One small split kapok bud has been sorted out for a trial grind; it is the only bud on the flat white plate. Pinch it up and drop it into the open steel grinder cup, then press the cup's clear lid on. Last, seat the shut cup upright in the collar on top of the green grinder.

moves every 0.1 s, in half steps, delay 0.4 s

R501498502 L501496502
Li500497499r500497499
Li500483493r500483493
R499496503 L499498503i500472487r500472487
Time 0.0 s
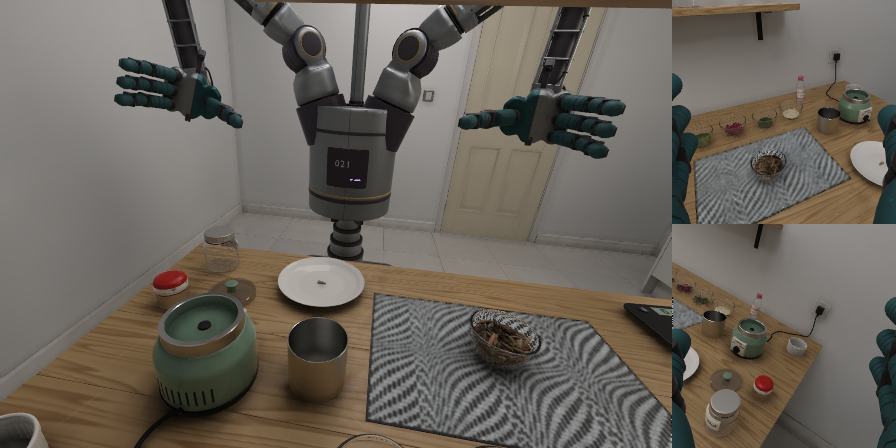C524 R416508442529507404410467471202t500381732i537616735m500616735r463616735e384391533 L603509411445507417416502555202t500620732i537383734m500383734r463383734e656393501

Li500462478r500462478
Li500473482r500473482
Li500481486r500481486
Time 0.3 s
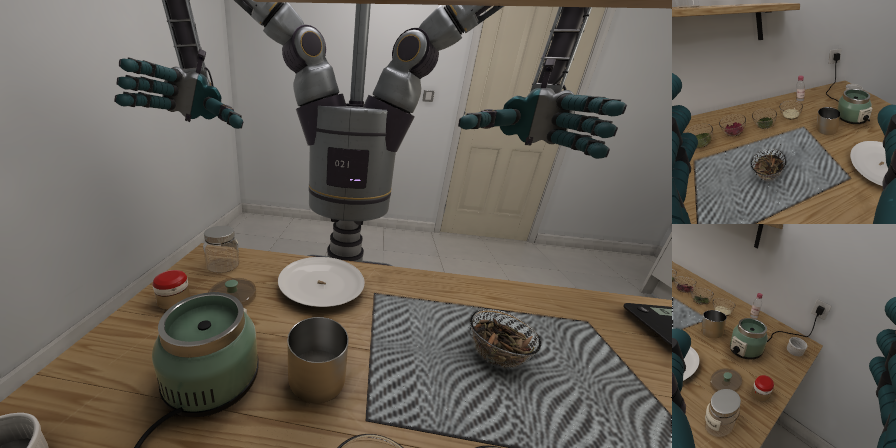C524 R416508442529507404410467471202t500381732i537616735m500616735r463616735e384391533 L603509411445507417416502555202t500620732i537382734m500383734r463382734e656393501

Li500490492r500490492
hold
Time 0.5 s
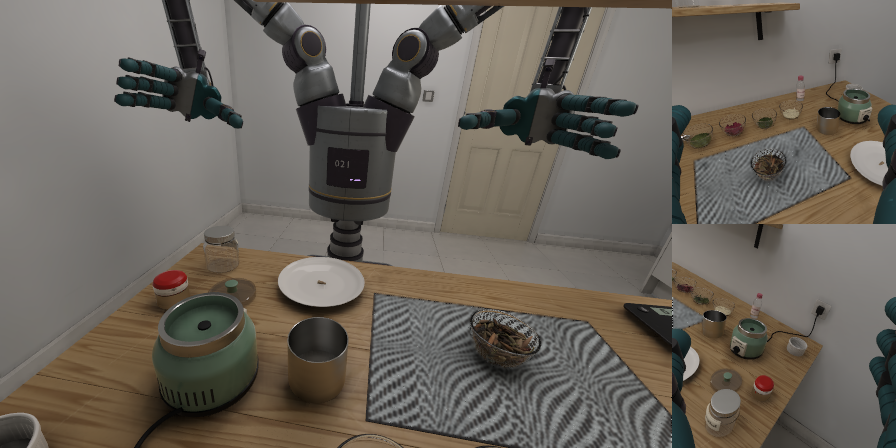C524 R416508442529507404410467471202t500381732i537616735m500616735r463616735e384391533 L603509411445507417416502555202t500620732i537362726m500383734r463362726e656393501

hold
Ri500504499r500504499
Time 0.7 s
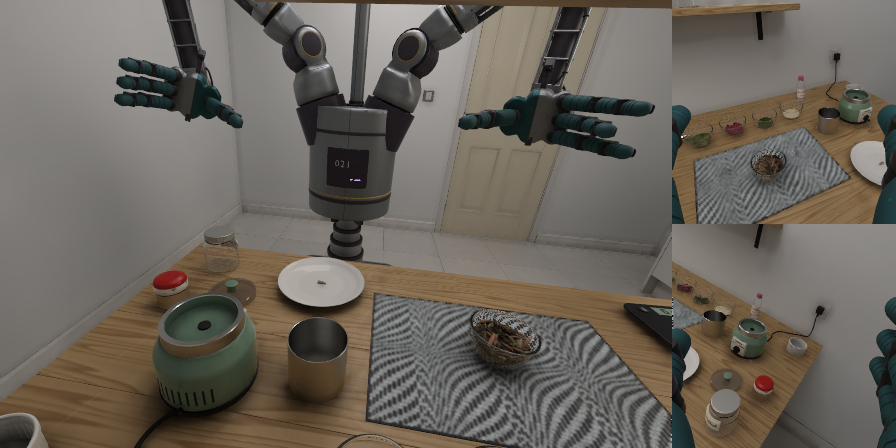C524 R416508442529507404410467471202t500381732i537616735m500616735r463616735e384391533 L603509411446507416416502555202t500619732i537346715m500383734r463346715e656393501

Ri500517493r500517493
Ri500528487r500528487 Li500498498r500498498
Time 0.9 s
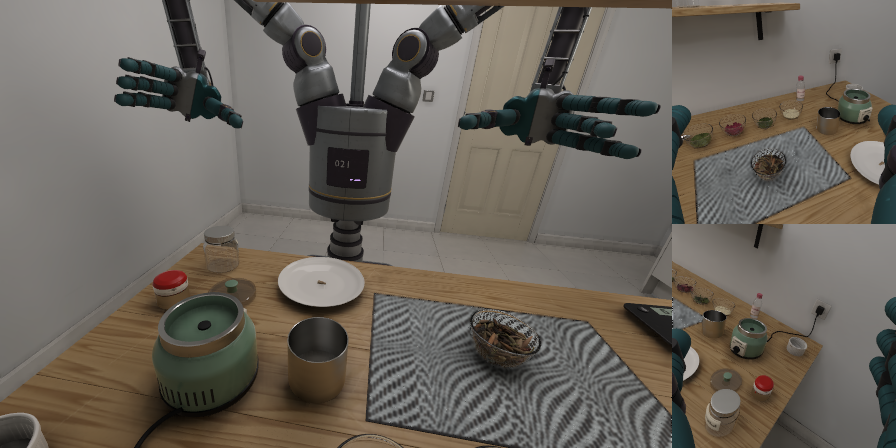C524 R416508442529507404410467471202t500381732i537616735m500616735r463616735e384391533 L603509411445507416416502555202t500620732i537336707m500383734r463336707e656393501

Ri500537478r500537478
Ri500527482r500527482
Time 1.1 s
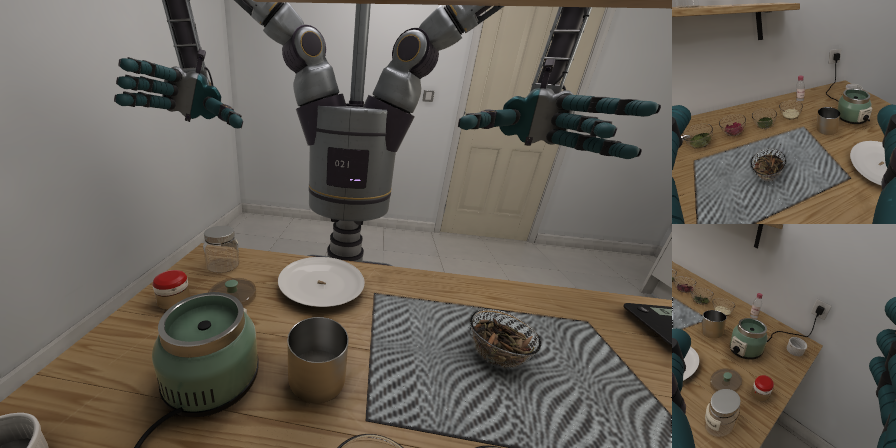C524 R416508442529507404410467471202t500381732i537616735m500616735r463616735e384391533 L603509411445507417416502555202t500619732i537337708m500383734r463337708e656393501

Ri500520485r500520485
Ri500511491r500511491 Li500497497r500497497
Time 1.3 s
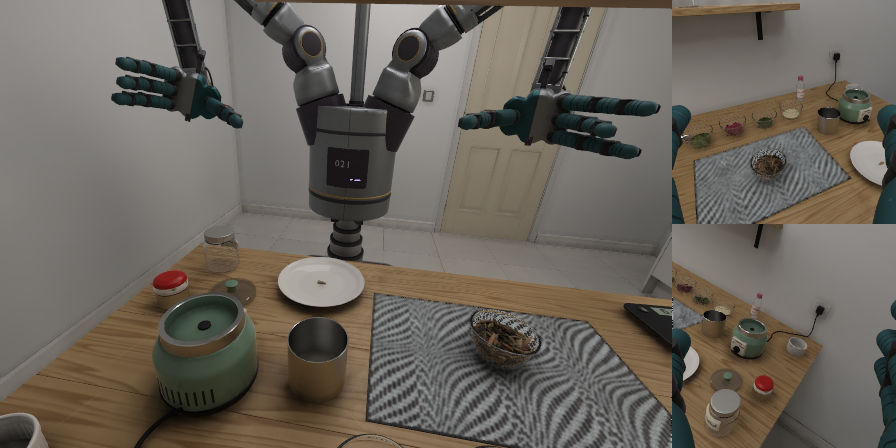C524 R416508442529507404410467471202t500381732i537626731m500616735r463626731e384391533 L603509411445507417416502555202t500619732i537337708m500383734r463337708e656393501

hold
Rt500501500 Li500498498m500501500r500498498
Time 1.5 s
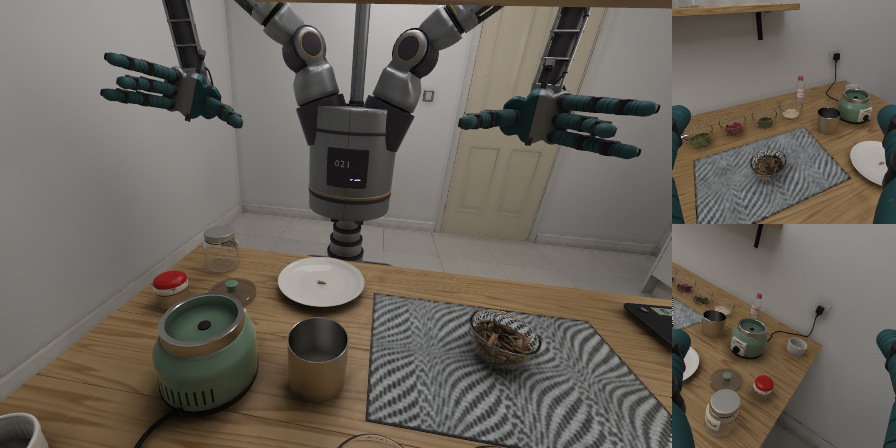C524 R416508442529507404410467471202t500381732i537649718m500616735r463649718e384391533 L603509411445507417416502555202t500619732i537338709m500383734r463338709e656393501

Rt500506500m500494500 L490504502501502497500t500494500m500506500
Rt500512500m500489500 L476514500505504491500t500488500i500497497m500512500r500497497
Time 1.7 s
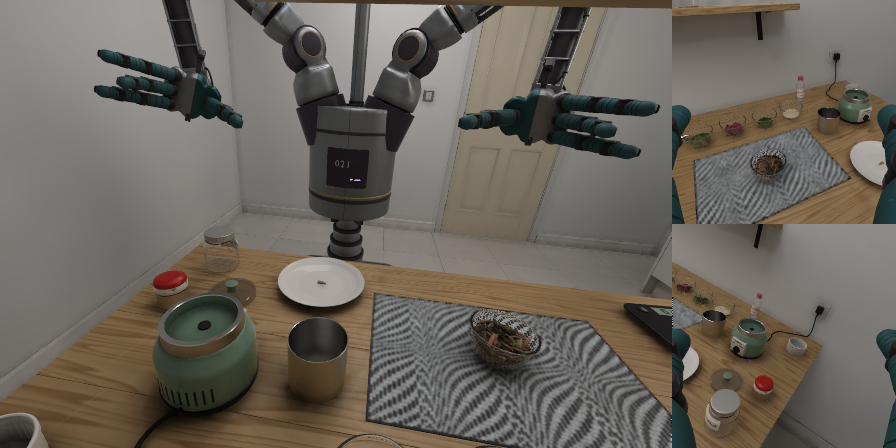C524 R416508442529507404410467471202t500380732i537661709m500616735r463661709e384391533 L603509411445507417416502555202t500619732i537338709m500383734r463338709e656393501

Rt500511500m500489500 L461526496509506485500t500489500m500512500
Rt500510499m500489499 L449534495513508481500t500491500m500511500
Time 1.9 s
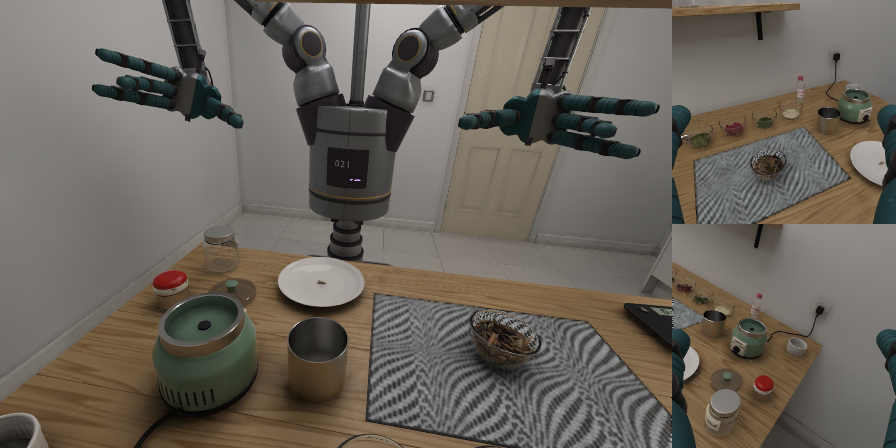C524 R416508442529507404410467471202t500380732i537664707m500616735r463664707e384391533 L603509411445507417416502555202t500619732i537339709m500383734r463339709e656393501

Rt500507499m500489499 L440538495516510477500t500493500m500511500
Rt500506500m500489500 L437540496517512475500t500494500m500511500
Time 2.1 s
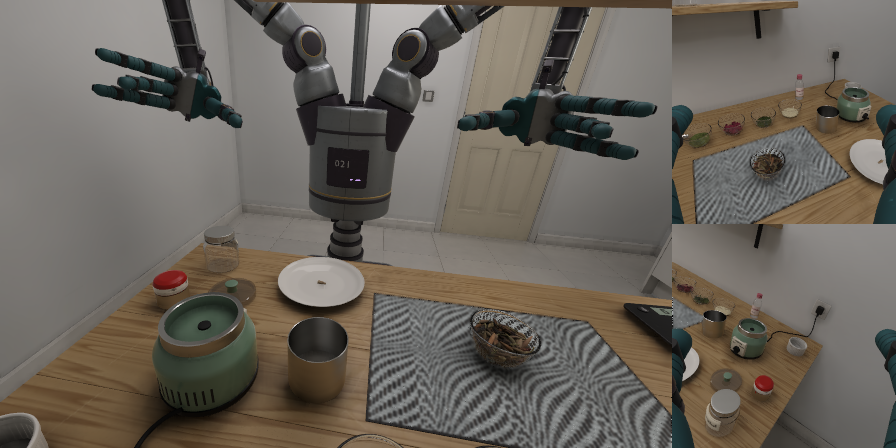C524 R416508442529507404410467471200t500384732i537664706m500613735r463664706e384391533 L602510411445509417417503556200t500616732i537339710m500387735r463339710e656393501

Rt500506500m500488500 L436542494517512475500t500494499m500511499
Rt500507500m500487500 L436544494517512475500t500493499m500511500
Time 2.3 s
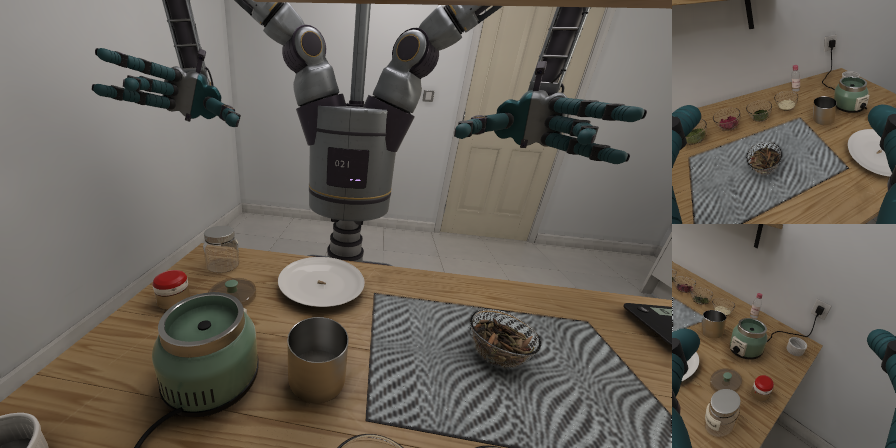C524 R416508442529507404410467471187t500391732i537664706m500606735r463664706e384391533 L598513410444513418418506557186t500609732i537340710m500395735r463340710e654392500

Rt500508500m500488500 L436544494517512475500t500492499m500512500
Rt500508500m500488500 L436542494517512475500t500492500m500513500
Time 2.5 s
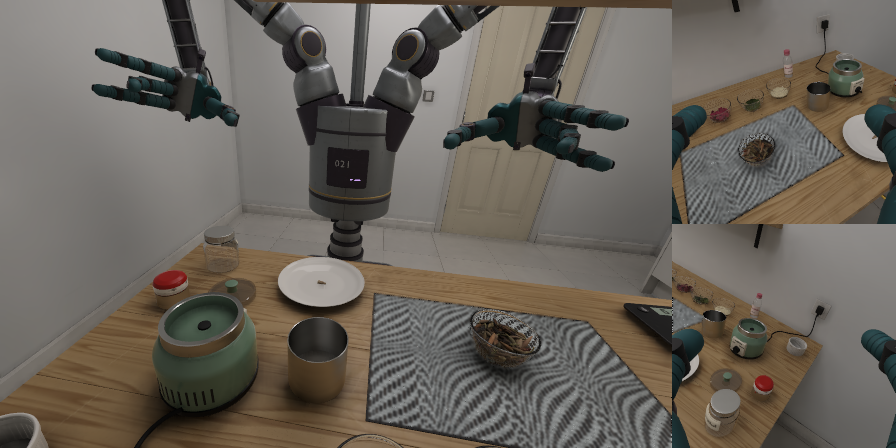C524 R416508442529507404410467471175t500396732i537664706m500599735r463664706e384391533 L592518409442521421421509561176t500605733i537340710m500401735r463340710e652390498

Rt500508500m500487500 L435542493519510474500t500491500m500512500
Rt500509500m500488500 L435542493519510474500t500491500m500512500
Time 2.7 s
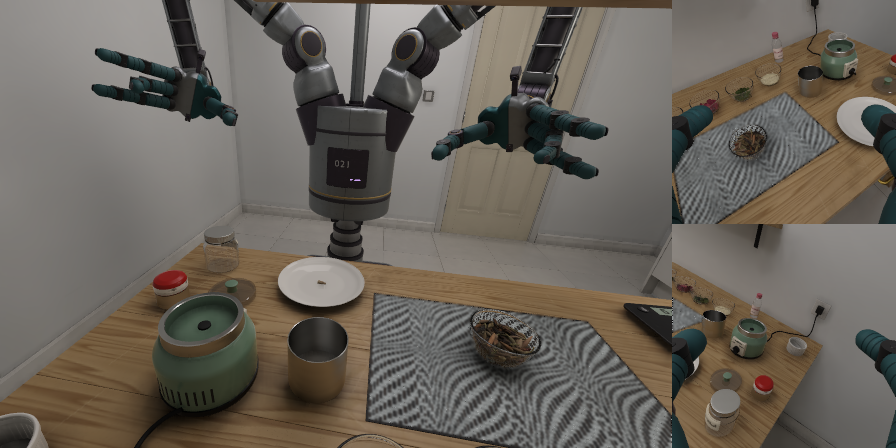C524 R416508442529507404410467471166t500399732i537664706m500593735r463664706e384391533 L585523408441530425425512565165t500601733i537340710m500408735r463340710e648388495

Rt500510500m500488500 L433542493516512473500t500491500m500512500
Rt500510500m500488500 L433542493516512473500t500490500m500512500
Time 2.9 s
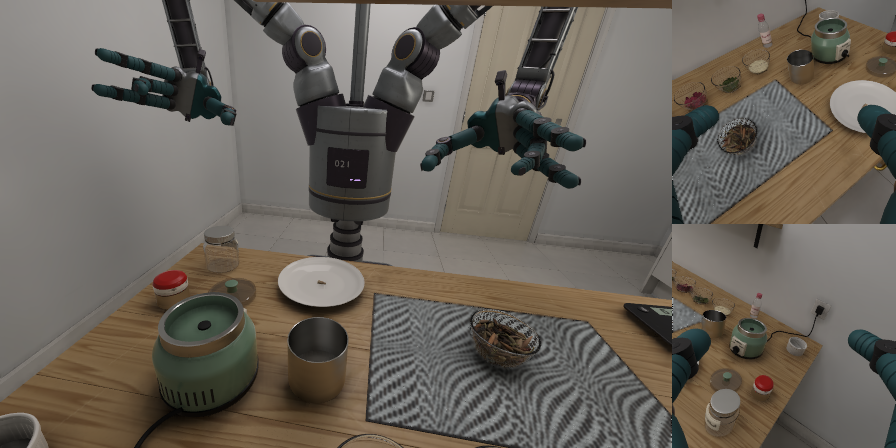C524 R416508442529507404410467471150t500404732i537664706m500583734r463664706e384391533 L576530407440541431430516570151t500596732i537340710m500417735r463340710e645387492

Rt500510500m500488500 L433542493517510475500t500490500m500512500
Rt500510500m500488500 L435542493517510475500t500489500m500512500
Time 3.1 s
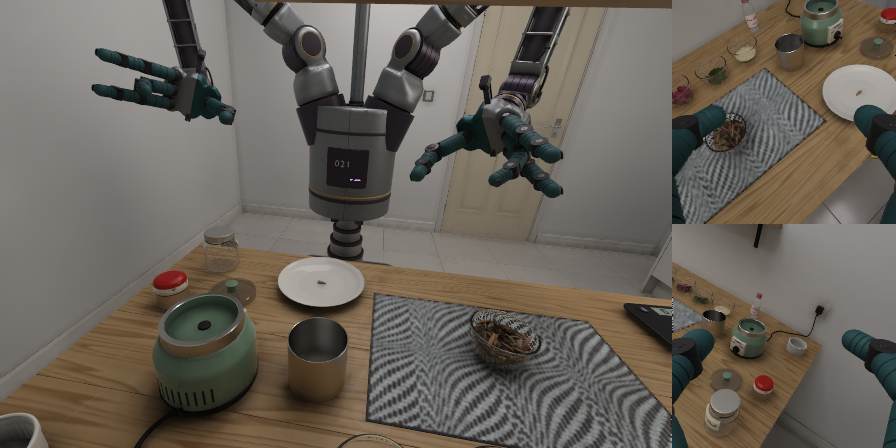C524 R416508442529507404410467471138t500409732i537664706m500575734r463664706e384391533 L569536406442550436434517574139t500591732i537340710m500424734r463340710e640385489

Rt500511499m500488500 L436542494516512473500t500489500m500512500
Rt500511500m500488500 L434542495516512473500t500490500m500512498
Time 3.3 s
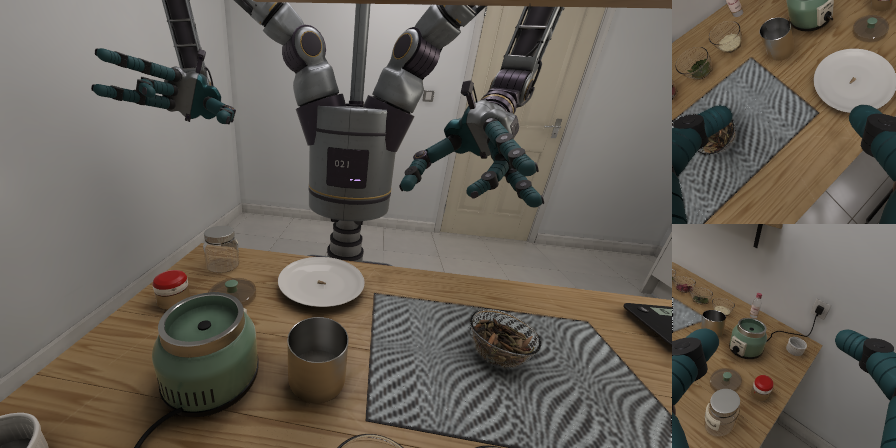C524 R416508442529507404410467471126t500414732i537664706m500568734r463664706e384391533 L562541406444559442440519578126t500586732i537340710m500432734r463340710e636384485

Rt500510500m500488500 L433542493514510474500t500490500m500512491e403500443
Rt500511500m500488500 L432544492514510474500t500489500m500511485e396504442
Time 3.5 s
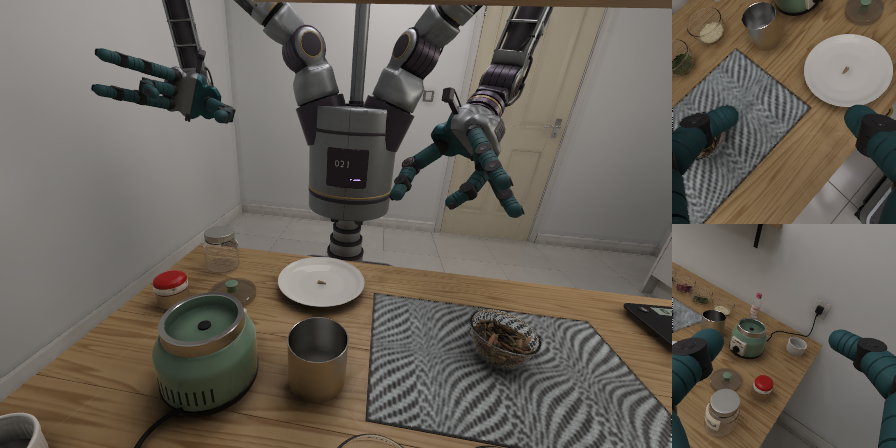C524 R416508442529507404410467471116t500418732i537664706m500562734r463664706e384391533 L556545405446565447443519580117t500582732i537340710m500437734r463340710e630384480

Rt500512500m500488500 L435544493514510474500t500488500m500511479e383504446
Rt500512500m500488500 L435542493514510474500t500488500m500511485e367504451
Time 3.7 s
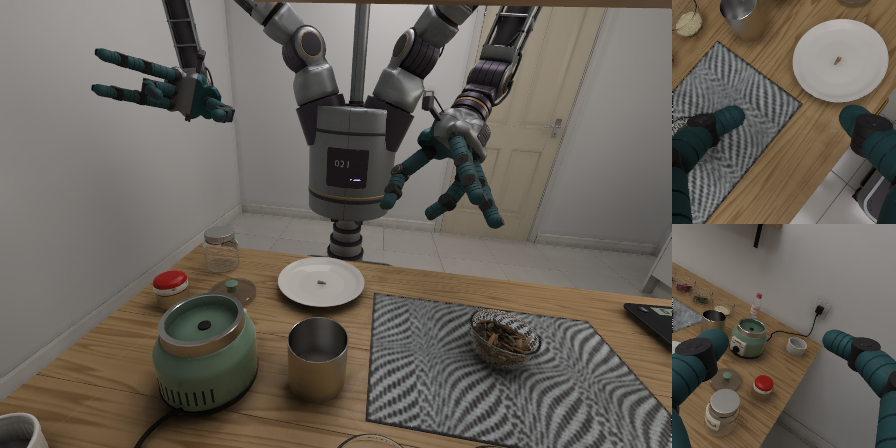C524 R416508442529507404410467471100t500425732i537664706m500554734r463664706e384391533 L548552404451575455451519585100t500575732i537340710m500446734r463340710e623384475

Rt500512500m500495500 L435542493512510474500t500488500m500511492
Rt500512500m500495500 L434542491512510474500t500488494m500510498
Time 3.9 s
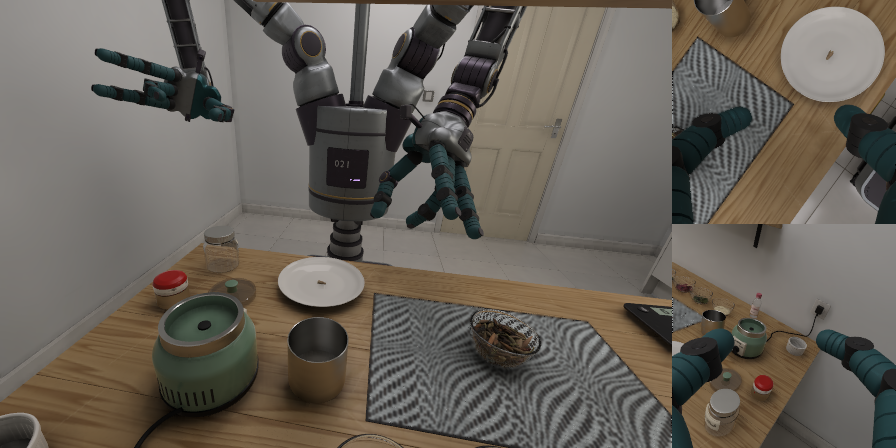C524 R415508442528507404410467471090t500430732i537664706m500548735r463664706e384391533 L542556404455579460454518587090t500571732i537340710m500452732r463340710e614384469

Rt500512500 L434542491512512474500t500488487m500506499
Rt500512500m500498500 L434544491512512474500t500489483m500506500
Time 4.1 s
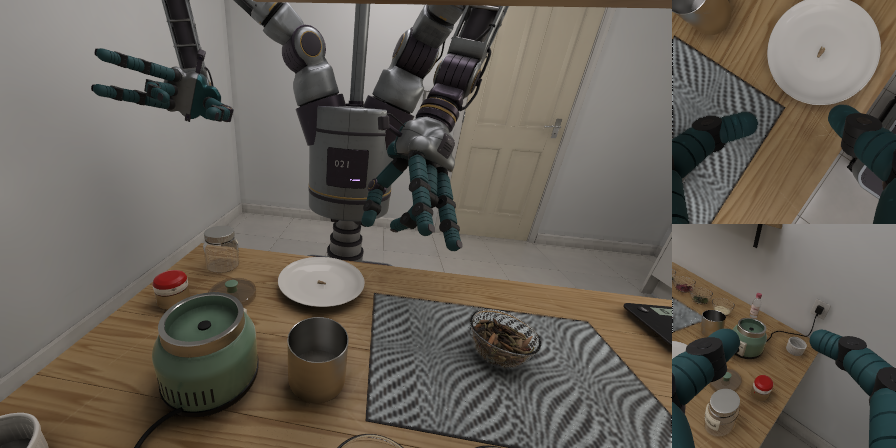C524 R415508442528507404410467471073t500438732i537664706m500539735r463664706e384391533 L533563403462587468461516591072t500562732i537340710m500462715r463340710e604386463

Rt500512500 L436546490512510473500t500488481m500504500e325534484
Rt500503500m500499500 L436548490510510473500t500489487e327542492
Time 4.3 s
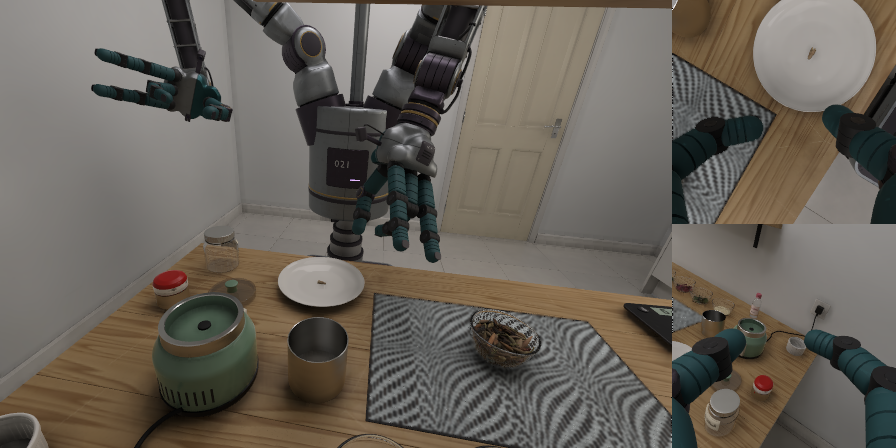C524 R415508442528507404410467471062t500445732i537664706m500535734r463664706e384391533 L526568402468591475466514593059t500556732i537340710m500468711r463340711e591387458

Rt500504499i500497503m500492498r500497503 L436546490508510474500t500492493e344550497
Rt500502500i500499500m500500501r500499500 L444544493509510476500t500494498e367558498
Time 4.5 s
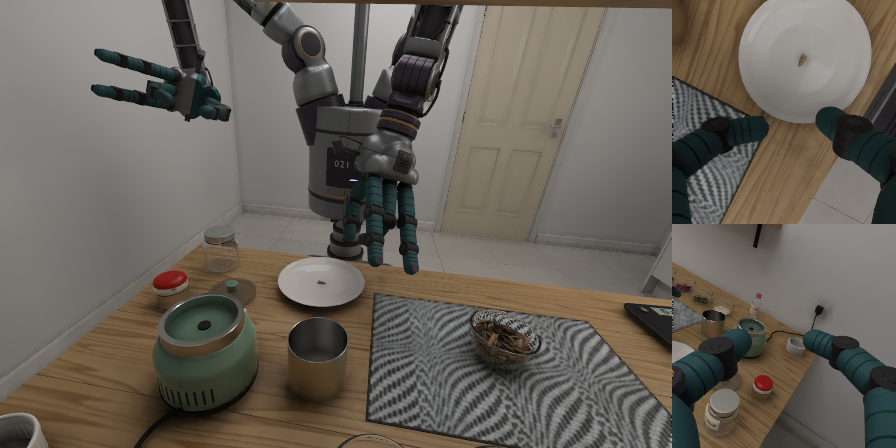C524 R415508442528507404410467471054t500451732i537664706m500533734r463664706e384391533 L519574402475595482472511595046t500547724i537340710m500472711r463340711e576389454

Rt500505500i500500499m500501500r500500499 L457542493506510480500t500495501
Ri500501498m500504501r500501498 L469542495502508486500t500495501
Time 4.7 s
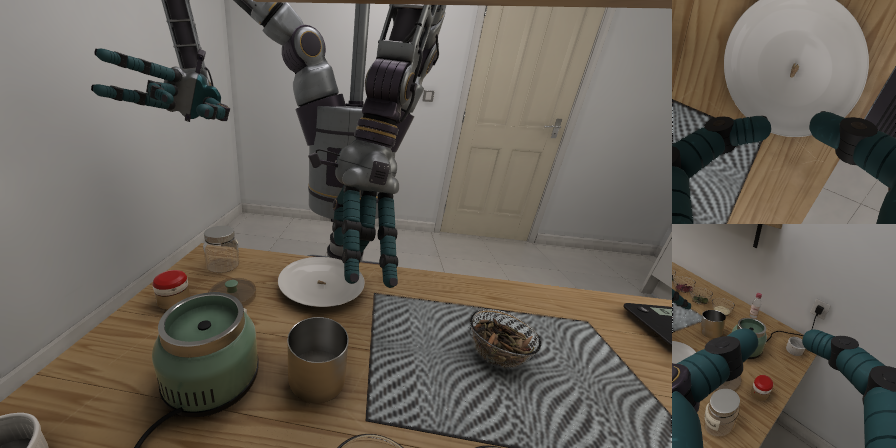C524 R415508442528507404410467471047t500458732i537664706m500533734r463664706e384391533 L512579401483598488477508597035t500539712i537340710m500475711r463340711e561393452

Rt500501499i500502499m500499499r500502499 L485540496500504491500t500498501
Rt500506498i500497503m500490497r500497503 L497534499t500498499i500497497m500504498r500497497
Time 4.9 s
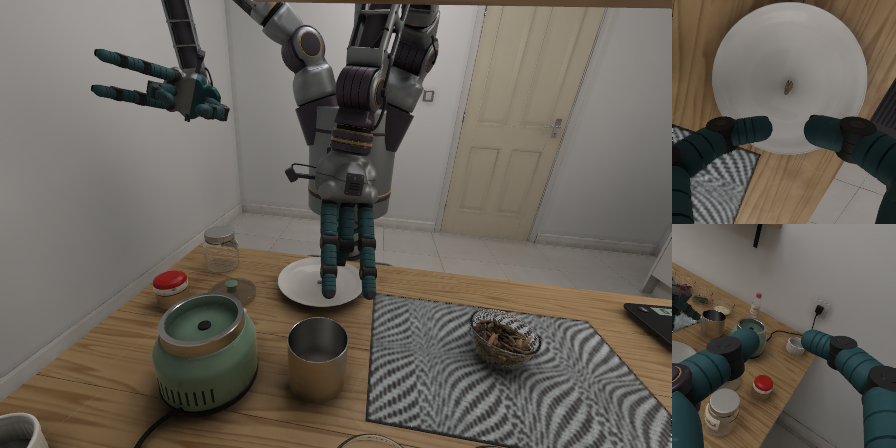C524 R415508442529507404410467471042t500459732i537664707m500529734r463664707e384391533 L506584400491599494481505598030t500534707i537340711m500476711r463340711e546398451

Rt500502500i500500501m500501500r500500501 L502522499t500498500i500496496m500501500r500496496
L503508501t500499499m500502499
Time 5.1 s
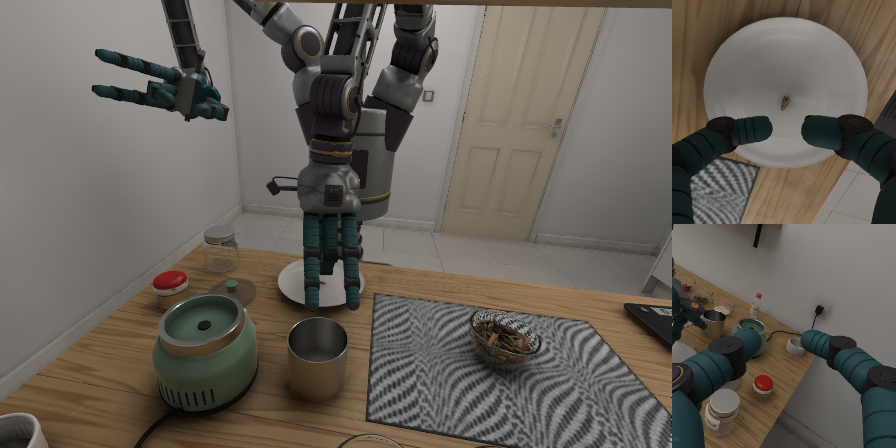C524 R415508442529507404410467471042t500461732i537663707m500531735r463663707e384391533 L501589400498600498485502599027t500531708i537340711m500476711r463340711e535404450

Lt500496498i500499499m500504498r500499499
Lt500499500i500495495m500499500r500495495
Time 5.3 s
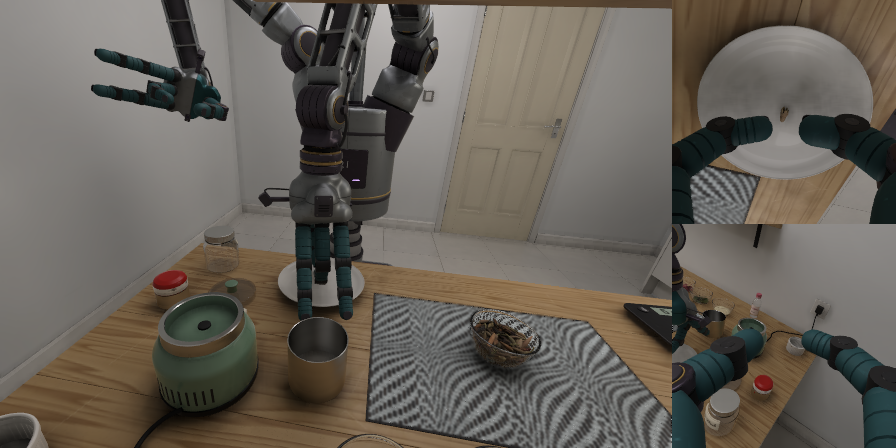C524 R415508442529507404410467471041t500462732i537664706m500532734r463664706e384391533 L500593399501600499486501599025t500530708i537340711m500476711r463340711e529409450

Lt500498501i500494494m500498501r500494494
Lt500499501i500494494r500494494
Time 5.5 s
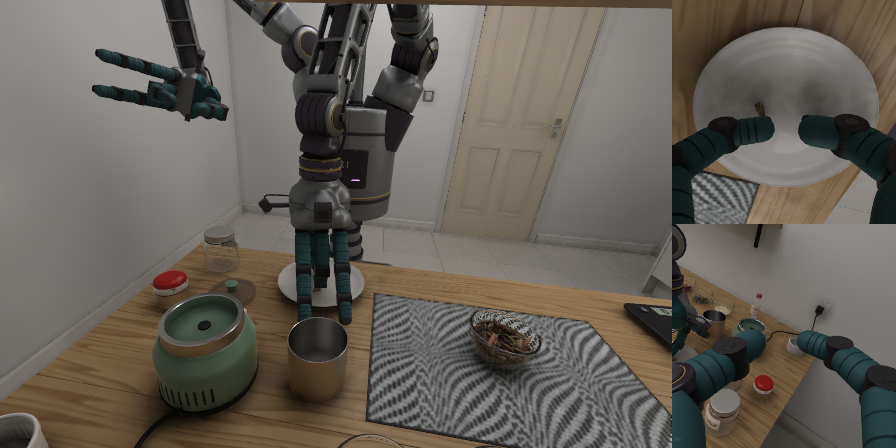C524 R415508442529507404410467471035t500465731i537663708m500528733r463663708e384391533 L500596399501600498486502599022t500529708i537341711m500478710r463341711e528412449

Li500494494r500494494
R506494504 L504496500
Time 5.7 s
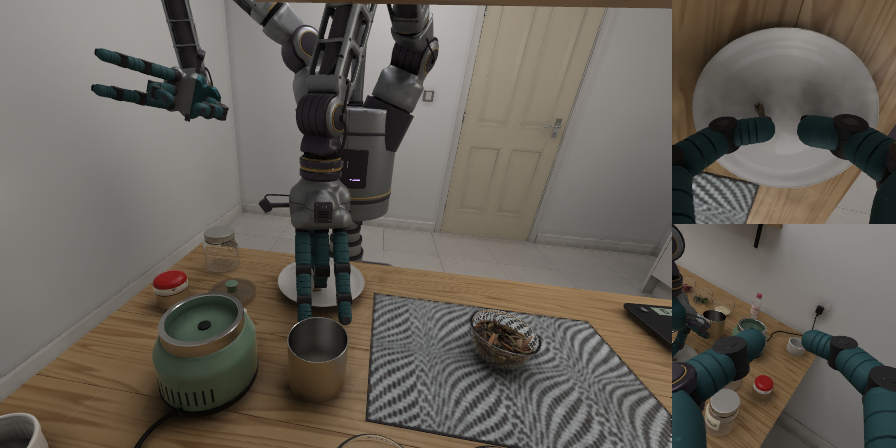C524 R415508442529507404410467471039t500464732i537664707m500532734r463664707e384391533 L500596399500600498486502599019t500527707i537342712m500480709r463342712e528411449

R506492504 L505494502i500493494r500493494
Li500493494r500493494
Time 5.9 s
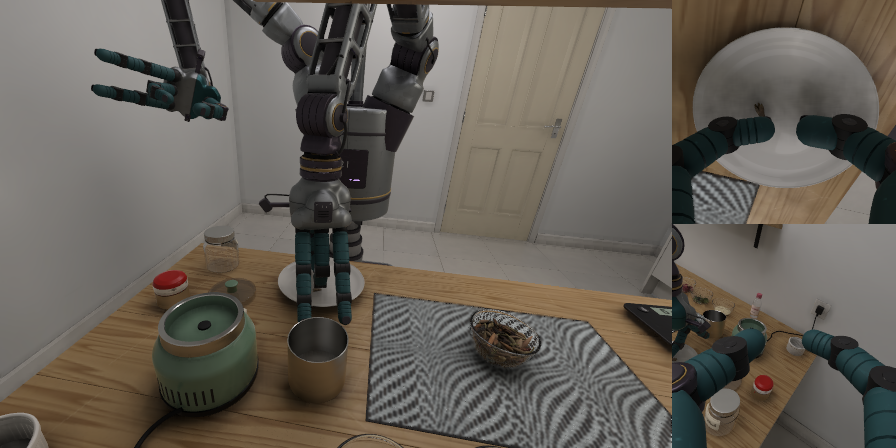C524 R415508442529507404410467471040t500464732i537664707m500532734r463664707e384391533 L500596399500600497486503599021t500527708i537342712m500478710r463342712e528411449

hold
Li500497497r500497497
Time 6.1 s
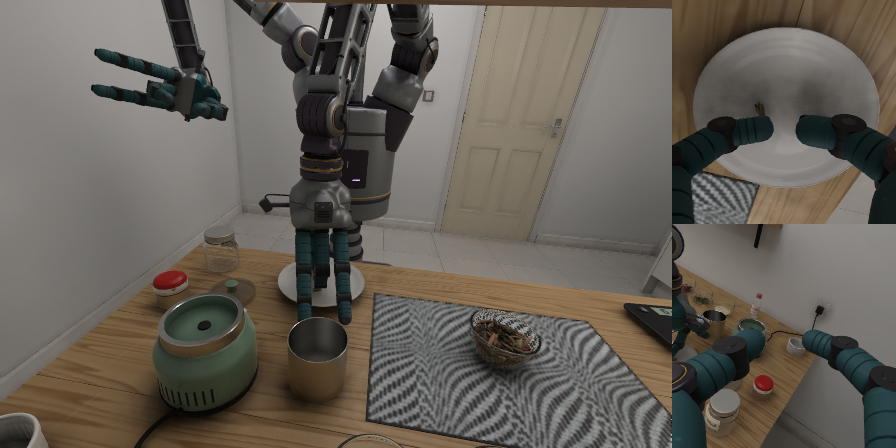C524 R415508442529507404410467471040t500464732i537664707m500532734r463664707e384391533 L500596399500600497486503599021t500526708i537343713m500477710r463343713e528411449

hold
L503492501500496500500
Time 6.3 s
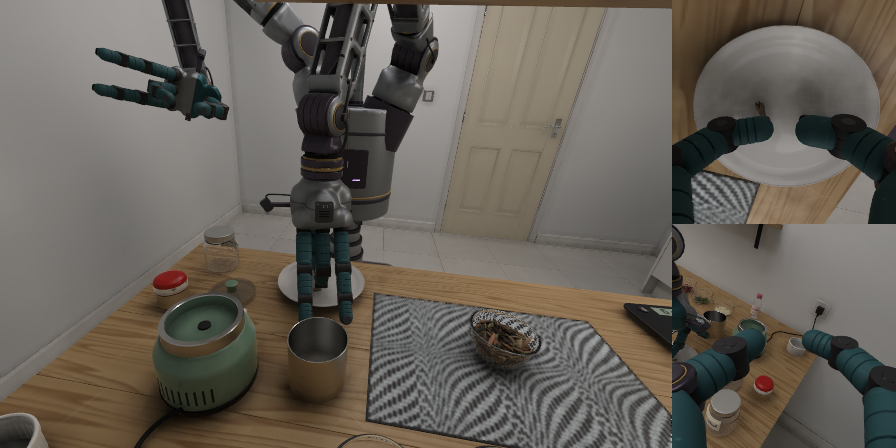C524 R416507442529507404410467471040t500464732i537664707m500532734r463664707e384390533 L500596399500600497486503599021t500526708i537342712m500477710r463342713e528411449

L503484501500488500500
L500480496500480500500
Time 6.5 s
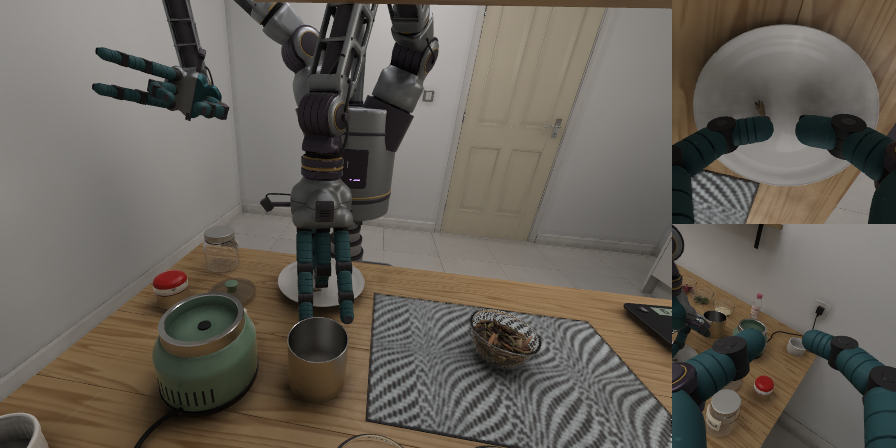C524 R416507442529507404410467471040t500464732i537664707m500532734r463664707e384390533 L500596399500600497486503599021t500526708i537337708m500477710r463337708e528411449

L499480487500476500500
L501490482500474500500
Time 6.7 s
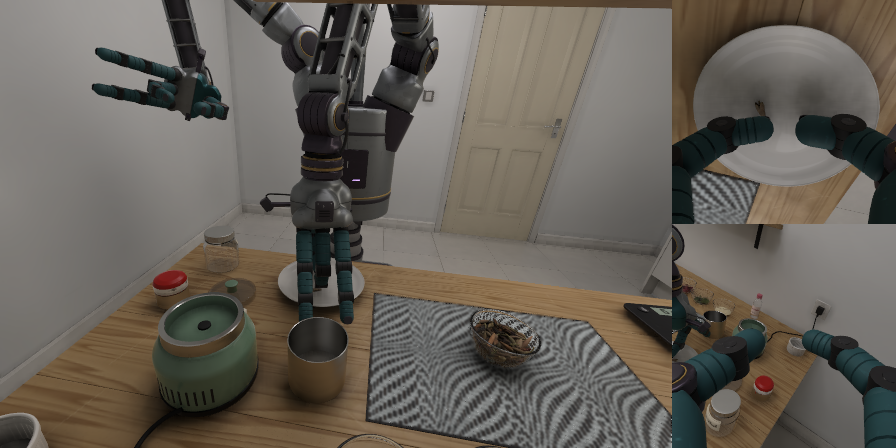C524 R416507442529507404410467471040t500464732i537664707m500532734r463664707e384390533 L500596399500600497486503599021t500526708i537337707m500477710r463337707e528411449

L500502480500474500500
L501510482500476500500
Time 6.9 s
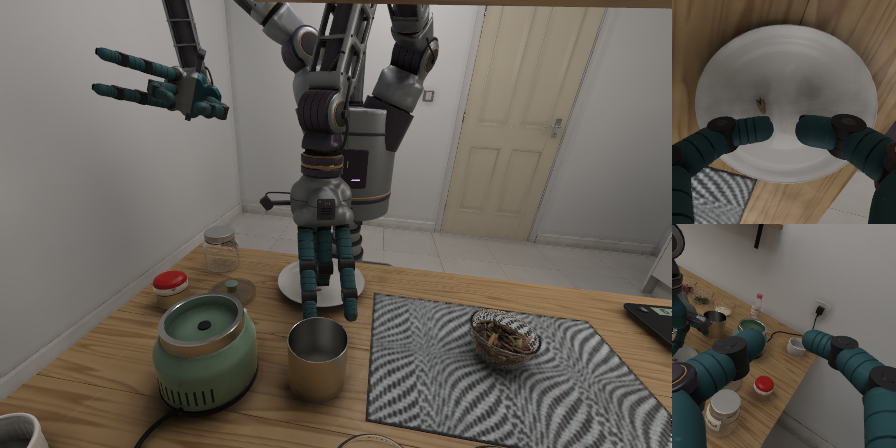C524 R416507442529507404410467471040t500464732i537664707m500532734r463664707e384390533 L500594399501600497480503598021t500526708i537336707m500477710r463336707e528410450

L500512487500480500500
L501510488498484501500
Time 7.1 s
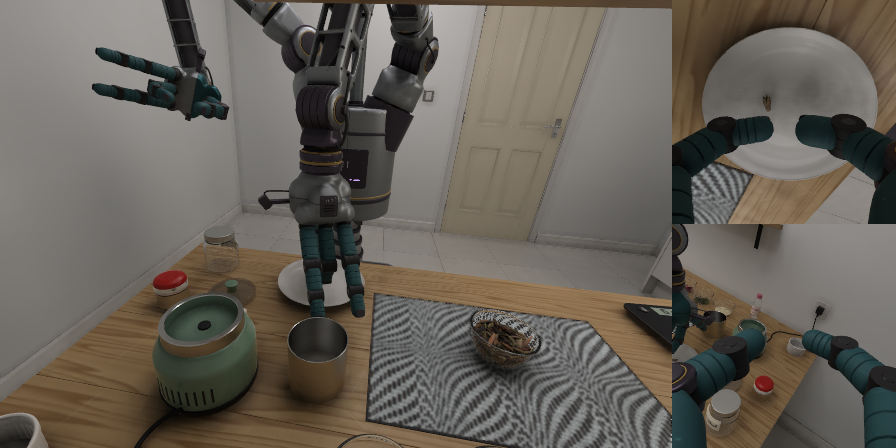C524 R416507442529507404410467471040t500464732i537664707m500532734r463664707e384390533 L500592397501600497470503595021t500526708i537336707m500477710r463336707e527409451

L500508491498486501500
L500504496498492501500
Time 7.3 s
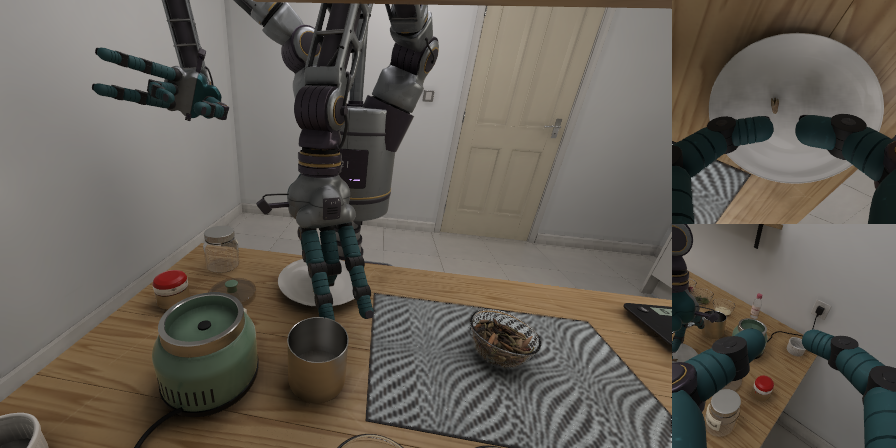C524 R416507442529507404410467471040t500464732i537664707m500532734r463664707e384390533 L500593395501600498461502592021t500526708i537336707m500477710r463336707e526411450

hold
hold
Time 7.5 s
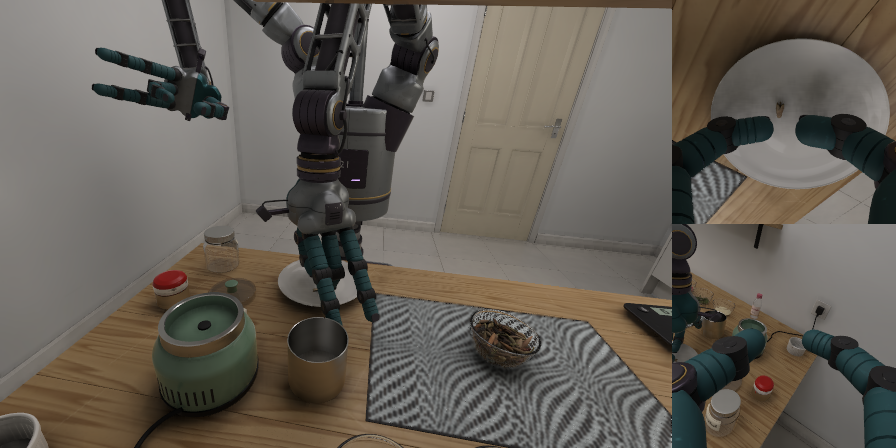C524 R416507442529507404410467471040t500464732i537664707m500532734r463664707e384390533 L500595393502600499454502589021t500526708i537336707m500477710r463336707e525413450

hold
hold
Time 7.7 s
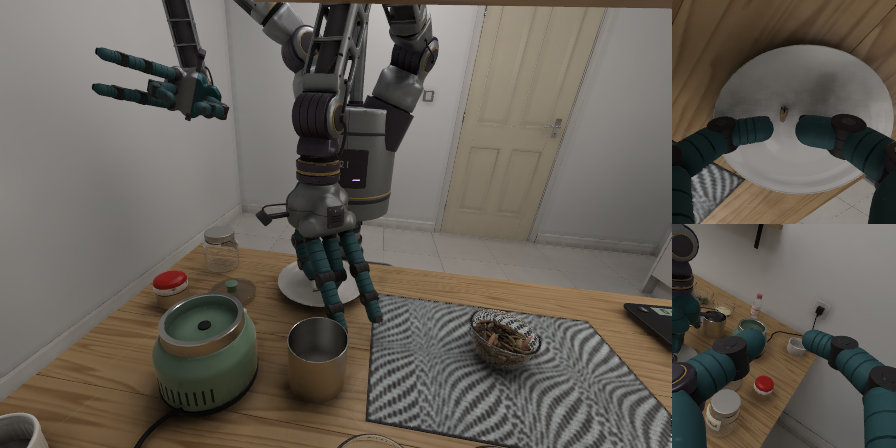C524 R416507442529507404410467471040t500464732i537664707m500532734r463664707e384390533 L500596392502600499449502586021t500526708i537336707m500477710r463336707e524414449

L503498501
L503502501
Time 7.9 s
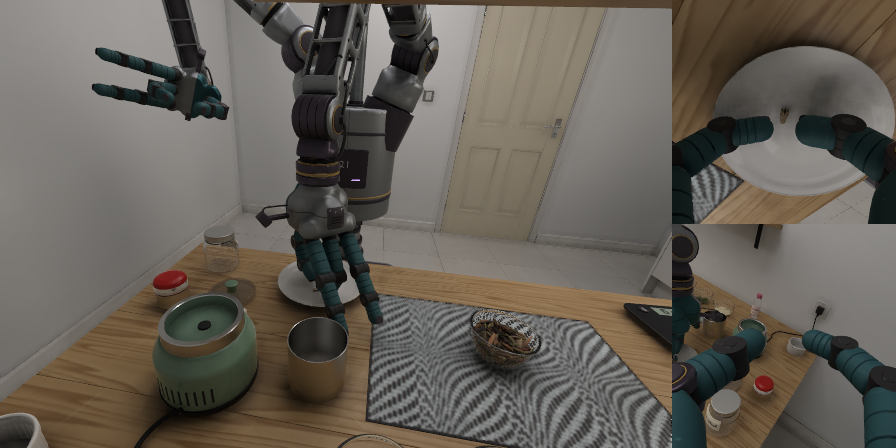C524 R416507442529507404410467471040t500464732i537664707m500532734r463664707e384390534 L500597392502600498449502586021t500526708i537336707m500477710r463336707e523415449

L503506501
L503508503
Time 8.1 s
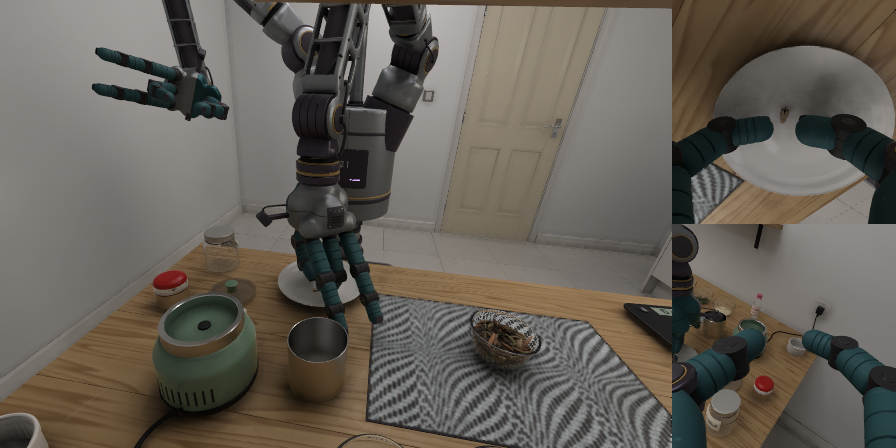C524 R416507442529507404410467471040t500464732i537664707m500532734r463664707e384390534 L500596392502600498450503586021t500526708i537336707m500477710r463336707e523415449

L503508503
L503508501
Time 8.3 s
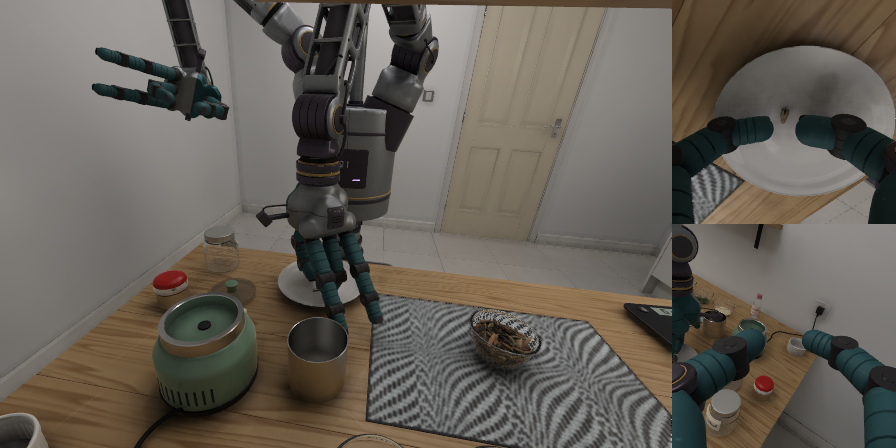C524 R416507442529507404410467471040t500464732i537664707m500532734r463664707e384390533 L500596392502600498450503586021t500526708i537336707m500477710r463336707e523415449

L503508501
L503508501
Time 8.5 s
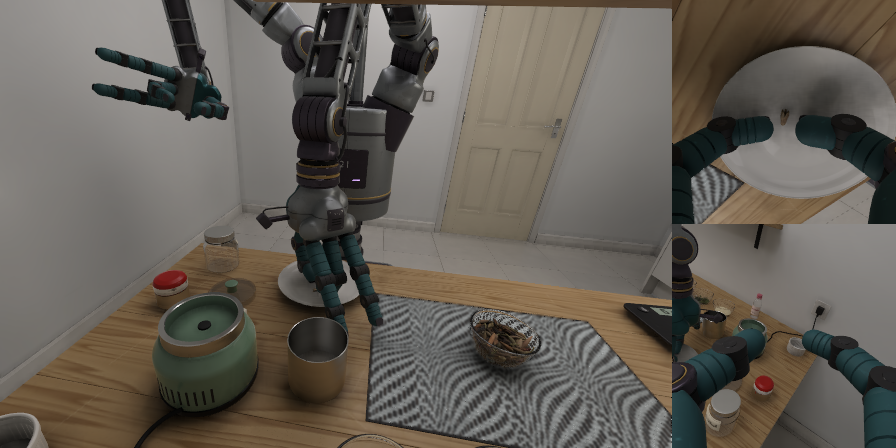C524 R416507442529507404410467471040t500464732i537664707m500532734r463664707e384390533 L500598392502600498450503586021t500526708i537336707m500477710r463336707e523416449

L503508501
L501508502
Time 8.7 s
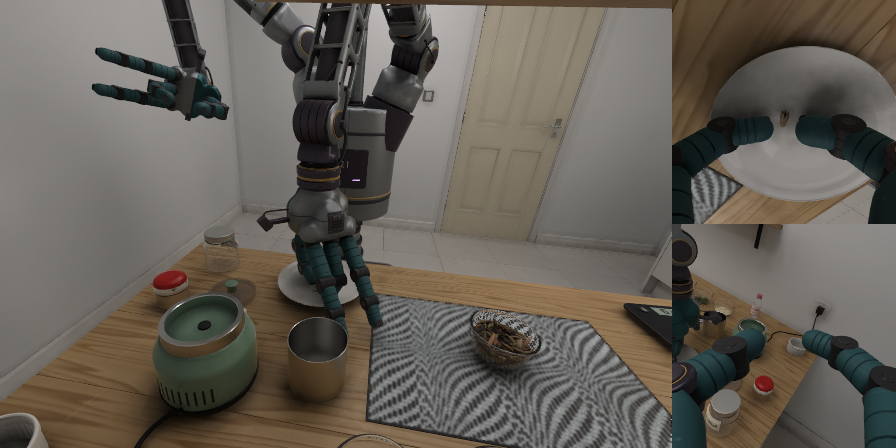C524 R416507442529507404410467471040t500464732i537664707m500532734r463664707e384390533 L500599392502600498450503586021t500526708i537336707m500477710r463336707e523416449

L503496501
L503494501
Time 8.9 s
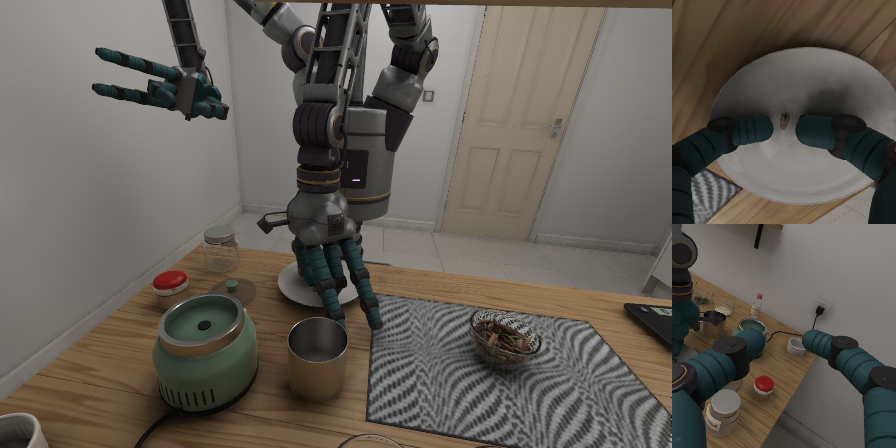C524 R416507442529507404410467471040t500464732i537664707m500532734r463664707e384390533 L500600392502600498450503586021t500526708i537336707m500477710r463336707e523417448

hold
hold
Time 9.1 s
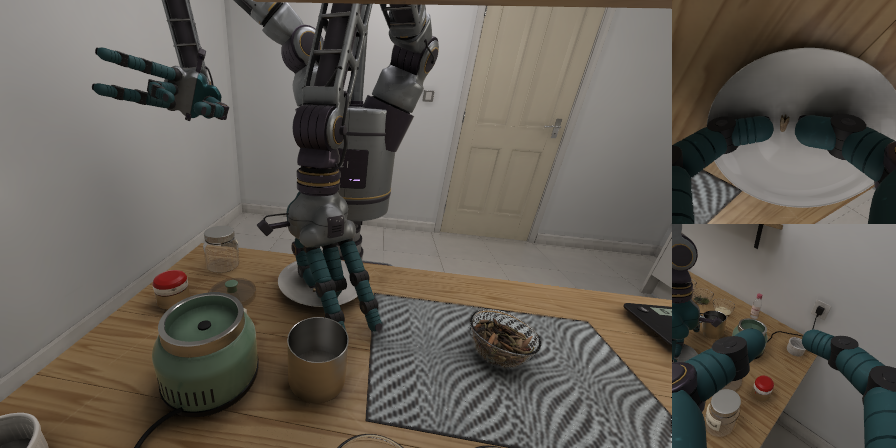C524 R416507442529507404410467471040t500464732i537664707m500532734r463664707e384390533 L500601392501600498450502586020t500526707i537336707m500477710r463336707e523418448

hold
hold
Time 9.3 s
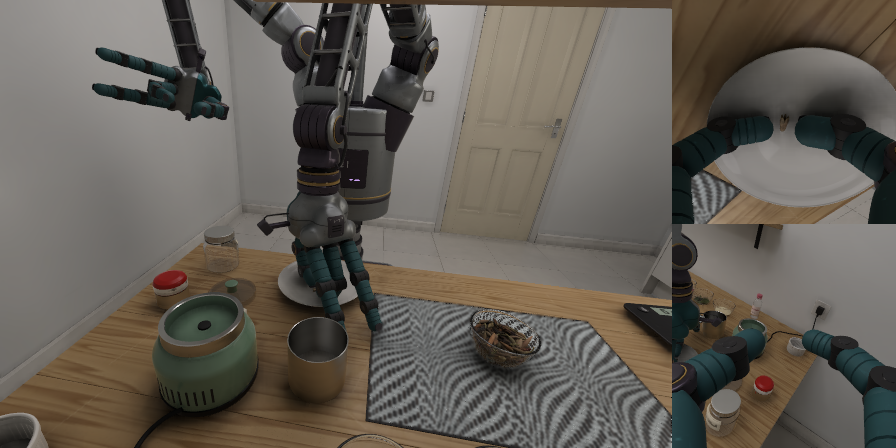C524 R416507442529507404410467471040t500464732i537664707m500532734r463664707e384390533 L500601392501600498450502586020t500526707i537336707m500477710r463336707e523418448

Lt500496500m500504500
Lt500495500m500505500
Lm500505500
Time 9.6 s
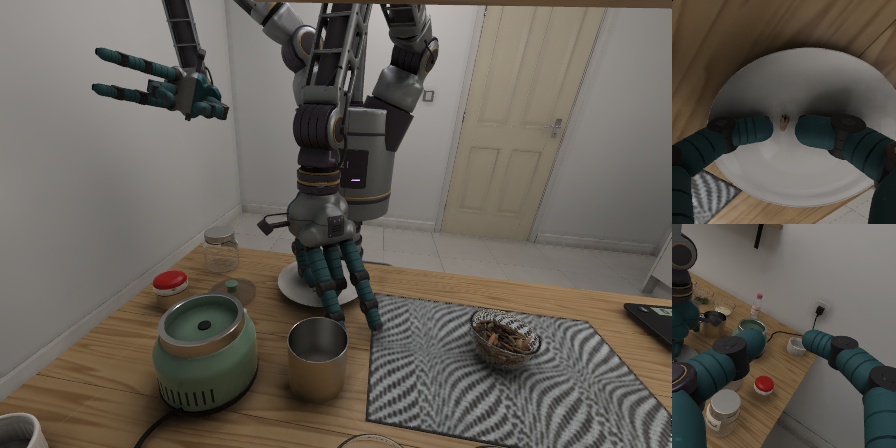C524 R416507442529507404410467471040t500464732i537664707m500532734r463664707e384390533 L500601392501600498450503586020t500526708i537336707m500477710r463336707e523418448

Lt500496500m500505500
Lt500497500m500505500
Lt500497500m500505500
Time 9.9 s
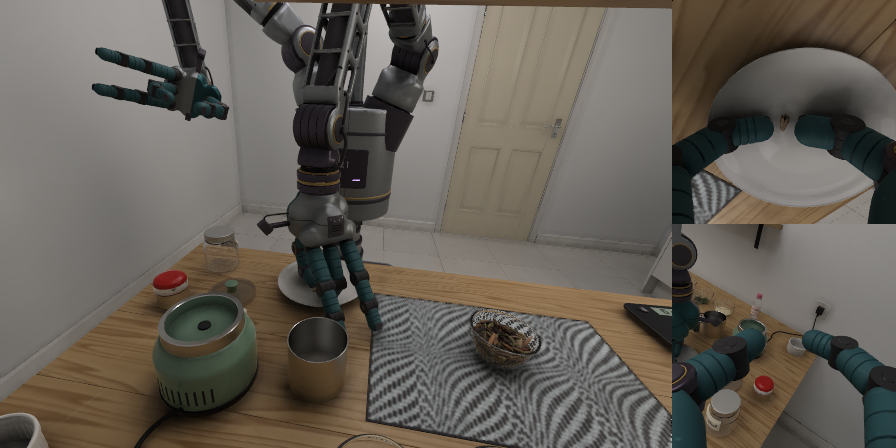C524 R416507442529507404410467471040t500464732i537664707m500532734r463664707e384390533 L500601392501600498450503586020t500525708i537336707m500477711r463336707e523418448

Lt500496500m500505500
Lt500496500m500505500
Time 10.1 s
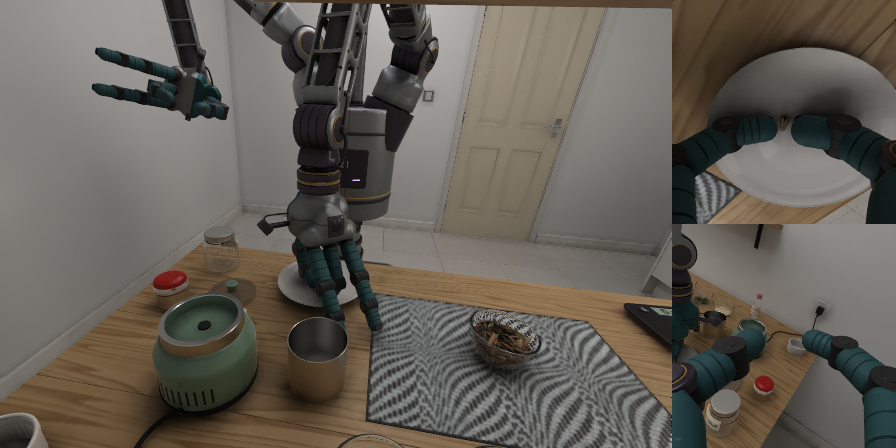C524 R416507442529507404410467471040t500464732i537664707m500532734r463664707e384390533 L500601392502600498450503586011t500522707i537336707m500482711r463336707e523418448

Lt500496500m500504500
Lt500496500m500503500
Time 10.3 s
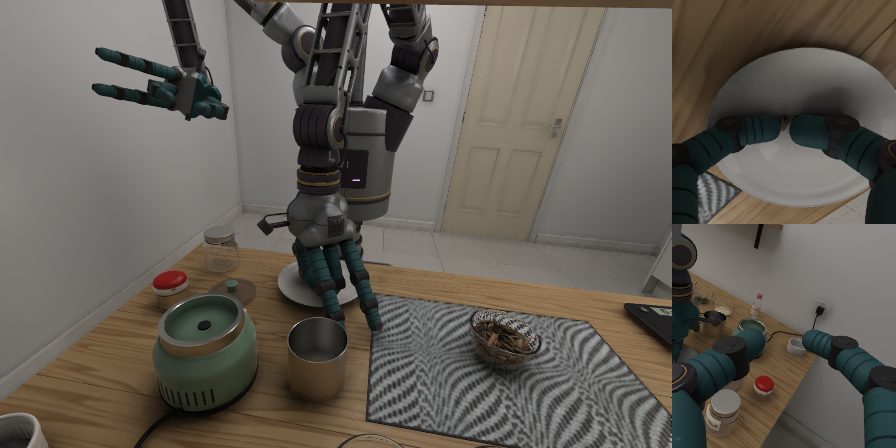C524 R416507442529507404410467471040t500464732i537664707m500532734r463664707e384390533 L500601392502600498450503586008t500520708i537336707m500484711r463336707e523418448

L503498501t500500499m500501499
Lt500499498i500506505m500504497r500506505
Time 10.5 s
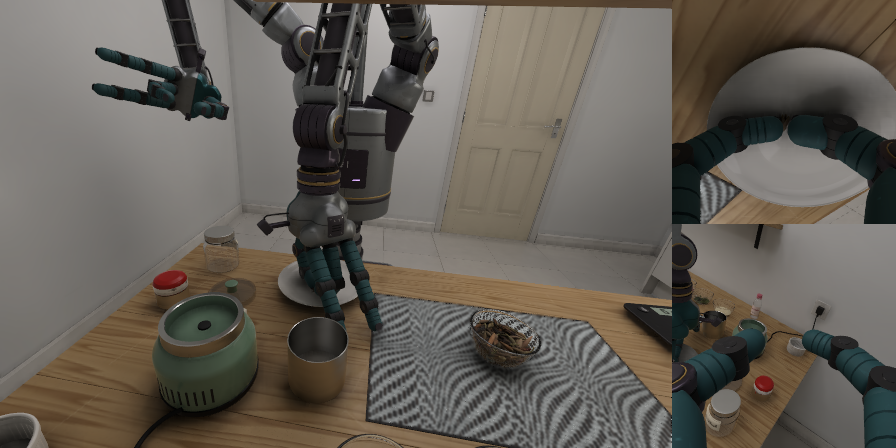C524 R416507442529507404410467471040t500464732i537664707m500532734r463664707e384390533 L500601392502600498450503586002t500518708i537336707m500488711r463336707e523418448

Li500510508m500505497r500510508
Lt500497499i500510508r500510508
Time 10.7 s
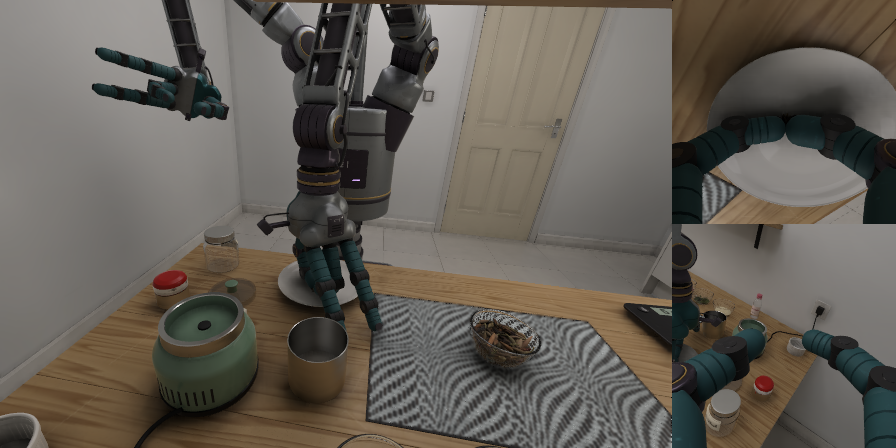C524 R416507442529507404410467471040t500464732i537664707m500532734r463664707e384390533 L500601392501600498450503586000t500517708i537336707m500489711r463336707e523418448

Lt500497499i500510508r500510508
R505502497503498501500 L501492502i500510507r500510507
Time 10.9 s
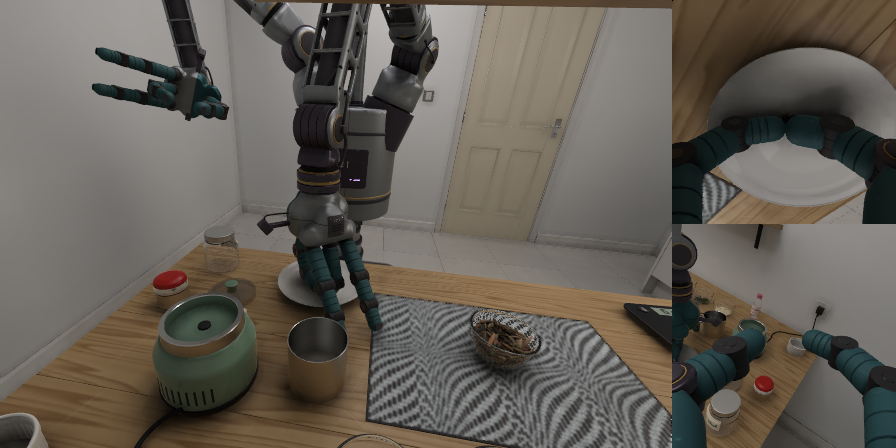C524 R416507442529507404410467471040t500464732i537664707m500532734r463664707e384390533 L500601392501600498450503586000t500516708i537336707m500489711r463336707e523418448

R515518484509496505500 L501480502i500511507r500511507
R523536468517492508500 L503460501497498503500i500511507r500511507
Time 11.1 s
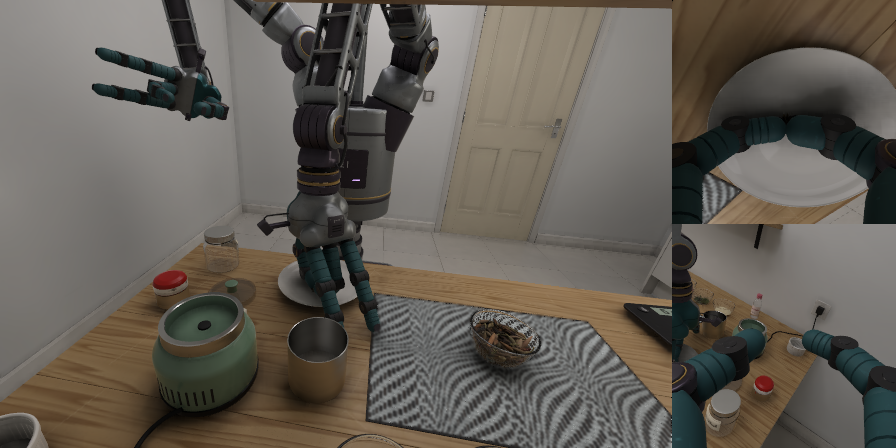C524 R416507442529507404410467471040t500464732i537664707m500532734r463664707e384390533 L500601392501600498450503586000t500517708i537343712m500490710r463343712e523418448

R532552454522488510500 L505438502494498511500i500511507r500511507
R536560448527486512500 L506422495490498518500i500510506r500510506
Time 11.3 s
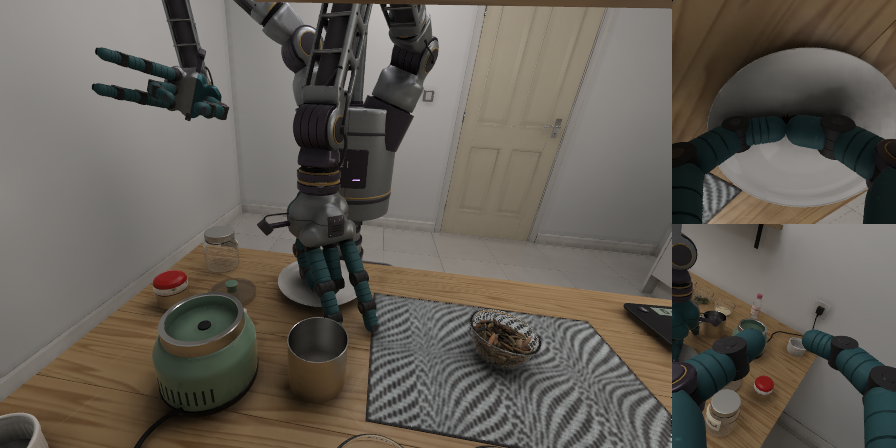C524 R416507442529507405410467470040t500464732i537664707m500532734r463664707e384390533 L500601392501600498450503586000t500517708i537348717m500490710r463348717e523418448

R538564445531486514500 L508410483488496521500i500508505r500508505
R538566443534486515500 L508412465487496524500
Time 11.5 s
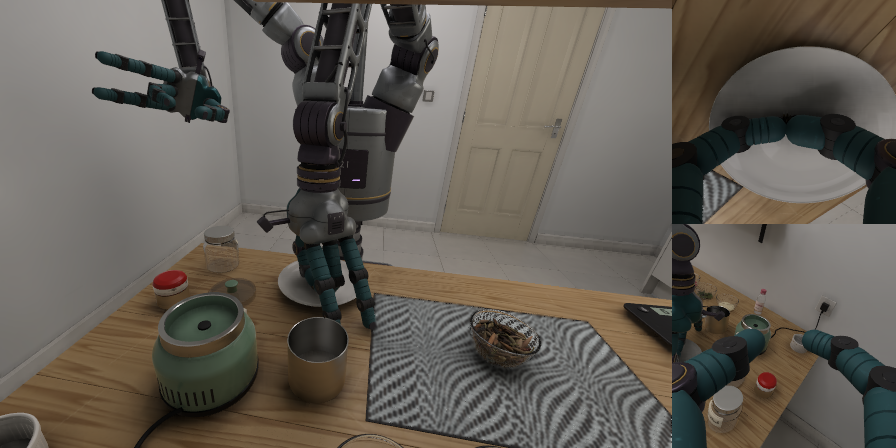C524 R417511440531511406412467467040t500464732i537664707m500533734r463664707e385390532 L500598392501600497450503586000t500517708i537355721m500490710r463355721e523417449

R539568442534486515500 L508428441488496526500
R539568440532486516500 L512452420489498525500
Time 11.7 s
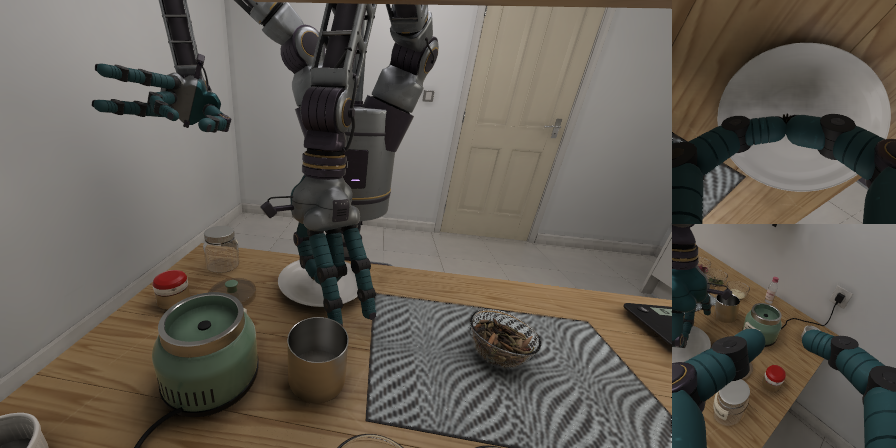C524 R420516435534517408414467462040t500464732i537664707m500533734r463664707e387390528 L500593392498600495449503586000t500517708i537360724m500490710r463360724e527411450

R539568440532486516500 L511478405488498527500
R537566441532486516500 L511496400487496528500
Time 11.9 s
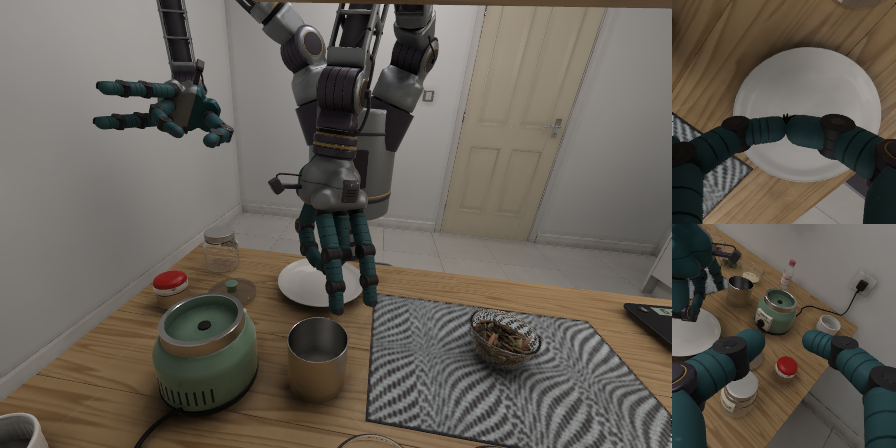C524 R424523429539528412417468453040t500464732i537664707m500533734r463664707e389389523 L500584390491599490448504585000t500517708i537366728m500490710r463366728e535402452

R539566440532486516500 L513506399487496528500
R539566440531488519500 L510508403485496529500
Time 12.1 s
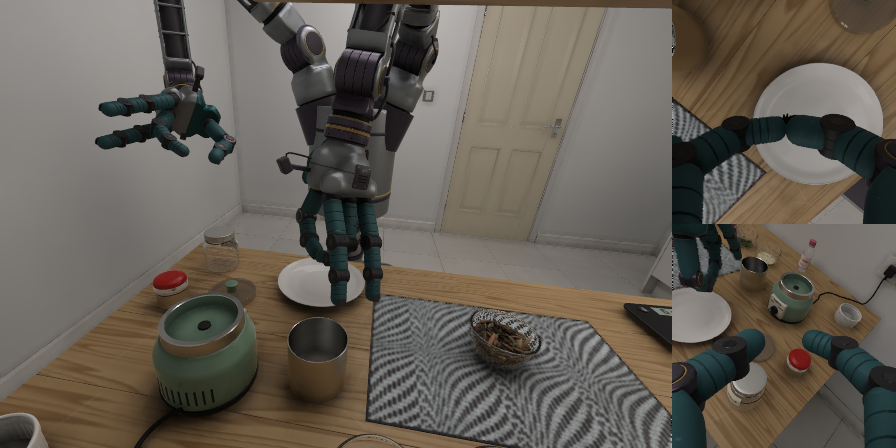C524 R429534422544541420423471443040t500464732i537664707m500533734r463664707e392389518 L501575382481597483446504584000t500517708i537368729m500490710r463368729e546397451

R538568439531488519500 L512508411484496527500
R540566438530486517500 L513506417486496526500
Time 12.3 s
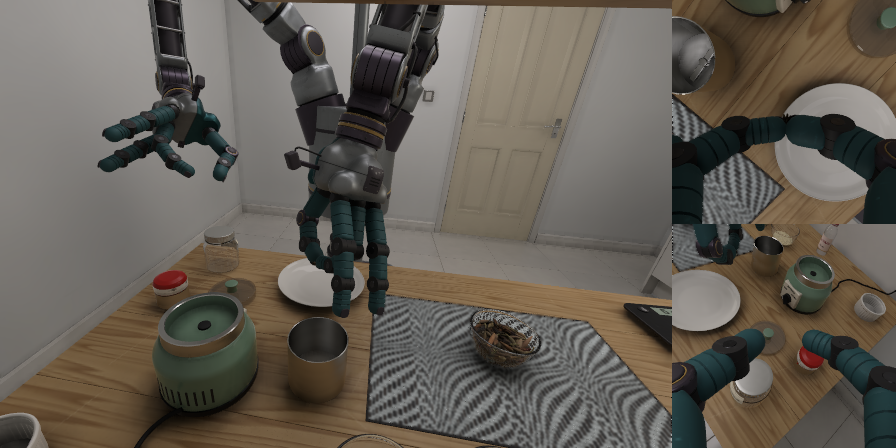C524 R433542415546552428428475435040t500464732i537664707m500533734r463664707e395390511 L501574372473594479445503584000t500517708i537368729m500490710r463368729e557400447

R538566439529486515500 L509506430487496524500
R536566439527488516500 L510506440487496519500
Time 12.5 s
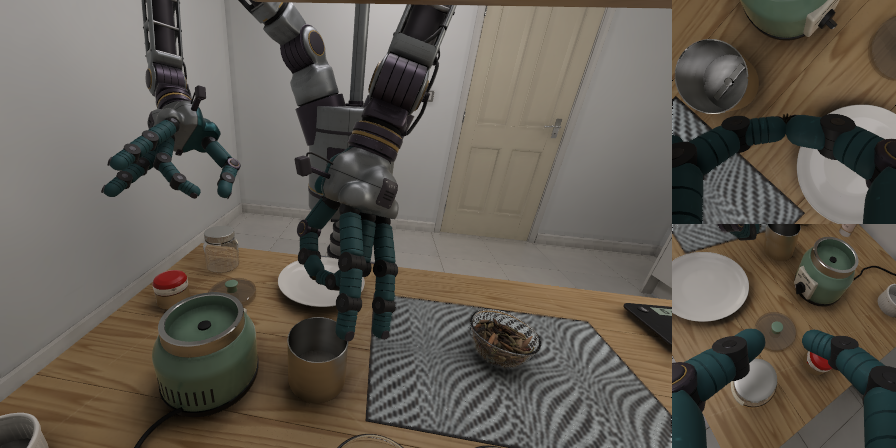C524 R437550409548561437433479428040t500464732i537664707m500533734r463664707e399392504 L501575361465590474444502583000t500517708i537368729m500490710r463368729e569406442

R536564444525488517500 L508502455490496516500
R531560453521490517500 L505500469492496512500
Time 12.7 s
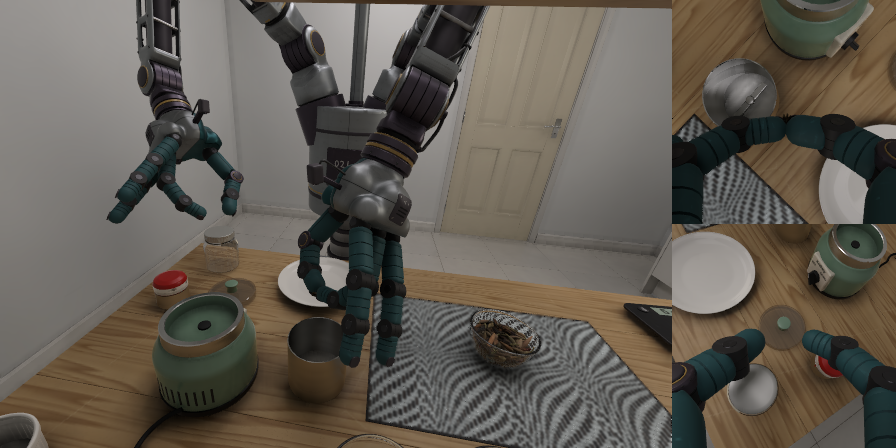C524 R441557404548568445437483424040t500464732i537664707m500533734r463664707e404394495 L502576354460587471443502582000t500517708i537368729m500490710r463368729e580415439

R523556465517492514500e592554422
R515548480511494510500e564552444 L500498500
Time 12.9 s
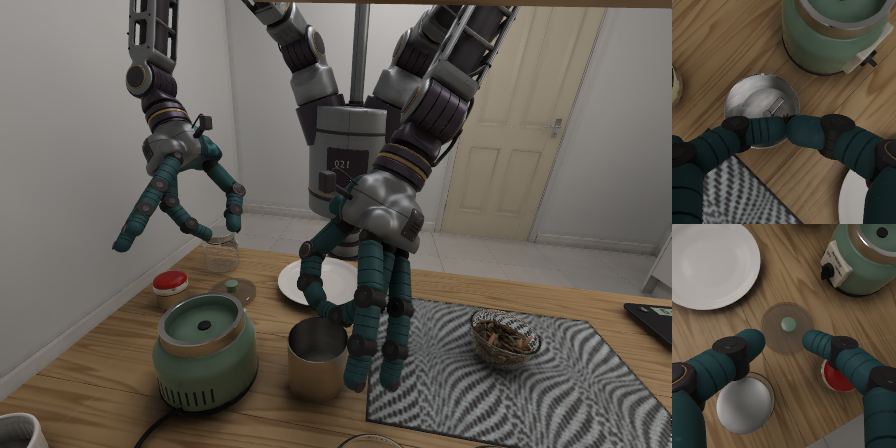C524 R446567396548578459444491418040t500464732i537664707m500533734r463664707e412398484 L502577344453582466442501582000t500517708i537368729m500490710r463368729e589423436

R507540492e527542468
R501530502e502528486
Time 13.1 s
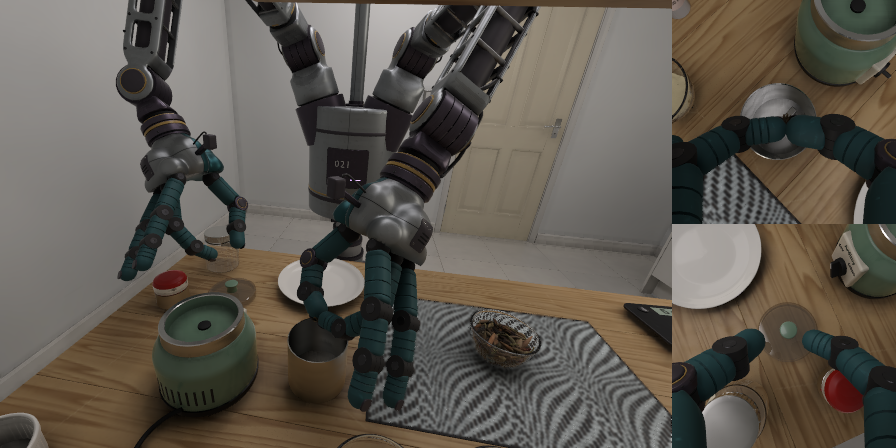C524 R448572391547582467448496415040t500464732i537664707m500533734r463664707e423403473 L503577340451579464442500581000t500517708i537368729m500490710r463368729e595429435

hold
hold
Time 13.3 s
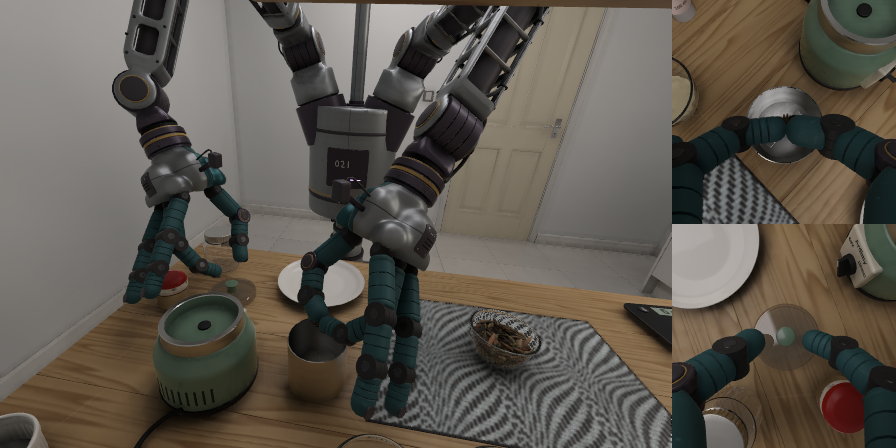C524 R451580387544587477452502412040t500464732i537664707m500533734r463664707e433409464 L503578338449577463441500581000t500517708i537368729m500490710r463368729e597432435

R499496503
L503496501t500497498i500501500m500503499r500501500
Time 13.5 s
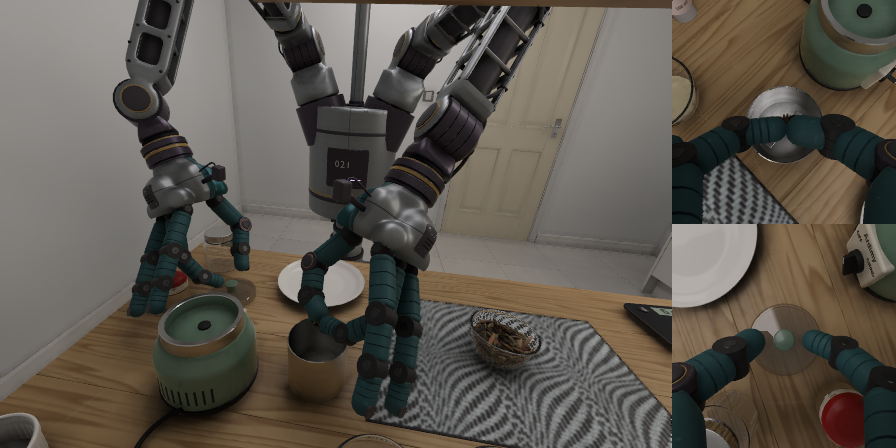C524 R452585386543588479453502412040t500464732i537664707m500533734r463664707e437413461 L503578338449577462441500581000t500517708i537368729m500490710r463368729e598432435

hold
L501496502
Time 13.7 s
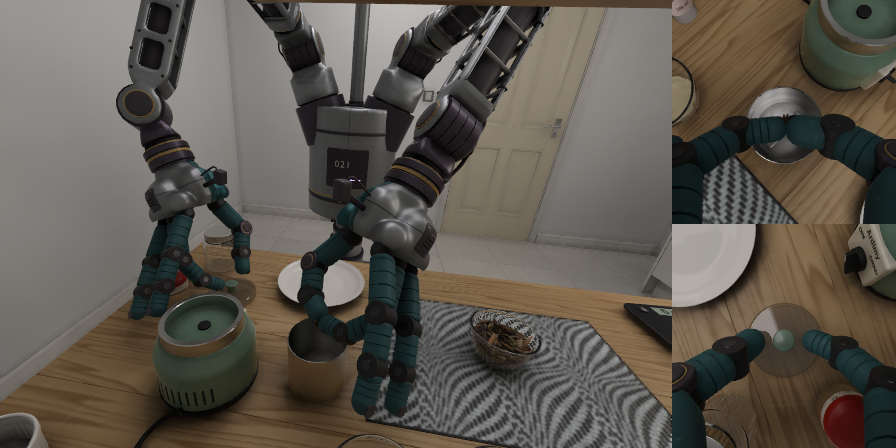C524 R452586386543588478452501412040t500464732i537664707m500533734r463664707e436414460 L503578338449577462441500581000t500517708i537368729m500490710r463368729e598432435

R497496503
L496496502
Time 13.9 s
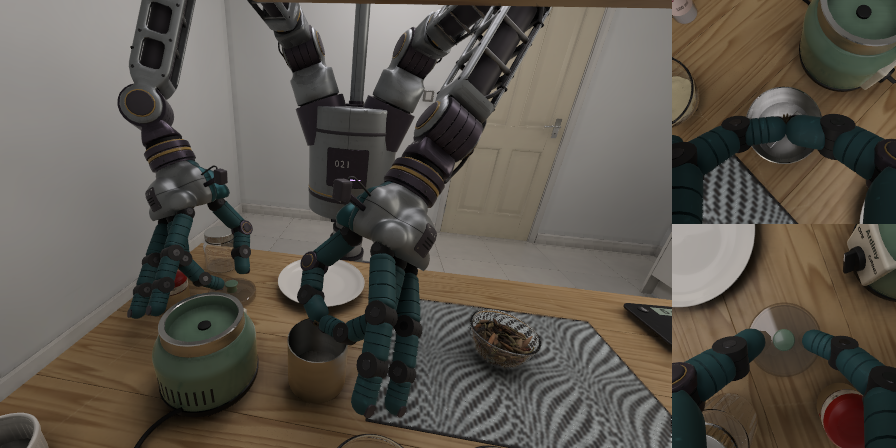C524 R452586386543588478452501412040t500464732i537664707m500533734r463664707e436414461 L503578338449577462441500581000t500517708i537368729m500490710r463368729e599433435

R497498503
L499496503
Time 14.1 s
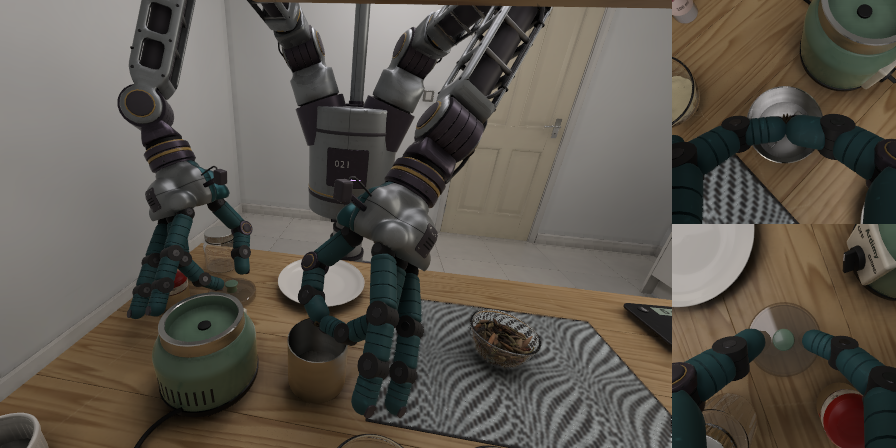C524 R452586386543588477452501412040t500464732i537664707m500533734r463664707e436414461 L504578338449577462441500581000t500517708i537369729m500490710r463369729e599433435

hold
hold
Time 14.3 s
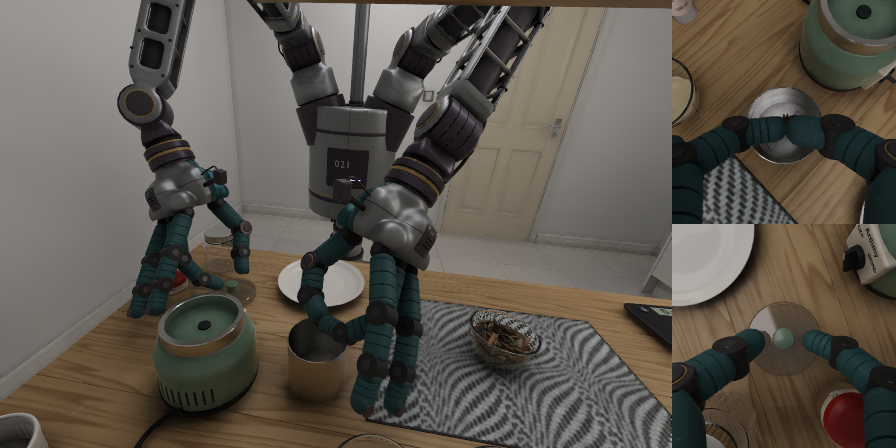C524 R451586386543588477452501412040t500464732i537664707m500533734r463664707e436414461 L503578338449577462441500581000t500517708i537369729m500490710r463369729e599433435

R503498501 Lt500498499m500502500
R504502500 Lt500501500m500499500
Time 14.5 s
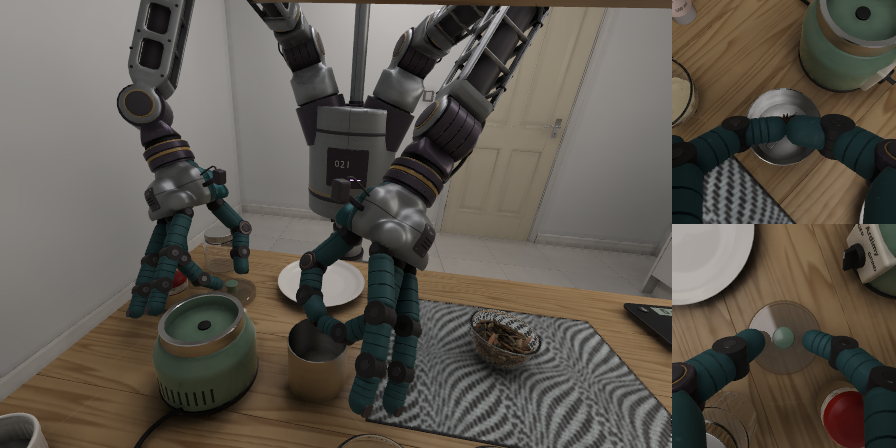C524 R451586386543588477452501412040t500464732i537664707m500533734r463664707e436414461 L503578338449577462441500581000t500517708i537369729m500490710r463369729e598433435

R506504499
R505506502 Lt500502500m500498500
R503508503 Lt500506500i500488493m500493500r500488493
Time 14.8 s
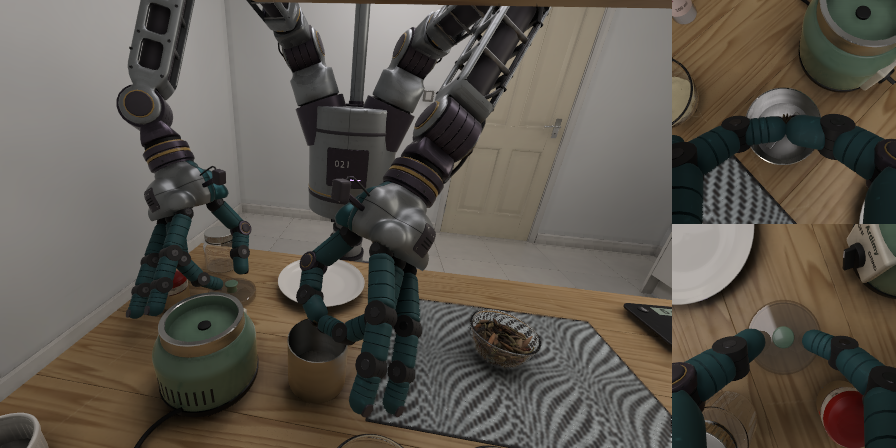C524 R451586386543588477452501412040t500464732i537664707m500533734r463664707e435414461 L503578338449577462441500581000t500517708i537369729m500490710r463369729e598433435

R501508502 Lt500511500i500479487m500487500r500479487
R501508502 Lt500513501i500476484m500485500r500476484
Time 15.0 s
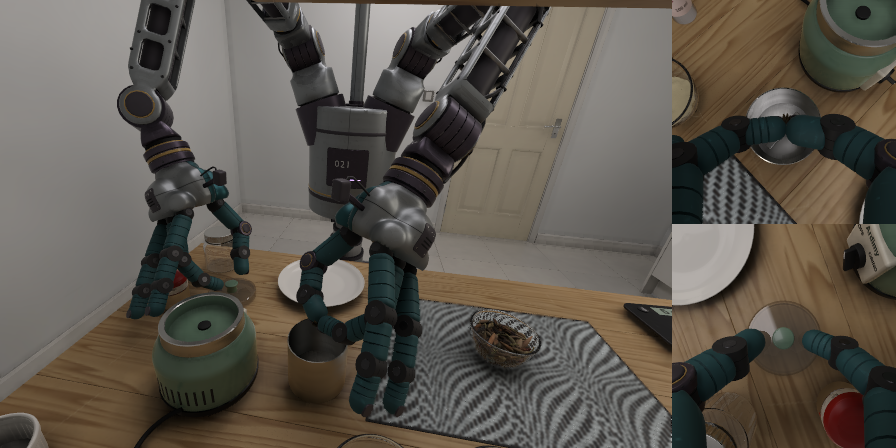C524 R452586386543588477452501412040t500464732i537664707m500533734r463664707e436415460 L503577338449577462441500581000t500517708i537369729m500490711r463369729e598433435

R501508502 Lt500509500i500481487r500481487
R501508502 Li500487490r500487490
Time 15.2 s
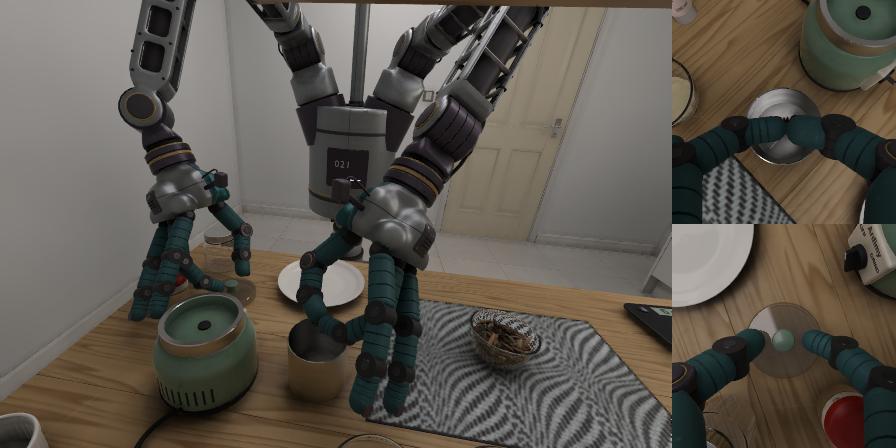C524 R452587386543588478452501412040t500464732i537664707m500533734r463664707e436415460 L503578338449577462441500581000t500518708i537369729m500489710r463369729e598433435

R501508502 Li500492493r500492493
R501496502 Li500496496r500496496
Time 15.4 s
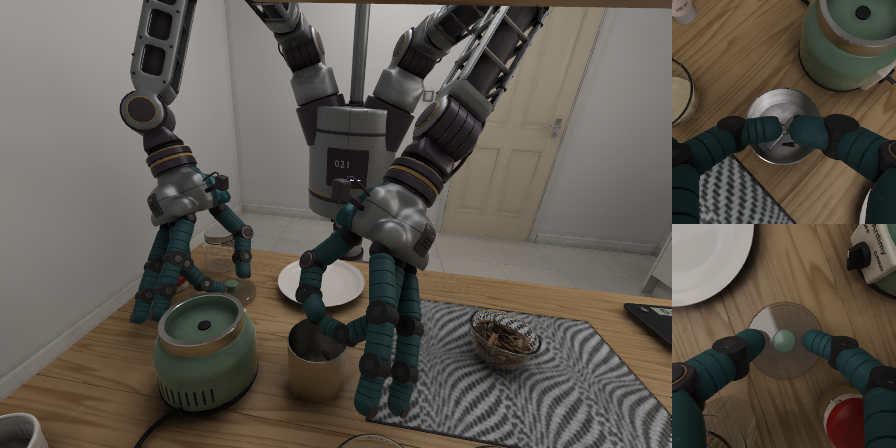C524 R452589386543588478452501412040t500464732i537664707m500533734r463664707e435416460 L503578338449577462441500581010t500522708i537359724m500483710r463359724e598433435

hold
Li500498499r500498499
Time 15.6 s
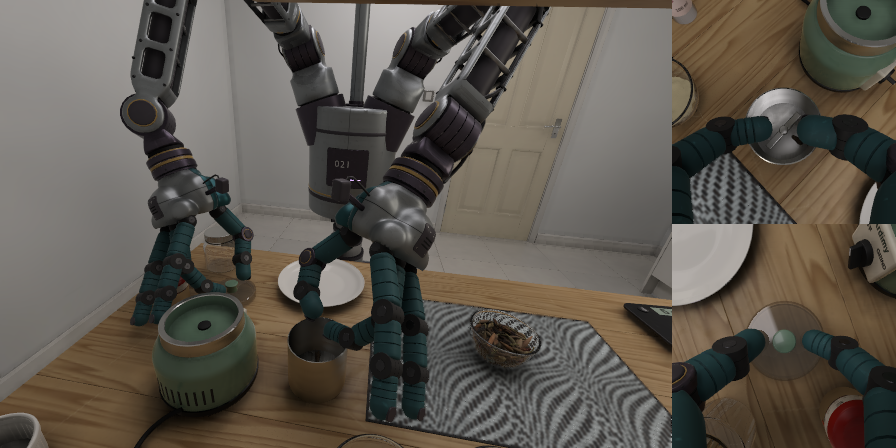C524 R452590386543588478452501412040t500464732i537664707m500533734r463664707e435417459 L503578338449577462441500581026t500529708i537345714m500474711r463345714e598433435

hold
hold
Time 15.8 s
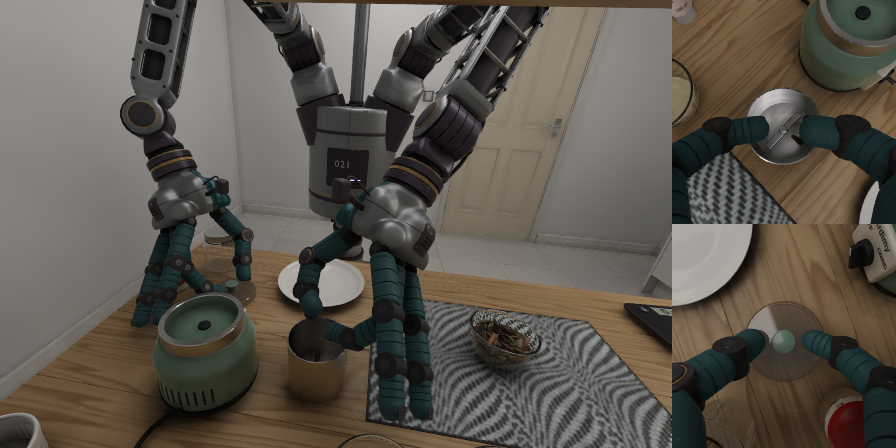C524 R452590386543587478452501412040t500464732i537664707m500533734r463664707e435418459 L503577339449577462441500581029t500530708i537339709m500473711r463339709e598433435

hold
Rt500504500m500496500 L506490513t500504500m500495500
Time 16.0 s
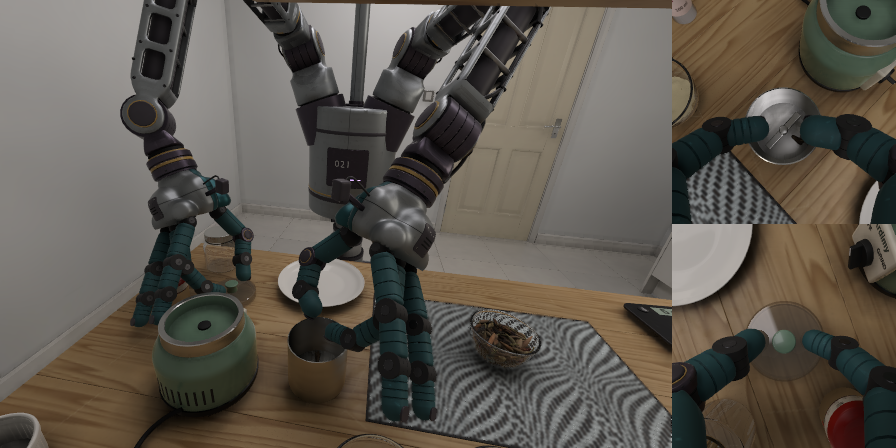C524 R452590386543588478452501412040t500464732i537664707m500533734r463664707e435418459 L503578338449577462441500581030t500531708i537337707m500473711r463337707e598433435

Rt500510500m500490500 L514484525t500509501m500490501
Rt500512500m500489500 L521480536t500512509m500487511
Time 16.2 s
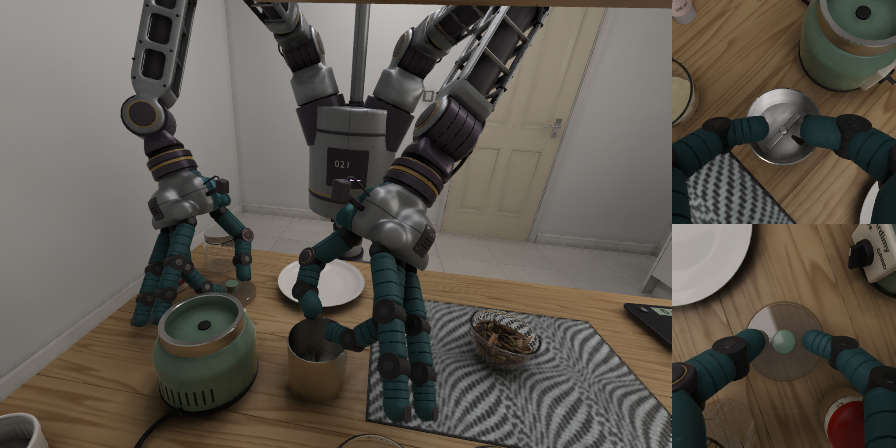C524 R452590386543588478452501412040t500464732i537664707m500533734r463664707e435418459 L503578338449577462441500581030t500531708i537335706m500473711r463335706e598433435

Rt500512500m500488500 L522480543t500515522m500486522
Rt500501499m500498499 L524474548t500517521m500487518
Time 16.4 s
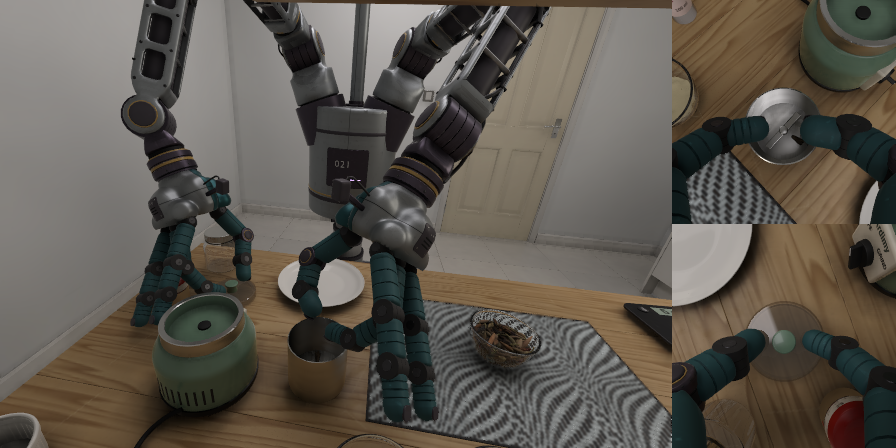C524 R452590386543588477452501412040t500465732i537664707m500533734r463664707e435418459 L503578338449577462441500581030t500531708i537336706m500473711r463336706e598433435

Rt500502498i500496503m500493497r500496503 L527472554t500517514m500487510
Rt500506496i500491507m500487494r500491507 L530472555t500517505m500481504
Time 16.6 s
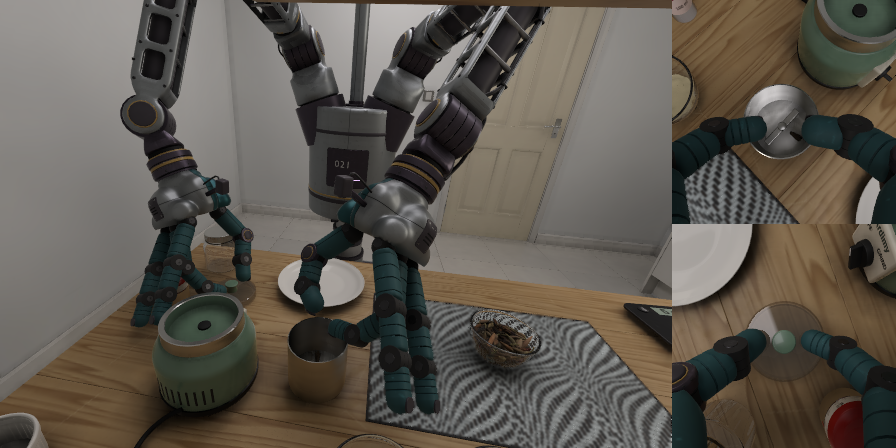C524 R452590386543588478452501412037t500466732i537664707m500531734r463664707e435417459 L504577340449577462441500581034t500532708i537336707m500470711r463336707e600430436

Ri500490508m500488495r500490508 L530472555t500520502m500478503
Rt500505498i500490508m500492497r500490508 L530472556t500513499
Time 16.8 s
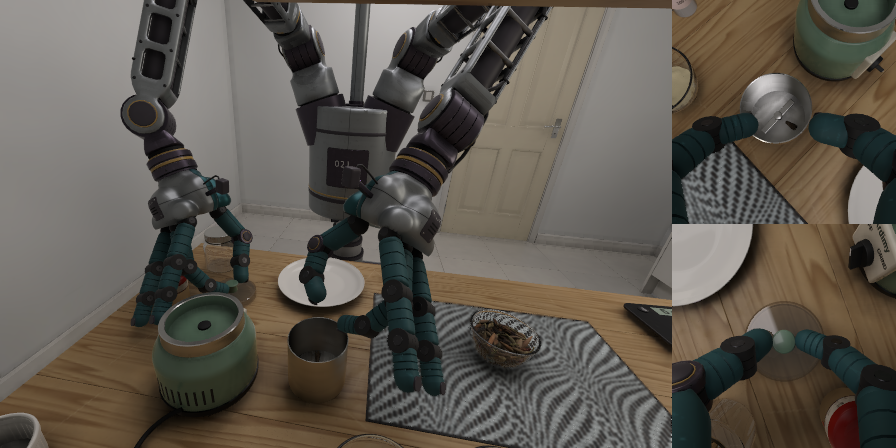C524 R452590386543588478452501412024t500473732i537664707m500525735r463664707e435418459 L506575344449577461440501580051t500540713i537336707m500461717r463336707e603427438

R499494503t500505499i500490507m500493498r500490507 L529470557t500508499
R499476503i500490507r500490507 L529472557
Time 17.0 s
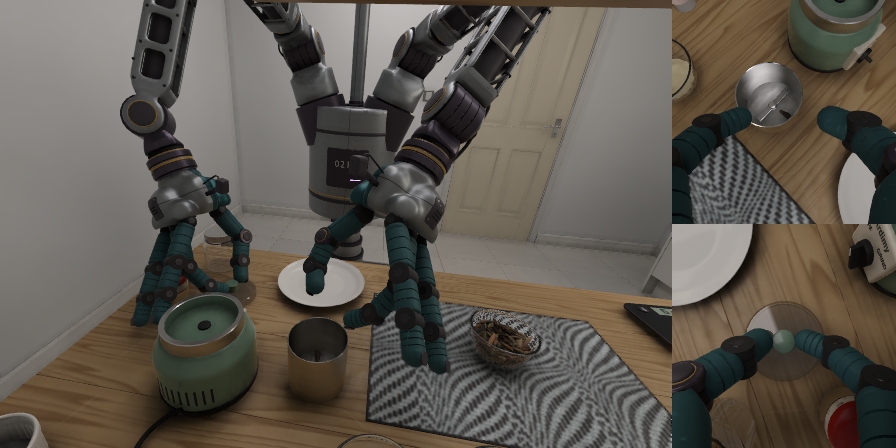C524 R452590386543588478452501412023t500473732i537664707m500524735r463664707e435418459 L509572349449577461440501580070t500551728i537336707m500452731r463336707e607423441

R499452503i500489507r500489507 L527472554
R500426500t500506498i500489507m500492497r500489507 L525474550
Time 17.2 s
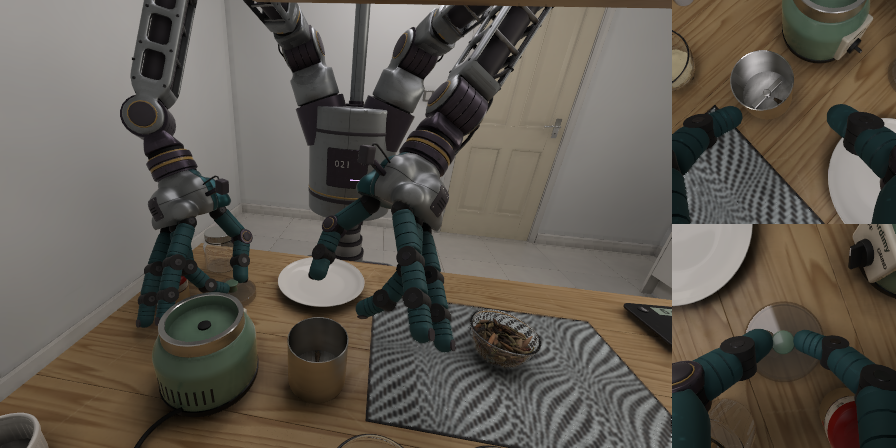C524 R452590386543588478452501412021t500473731i537658712m500523734r463658712e435418459 L512569355449577461440501580093t500563733i537336707m500441733r463336707e611419444

R502408499i500489506r500489506 L524476548
R506398495t500507498i500489506m500490497r500489506e536440521 L524480542
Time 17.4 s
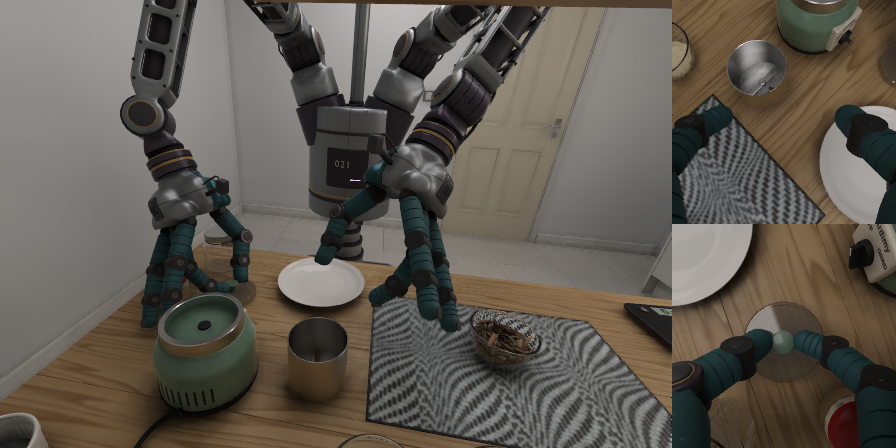C524 R452590386543588478452501412021t500473731i537652716m500523734r463652716e435418459 L515566361449577461440501580112t500571732i537336707m500431735r463336707e615415447

R514396487t500508497i500489506m500488496r500489506e544446519 L519480537
R530406471t500510497i500490505m500486495r500490505e551460510 L517484532
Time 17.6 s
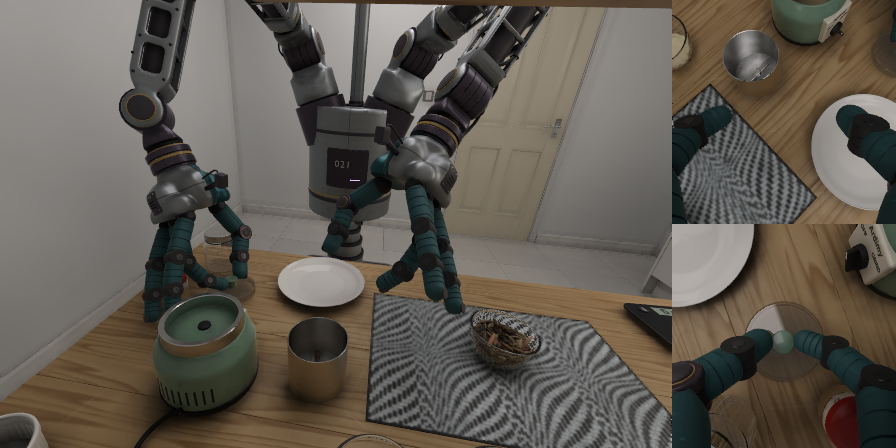C524 R452586386543587477452501412022t500473731i537645721m500523734r463645721e435414461 L519563368449577461440501580115t500573732i537336707m500429734r463336707e618411451

R548420456t500511496m500484494 L514486526
R562444438t500512495m500482493 L511488524
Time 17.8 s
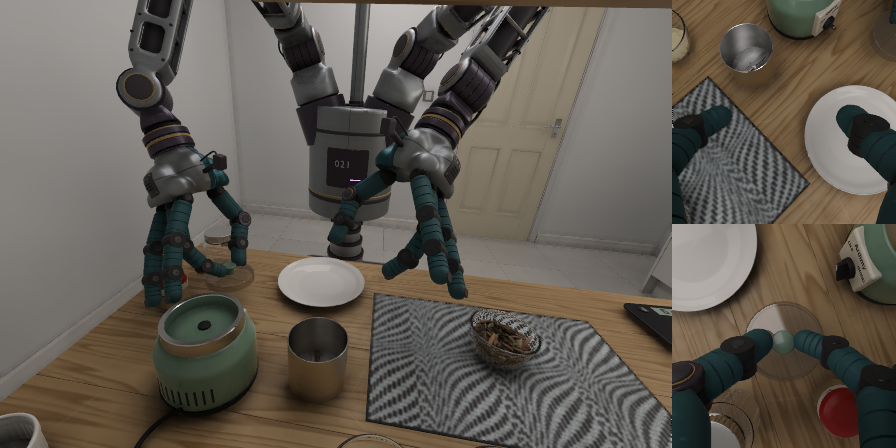C524 R452577386542587477451500413022t500473731i537637726m500523734r463637726e437407464 L522561373449577461440501580115t500573732i537336707m500429734r463336707e621408454

R571466430 L508490518
R574484426t500512496 L503492512
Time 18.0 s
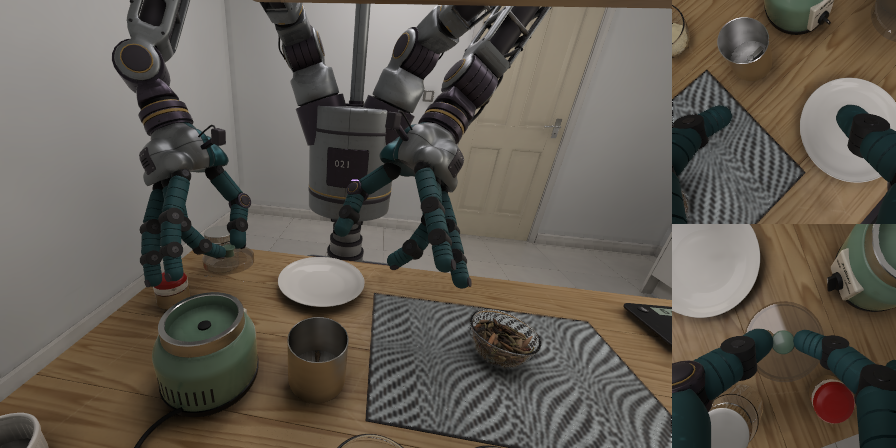C524 R453565385542587476451500413021t500473731i537631729m500523734r463631729e441399467 L524559377449577461440501580115t500573732i537336707m500429734r463336707e624406457

R576494425
R576496425e554544464
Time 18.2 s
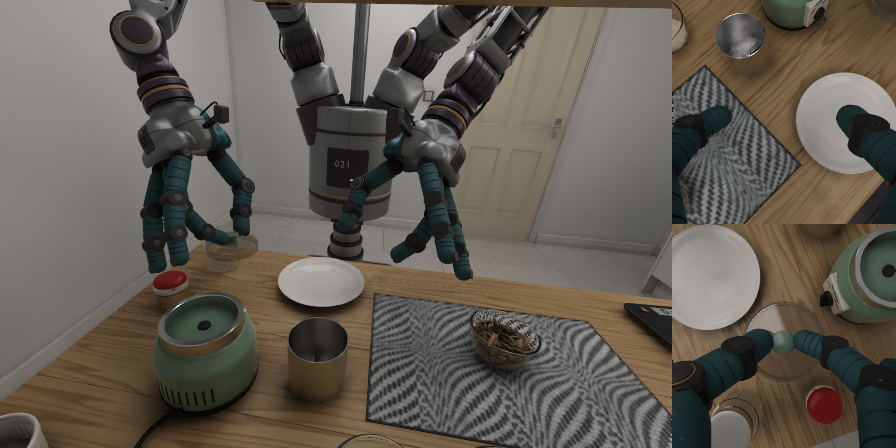C524 R458557380543587477451500413021t500474731i537626732m500523734r463626732e446395469 L526557380449577461440501580115t500573732i537336707m500429734r463336707e626404459

R576496425e555546466
R574500426e548552467
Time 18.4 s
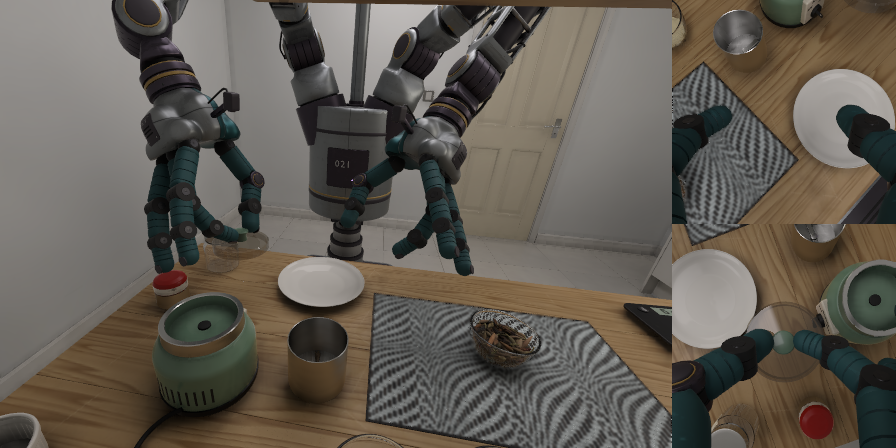C524 R466553373543588478452501412020t500474731i537625732m500523734r463625732e452396466 L527557382449577462441501580115t500573732i537336707m500429734r463336707e627403460

R573506429e544558467
R568518433e538564467
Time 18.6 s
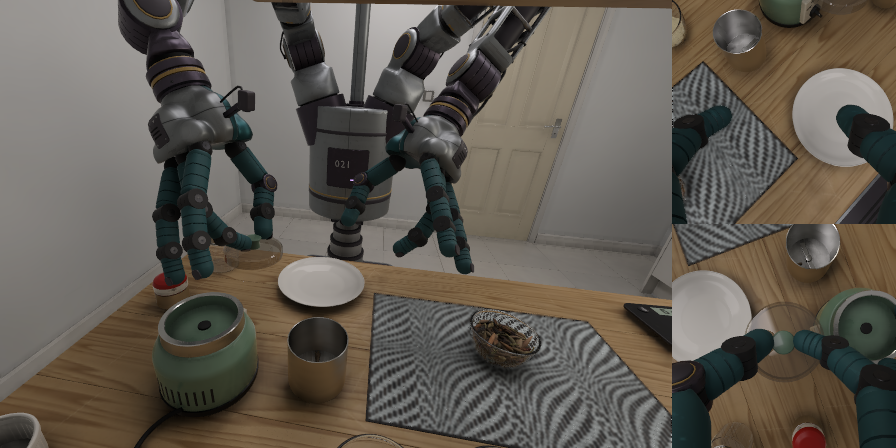C524 R474553365543588479452502412020t500474731i537625732m500523734r463625732e458400463 L527556382449577462441500580115t500573732i537336707m500429734r463336707e627403461

R558530440e530568471
R540544457e517566475
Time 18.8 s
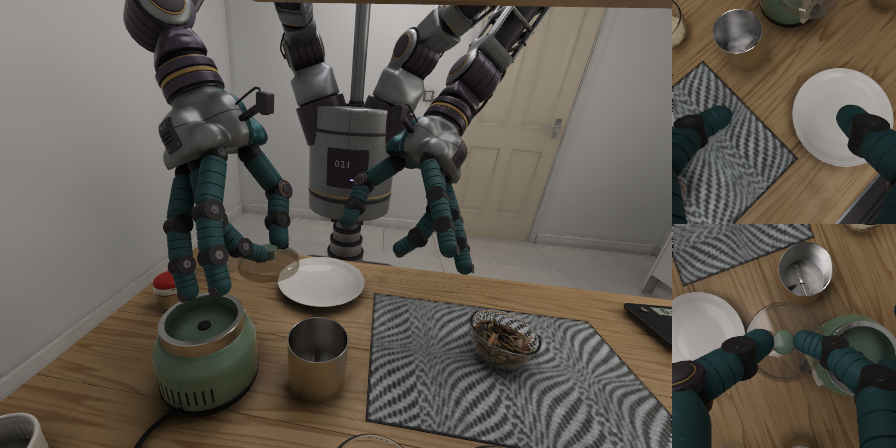C524 R480553358543588479452503412020t500474731i537625732m500523734r463625732e465405459 L527556382449577462441500580115t500573732i537336707m500429734r463336707e627403461

R523550474e506558480
R510544489
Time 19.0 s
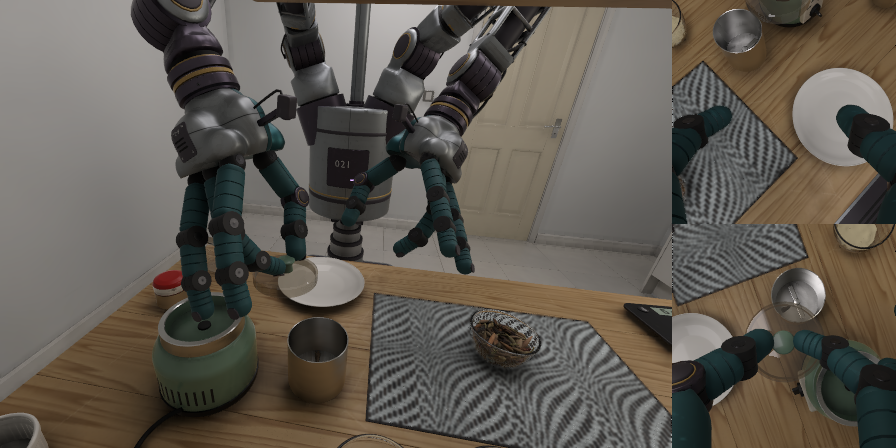C524 R490553349543588480453503412020t500474731i537625732m500523734r463625732e470411455 L527556382449577462441500581115t500573732i537336707m500429734r463336707e627403461

R501534497
R496518502
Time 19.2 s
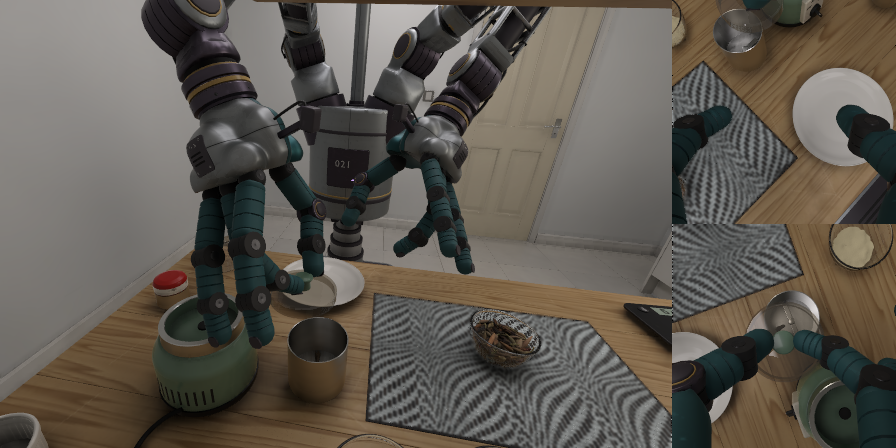C524 R497557342542588480453503412020t500474731i537625732m500523734r463625732e475418452 L527556382449577462441500581115t500573732i537336707m500429734r463336707e627403461

hold
hold
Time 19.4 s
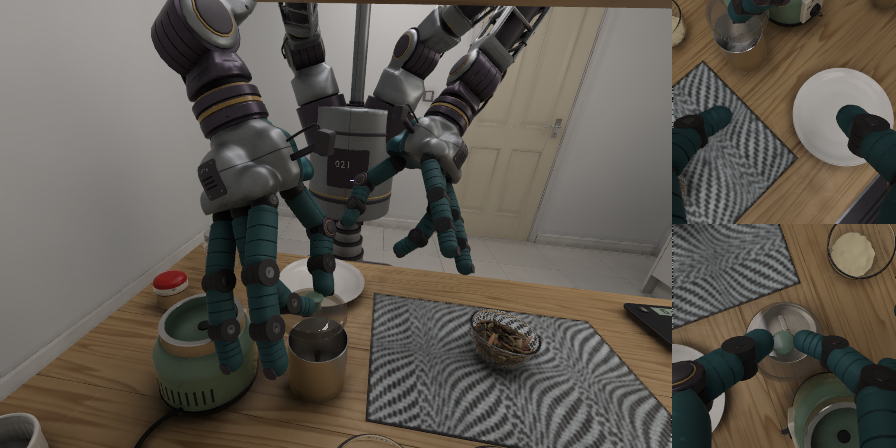C524 R500562339542588480453503412020t500474731i537625732m500523734r463625732e476424450 L527556382449577462441500581115t500573732i537336707m500429734r463336707e627403461

Rt500508497i500499500m500488496r500499500
R499496503t500505499i500498501m500493498r500498501
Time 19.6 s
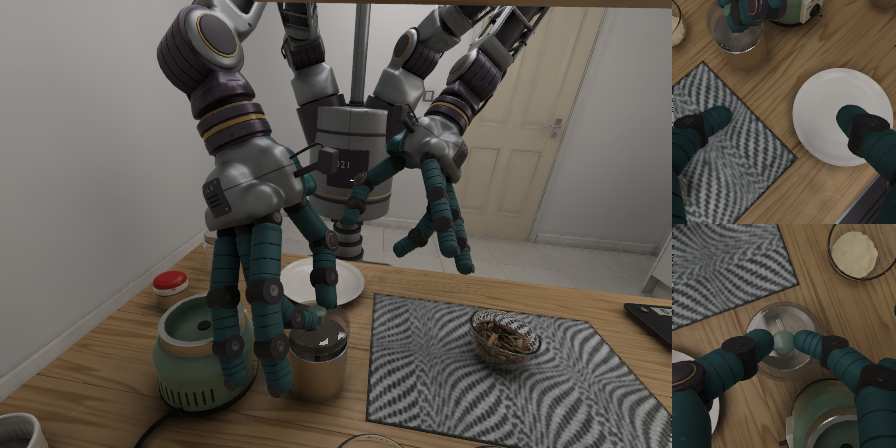C524 R501567338543588479453502412020t500474731i537625732m500523734r463625732e476427449 L527556382449577462441500581115t500573732i537336707m500429734r463336707e627403461

Ri500499500r500499500
hold
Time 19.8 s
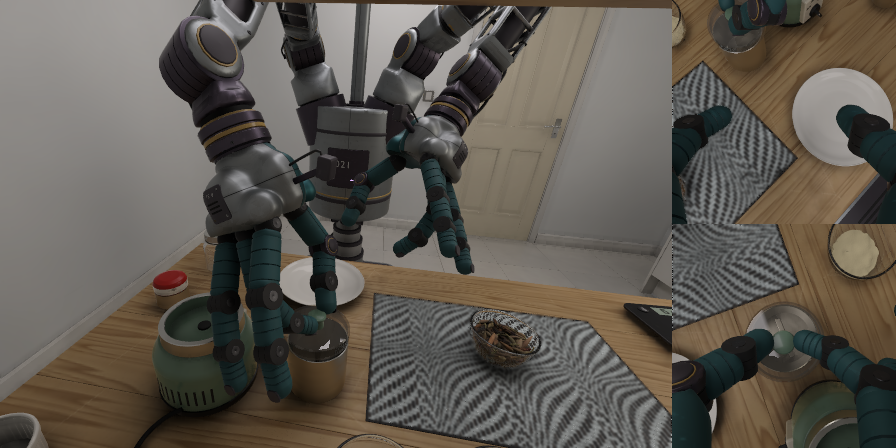C524 R501568338543588478452501412020t500474731i537625732m500523734r463625732e475427448 L527556382449577462441500581115t500573732i537336707m500429734r463336707e627403461

L496496502
hold
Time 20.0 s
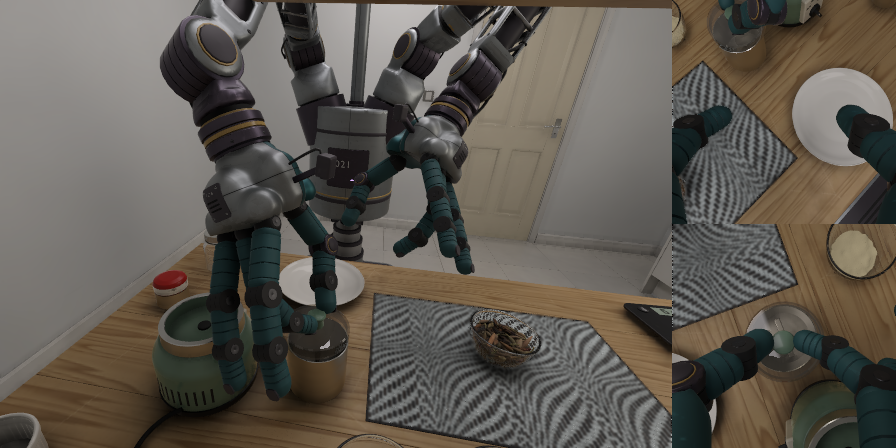C524 R501567338543588478452501412020t500474731i537625732m500523734r463625732e475427449 L527556382449577462441500581115t500573732i537336707m500429734r463336707e627403461

hold
R497496503
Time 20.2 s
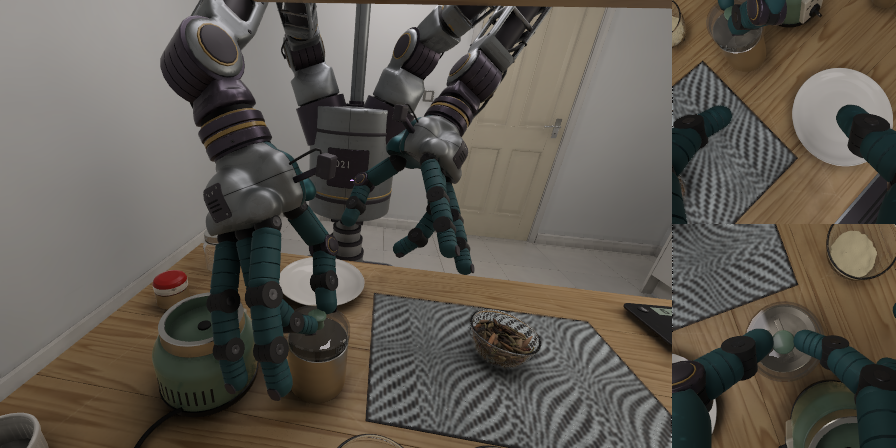C524 R501567338543588478452501412021t500473732i537623733m500523734r463623733e475427449 L527556382448577462441500581115t500573732i537336707m500429734r463336707e627403461

hold
R499498503
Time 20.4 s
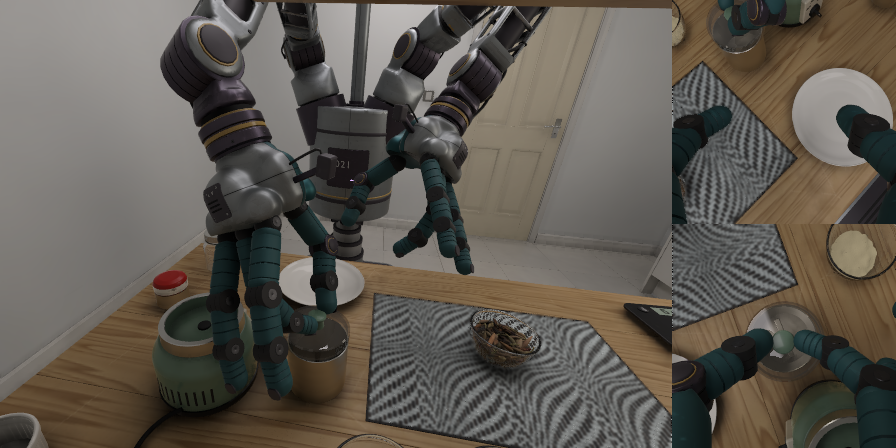C524 R501567338543588478452501412021t500473732i537623732m500523734r463623732e475427449 L527556382448577462441500581115t500573732i537336707m500429734r463336707e627403461

R503502501
R503506501
R503506501
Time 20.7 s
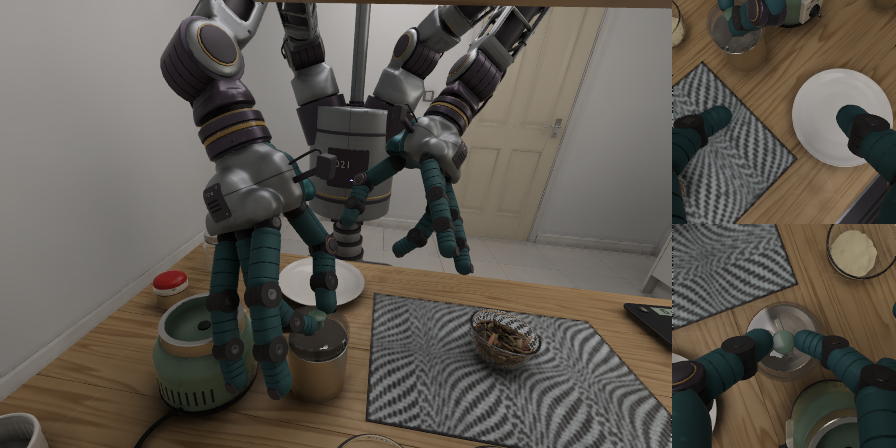C524 R500568338543588478452501412021t500473732i537623732m500523734r463623732e475427449 L527556382448577462441500581115t500573732i537336707m500429734r463336707e627403461

R501506502
R499506503
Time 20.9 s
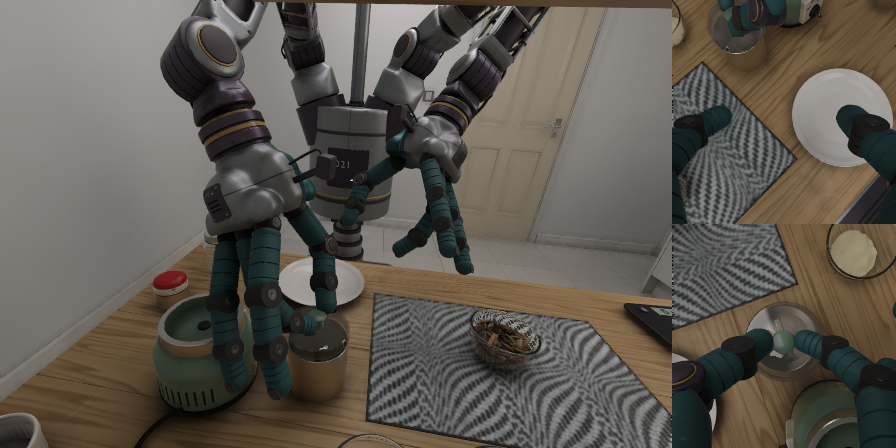C524 R501568338543588478452501412021t500473732i537623732m500523734r463623732e475427449 L527556382448577462441500581115t500573732i537336707m500429734r463336707e627403461

R497506503
R497506503
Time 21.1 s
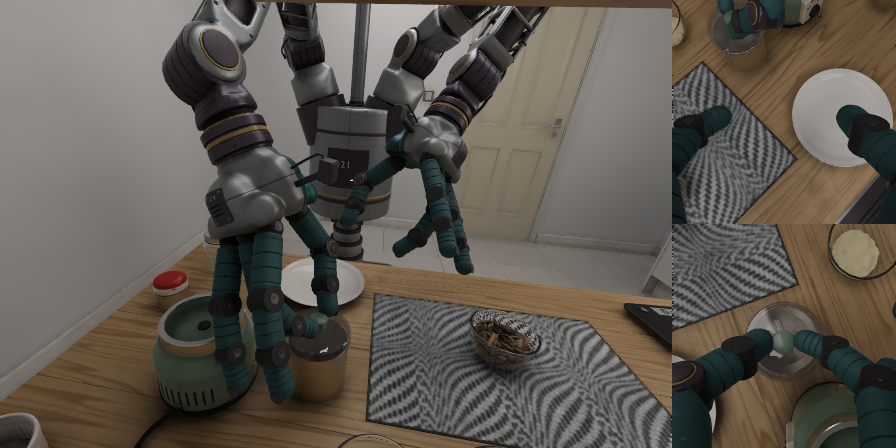C524 R501569337543588478452501412021t500473732i537623732m500523734r463623732e476428448 L527556382448577462441500581115t500573732i537336707m500429734r463336707e627403461

R499508503
R498508501
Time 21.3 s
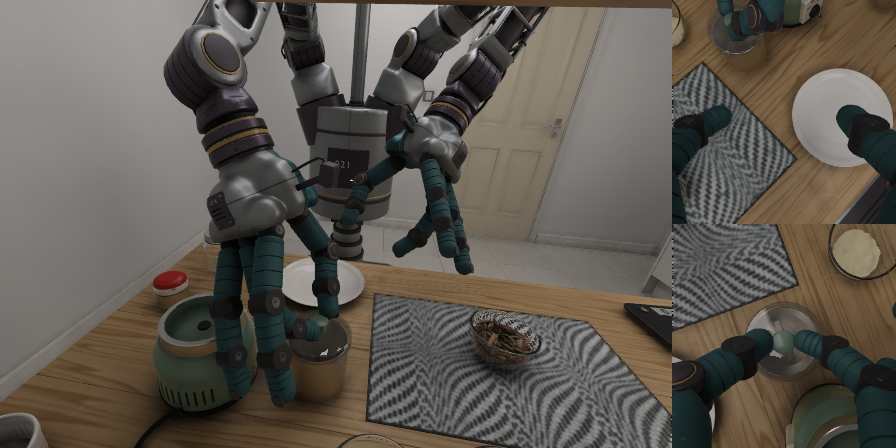C524 R501570337543588478452501412021t500473732i537623732m500523734r463623732e476429448 L527556382448577462441500581115t500573732i537336707m500429734r463336707e627403461

R497508503
R497512503t500507498i500501500m500490497r500501500
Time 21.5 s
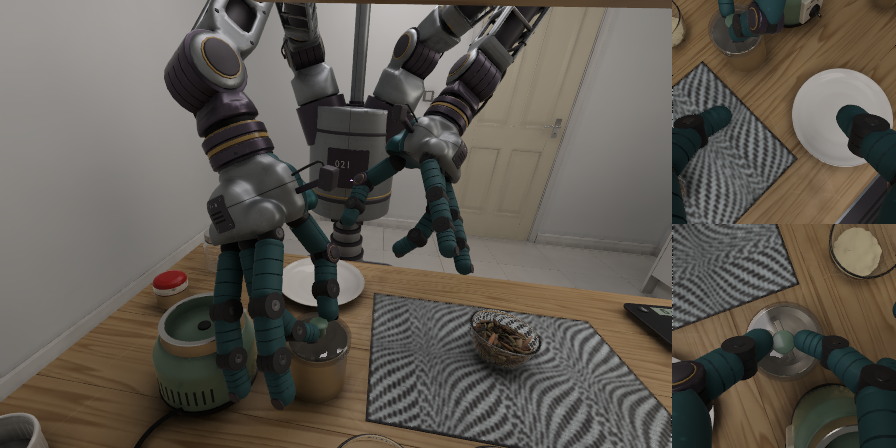C524 R501571337543588478452501412021t500473732i537623732m500523734r463623732e475429448 L527556382448577462441500581115t500573732i537336707m500429734r463336707e627403461

R497516503t500508497m500488496
R497520503t500509496m500486495
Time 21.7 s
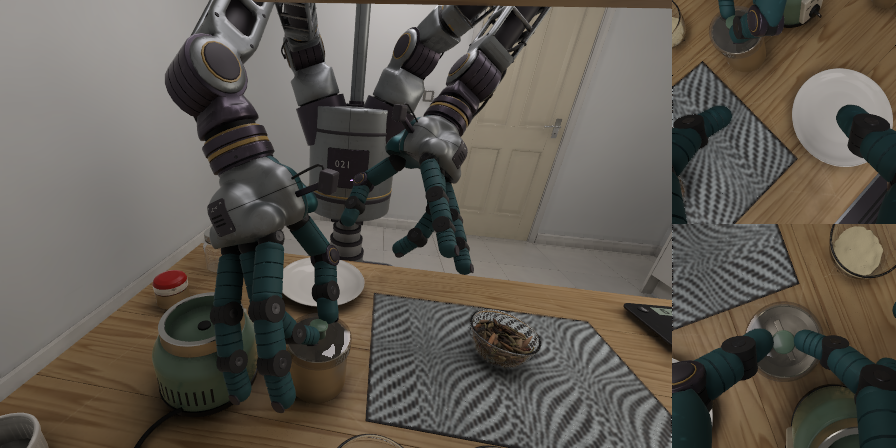C524 R501572337543587478452501412021t500474732i537623732m500523734r463623732e475430448 L527556382448577462441500581115t500573732i537336707m500429734r463336707e627403461

R499498503t500510496m500484494
Rt500511496m500483494
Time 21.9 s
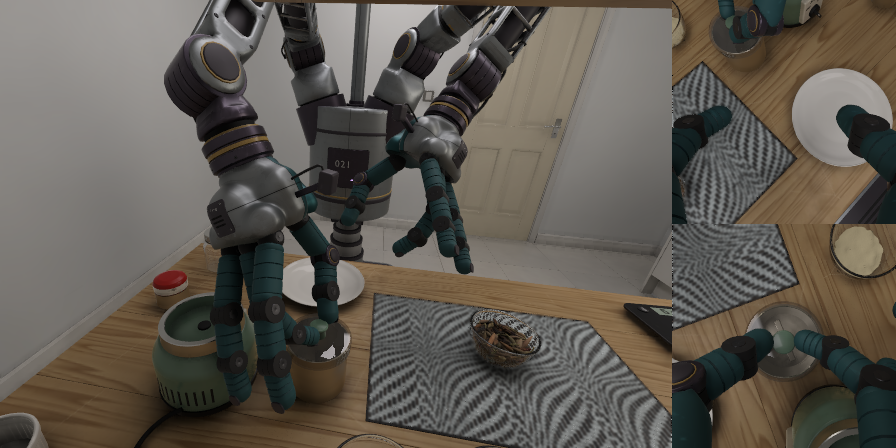C524 R501572337543587478452501412021t500474732i537623732m500523734r463623732e475431447 L527556382448577462441500581115t500573732i537336707m500429734r463336707e627403461

R499498503
hold
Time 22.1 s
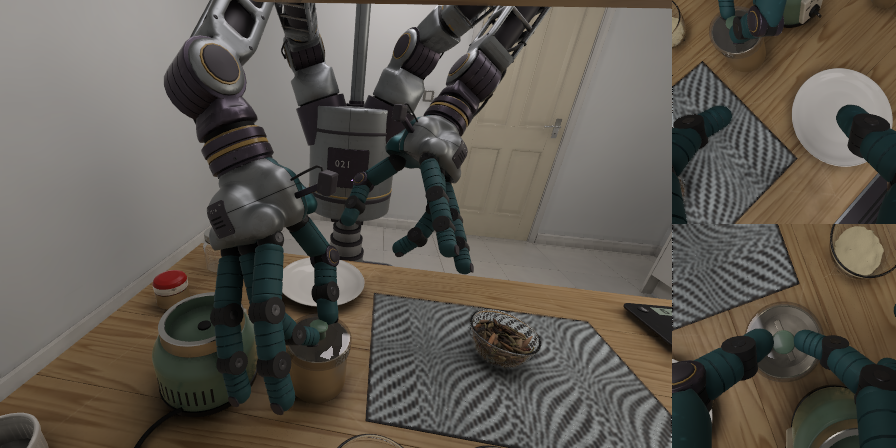C524 R501572337543587478452501412021t500474732i537624732m500523734r463624732e475431447 L527556382448577462441500581115t500573732i537336707m500429734r463336707e627403460

hold
hold
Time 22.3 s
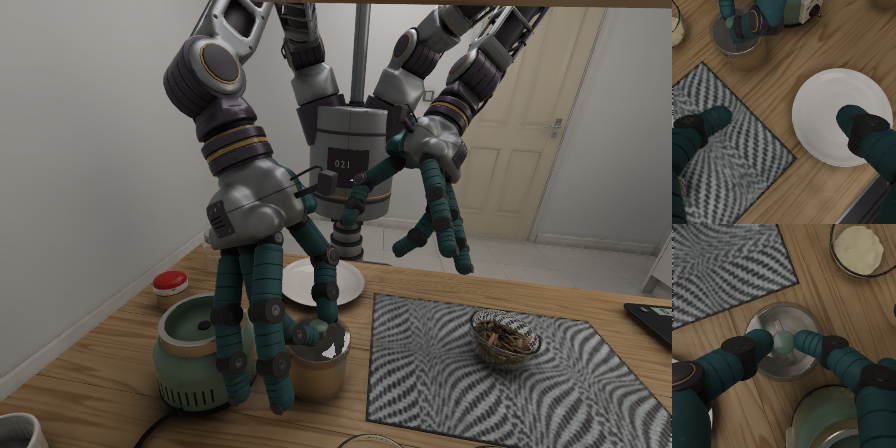C524 R501572337543587478452501412021t500474731i537624732m500523734r463624732e475431447 L527556382449577462441500581115t500573732i537336707m500429734r463336707e627403460

Rt500507498m500488496
Rt500502499m500496499
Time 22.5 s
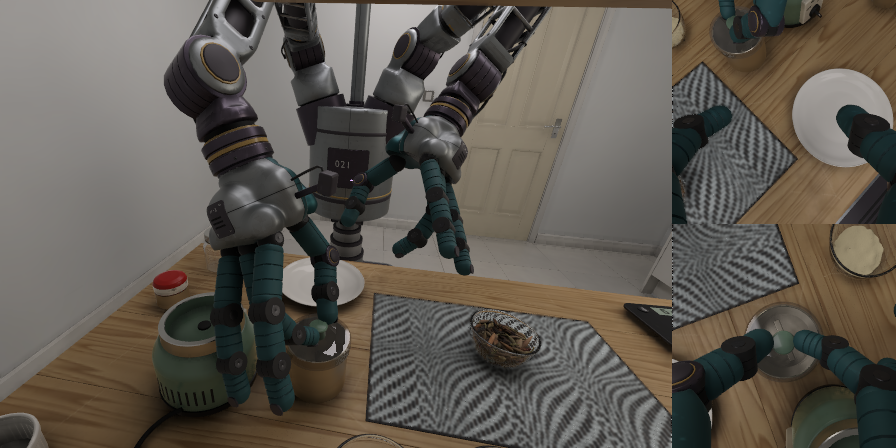C524 R501572337543588478452501412020t500474731i537624732m500523734r463624732e475431447 L527556382448577462441500581115t500573732i537336707m500429734r463336707e627403460

Rt500499500m500501500
Rt500499500m500501500
Rt500498500m500502500
Rt500497500m500502500
Rt500493500i500509496m500507500r500509496
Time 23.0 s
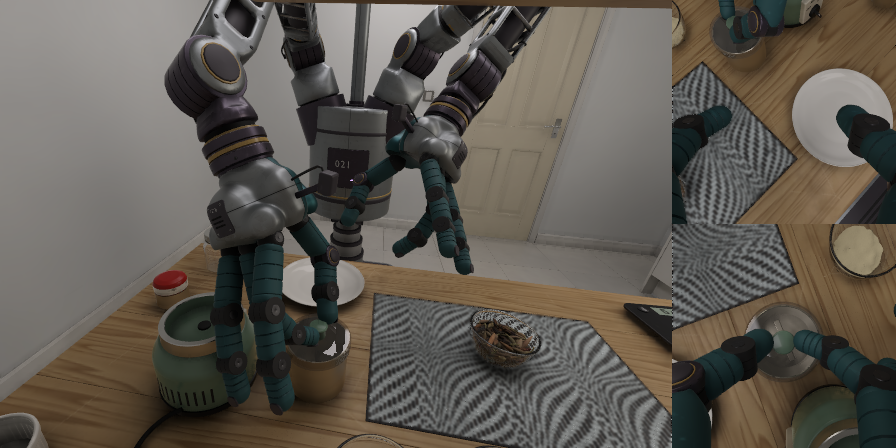C524 R501572337543587478452501412021t500474731i537624732m500523734r463624732e475431447 L527556382448577462441500581115t500573732i537336707m500429734r463336707e627403461

Rt500485501i500522488m500515500r500522488
Rt500483501i500522488m500516500r500522488
Rt500484501i500521486m500514500r500521486
Rt500489500i500519486m500509500r500519486
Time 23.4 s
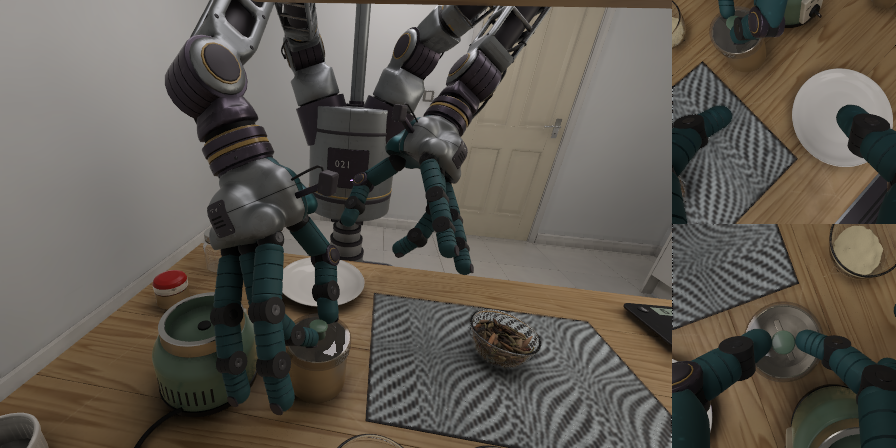C524 R501572337543588478452501412026t500471731i537624732m500525734r463624732e475431447 L527556382448577462441500581115t500573732i537336707m500429734r463336707e627403461

Rt500498500i500517487m500502500r500517487
Rt500506499i500509493m500494499r500509493
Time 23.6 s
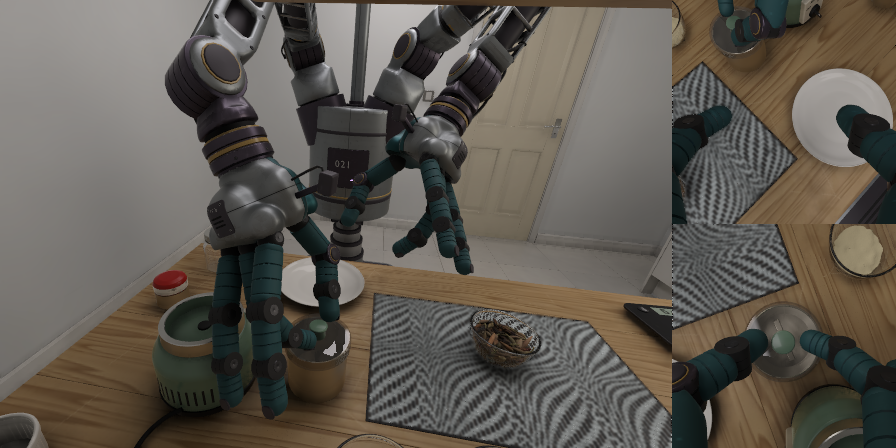C524 R501572337543588477452501412040t500465731i537638725m500533734r463638725e475431447 L527556382448577462441500581115t500573732i537336707m500429734r463336707e627403461

Rt500513498i500494505m500485497r500494505
Rt500516497i500490508m500479495r500490508
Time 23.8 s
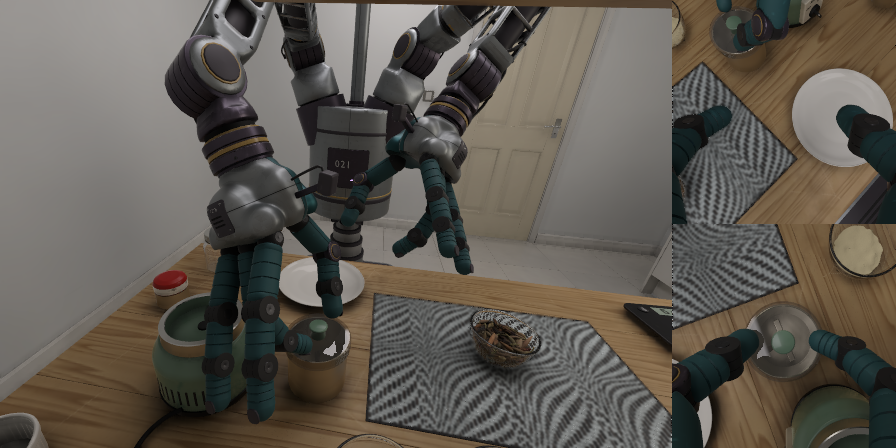C524 R501572337543588477452501412057t500456732i537650718m500541734r463650718e475430448 L527556382448577462441500581115t500573732i537336707m500429734r463336707e627403461

Ri500490508r500490508
R499490503t500511498i500490508m500489498r500490508
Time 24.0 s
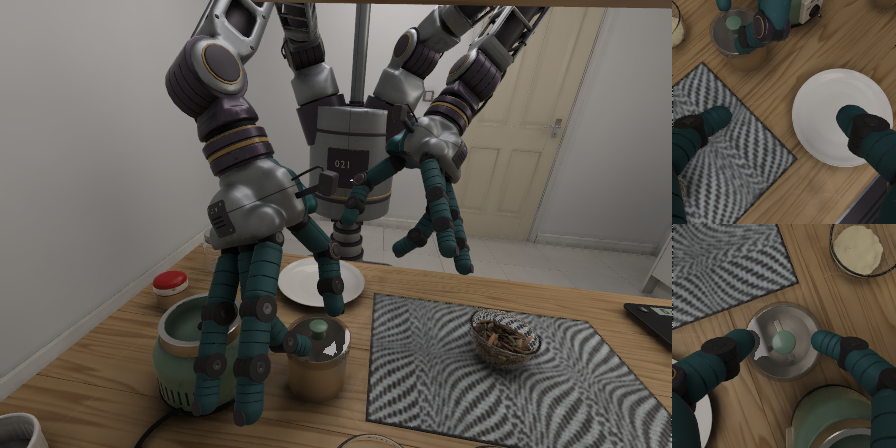C524 R501572337543588477452501412061t500453732i537659711m500542734r463659711e475430448 L527556382448577462441500581115t500573732i537336707m500429734r463336707e627403461

R499468503t500508499i500490507m500493500r500490507
R497442508t500505499i500489507m500497500r500489507
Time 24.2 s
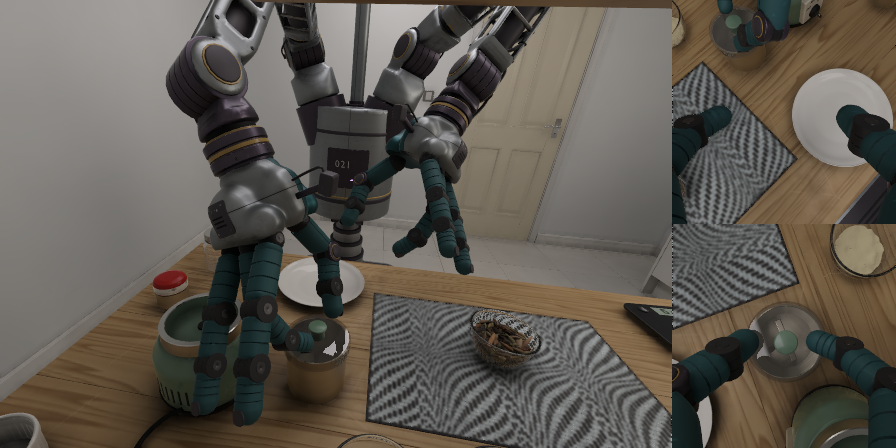C524 R501572337543588478452501412045t500460731i537658712m500533732r463658712e475430448 L527556382448577462441500581115t500573732i537336707m500429734r463336707e627403461

R493428532t500502500i500491506m500498500r500491506
R486430561t500501500i500492505m500499500r500492505
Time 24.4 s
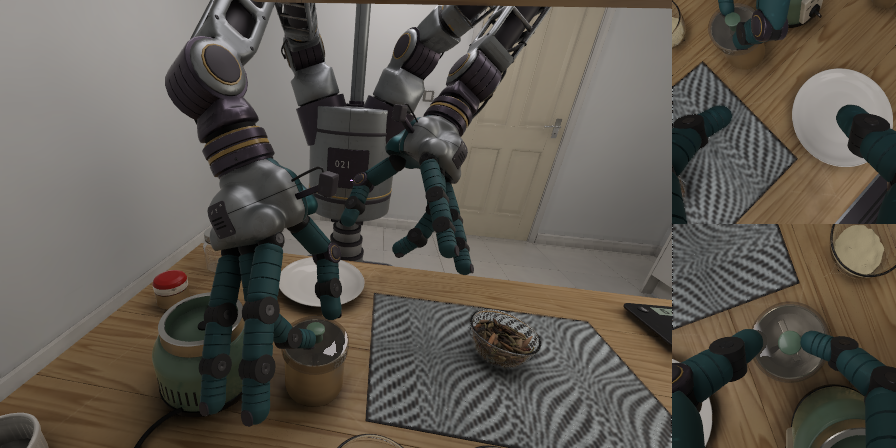C524 R501572337543588478452501412040t500462731i537652716m500531731r463652716e475431447 L527556382448577462441500581115t500573732i537336707m500429734r463336707e627403461

R483450587t500498500i500496502m500503501r500496502
R479474602t500495501i500520486m500508502r500520486e481428535
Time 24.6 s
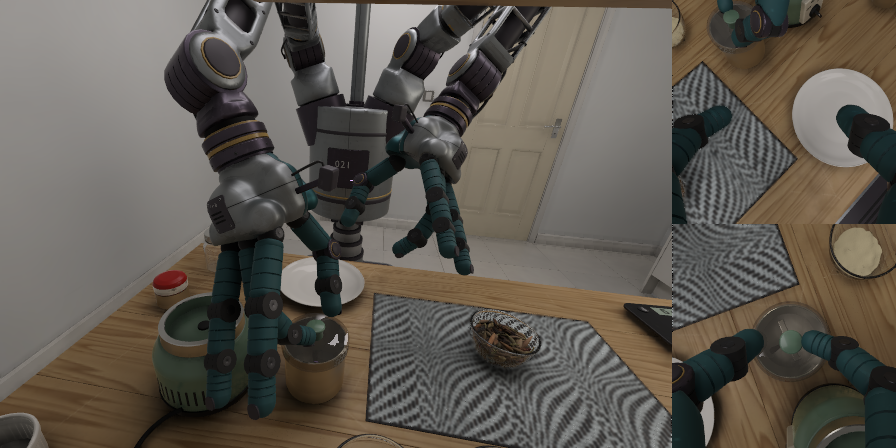C524 R501569337543587477452501412041t500463731i537646721m500532733r463646721e475429448 L527556382448577462441500581115t500573732i537336707m500429734r463336707e627403461

R478490609e477442532
R478494609i500520486r500520486e470450531
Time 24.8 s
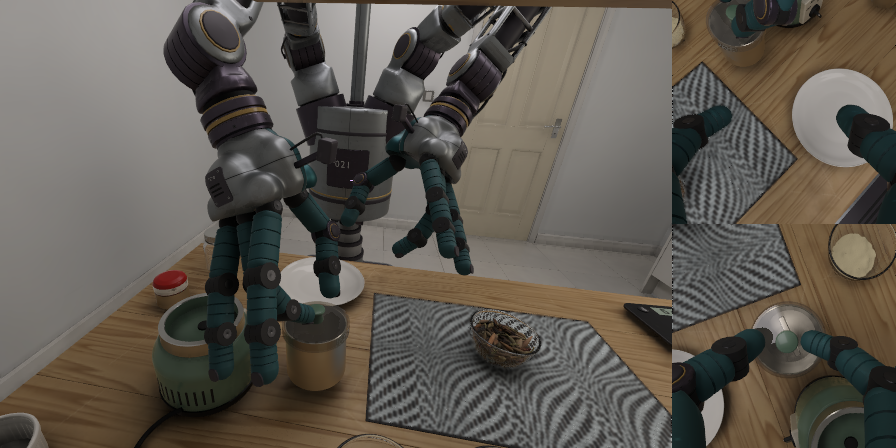C524 R500562342543587477452500412037t500465731i537641725m500530733r463641725e474421451 L527556382448577462441500581115t500573732i537336707m500429734r463336707e627403461

R476496610i500511491r500511491e466458531
R476496610e466462531 L497496497
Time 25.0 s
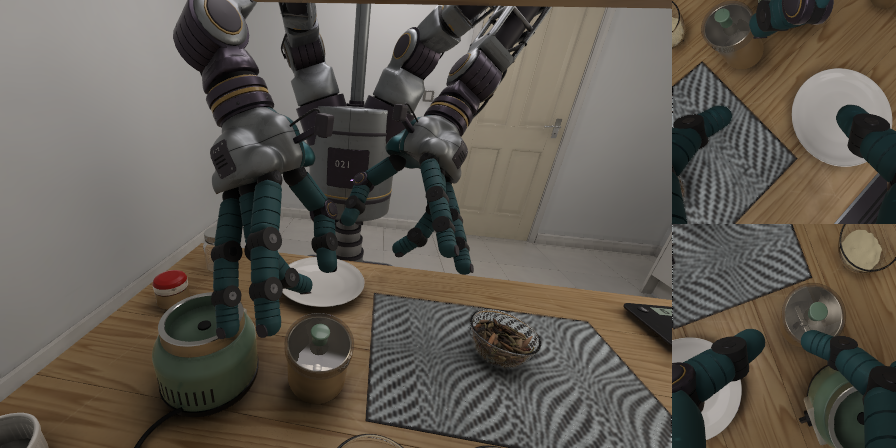C524 R499557351542587475451499413040t500464731i537637727m500532733r463637727e472410456 L527556382448577462441500581115t500573732i537336707m500429734r463336707e627403461

R478498609i500505495r500505495e465466529 L487498482
R478498609e463468530 L475500461
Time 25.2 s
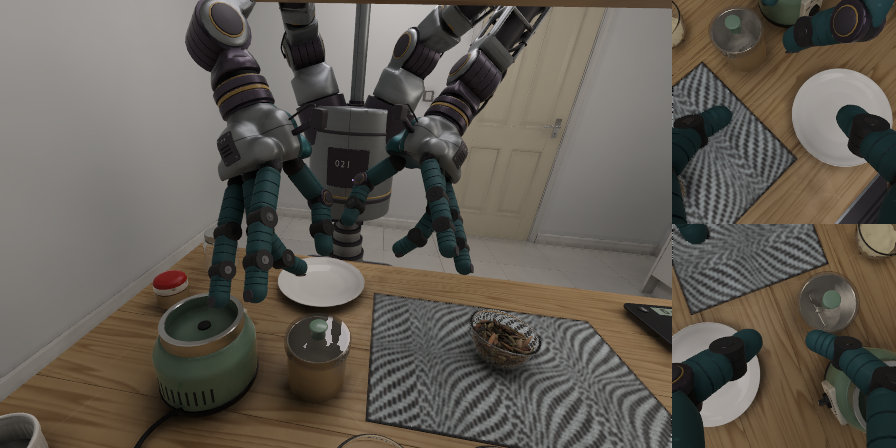C524 R497557360542587475451498413047t500461732i537653716m500536734r463653716e469401460 L527556382448577462441500581115t500573732i537336707m500429734r463336707e627403461

R478498609e460472532 L465504439
R477498608i500505495r500505495e460476532 L459504426
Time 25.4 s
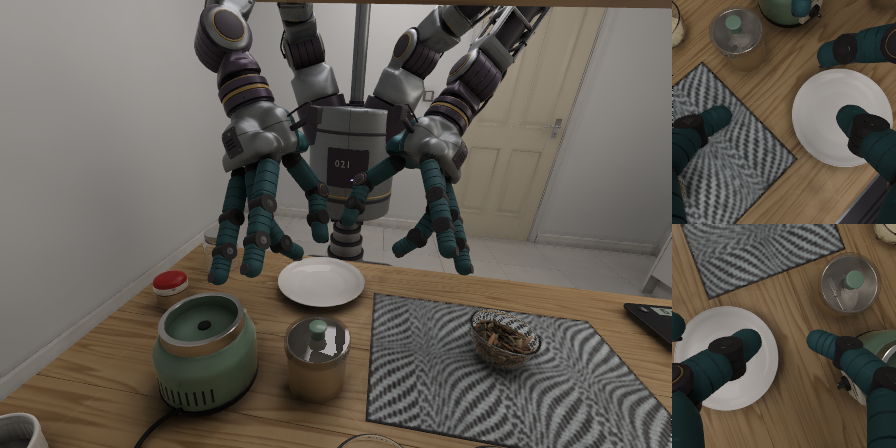C524 R494557374542587475451498413049t500460732i537660710m500538735r463660710e464395465 L527556382448577462441500581115t500573732i537336707m500429734r463336707e627403460

R479498602e461480531 L456504419
R483498596e464484527 L453502418
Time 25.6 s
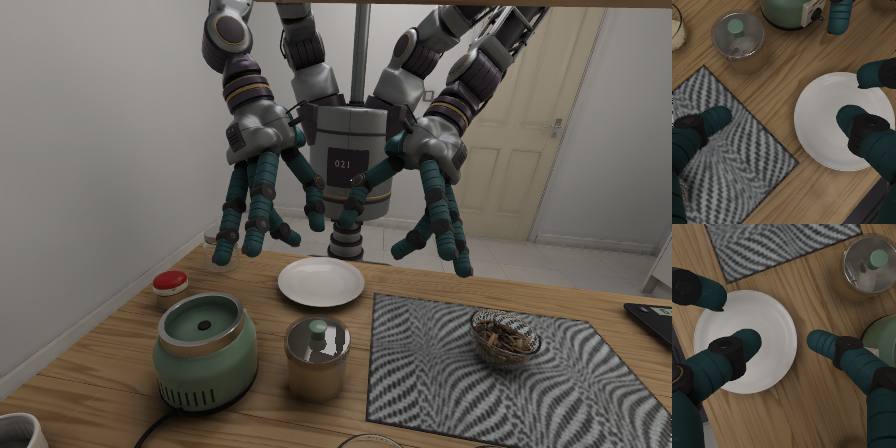C524 R492556386542587475451498413049t500460732i537661709m500538735r463661709e458390470 L525556379448577462441500581115t500573732i537336707m500429734r463336707e626404459

R485500586i500506494r500506494e471488522 L454504415
R487498572e477492517 L454504415
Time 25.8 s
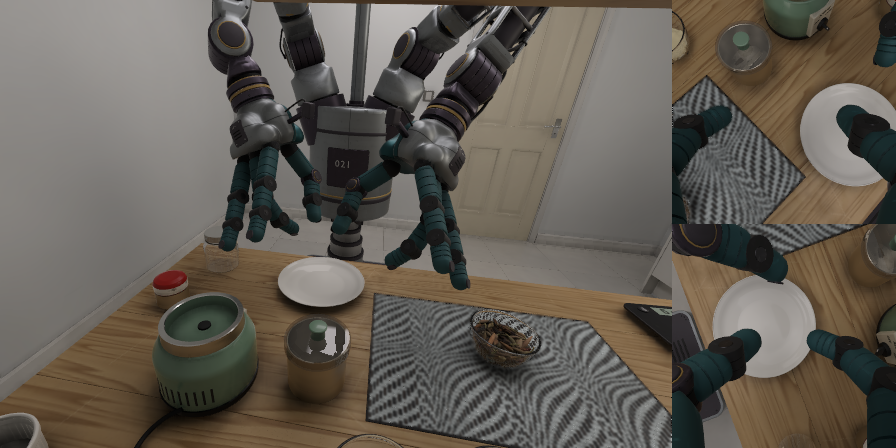C524 R489556397542587475451498413049t500460732i537660711m500538735r463660711e452385475 L521558372448577463441499581115t500573732i537336707m500429734r463336707e623406456

R490500555i500504496e485496511 L460508422
R493500543r500506494e495500503 L464510431
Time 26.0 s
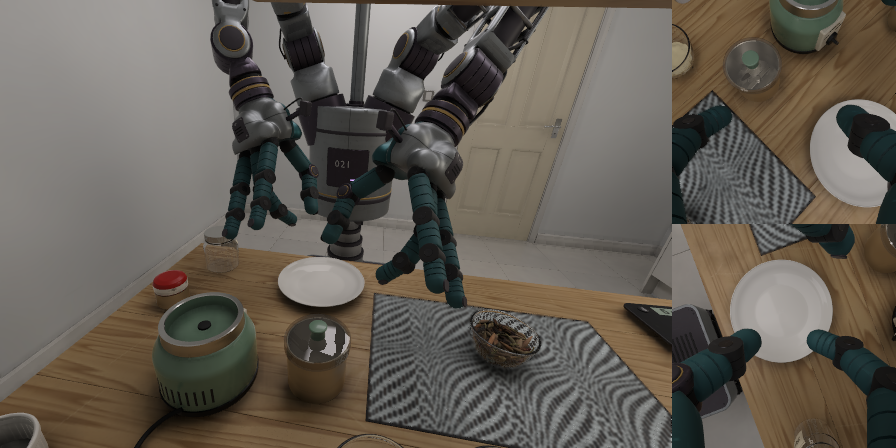C524 R488556405542587475451498413049t500460732i537660711m500538735r463660711e446382480 L518558365448577463441499581115t500573732i537336707m500429734r463336707e617409451

R498500525e505502496 L474516448
Ri500504496e512504488 L482524466
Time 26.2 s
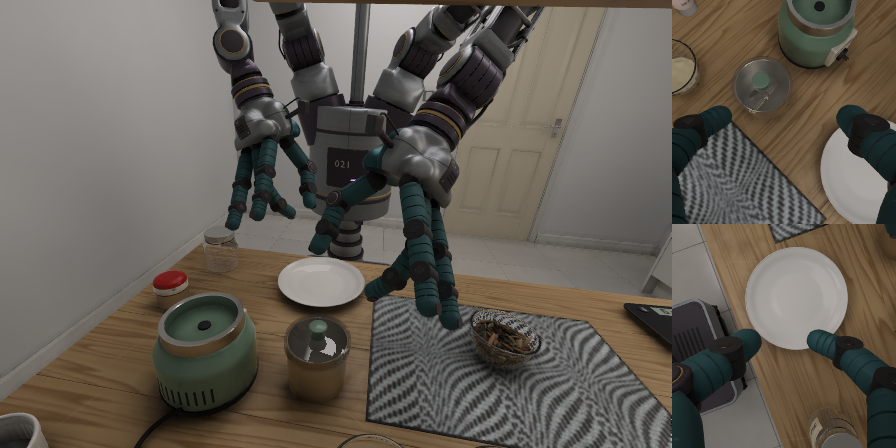C524 R486556416542587475451499413049t500460732i537660710m500538735r463660710e441380484 L512559353448577464442498581115t500573732i537336707m500429734r463336707e611413447

Ri500504496 L491528486
R501498502i500504496 L499526498
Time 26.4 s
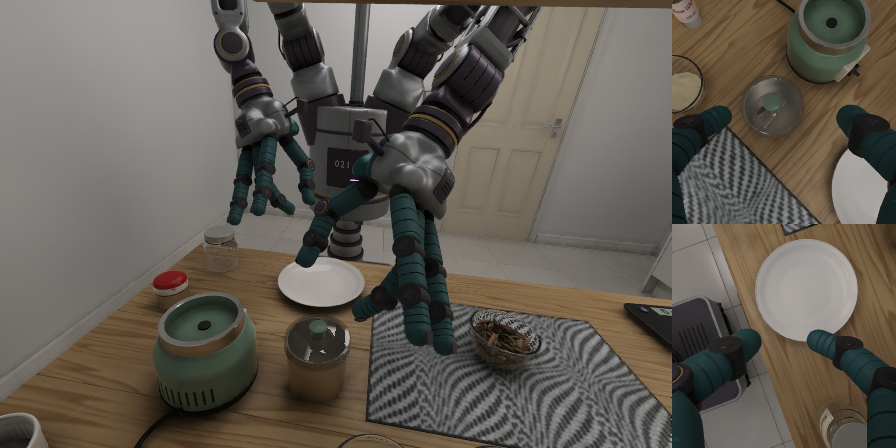C524 R484556421542587476451499413049t500460732i537660711m500538735r463660710e437379487 L507561345448577464442498581115t500573732i537336707m500429734r463336707e605417443

Ri500504496 L502514504
Ri500504496 L502502504
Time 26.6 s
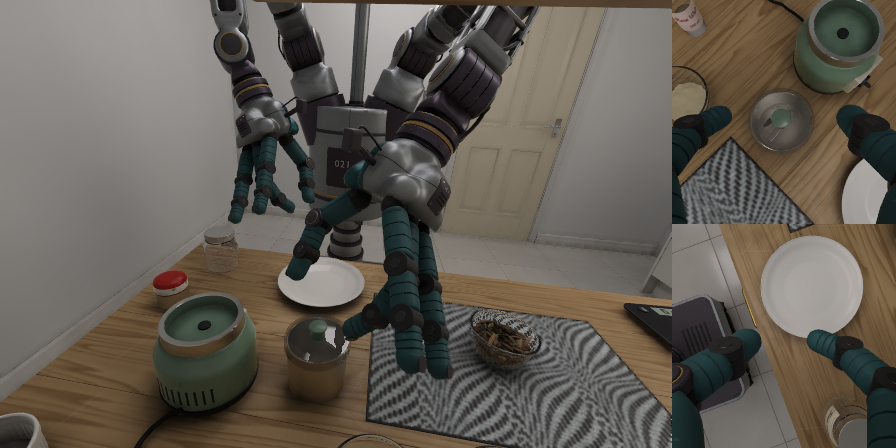C524 R484556423542587476451500413049t500460732i537659711m500538735r463660710e436378488 L505563339448578464442499581115t500573732i537336707m500429734r463336707e600420440

Ri500504496
Ri500508493
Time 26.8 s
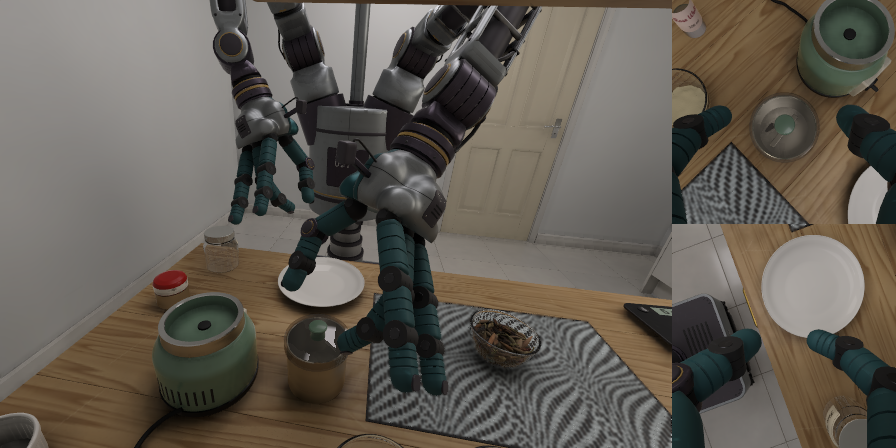C524 R484556423543588477452501412049t500460732i537657713m500538735r463660710e436378488 L504567338448577464442499581115t500573732i537336707m500429734r463336707e598424438

Ri500509492
hold
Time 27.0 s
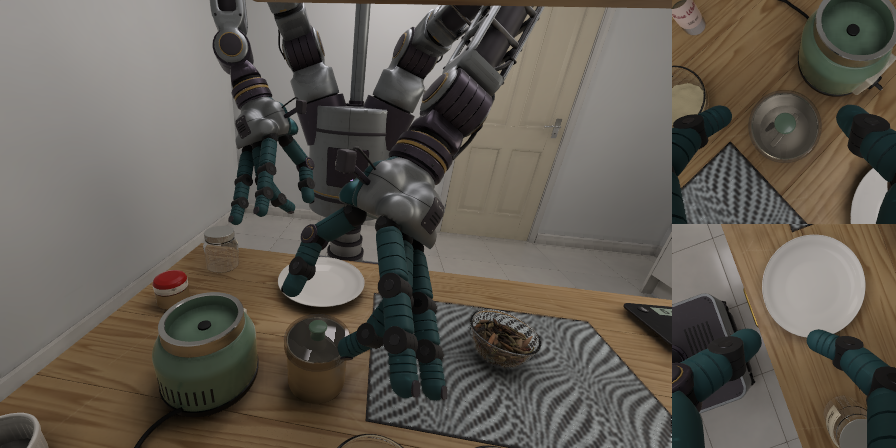C524 R484556423543588477452501412049t500460732i537656714m500538735r463660710e437378488 L504568338448577463441500581115t500573732i537336707m500429734r463336707e598425437

Ri500506494
Ri500506494 L503496501
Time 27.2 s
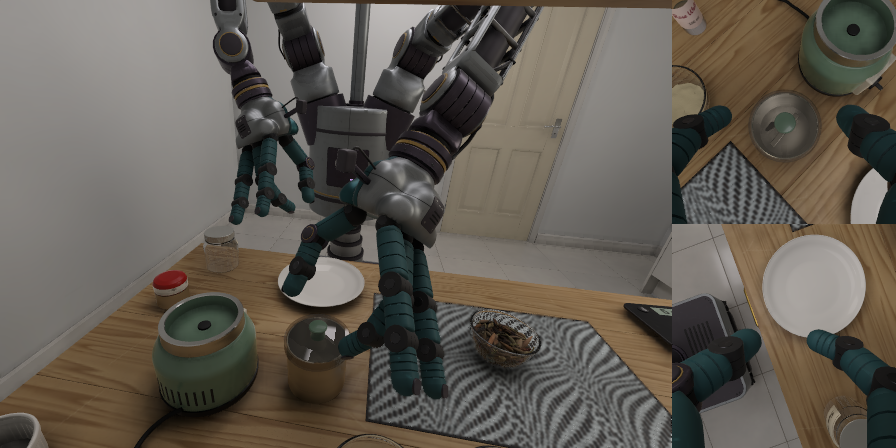C524 R484556423543588477452501412049t500460732i537655715m500538735r463660710e437378488 L504568338448577462441500581115t500573732i537336707m500429734r463336707e599425437

Ri500506494
Ri500506494
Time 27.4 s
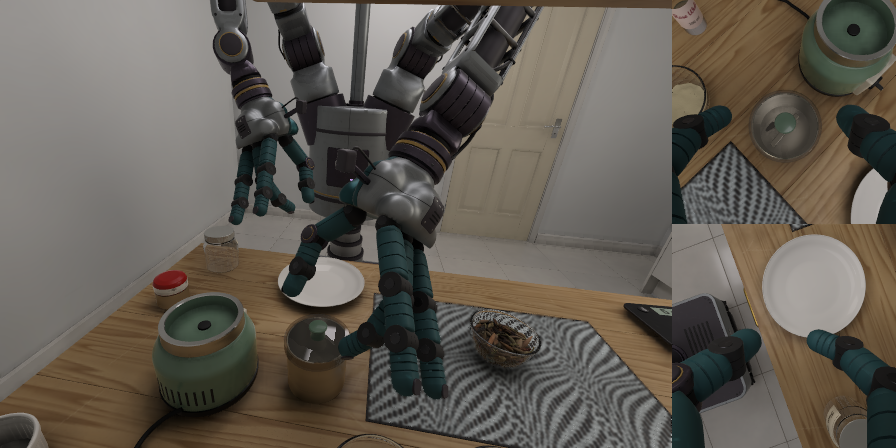C524 R484556423543588477452501412049t500460732i537659711m500538735r463660710e437378487 L504568338449577462441500581115t500573732i537336707m500429734r463336707e599425437

hold
hold
L500506504
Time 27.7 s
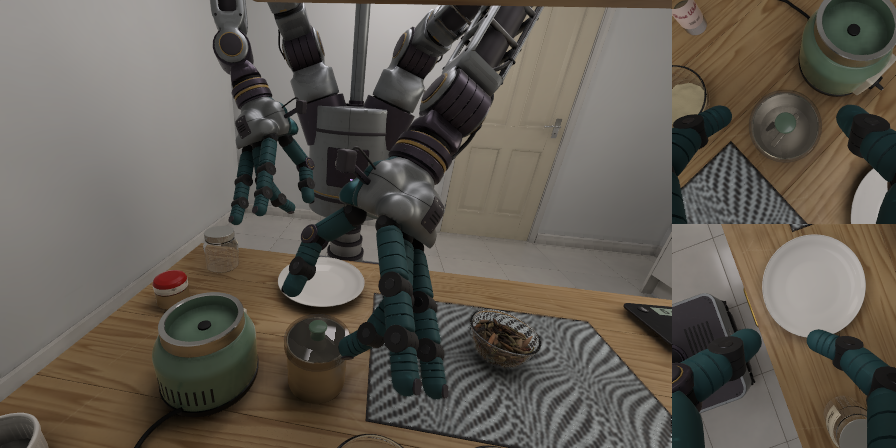C524 R484556423543588477452501412049t500460732i537659711m500538735r463660710e437378487 L504568338449577462441500581115t500573732i537336707m500429734r463336707e599425437

L502524508
Ri500506494 L502544508
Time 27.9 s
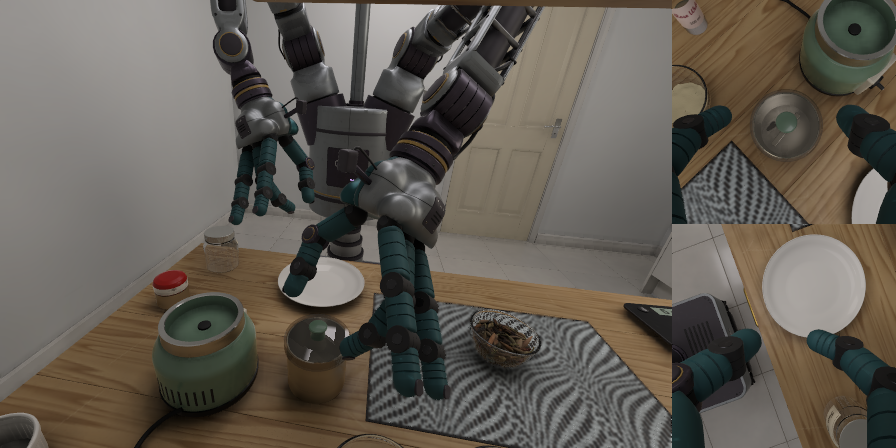C524 R484556423543588477452501412049t500460732i537659712m500538735r463660710e437378487 L504568338449577462441500581115t500573732i537336707m500429734r463336707e599425437

L500554504
L499552503
Ri500507494 L502544504
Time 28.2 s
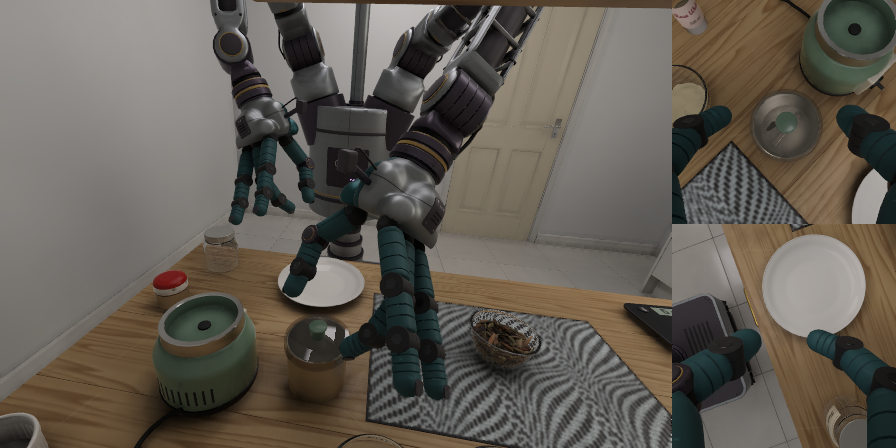C524 R484556423543588477452501412049t500460732i537658712m500538735r463660710e437378487 L504569338449577462441500581115t500573732i537336707m500429734r463336707e599426437

L503534503
L501526502
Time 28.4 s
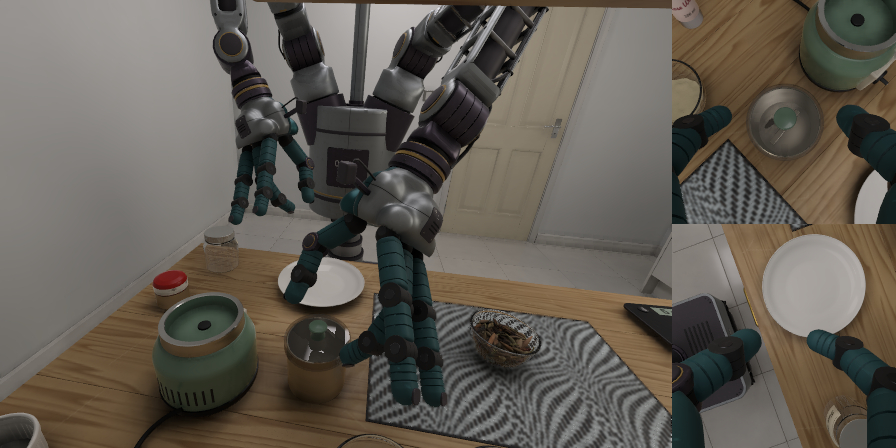C524 R484556423543588477452501412049t500460732i537658712m500538735r463660710e437378487 L504572339449577462441500581115t500573732i537336707m500429734r463336707e599429436

Ri500502497 L499514503
L500504504
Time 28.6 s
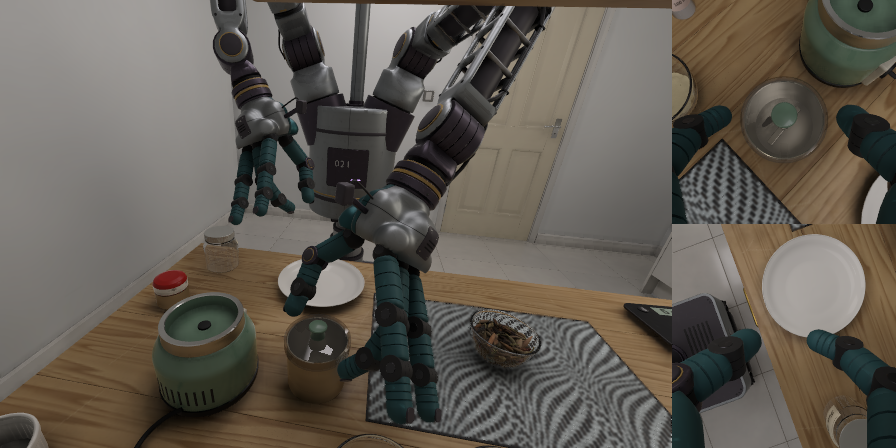C524 R484557423543588477452501412049t500460732i537658712m500538735r463660710e437378487 L504580339449577463441500581115t500573732i537336707m500429734r463336707e599435435

hold
hold
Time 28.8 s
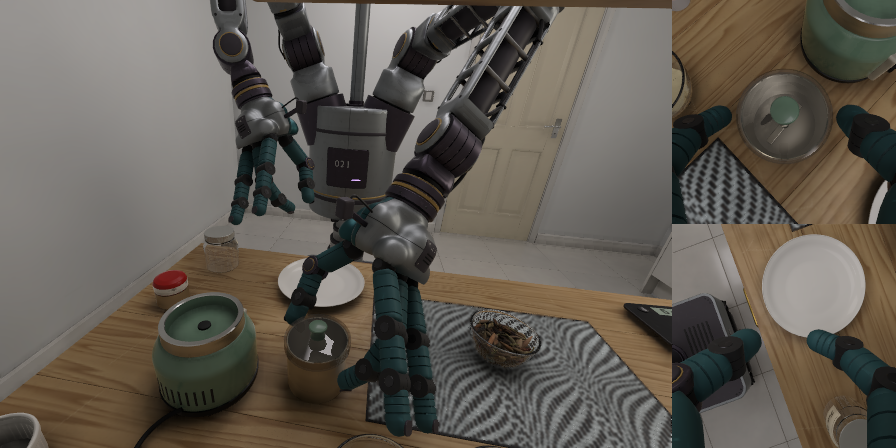C524 R484556423543588477452501412049t500460732i537660711m500538735r463660710e437378488 L504584339448577463441500581115t500573732i537336707m500429734r463336707e600438434

Ri500501500 Lt500499500m500501500
Lt500494500m500506500
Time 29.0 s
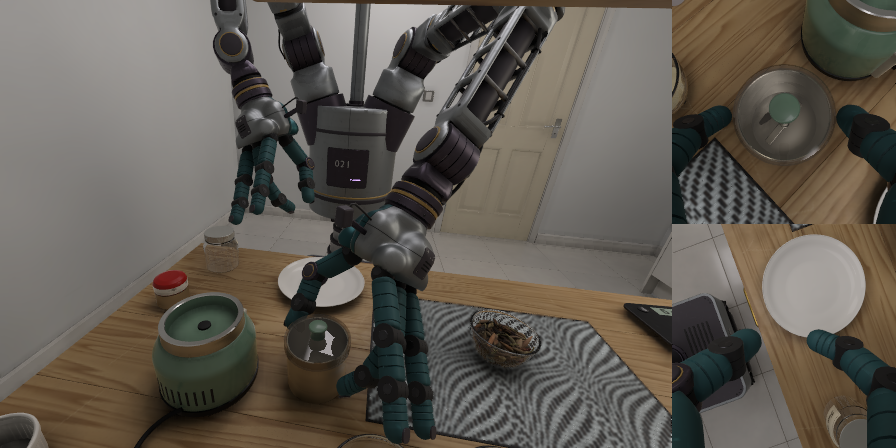C524 R484556423543588477452501412049t500460732i537664707m500538735r463660710e437378488 L504587339448577462441500581115t500573732i537336707m500429734r463336707e600440433

Lt500488500m500512500
Lt500488500m500512500
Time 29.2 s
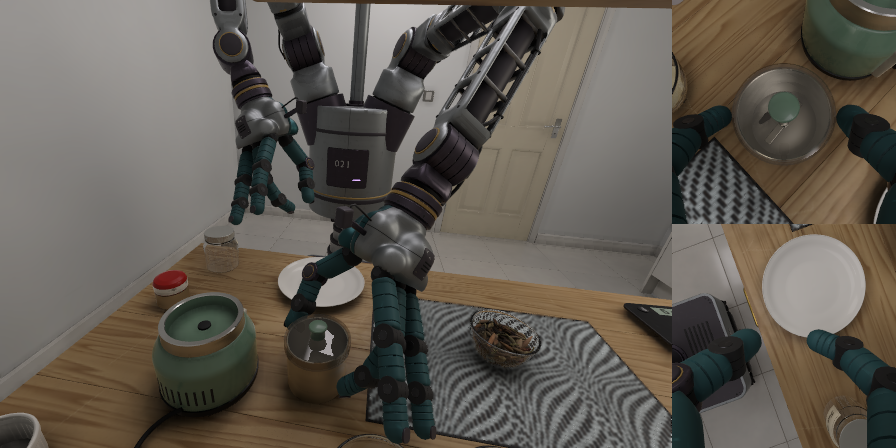C524 R484556423543588477452501412049t500460732i537663707m500538735r463660710e437378487 L504587339448577462441500581115t500573732i537336707m500429734r463336707e600440433

Lt500488500m500512500
Lt500488500m500511500
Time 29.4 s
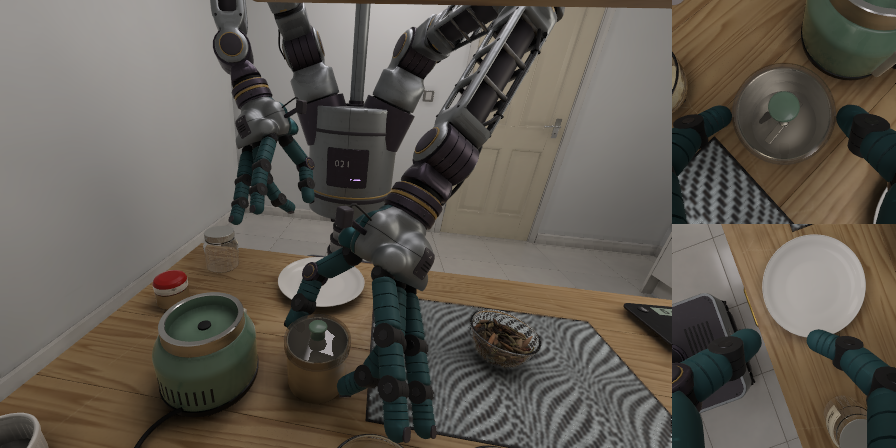C524 R484556423543588477452501412049t500460732i537664706m500538735r463660710e437378487 L504587339449577462441500581115t500573732i537336707m500429734r463336707e600440433

Lt500497500i500501500m500505500r500501500
Lt500491498i500504504m500515497r500504504
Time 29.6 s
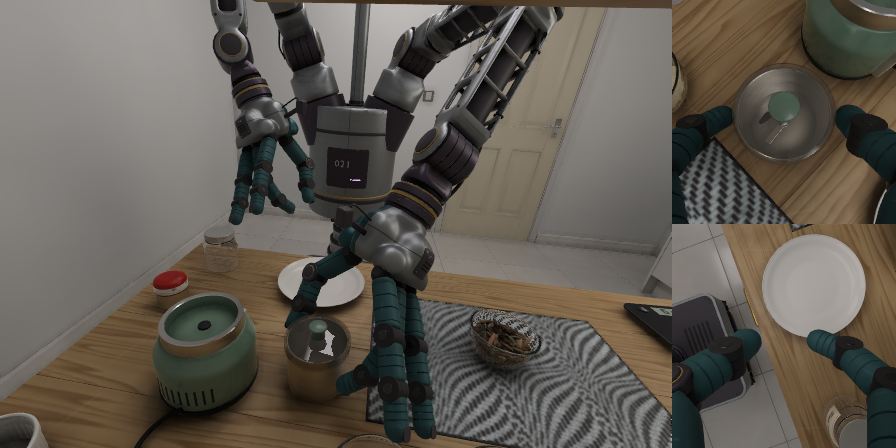C524 R484556423543588477452501412049t500460732i537665706m500538735r463660710e437378487 L504587339449577462441500581106t500569732i537336707m500434734r463336707e600440433

Lt500484497i500509508m500528494r500509508
Lt500479496i500510508m500533492r500510508
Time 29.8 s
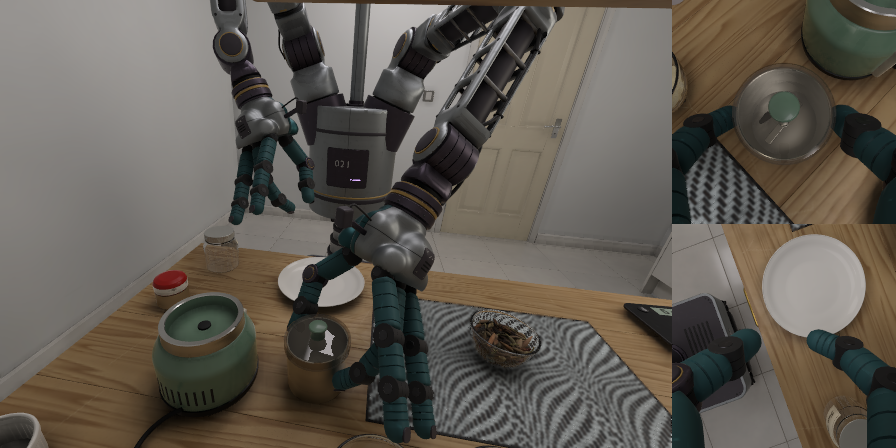C524 R484556423543588477452501412049t500460732i537664707m500538735r463660710e437378487 L504587339449577462441500581091t500562732i537336707m500442735r463336707e600440433

Li500510508r500510508
L501480502t500477495i500510508m500534492r500510508
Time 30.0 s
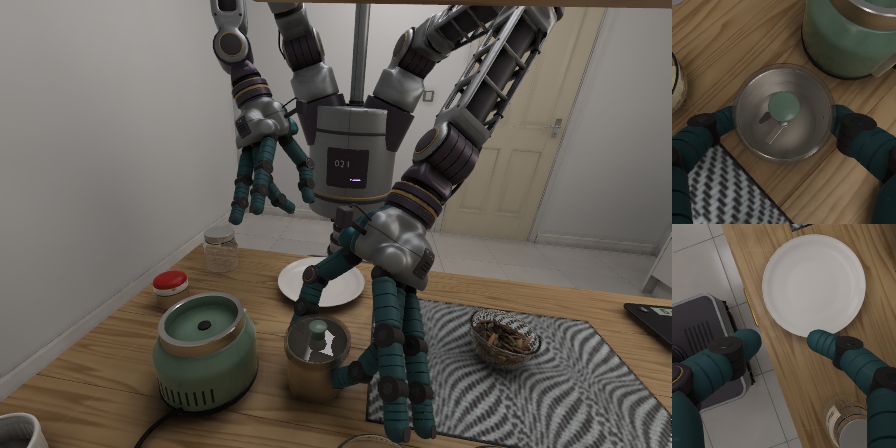C524 R484556423543588477452501412049t500460732i537664707m500538735r463660710e437378487 L504587339449577462441500581086t500558732i537336707m500444735r463336707e600440433

L501458502i500511507r500511507
L496428502i500511507r500511507
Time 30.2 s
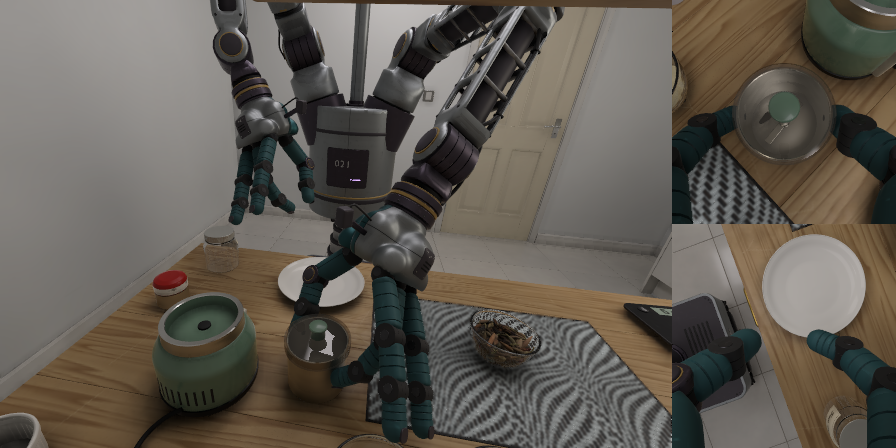C524 R484556423543588477452501412049t500460732i537664707m500538735r463660710e437378487 L504587339449577462441500581084t500558732i537339710m500445734r463339710e600440433

L490406502i500509506r500509506
L476394500i500511506r500511506
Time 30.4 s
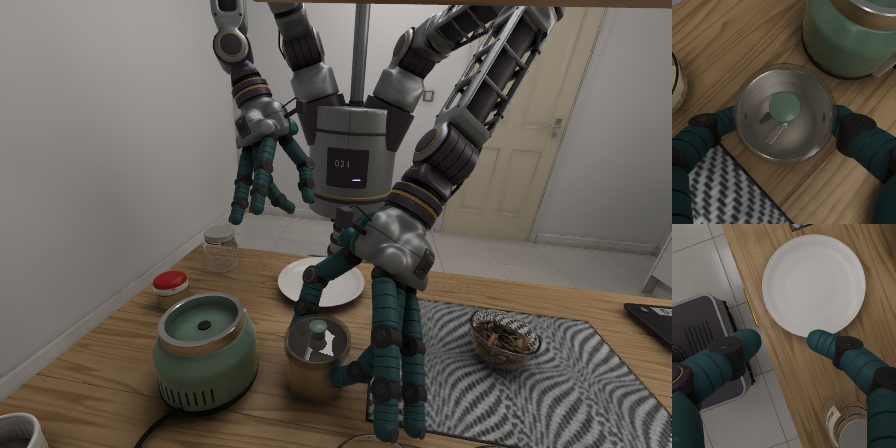C524 R484556423543588477452501412049t500460732i537664707m500538735r463660710e437378487 L504587339449577462441500581083t500558732i537347716m500446734r463347716e600440433

L456398500
L436414501i500505503r500505503
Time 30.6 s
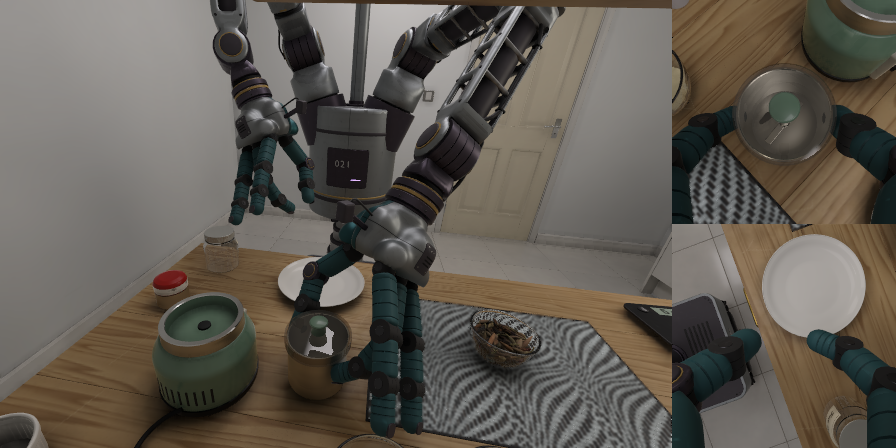C524 R484557423543588478452501412049t500460732i537664707m500538735r463660710e437378487 L505583339448577462441500581083t500557732i537352720m500446734r463352720e600437434

L425436499i500505502r500505502
L424456498
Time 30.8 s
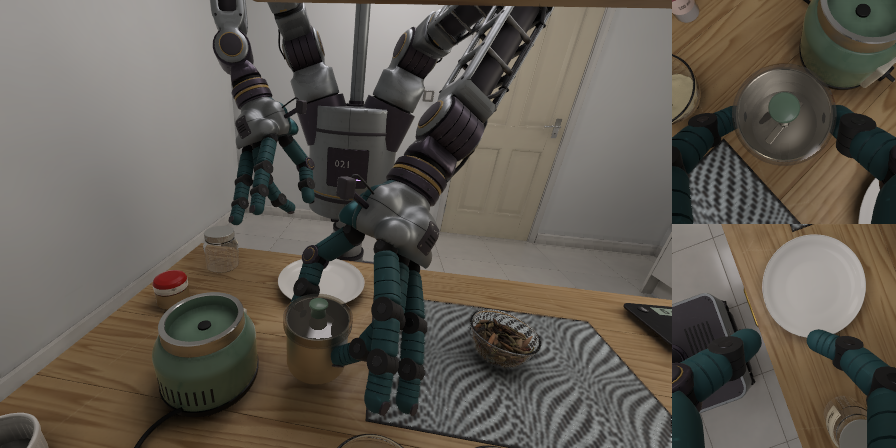C524 R484556423543588478452501412049t500460732i537664707m500538735r463660710e437378487 L504574339448577461440500580083t500557732i537359724m500446734r463359724e599430436

L432472501
L454482501i500505502r500505502
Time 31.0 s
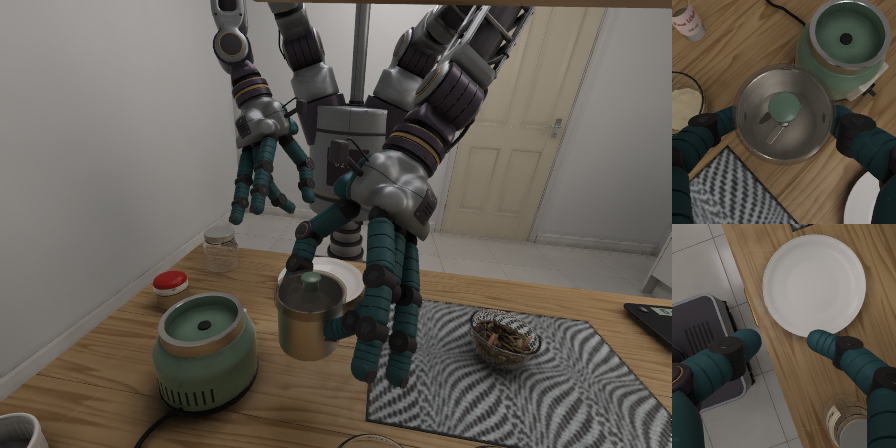C524 R484556423543588478452501412049t500460732i537664707m500538735r463660710e437378487 L500564339448576462440500580083t500557732i537367728m500446734r463367728e596421438

L479490503
hold
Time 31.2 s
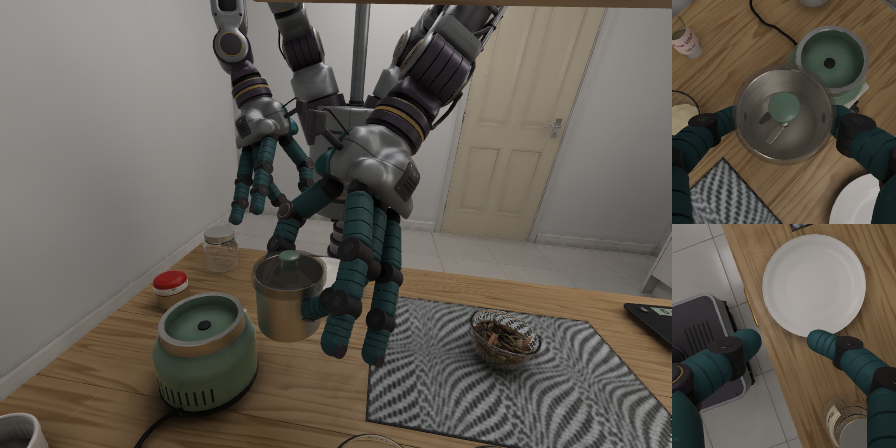C524 R484556423543588478452501412049t500460732i537664707m500538735r463660710e437378487 L492557339448577462441500580083t500557732i537367729m500446734r463367729e589416439

hold
L499494503
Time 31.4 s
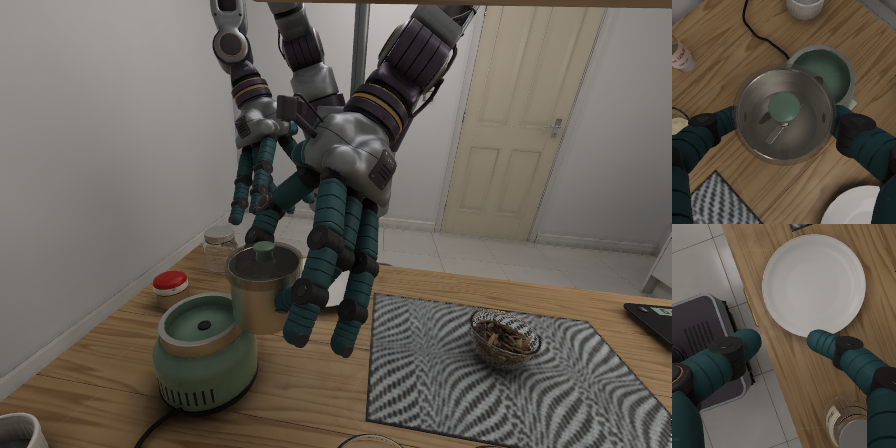C524 R484557423543588478452501412049t500460732i537664707m500538735r463660710e437378487 L485554338449577463441500581083t500557732i537372731m500446734r463372731e582414439

L479496503
L460498503
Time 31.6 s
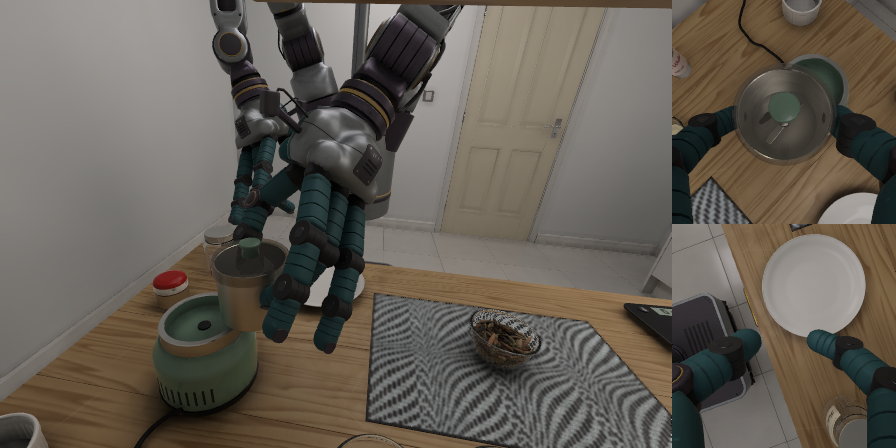C524 R484557423543588478452501412049t500460732i537664707m500538735r463660710e437378487 L482554338449577462441500581083t500557732i537373731m500446734r463373731e579413439

L446500503
L444498502
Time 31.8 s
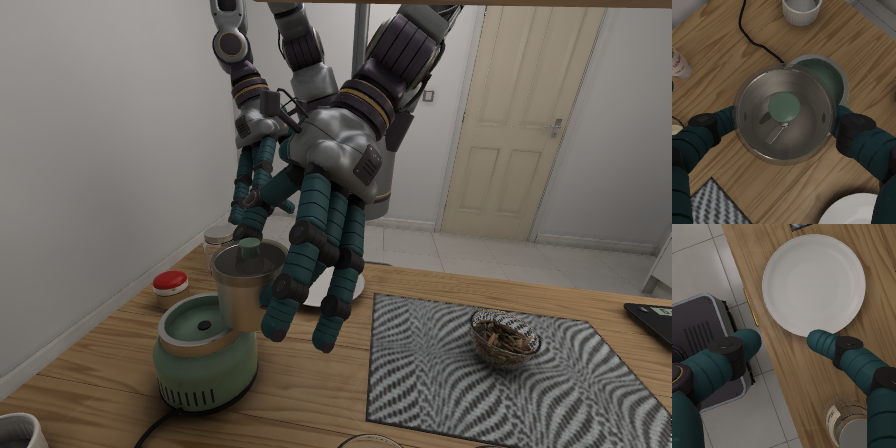C524 R484556423543588477452501412049t500460732i537664707m500538735r463660710e437378488 L482554338449577462441500581083t500557732i537375732m500446734r463375732e579413439

L450500506
L460502503
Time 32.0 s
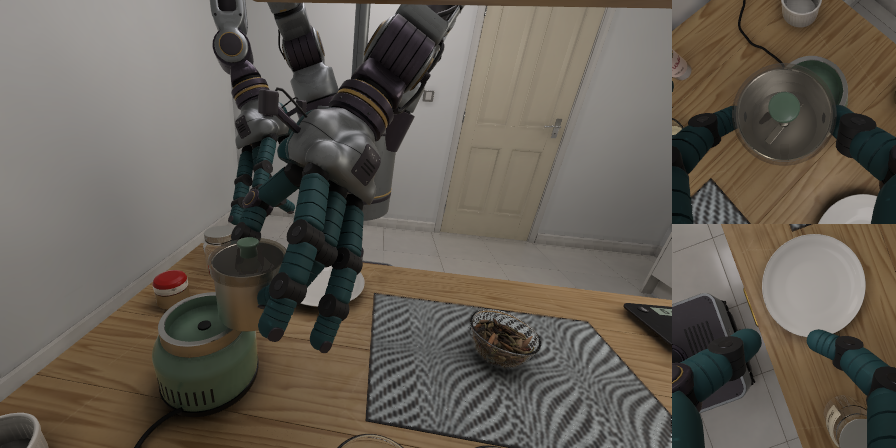C524 R484556423543588477452501412049t500460732i537664707m500538735r463660710e437378488 L481554338449577462441500581083t500557732i537375732m500446734r463375732e578414439

L470502503
L479504503
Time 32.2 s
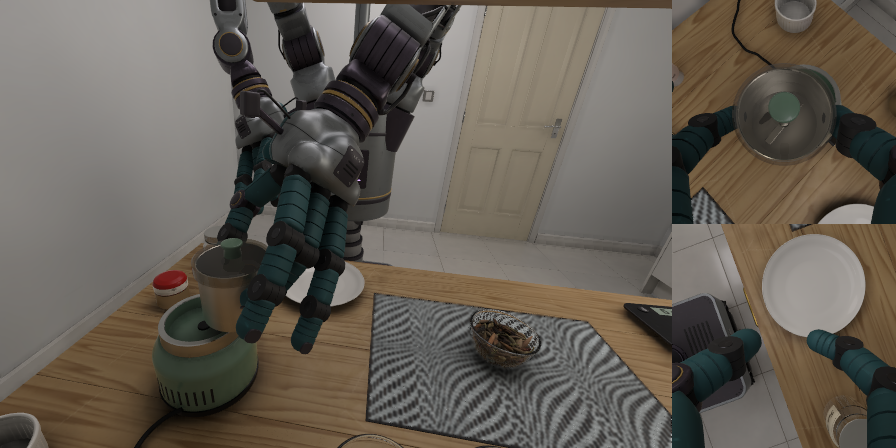C524 R484556423543588477452501412049t500460732i537664707m500538735r463660710e437378488 L476554338448577462441500581083t500557732i537375732m500446734r463375732e573414438

L490498502
hold
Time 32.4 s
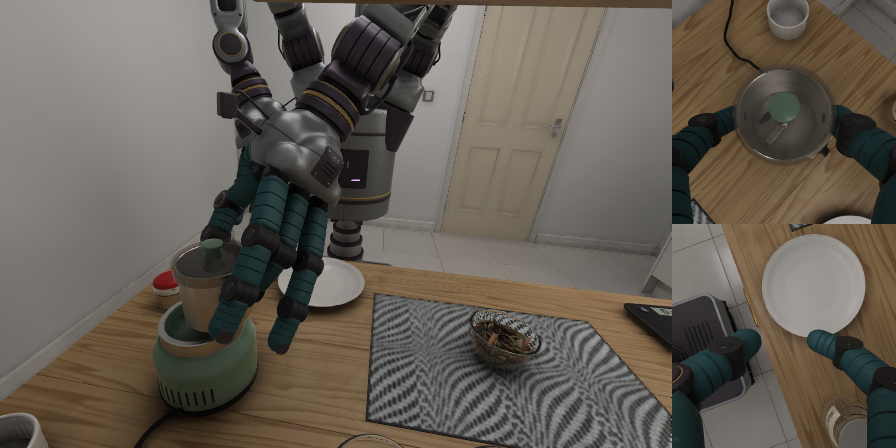C524 R484557423543588477452501412049t500460732i537664707m500538735r463660710e437378487 L469555338449577463441500581083t500557732i537375732m500446734r463375732e568415438

hold
L501494502
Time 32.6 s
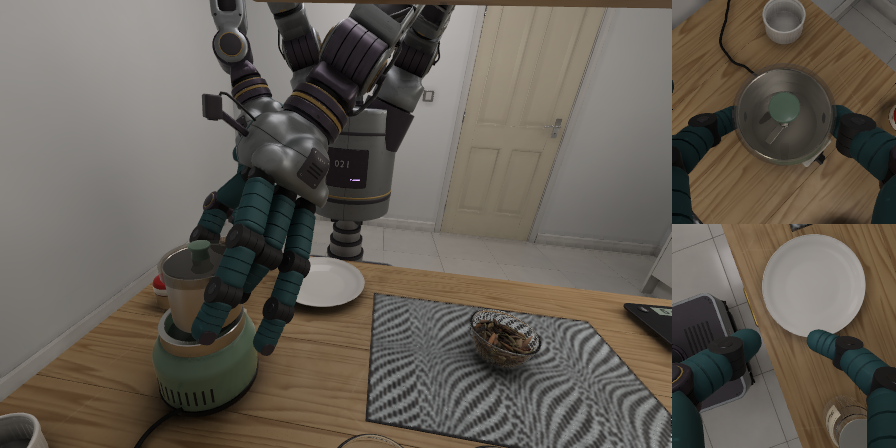C524 R484556423543588477452501412049t500460732i537664707m500538735r463660710e437378487 L466555338449577463441500581083t500557732i537375732m500446734r463375732e565416438

L501496502
L501500502
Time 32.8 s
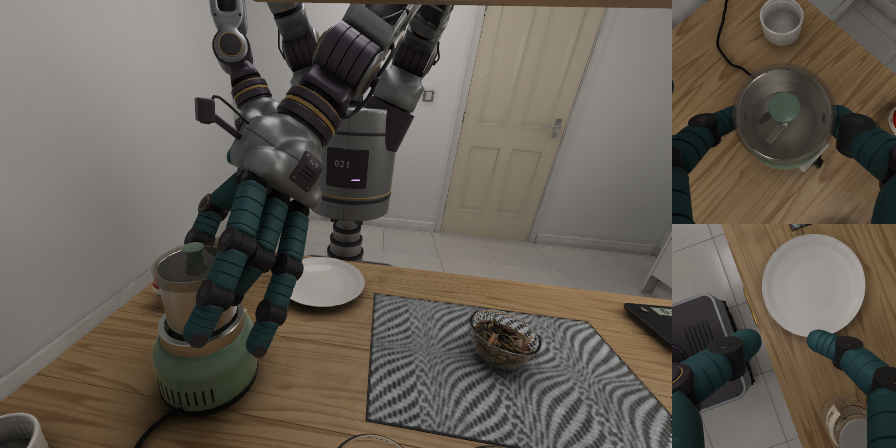C524 R484557423543588477452501412049t500460732i537664707m500538735r463660710e437378488 L464556338449577462441500581083t500557732i537375732m500446734r463375732e563416438

L503504501
L503506501
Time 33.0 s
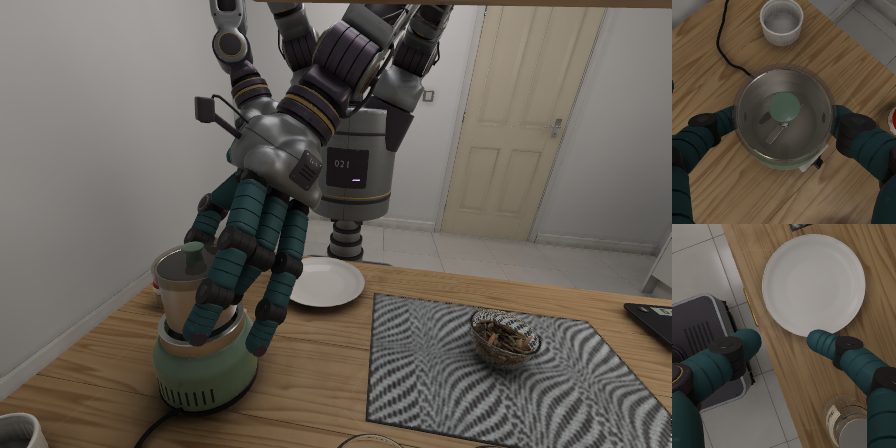C524 R484556423543588477452501412049t500460732i537664707m500538735r463660710e437378488 L464556339449577462441500581083t500557732i537375732m500446734r463375732e563416438

L503506501
L501506502
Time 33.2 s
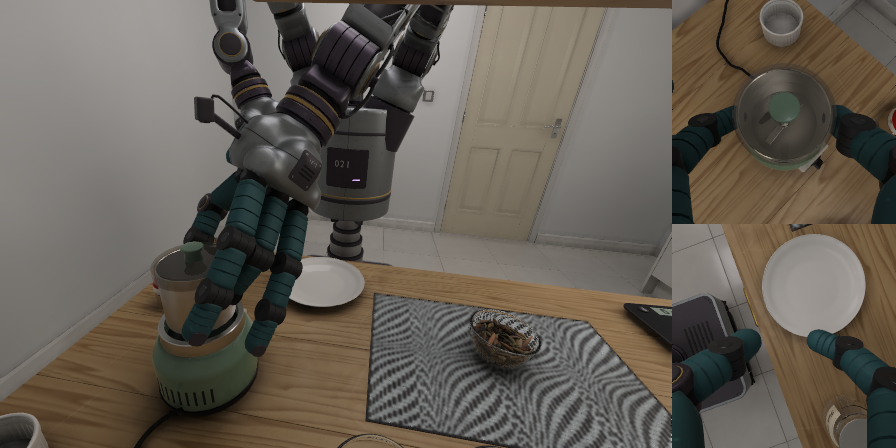C524 R484556423543588477452501412049t500460732i537664707m500538735r463660710e437378488 L464556339449577462441500581083t500557732i537375732m500446734r463375732e563416438

L502506504
L502506504
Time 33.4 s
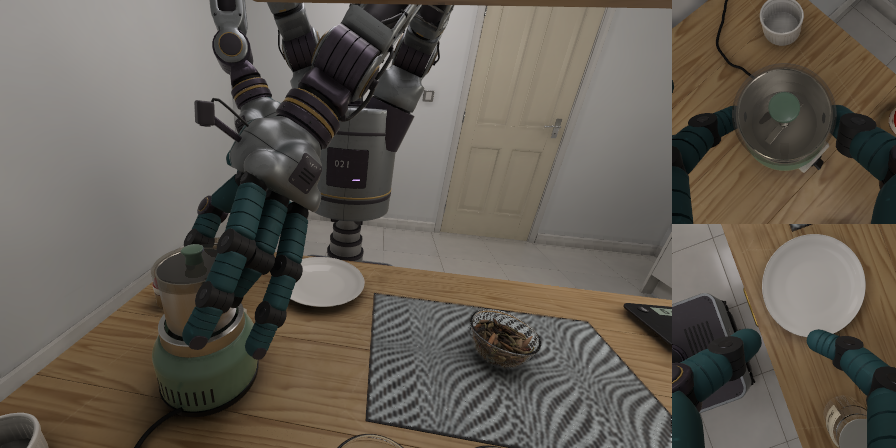C524 R484556423543588477452501412049t500460732i537664707m500538735r463660710e437378487 L464557338449577462441500581083t500557732i537375732m500446734r463375732e563417438

L502504504
L501504502
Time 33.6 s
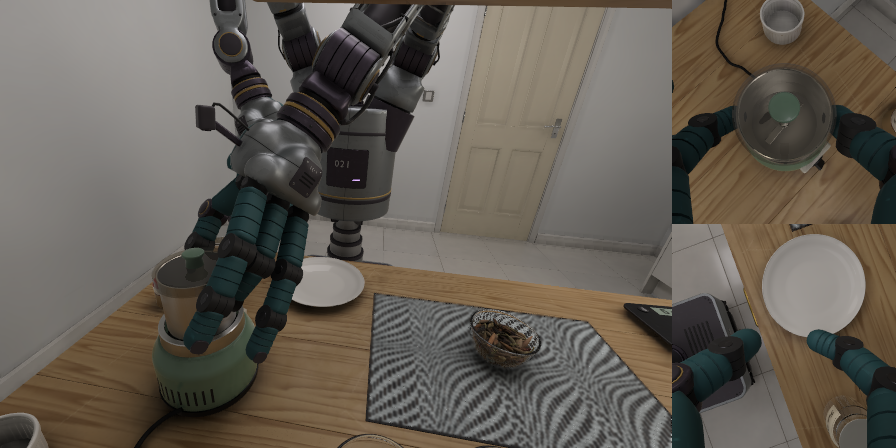C524 R484556423543588477452501412049t500460732i537664707m500538735r463660710e437378487 L464558338449577462441500581083t500557732i537375732m500446734r463375732e563418437

L501504502
L502506504
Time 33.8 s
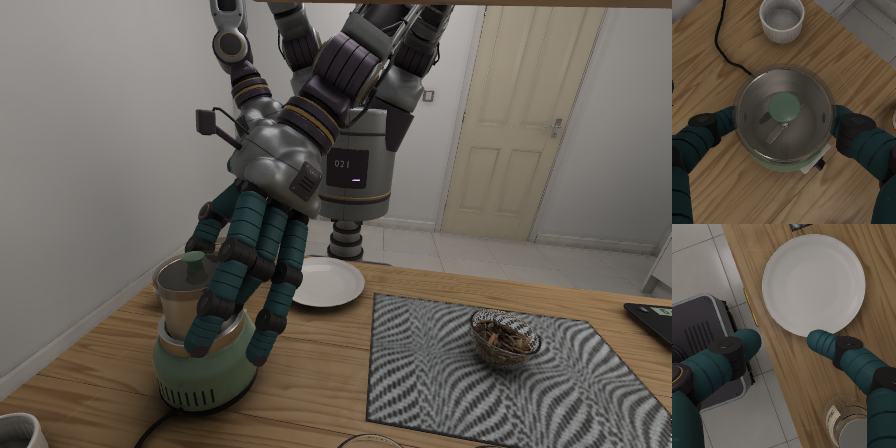C524 R484556423543588477452501412049t500460732i537664707m500538735r463660710e437378488 L464560338449577462441500581083t500557732i537375732m500446734r463375732e563419437

L503506503
L503506503
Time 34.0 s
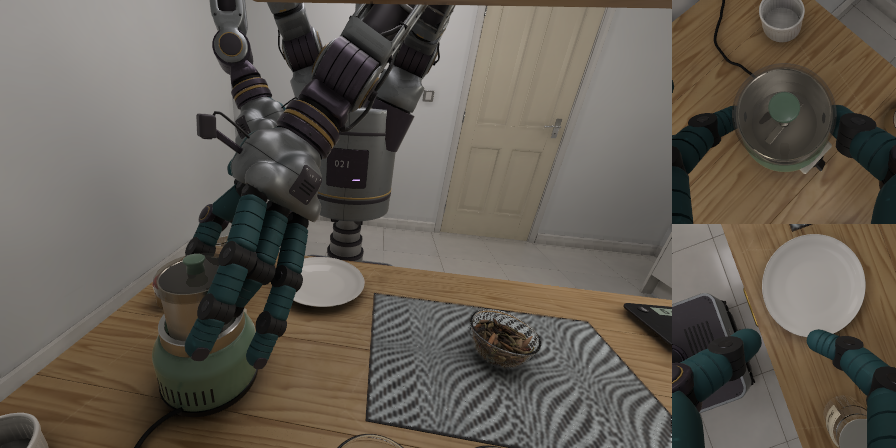C524 R484556423543588477452501412049t500460732i537664707m500538735r463660710e437378488 L464561338449577462441500581083t500557732i537375732m500446734r463375732e563420436

L503508503
L501496502
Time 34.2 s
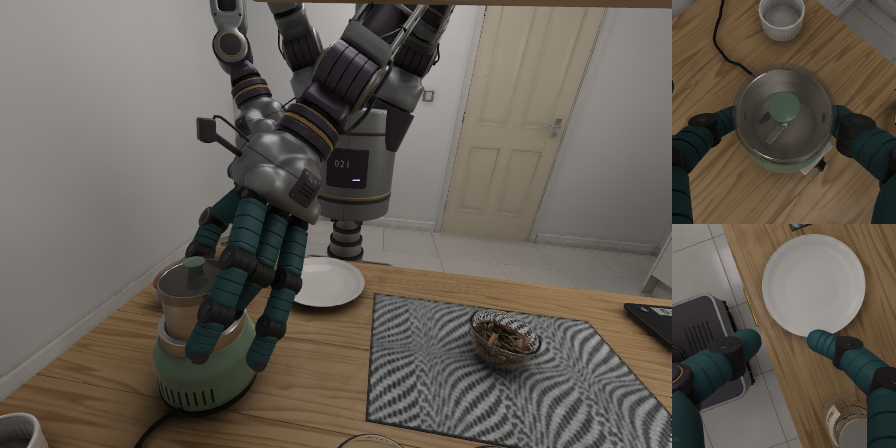C524 R484556423543588477452501412049t500460732i537664707m500538735r463660710e437378488 L464562338449577462441500581083t500557732i537375732m500446734r463375732e563420436

hold
L501496502
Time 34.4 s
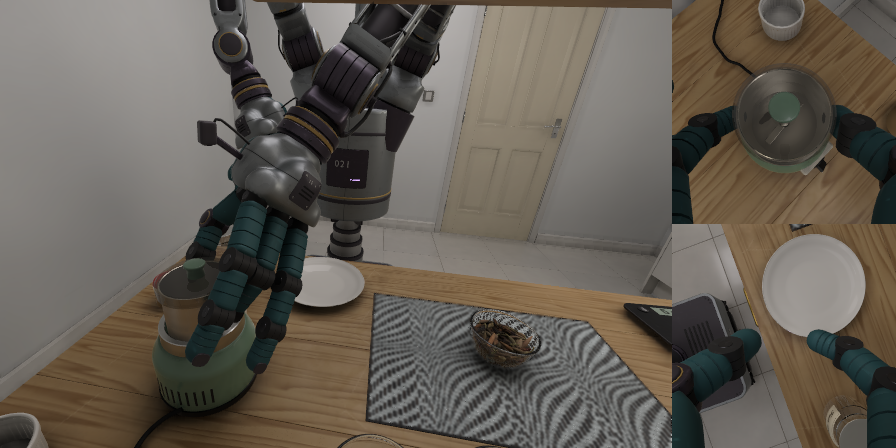C524 R484556423543588477452501412049t500460732i537664707m500538735r463660710e437378488 L464563338449577462441500581083t500557731i537375732m500446734r463375732e563421436

hold
hold
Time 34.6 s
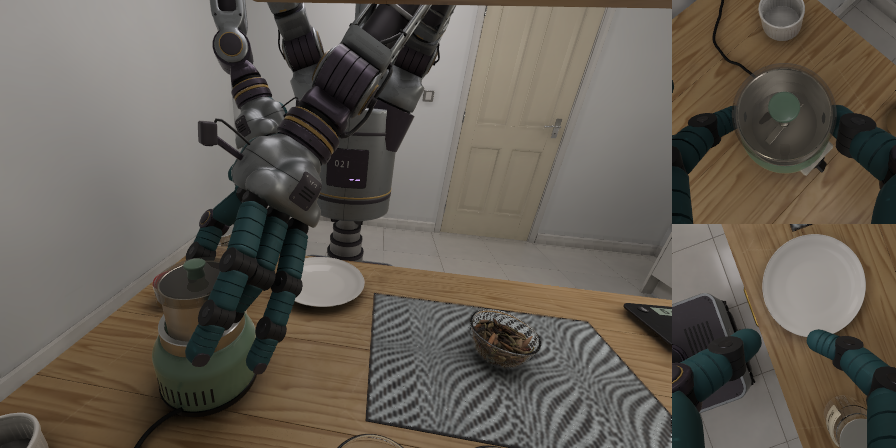C524 R484556424543588477452501412049t500460732i537664707m500538735r463660710e437378487 L464563338449577462441500581083t500557731i537375732m500446734r463375732e563422436

hold
Lt500479496m500533493
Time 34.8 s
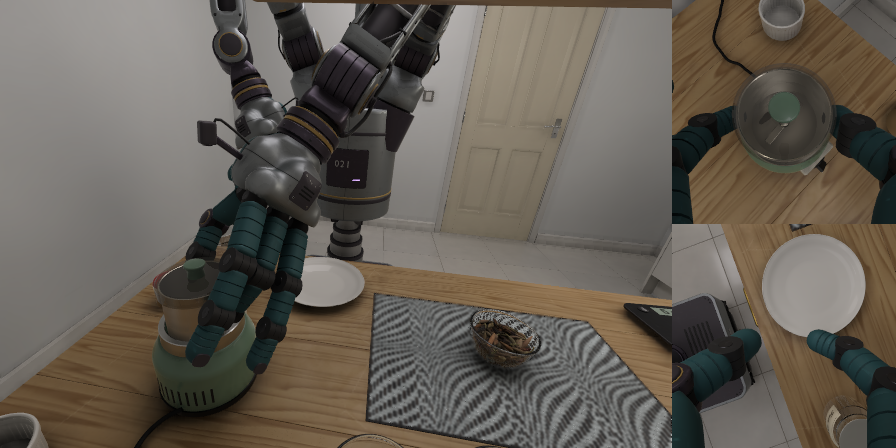C524 R484557423543588477452501412049t500460732i537664707m500538735r463660710e437378487 L464563338449577462441500581083t500557731i537375732m500446734r463375732e563421436

R498496510 L502498504t500490499m500516498
R492496517 L503500503t500501500m500500501
R489498523 Lm500499500
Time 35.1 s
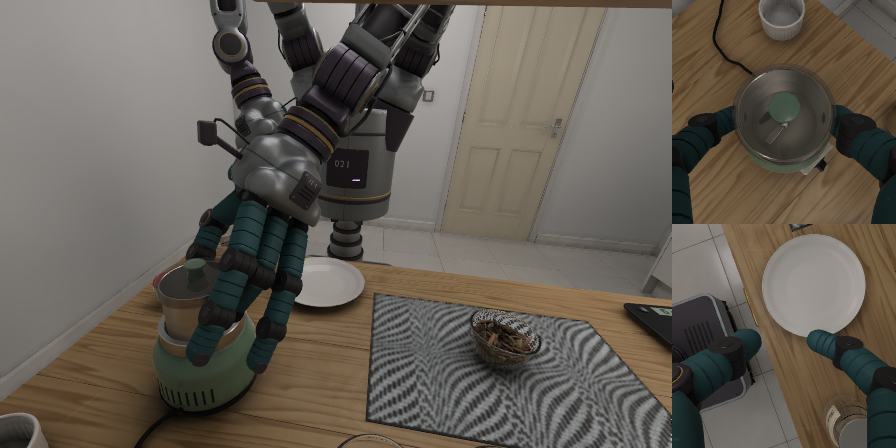C524 R484556423543588477452501412049t500460732i537664707m500538735r463660710e437378487 L464563338449577462441500581083t500557731i537375732m500446734r463375732e563421436

R488498526 L501498502t500501500m500499500
R487496528 Lt500502500m500499500
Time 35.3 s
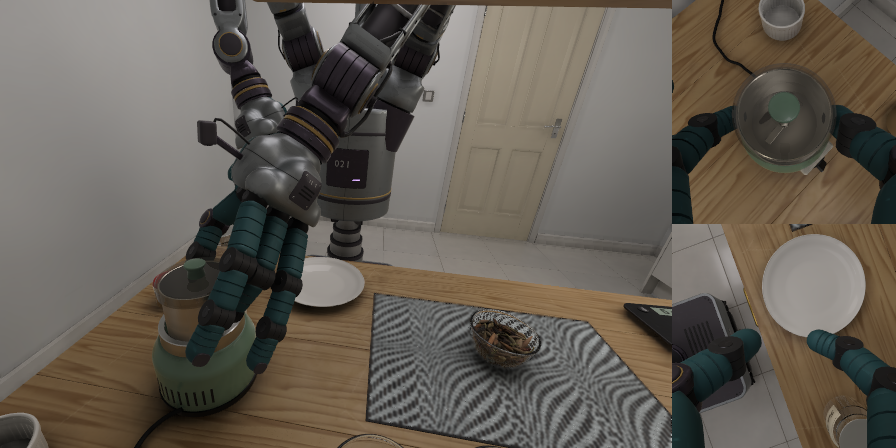C524 R484556423543588477452501412049t500460732i537664707m500538735r463660710e437378487 L464563338449577462441500581083t500557731i537375732m500446734r463375732e563421436

R483496530 Lt500503500m500498500
R483498534 Lt500510500i500482491m500491500r500482491
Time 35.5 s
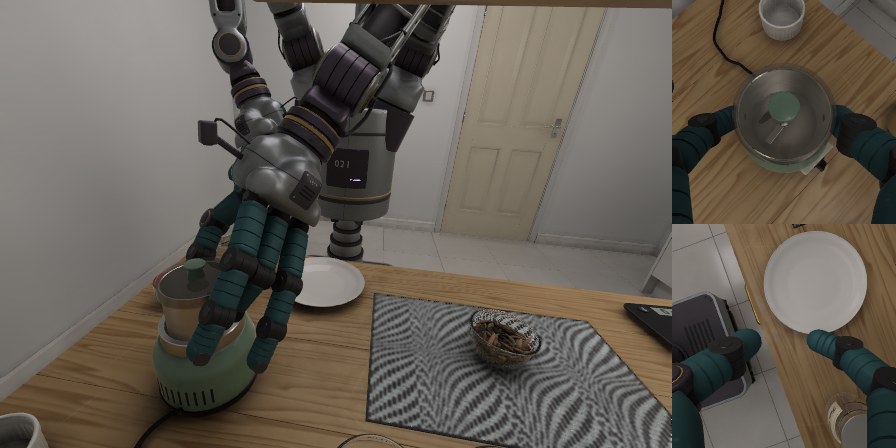C524 R483556425542588477452501412049t500460732i537664707m500538735r463660710e436378488 L464562338449577462441501581086t500559732i537375732m500445735r463375732e563421436

R483498534 L504494505t500515500i500478488m500485500r500478488
R484498532 L517486512t500518500i500473483m500482500r500473483
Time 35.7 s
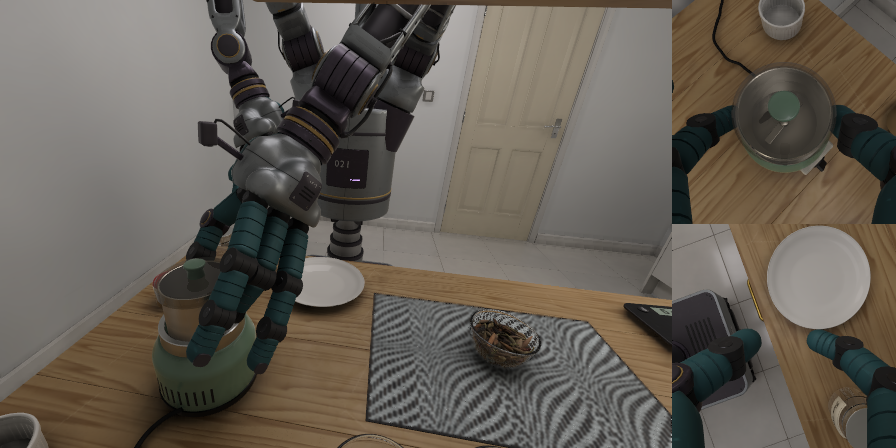C524 R481556428543588477452501412049t500460732i537664707m500538735r463660710e434378490 L464563338449577462441500581087t500559732i537375732m500443735r463375732e563421436

R486498531 L531474523t500516500i500479486m500484500r500479486
R488498527 L546456532i500483487r500483487
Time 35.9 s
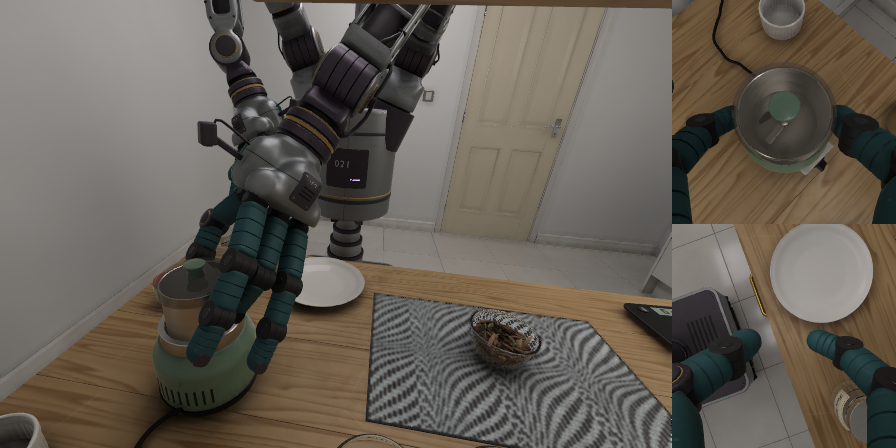C524 R479556431542588477452500412049t500460732i537664707m500538735r463660710e432377492 L464563338449577462441500581090t500561732i537375732m500442735r463375732e563421436

R490496527 L554442541i500489491r500489491
R491498524 L557430542
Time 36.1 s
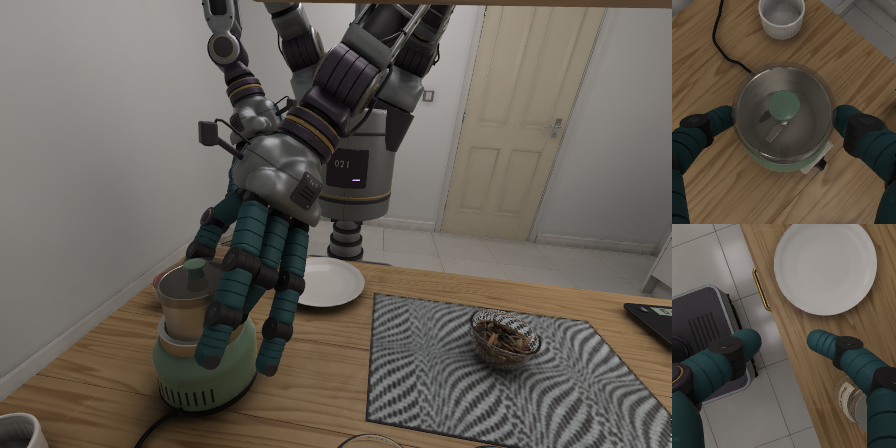C524 R477556435542588477452500412049t500460732i537664707m500538735r463660710e429377494 L464562339449577462441500581108t500570732i537358723m500433735r463358723e563421436

R490498522 L556426540i500497497r500497497
R491498519 L547430536
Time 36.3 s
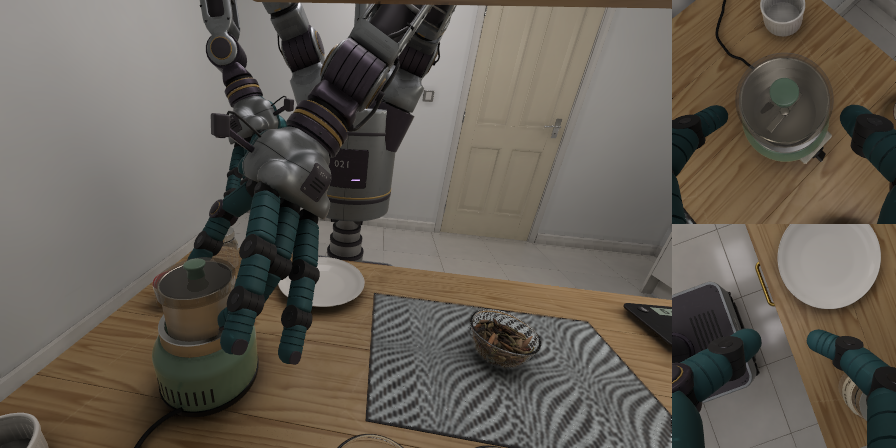C524 R475556438543587477452500412049t500460732i537664707m500538735r463660710e427376496 L468560342449577461440501580128t500579732i537345714m500423735r463345714e566418437

R492498517 L538436531i500499499r500499499
R493500514 L531446523
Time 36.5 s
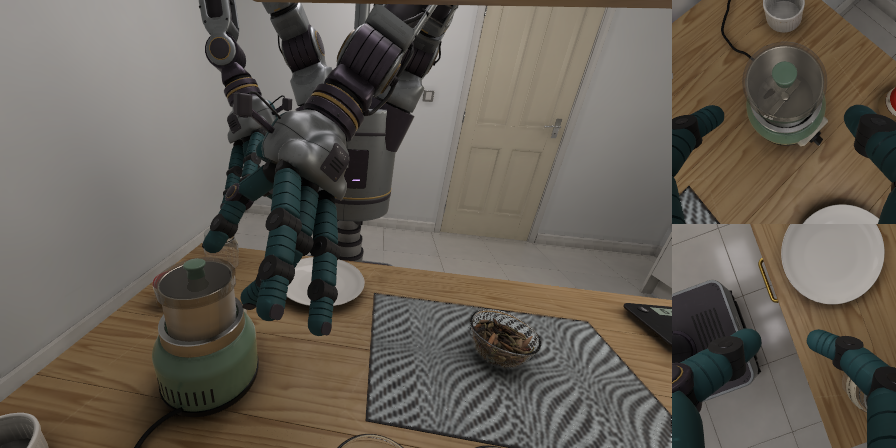C524 R474556440543587477452500412049t500460732i537664707m500538735r463660710e425376498 L474553346449576460440502580133t500582732i537338709m500420735r463338709e572411440

R494498511 L524456518
R497498508 L511474510
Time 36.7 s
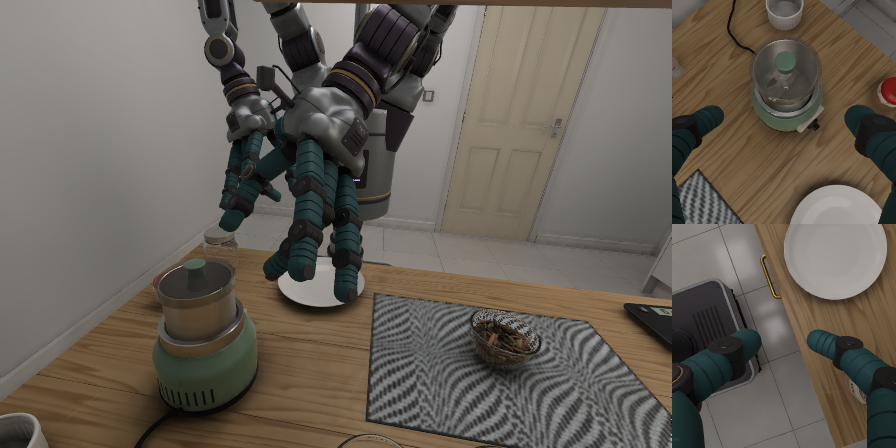C524 R473556442543587477452500412049t500460732i537664707m500538735r463660710e424376499 L480545350449576460440502580133t500582732i537337707m500420735r463337707e578404444

hold
L500498500
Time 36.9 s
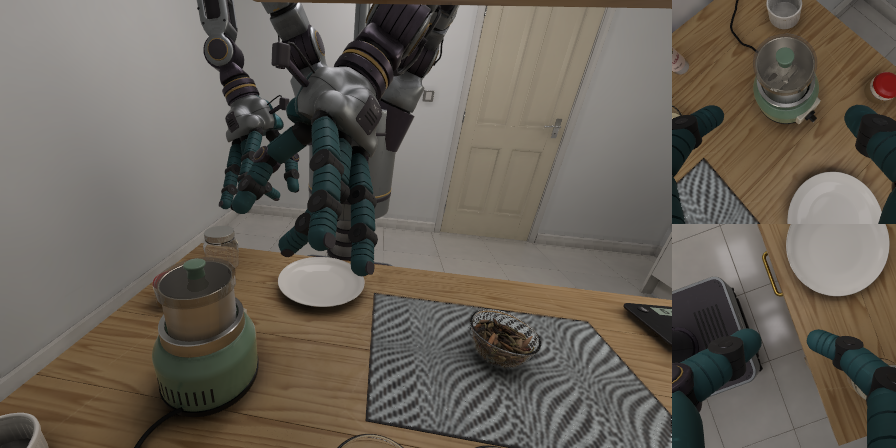C524 R472556443543588477452501412049t500460732i537664707m500538735r463660710e423375500 L483540353449576460440501580134t500582732i537337707m500420735r463337707e582397448

hold
hold
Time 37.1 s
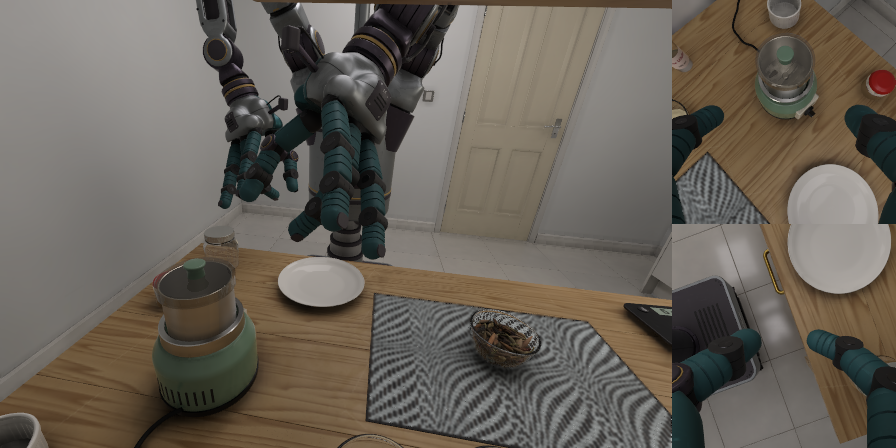C524 R471556445543588477452501412049t500460732i537664707m500538735r463660710e422375501 L486536354449577461440501580134t500582732i537336707m500420735r463336707e585394451

L502494504
R503496503 L502494504
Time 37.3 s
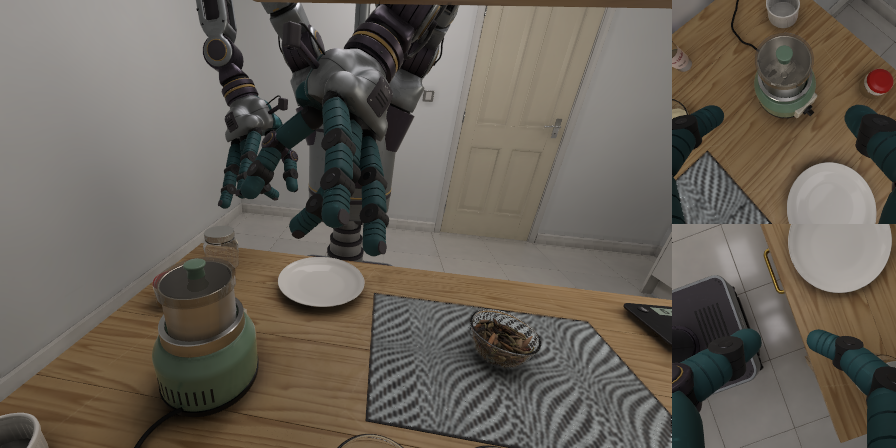C524 R471556445543588477452501412049t500460732i537664707m500538735r463660710e422375501 L486535355449577462441501580134t500582732i537336706m500420735r463336707e585393452

L502494504
hold
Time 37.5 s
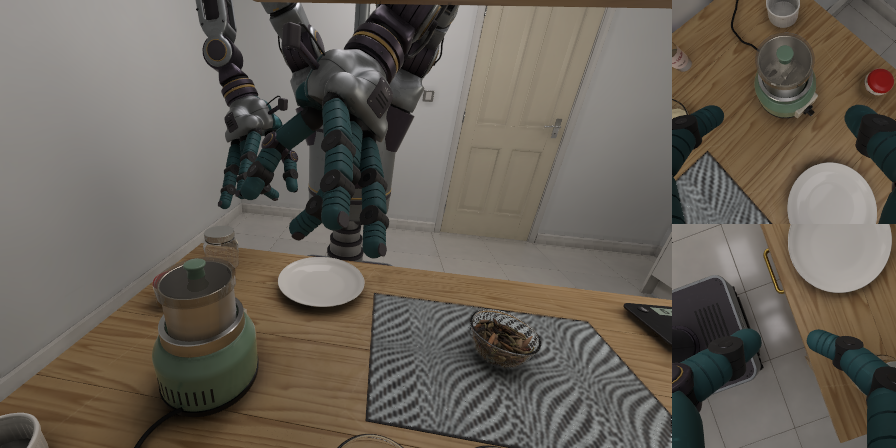C524 R471557445543588477452501412049t500460732i537664707m500538735r463660710e422375501 L486535354449577462441500581134t500582732i537336706m500420735r463336707e585393452

hold
hold
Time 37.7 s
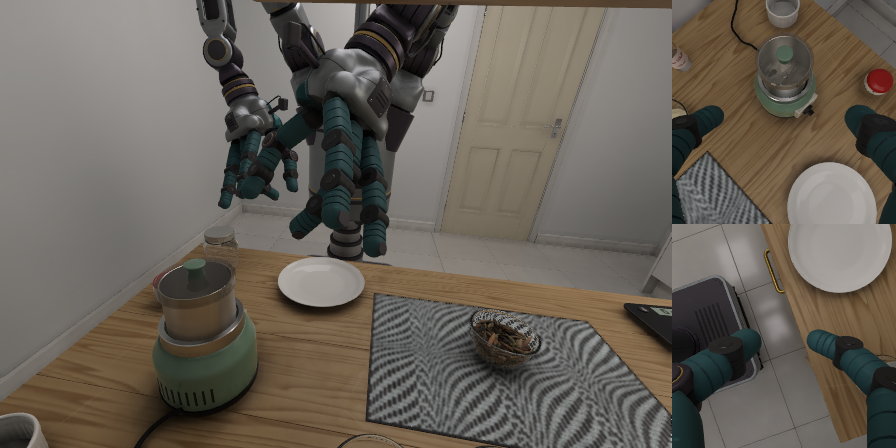C524 R471556445543588477452501412049t500460732i537664707m500538735r463660710e422375501 L486535355449577462441500581134t500582732i537336706m500420735r463336707e585393452

hold
hold
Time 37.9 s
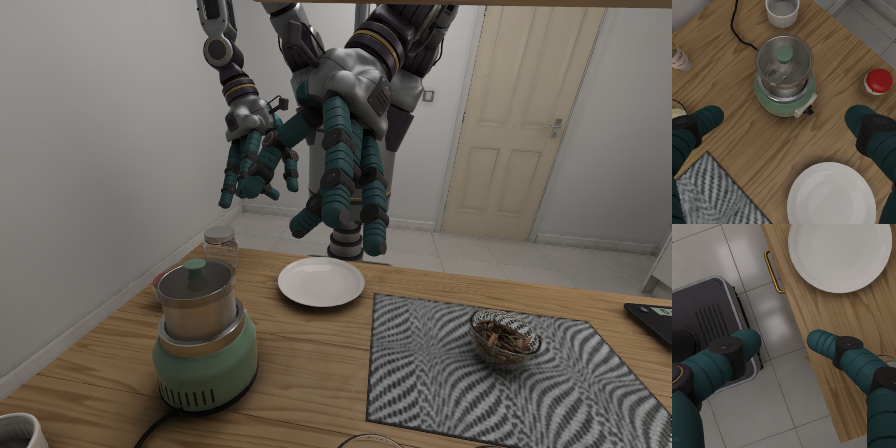C524 R471556445543588477452501412049t500460732i537664707m500538735r463660710e423375501 L486535355449577462441500581134t500582732i537336706m500420735r463336707e585393452

hold
hold
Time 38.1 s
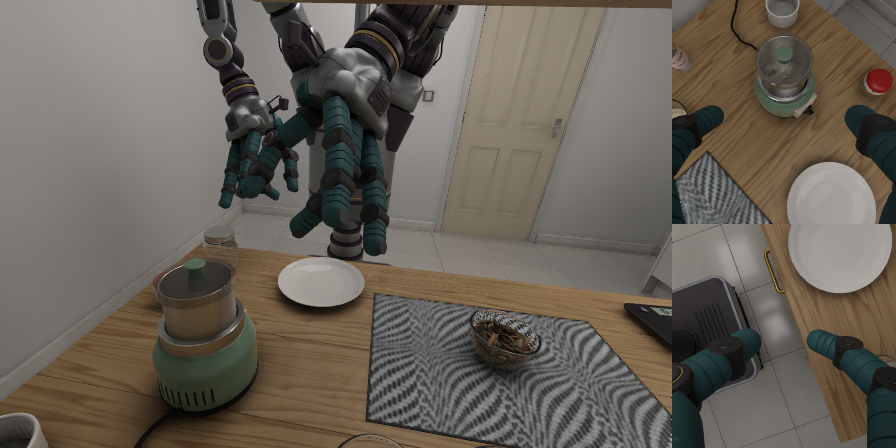C524 R471556445543588477452501412049t500460732i537664707m500538735r463660710e423375501 L486535355449577462441500581134t500582732i537336706m500420735r463336707e585393452

hold
hold
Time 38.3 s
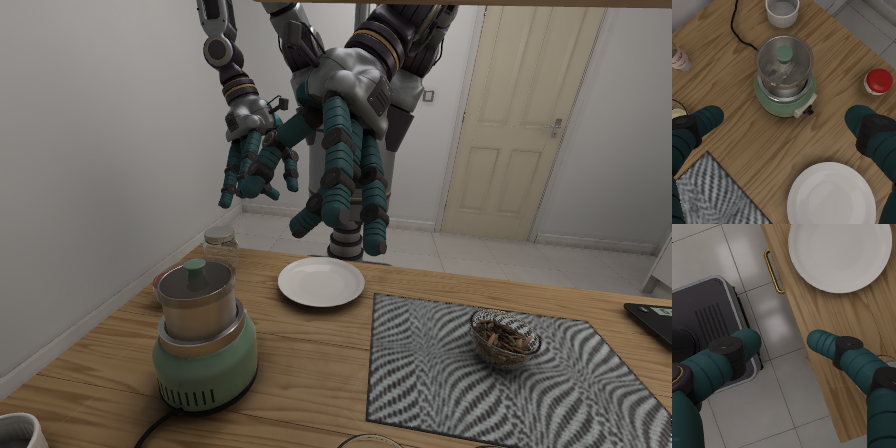C524 R471556445543588477452501412049t500460732i537664707m500538735r463660710e423375501 L486535355449577462441500581134t500582732i537336706m500420735r463336707e585393452

hold
hold
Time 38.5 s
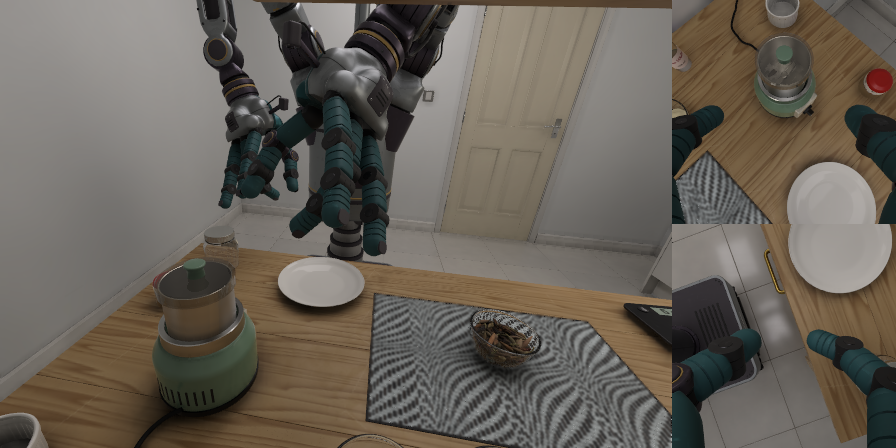C524 R471556445543588477452501412049t500460732i537664707m500538735r463660710e423375501 L486535355449577462441500581134t500582732i537336706m500420735r463336707e585393452

done
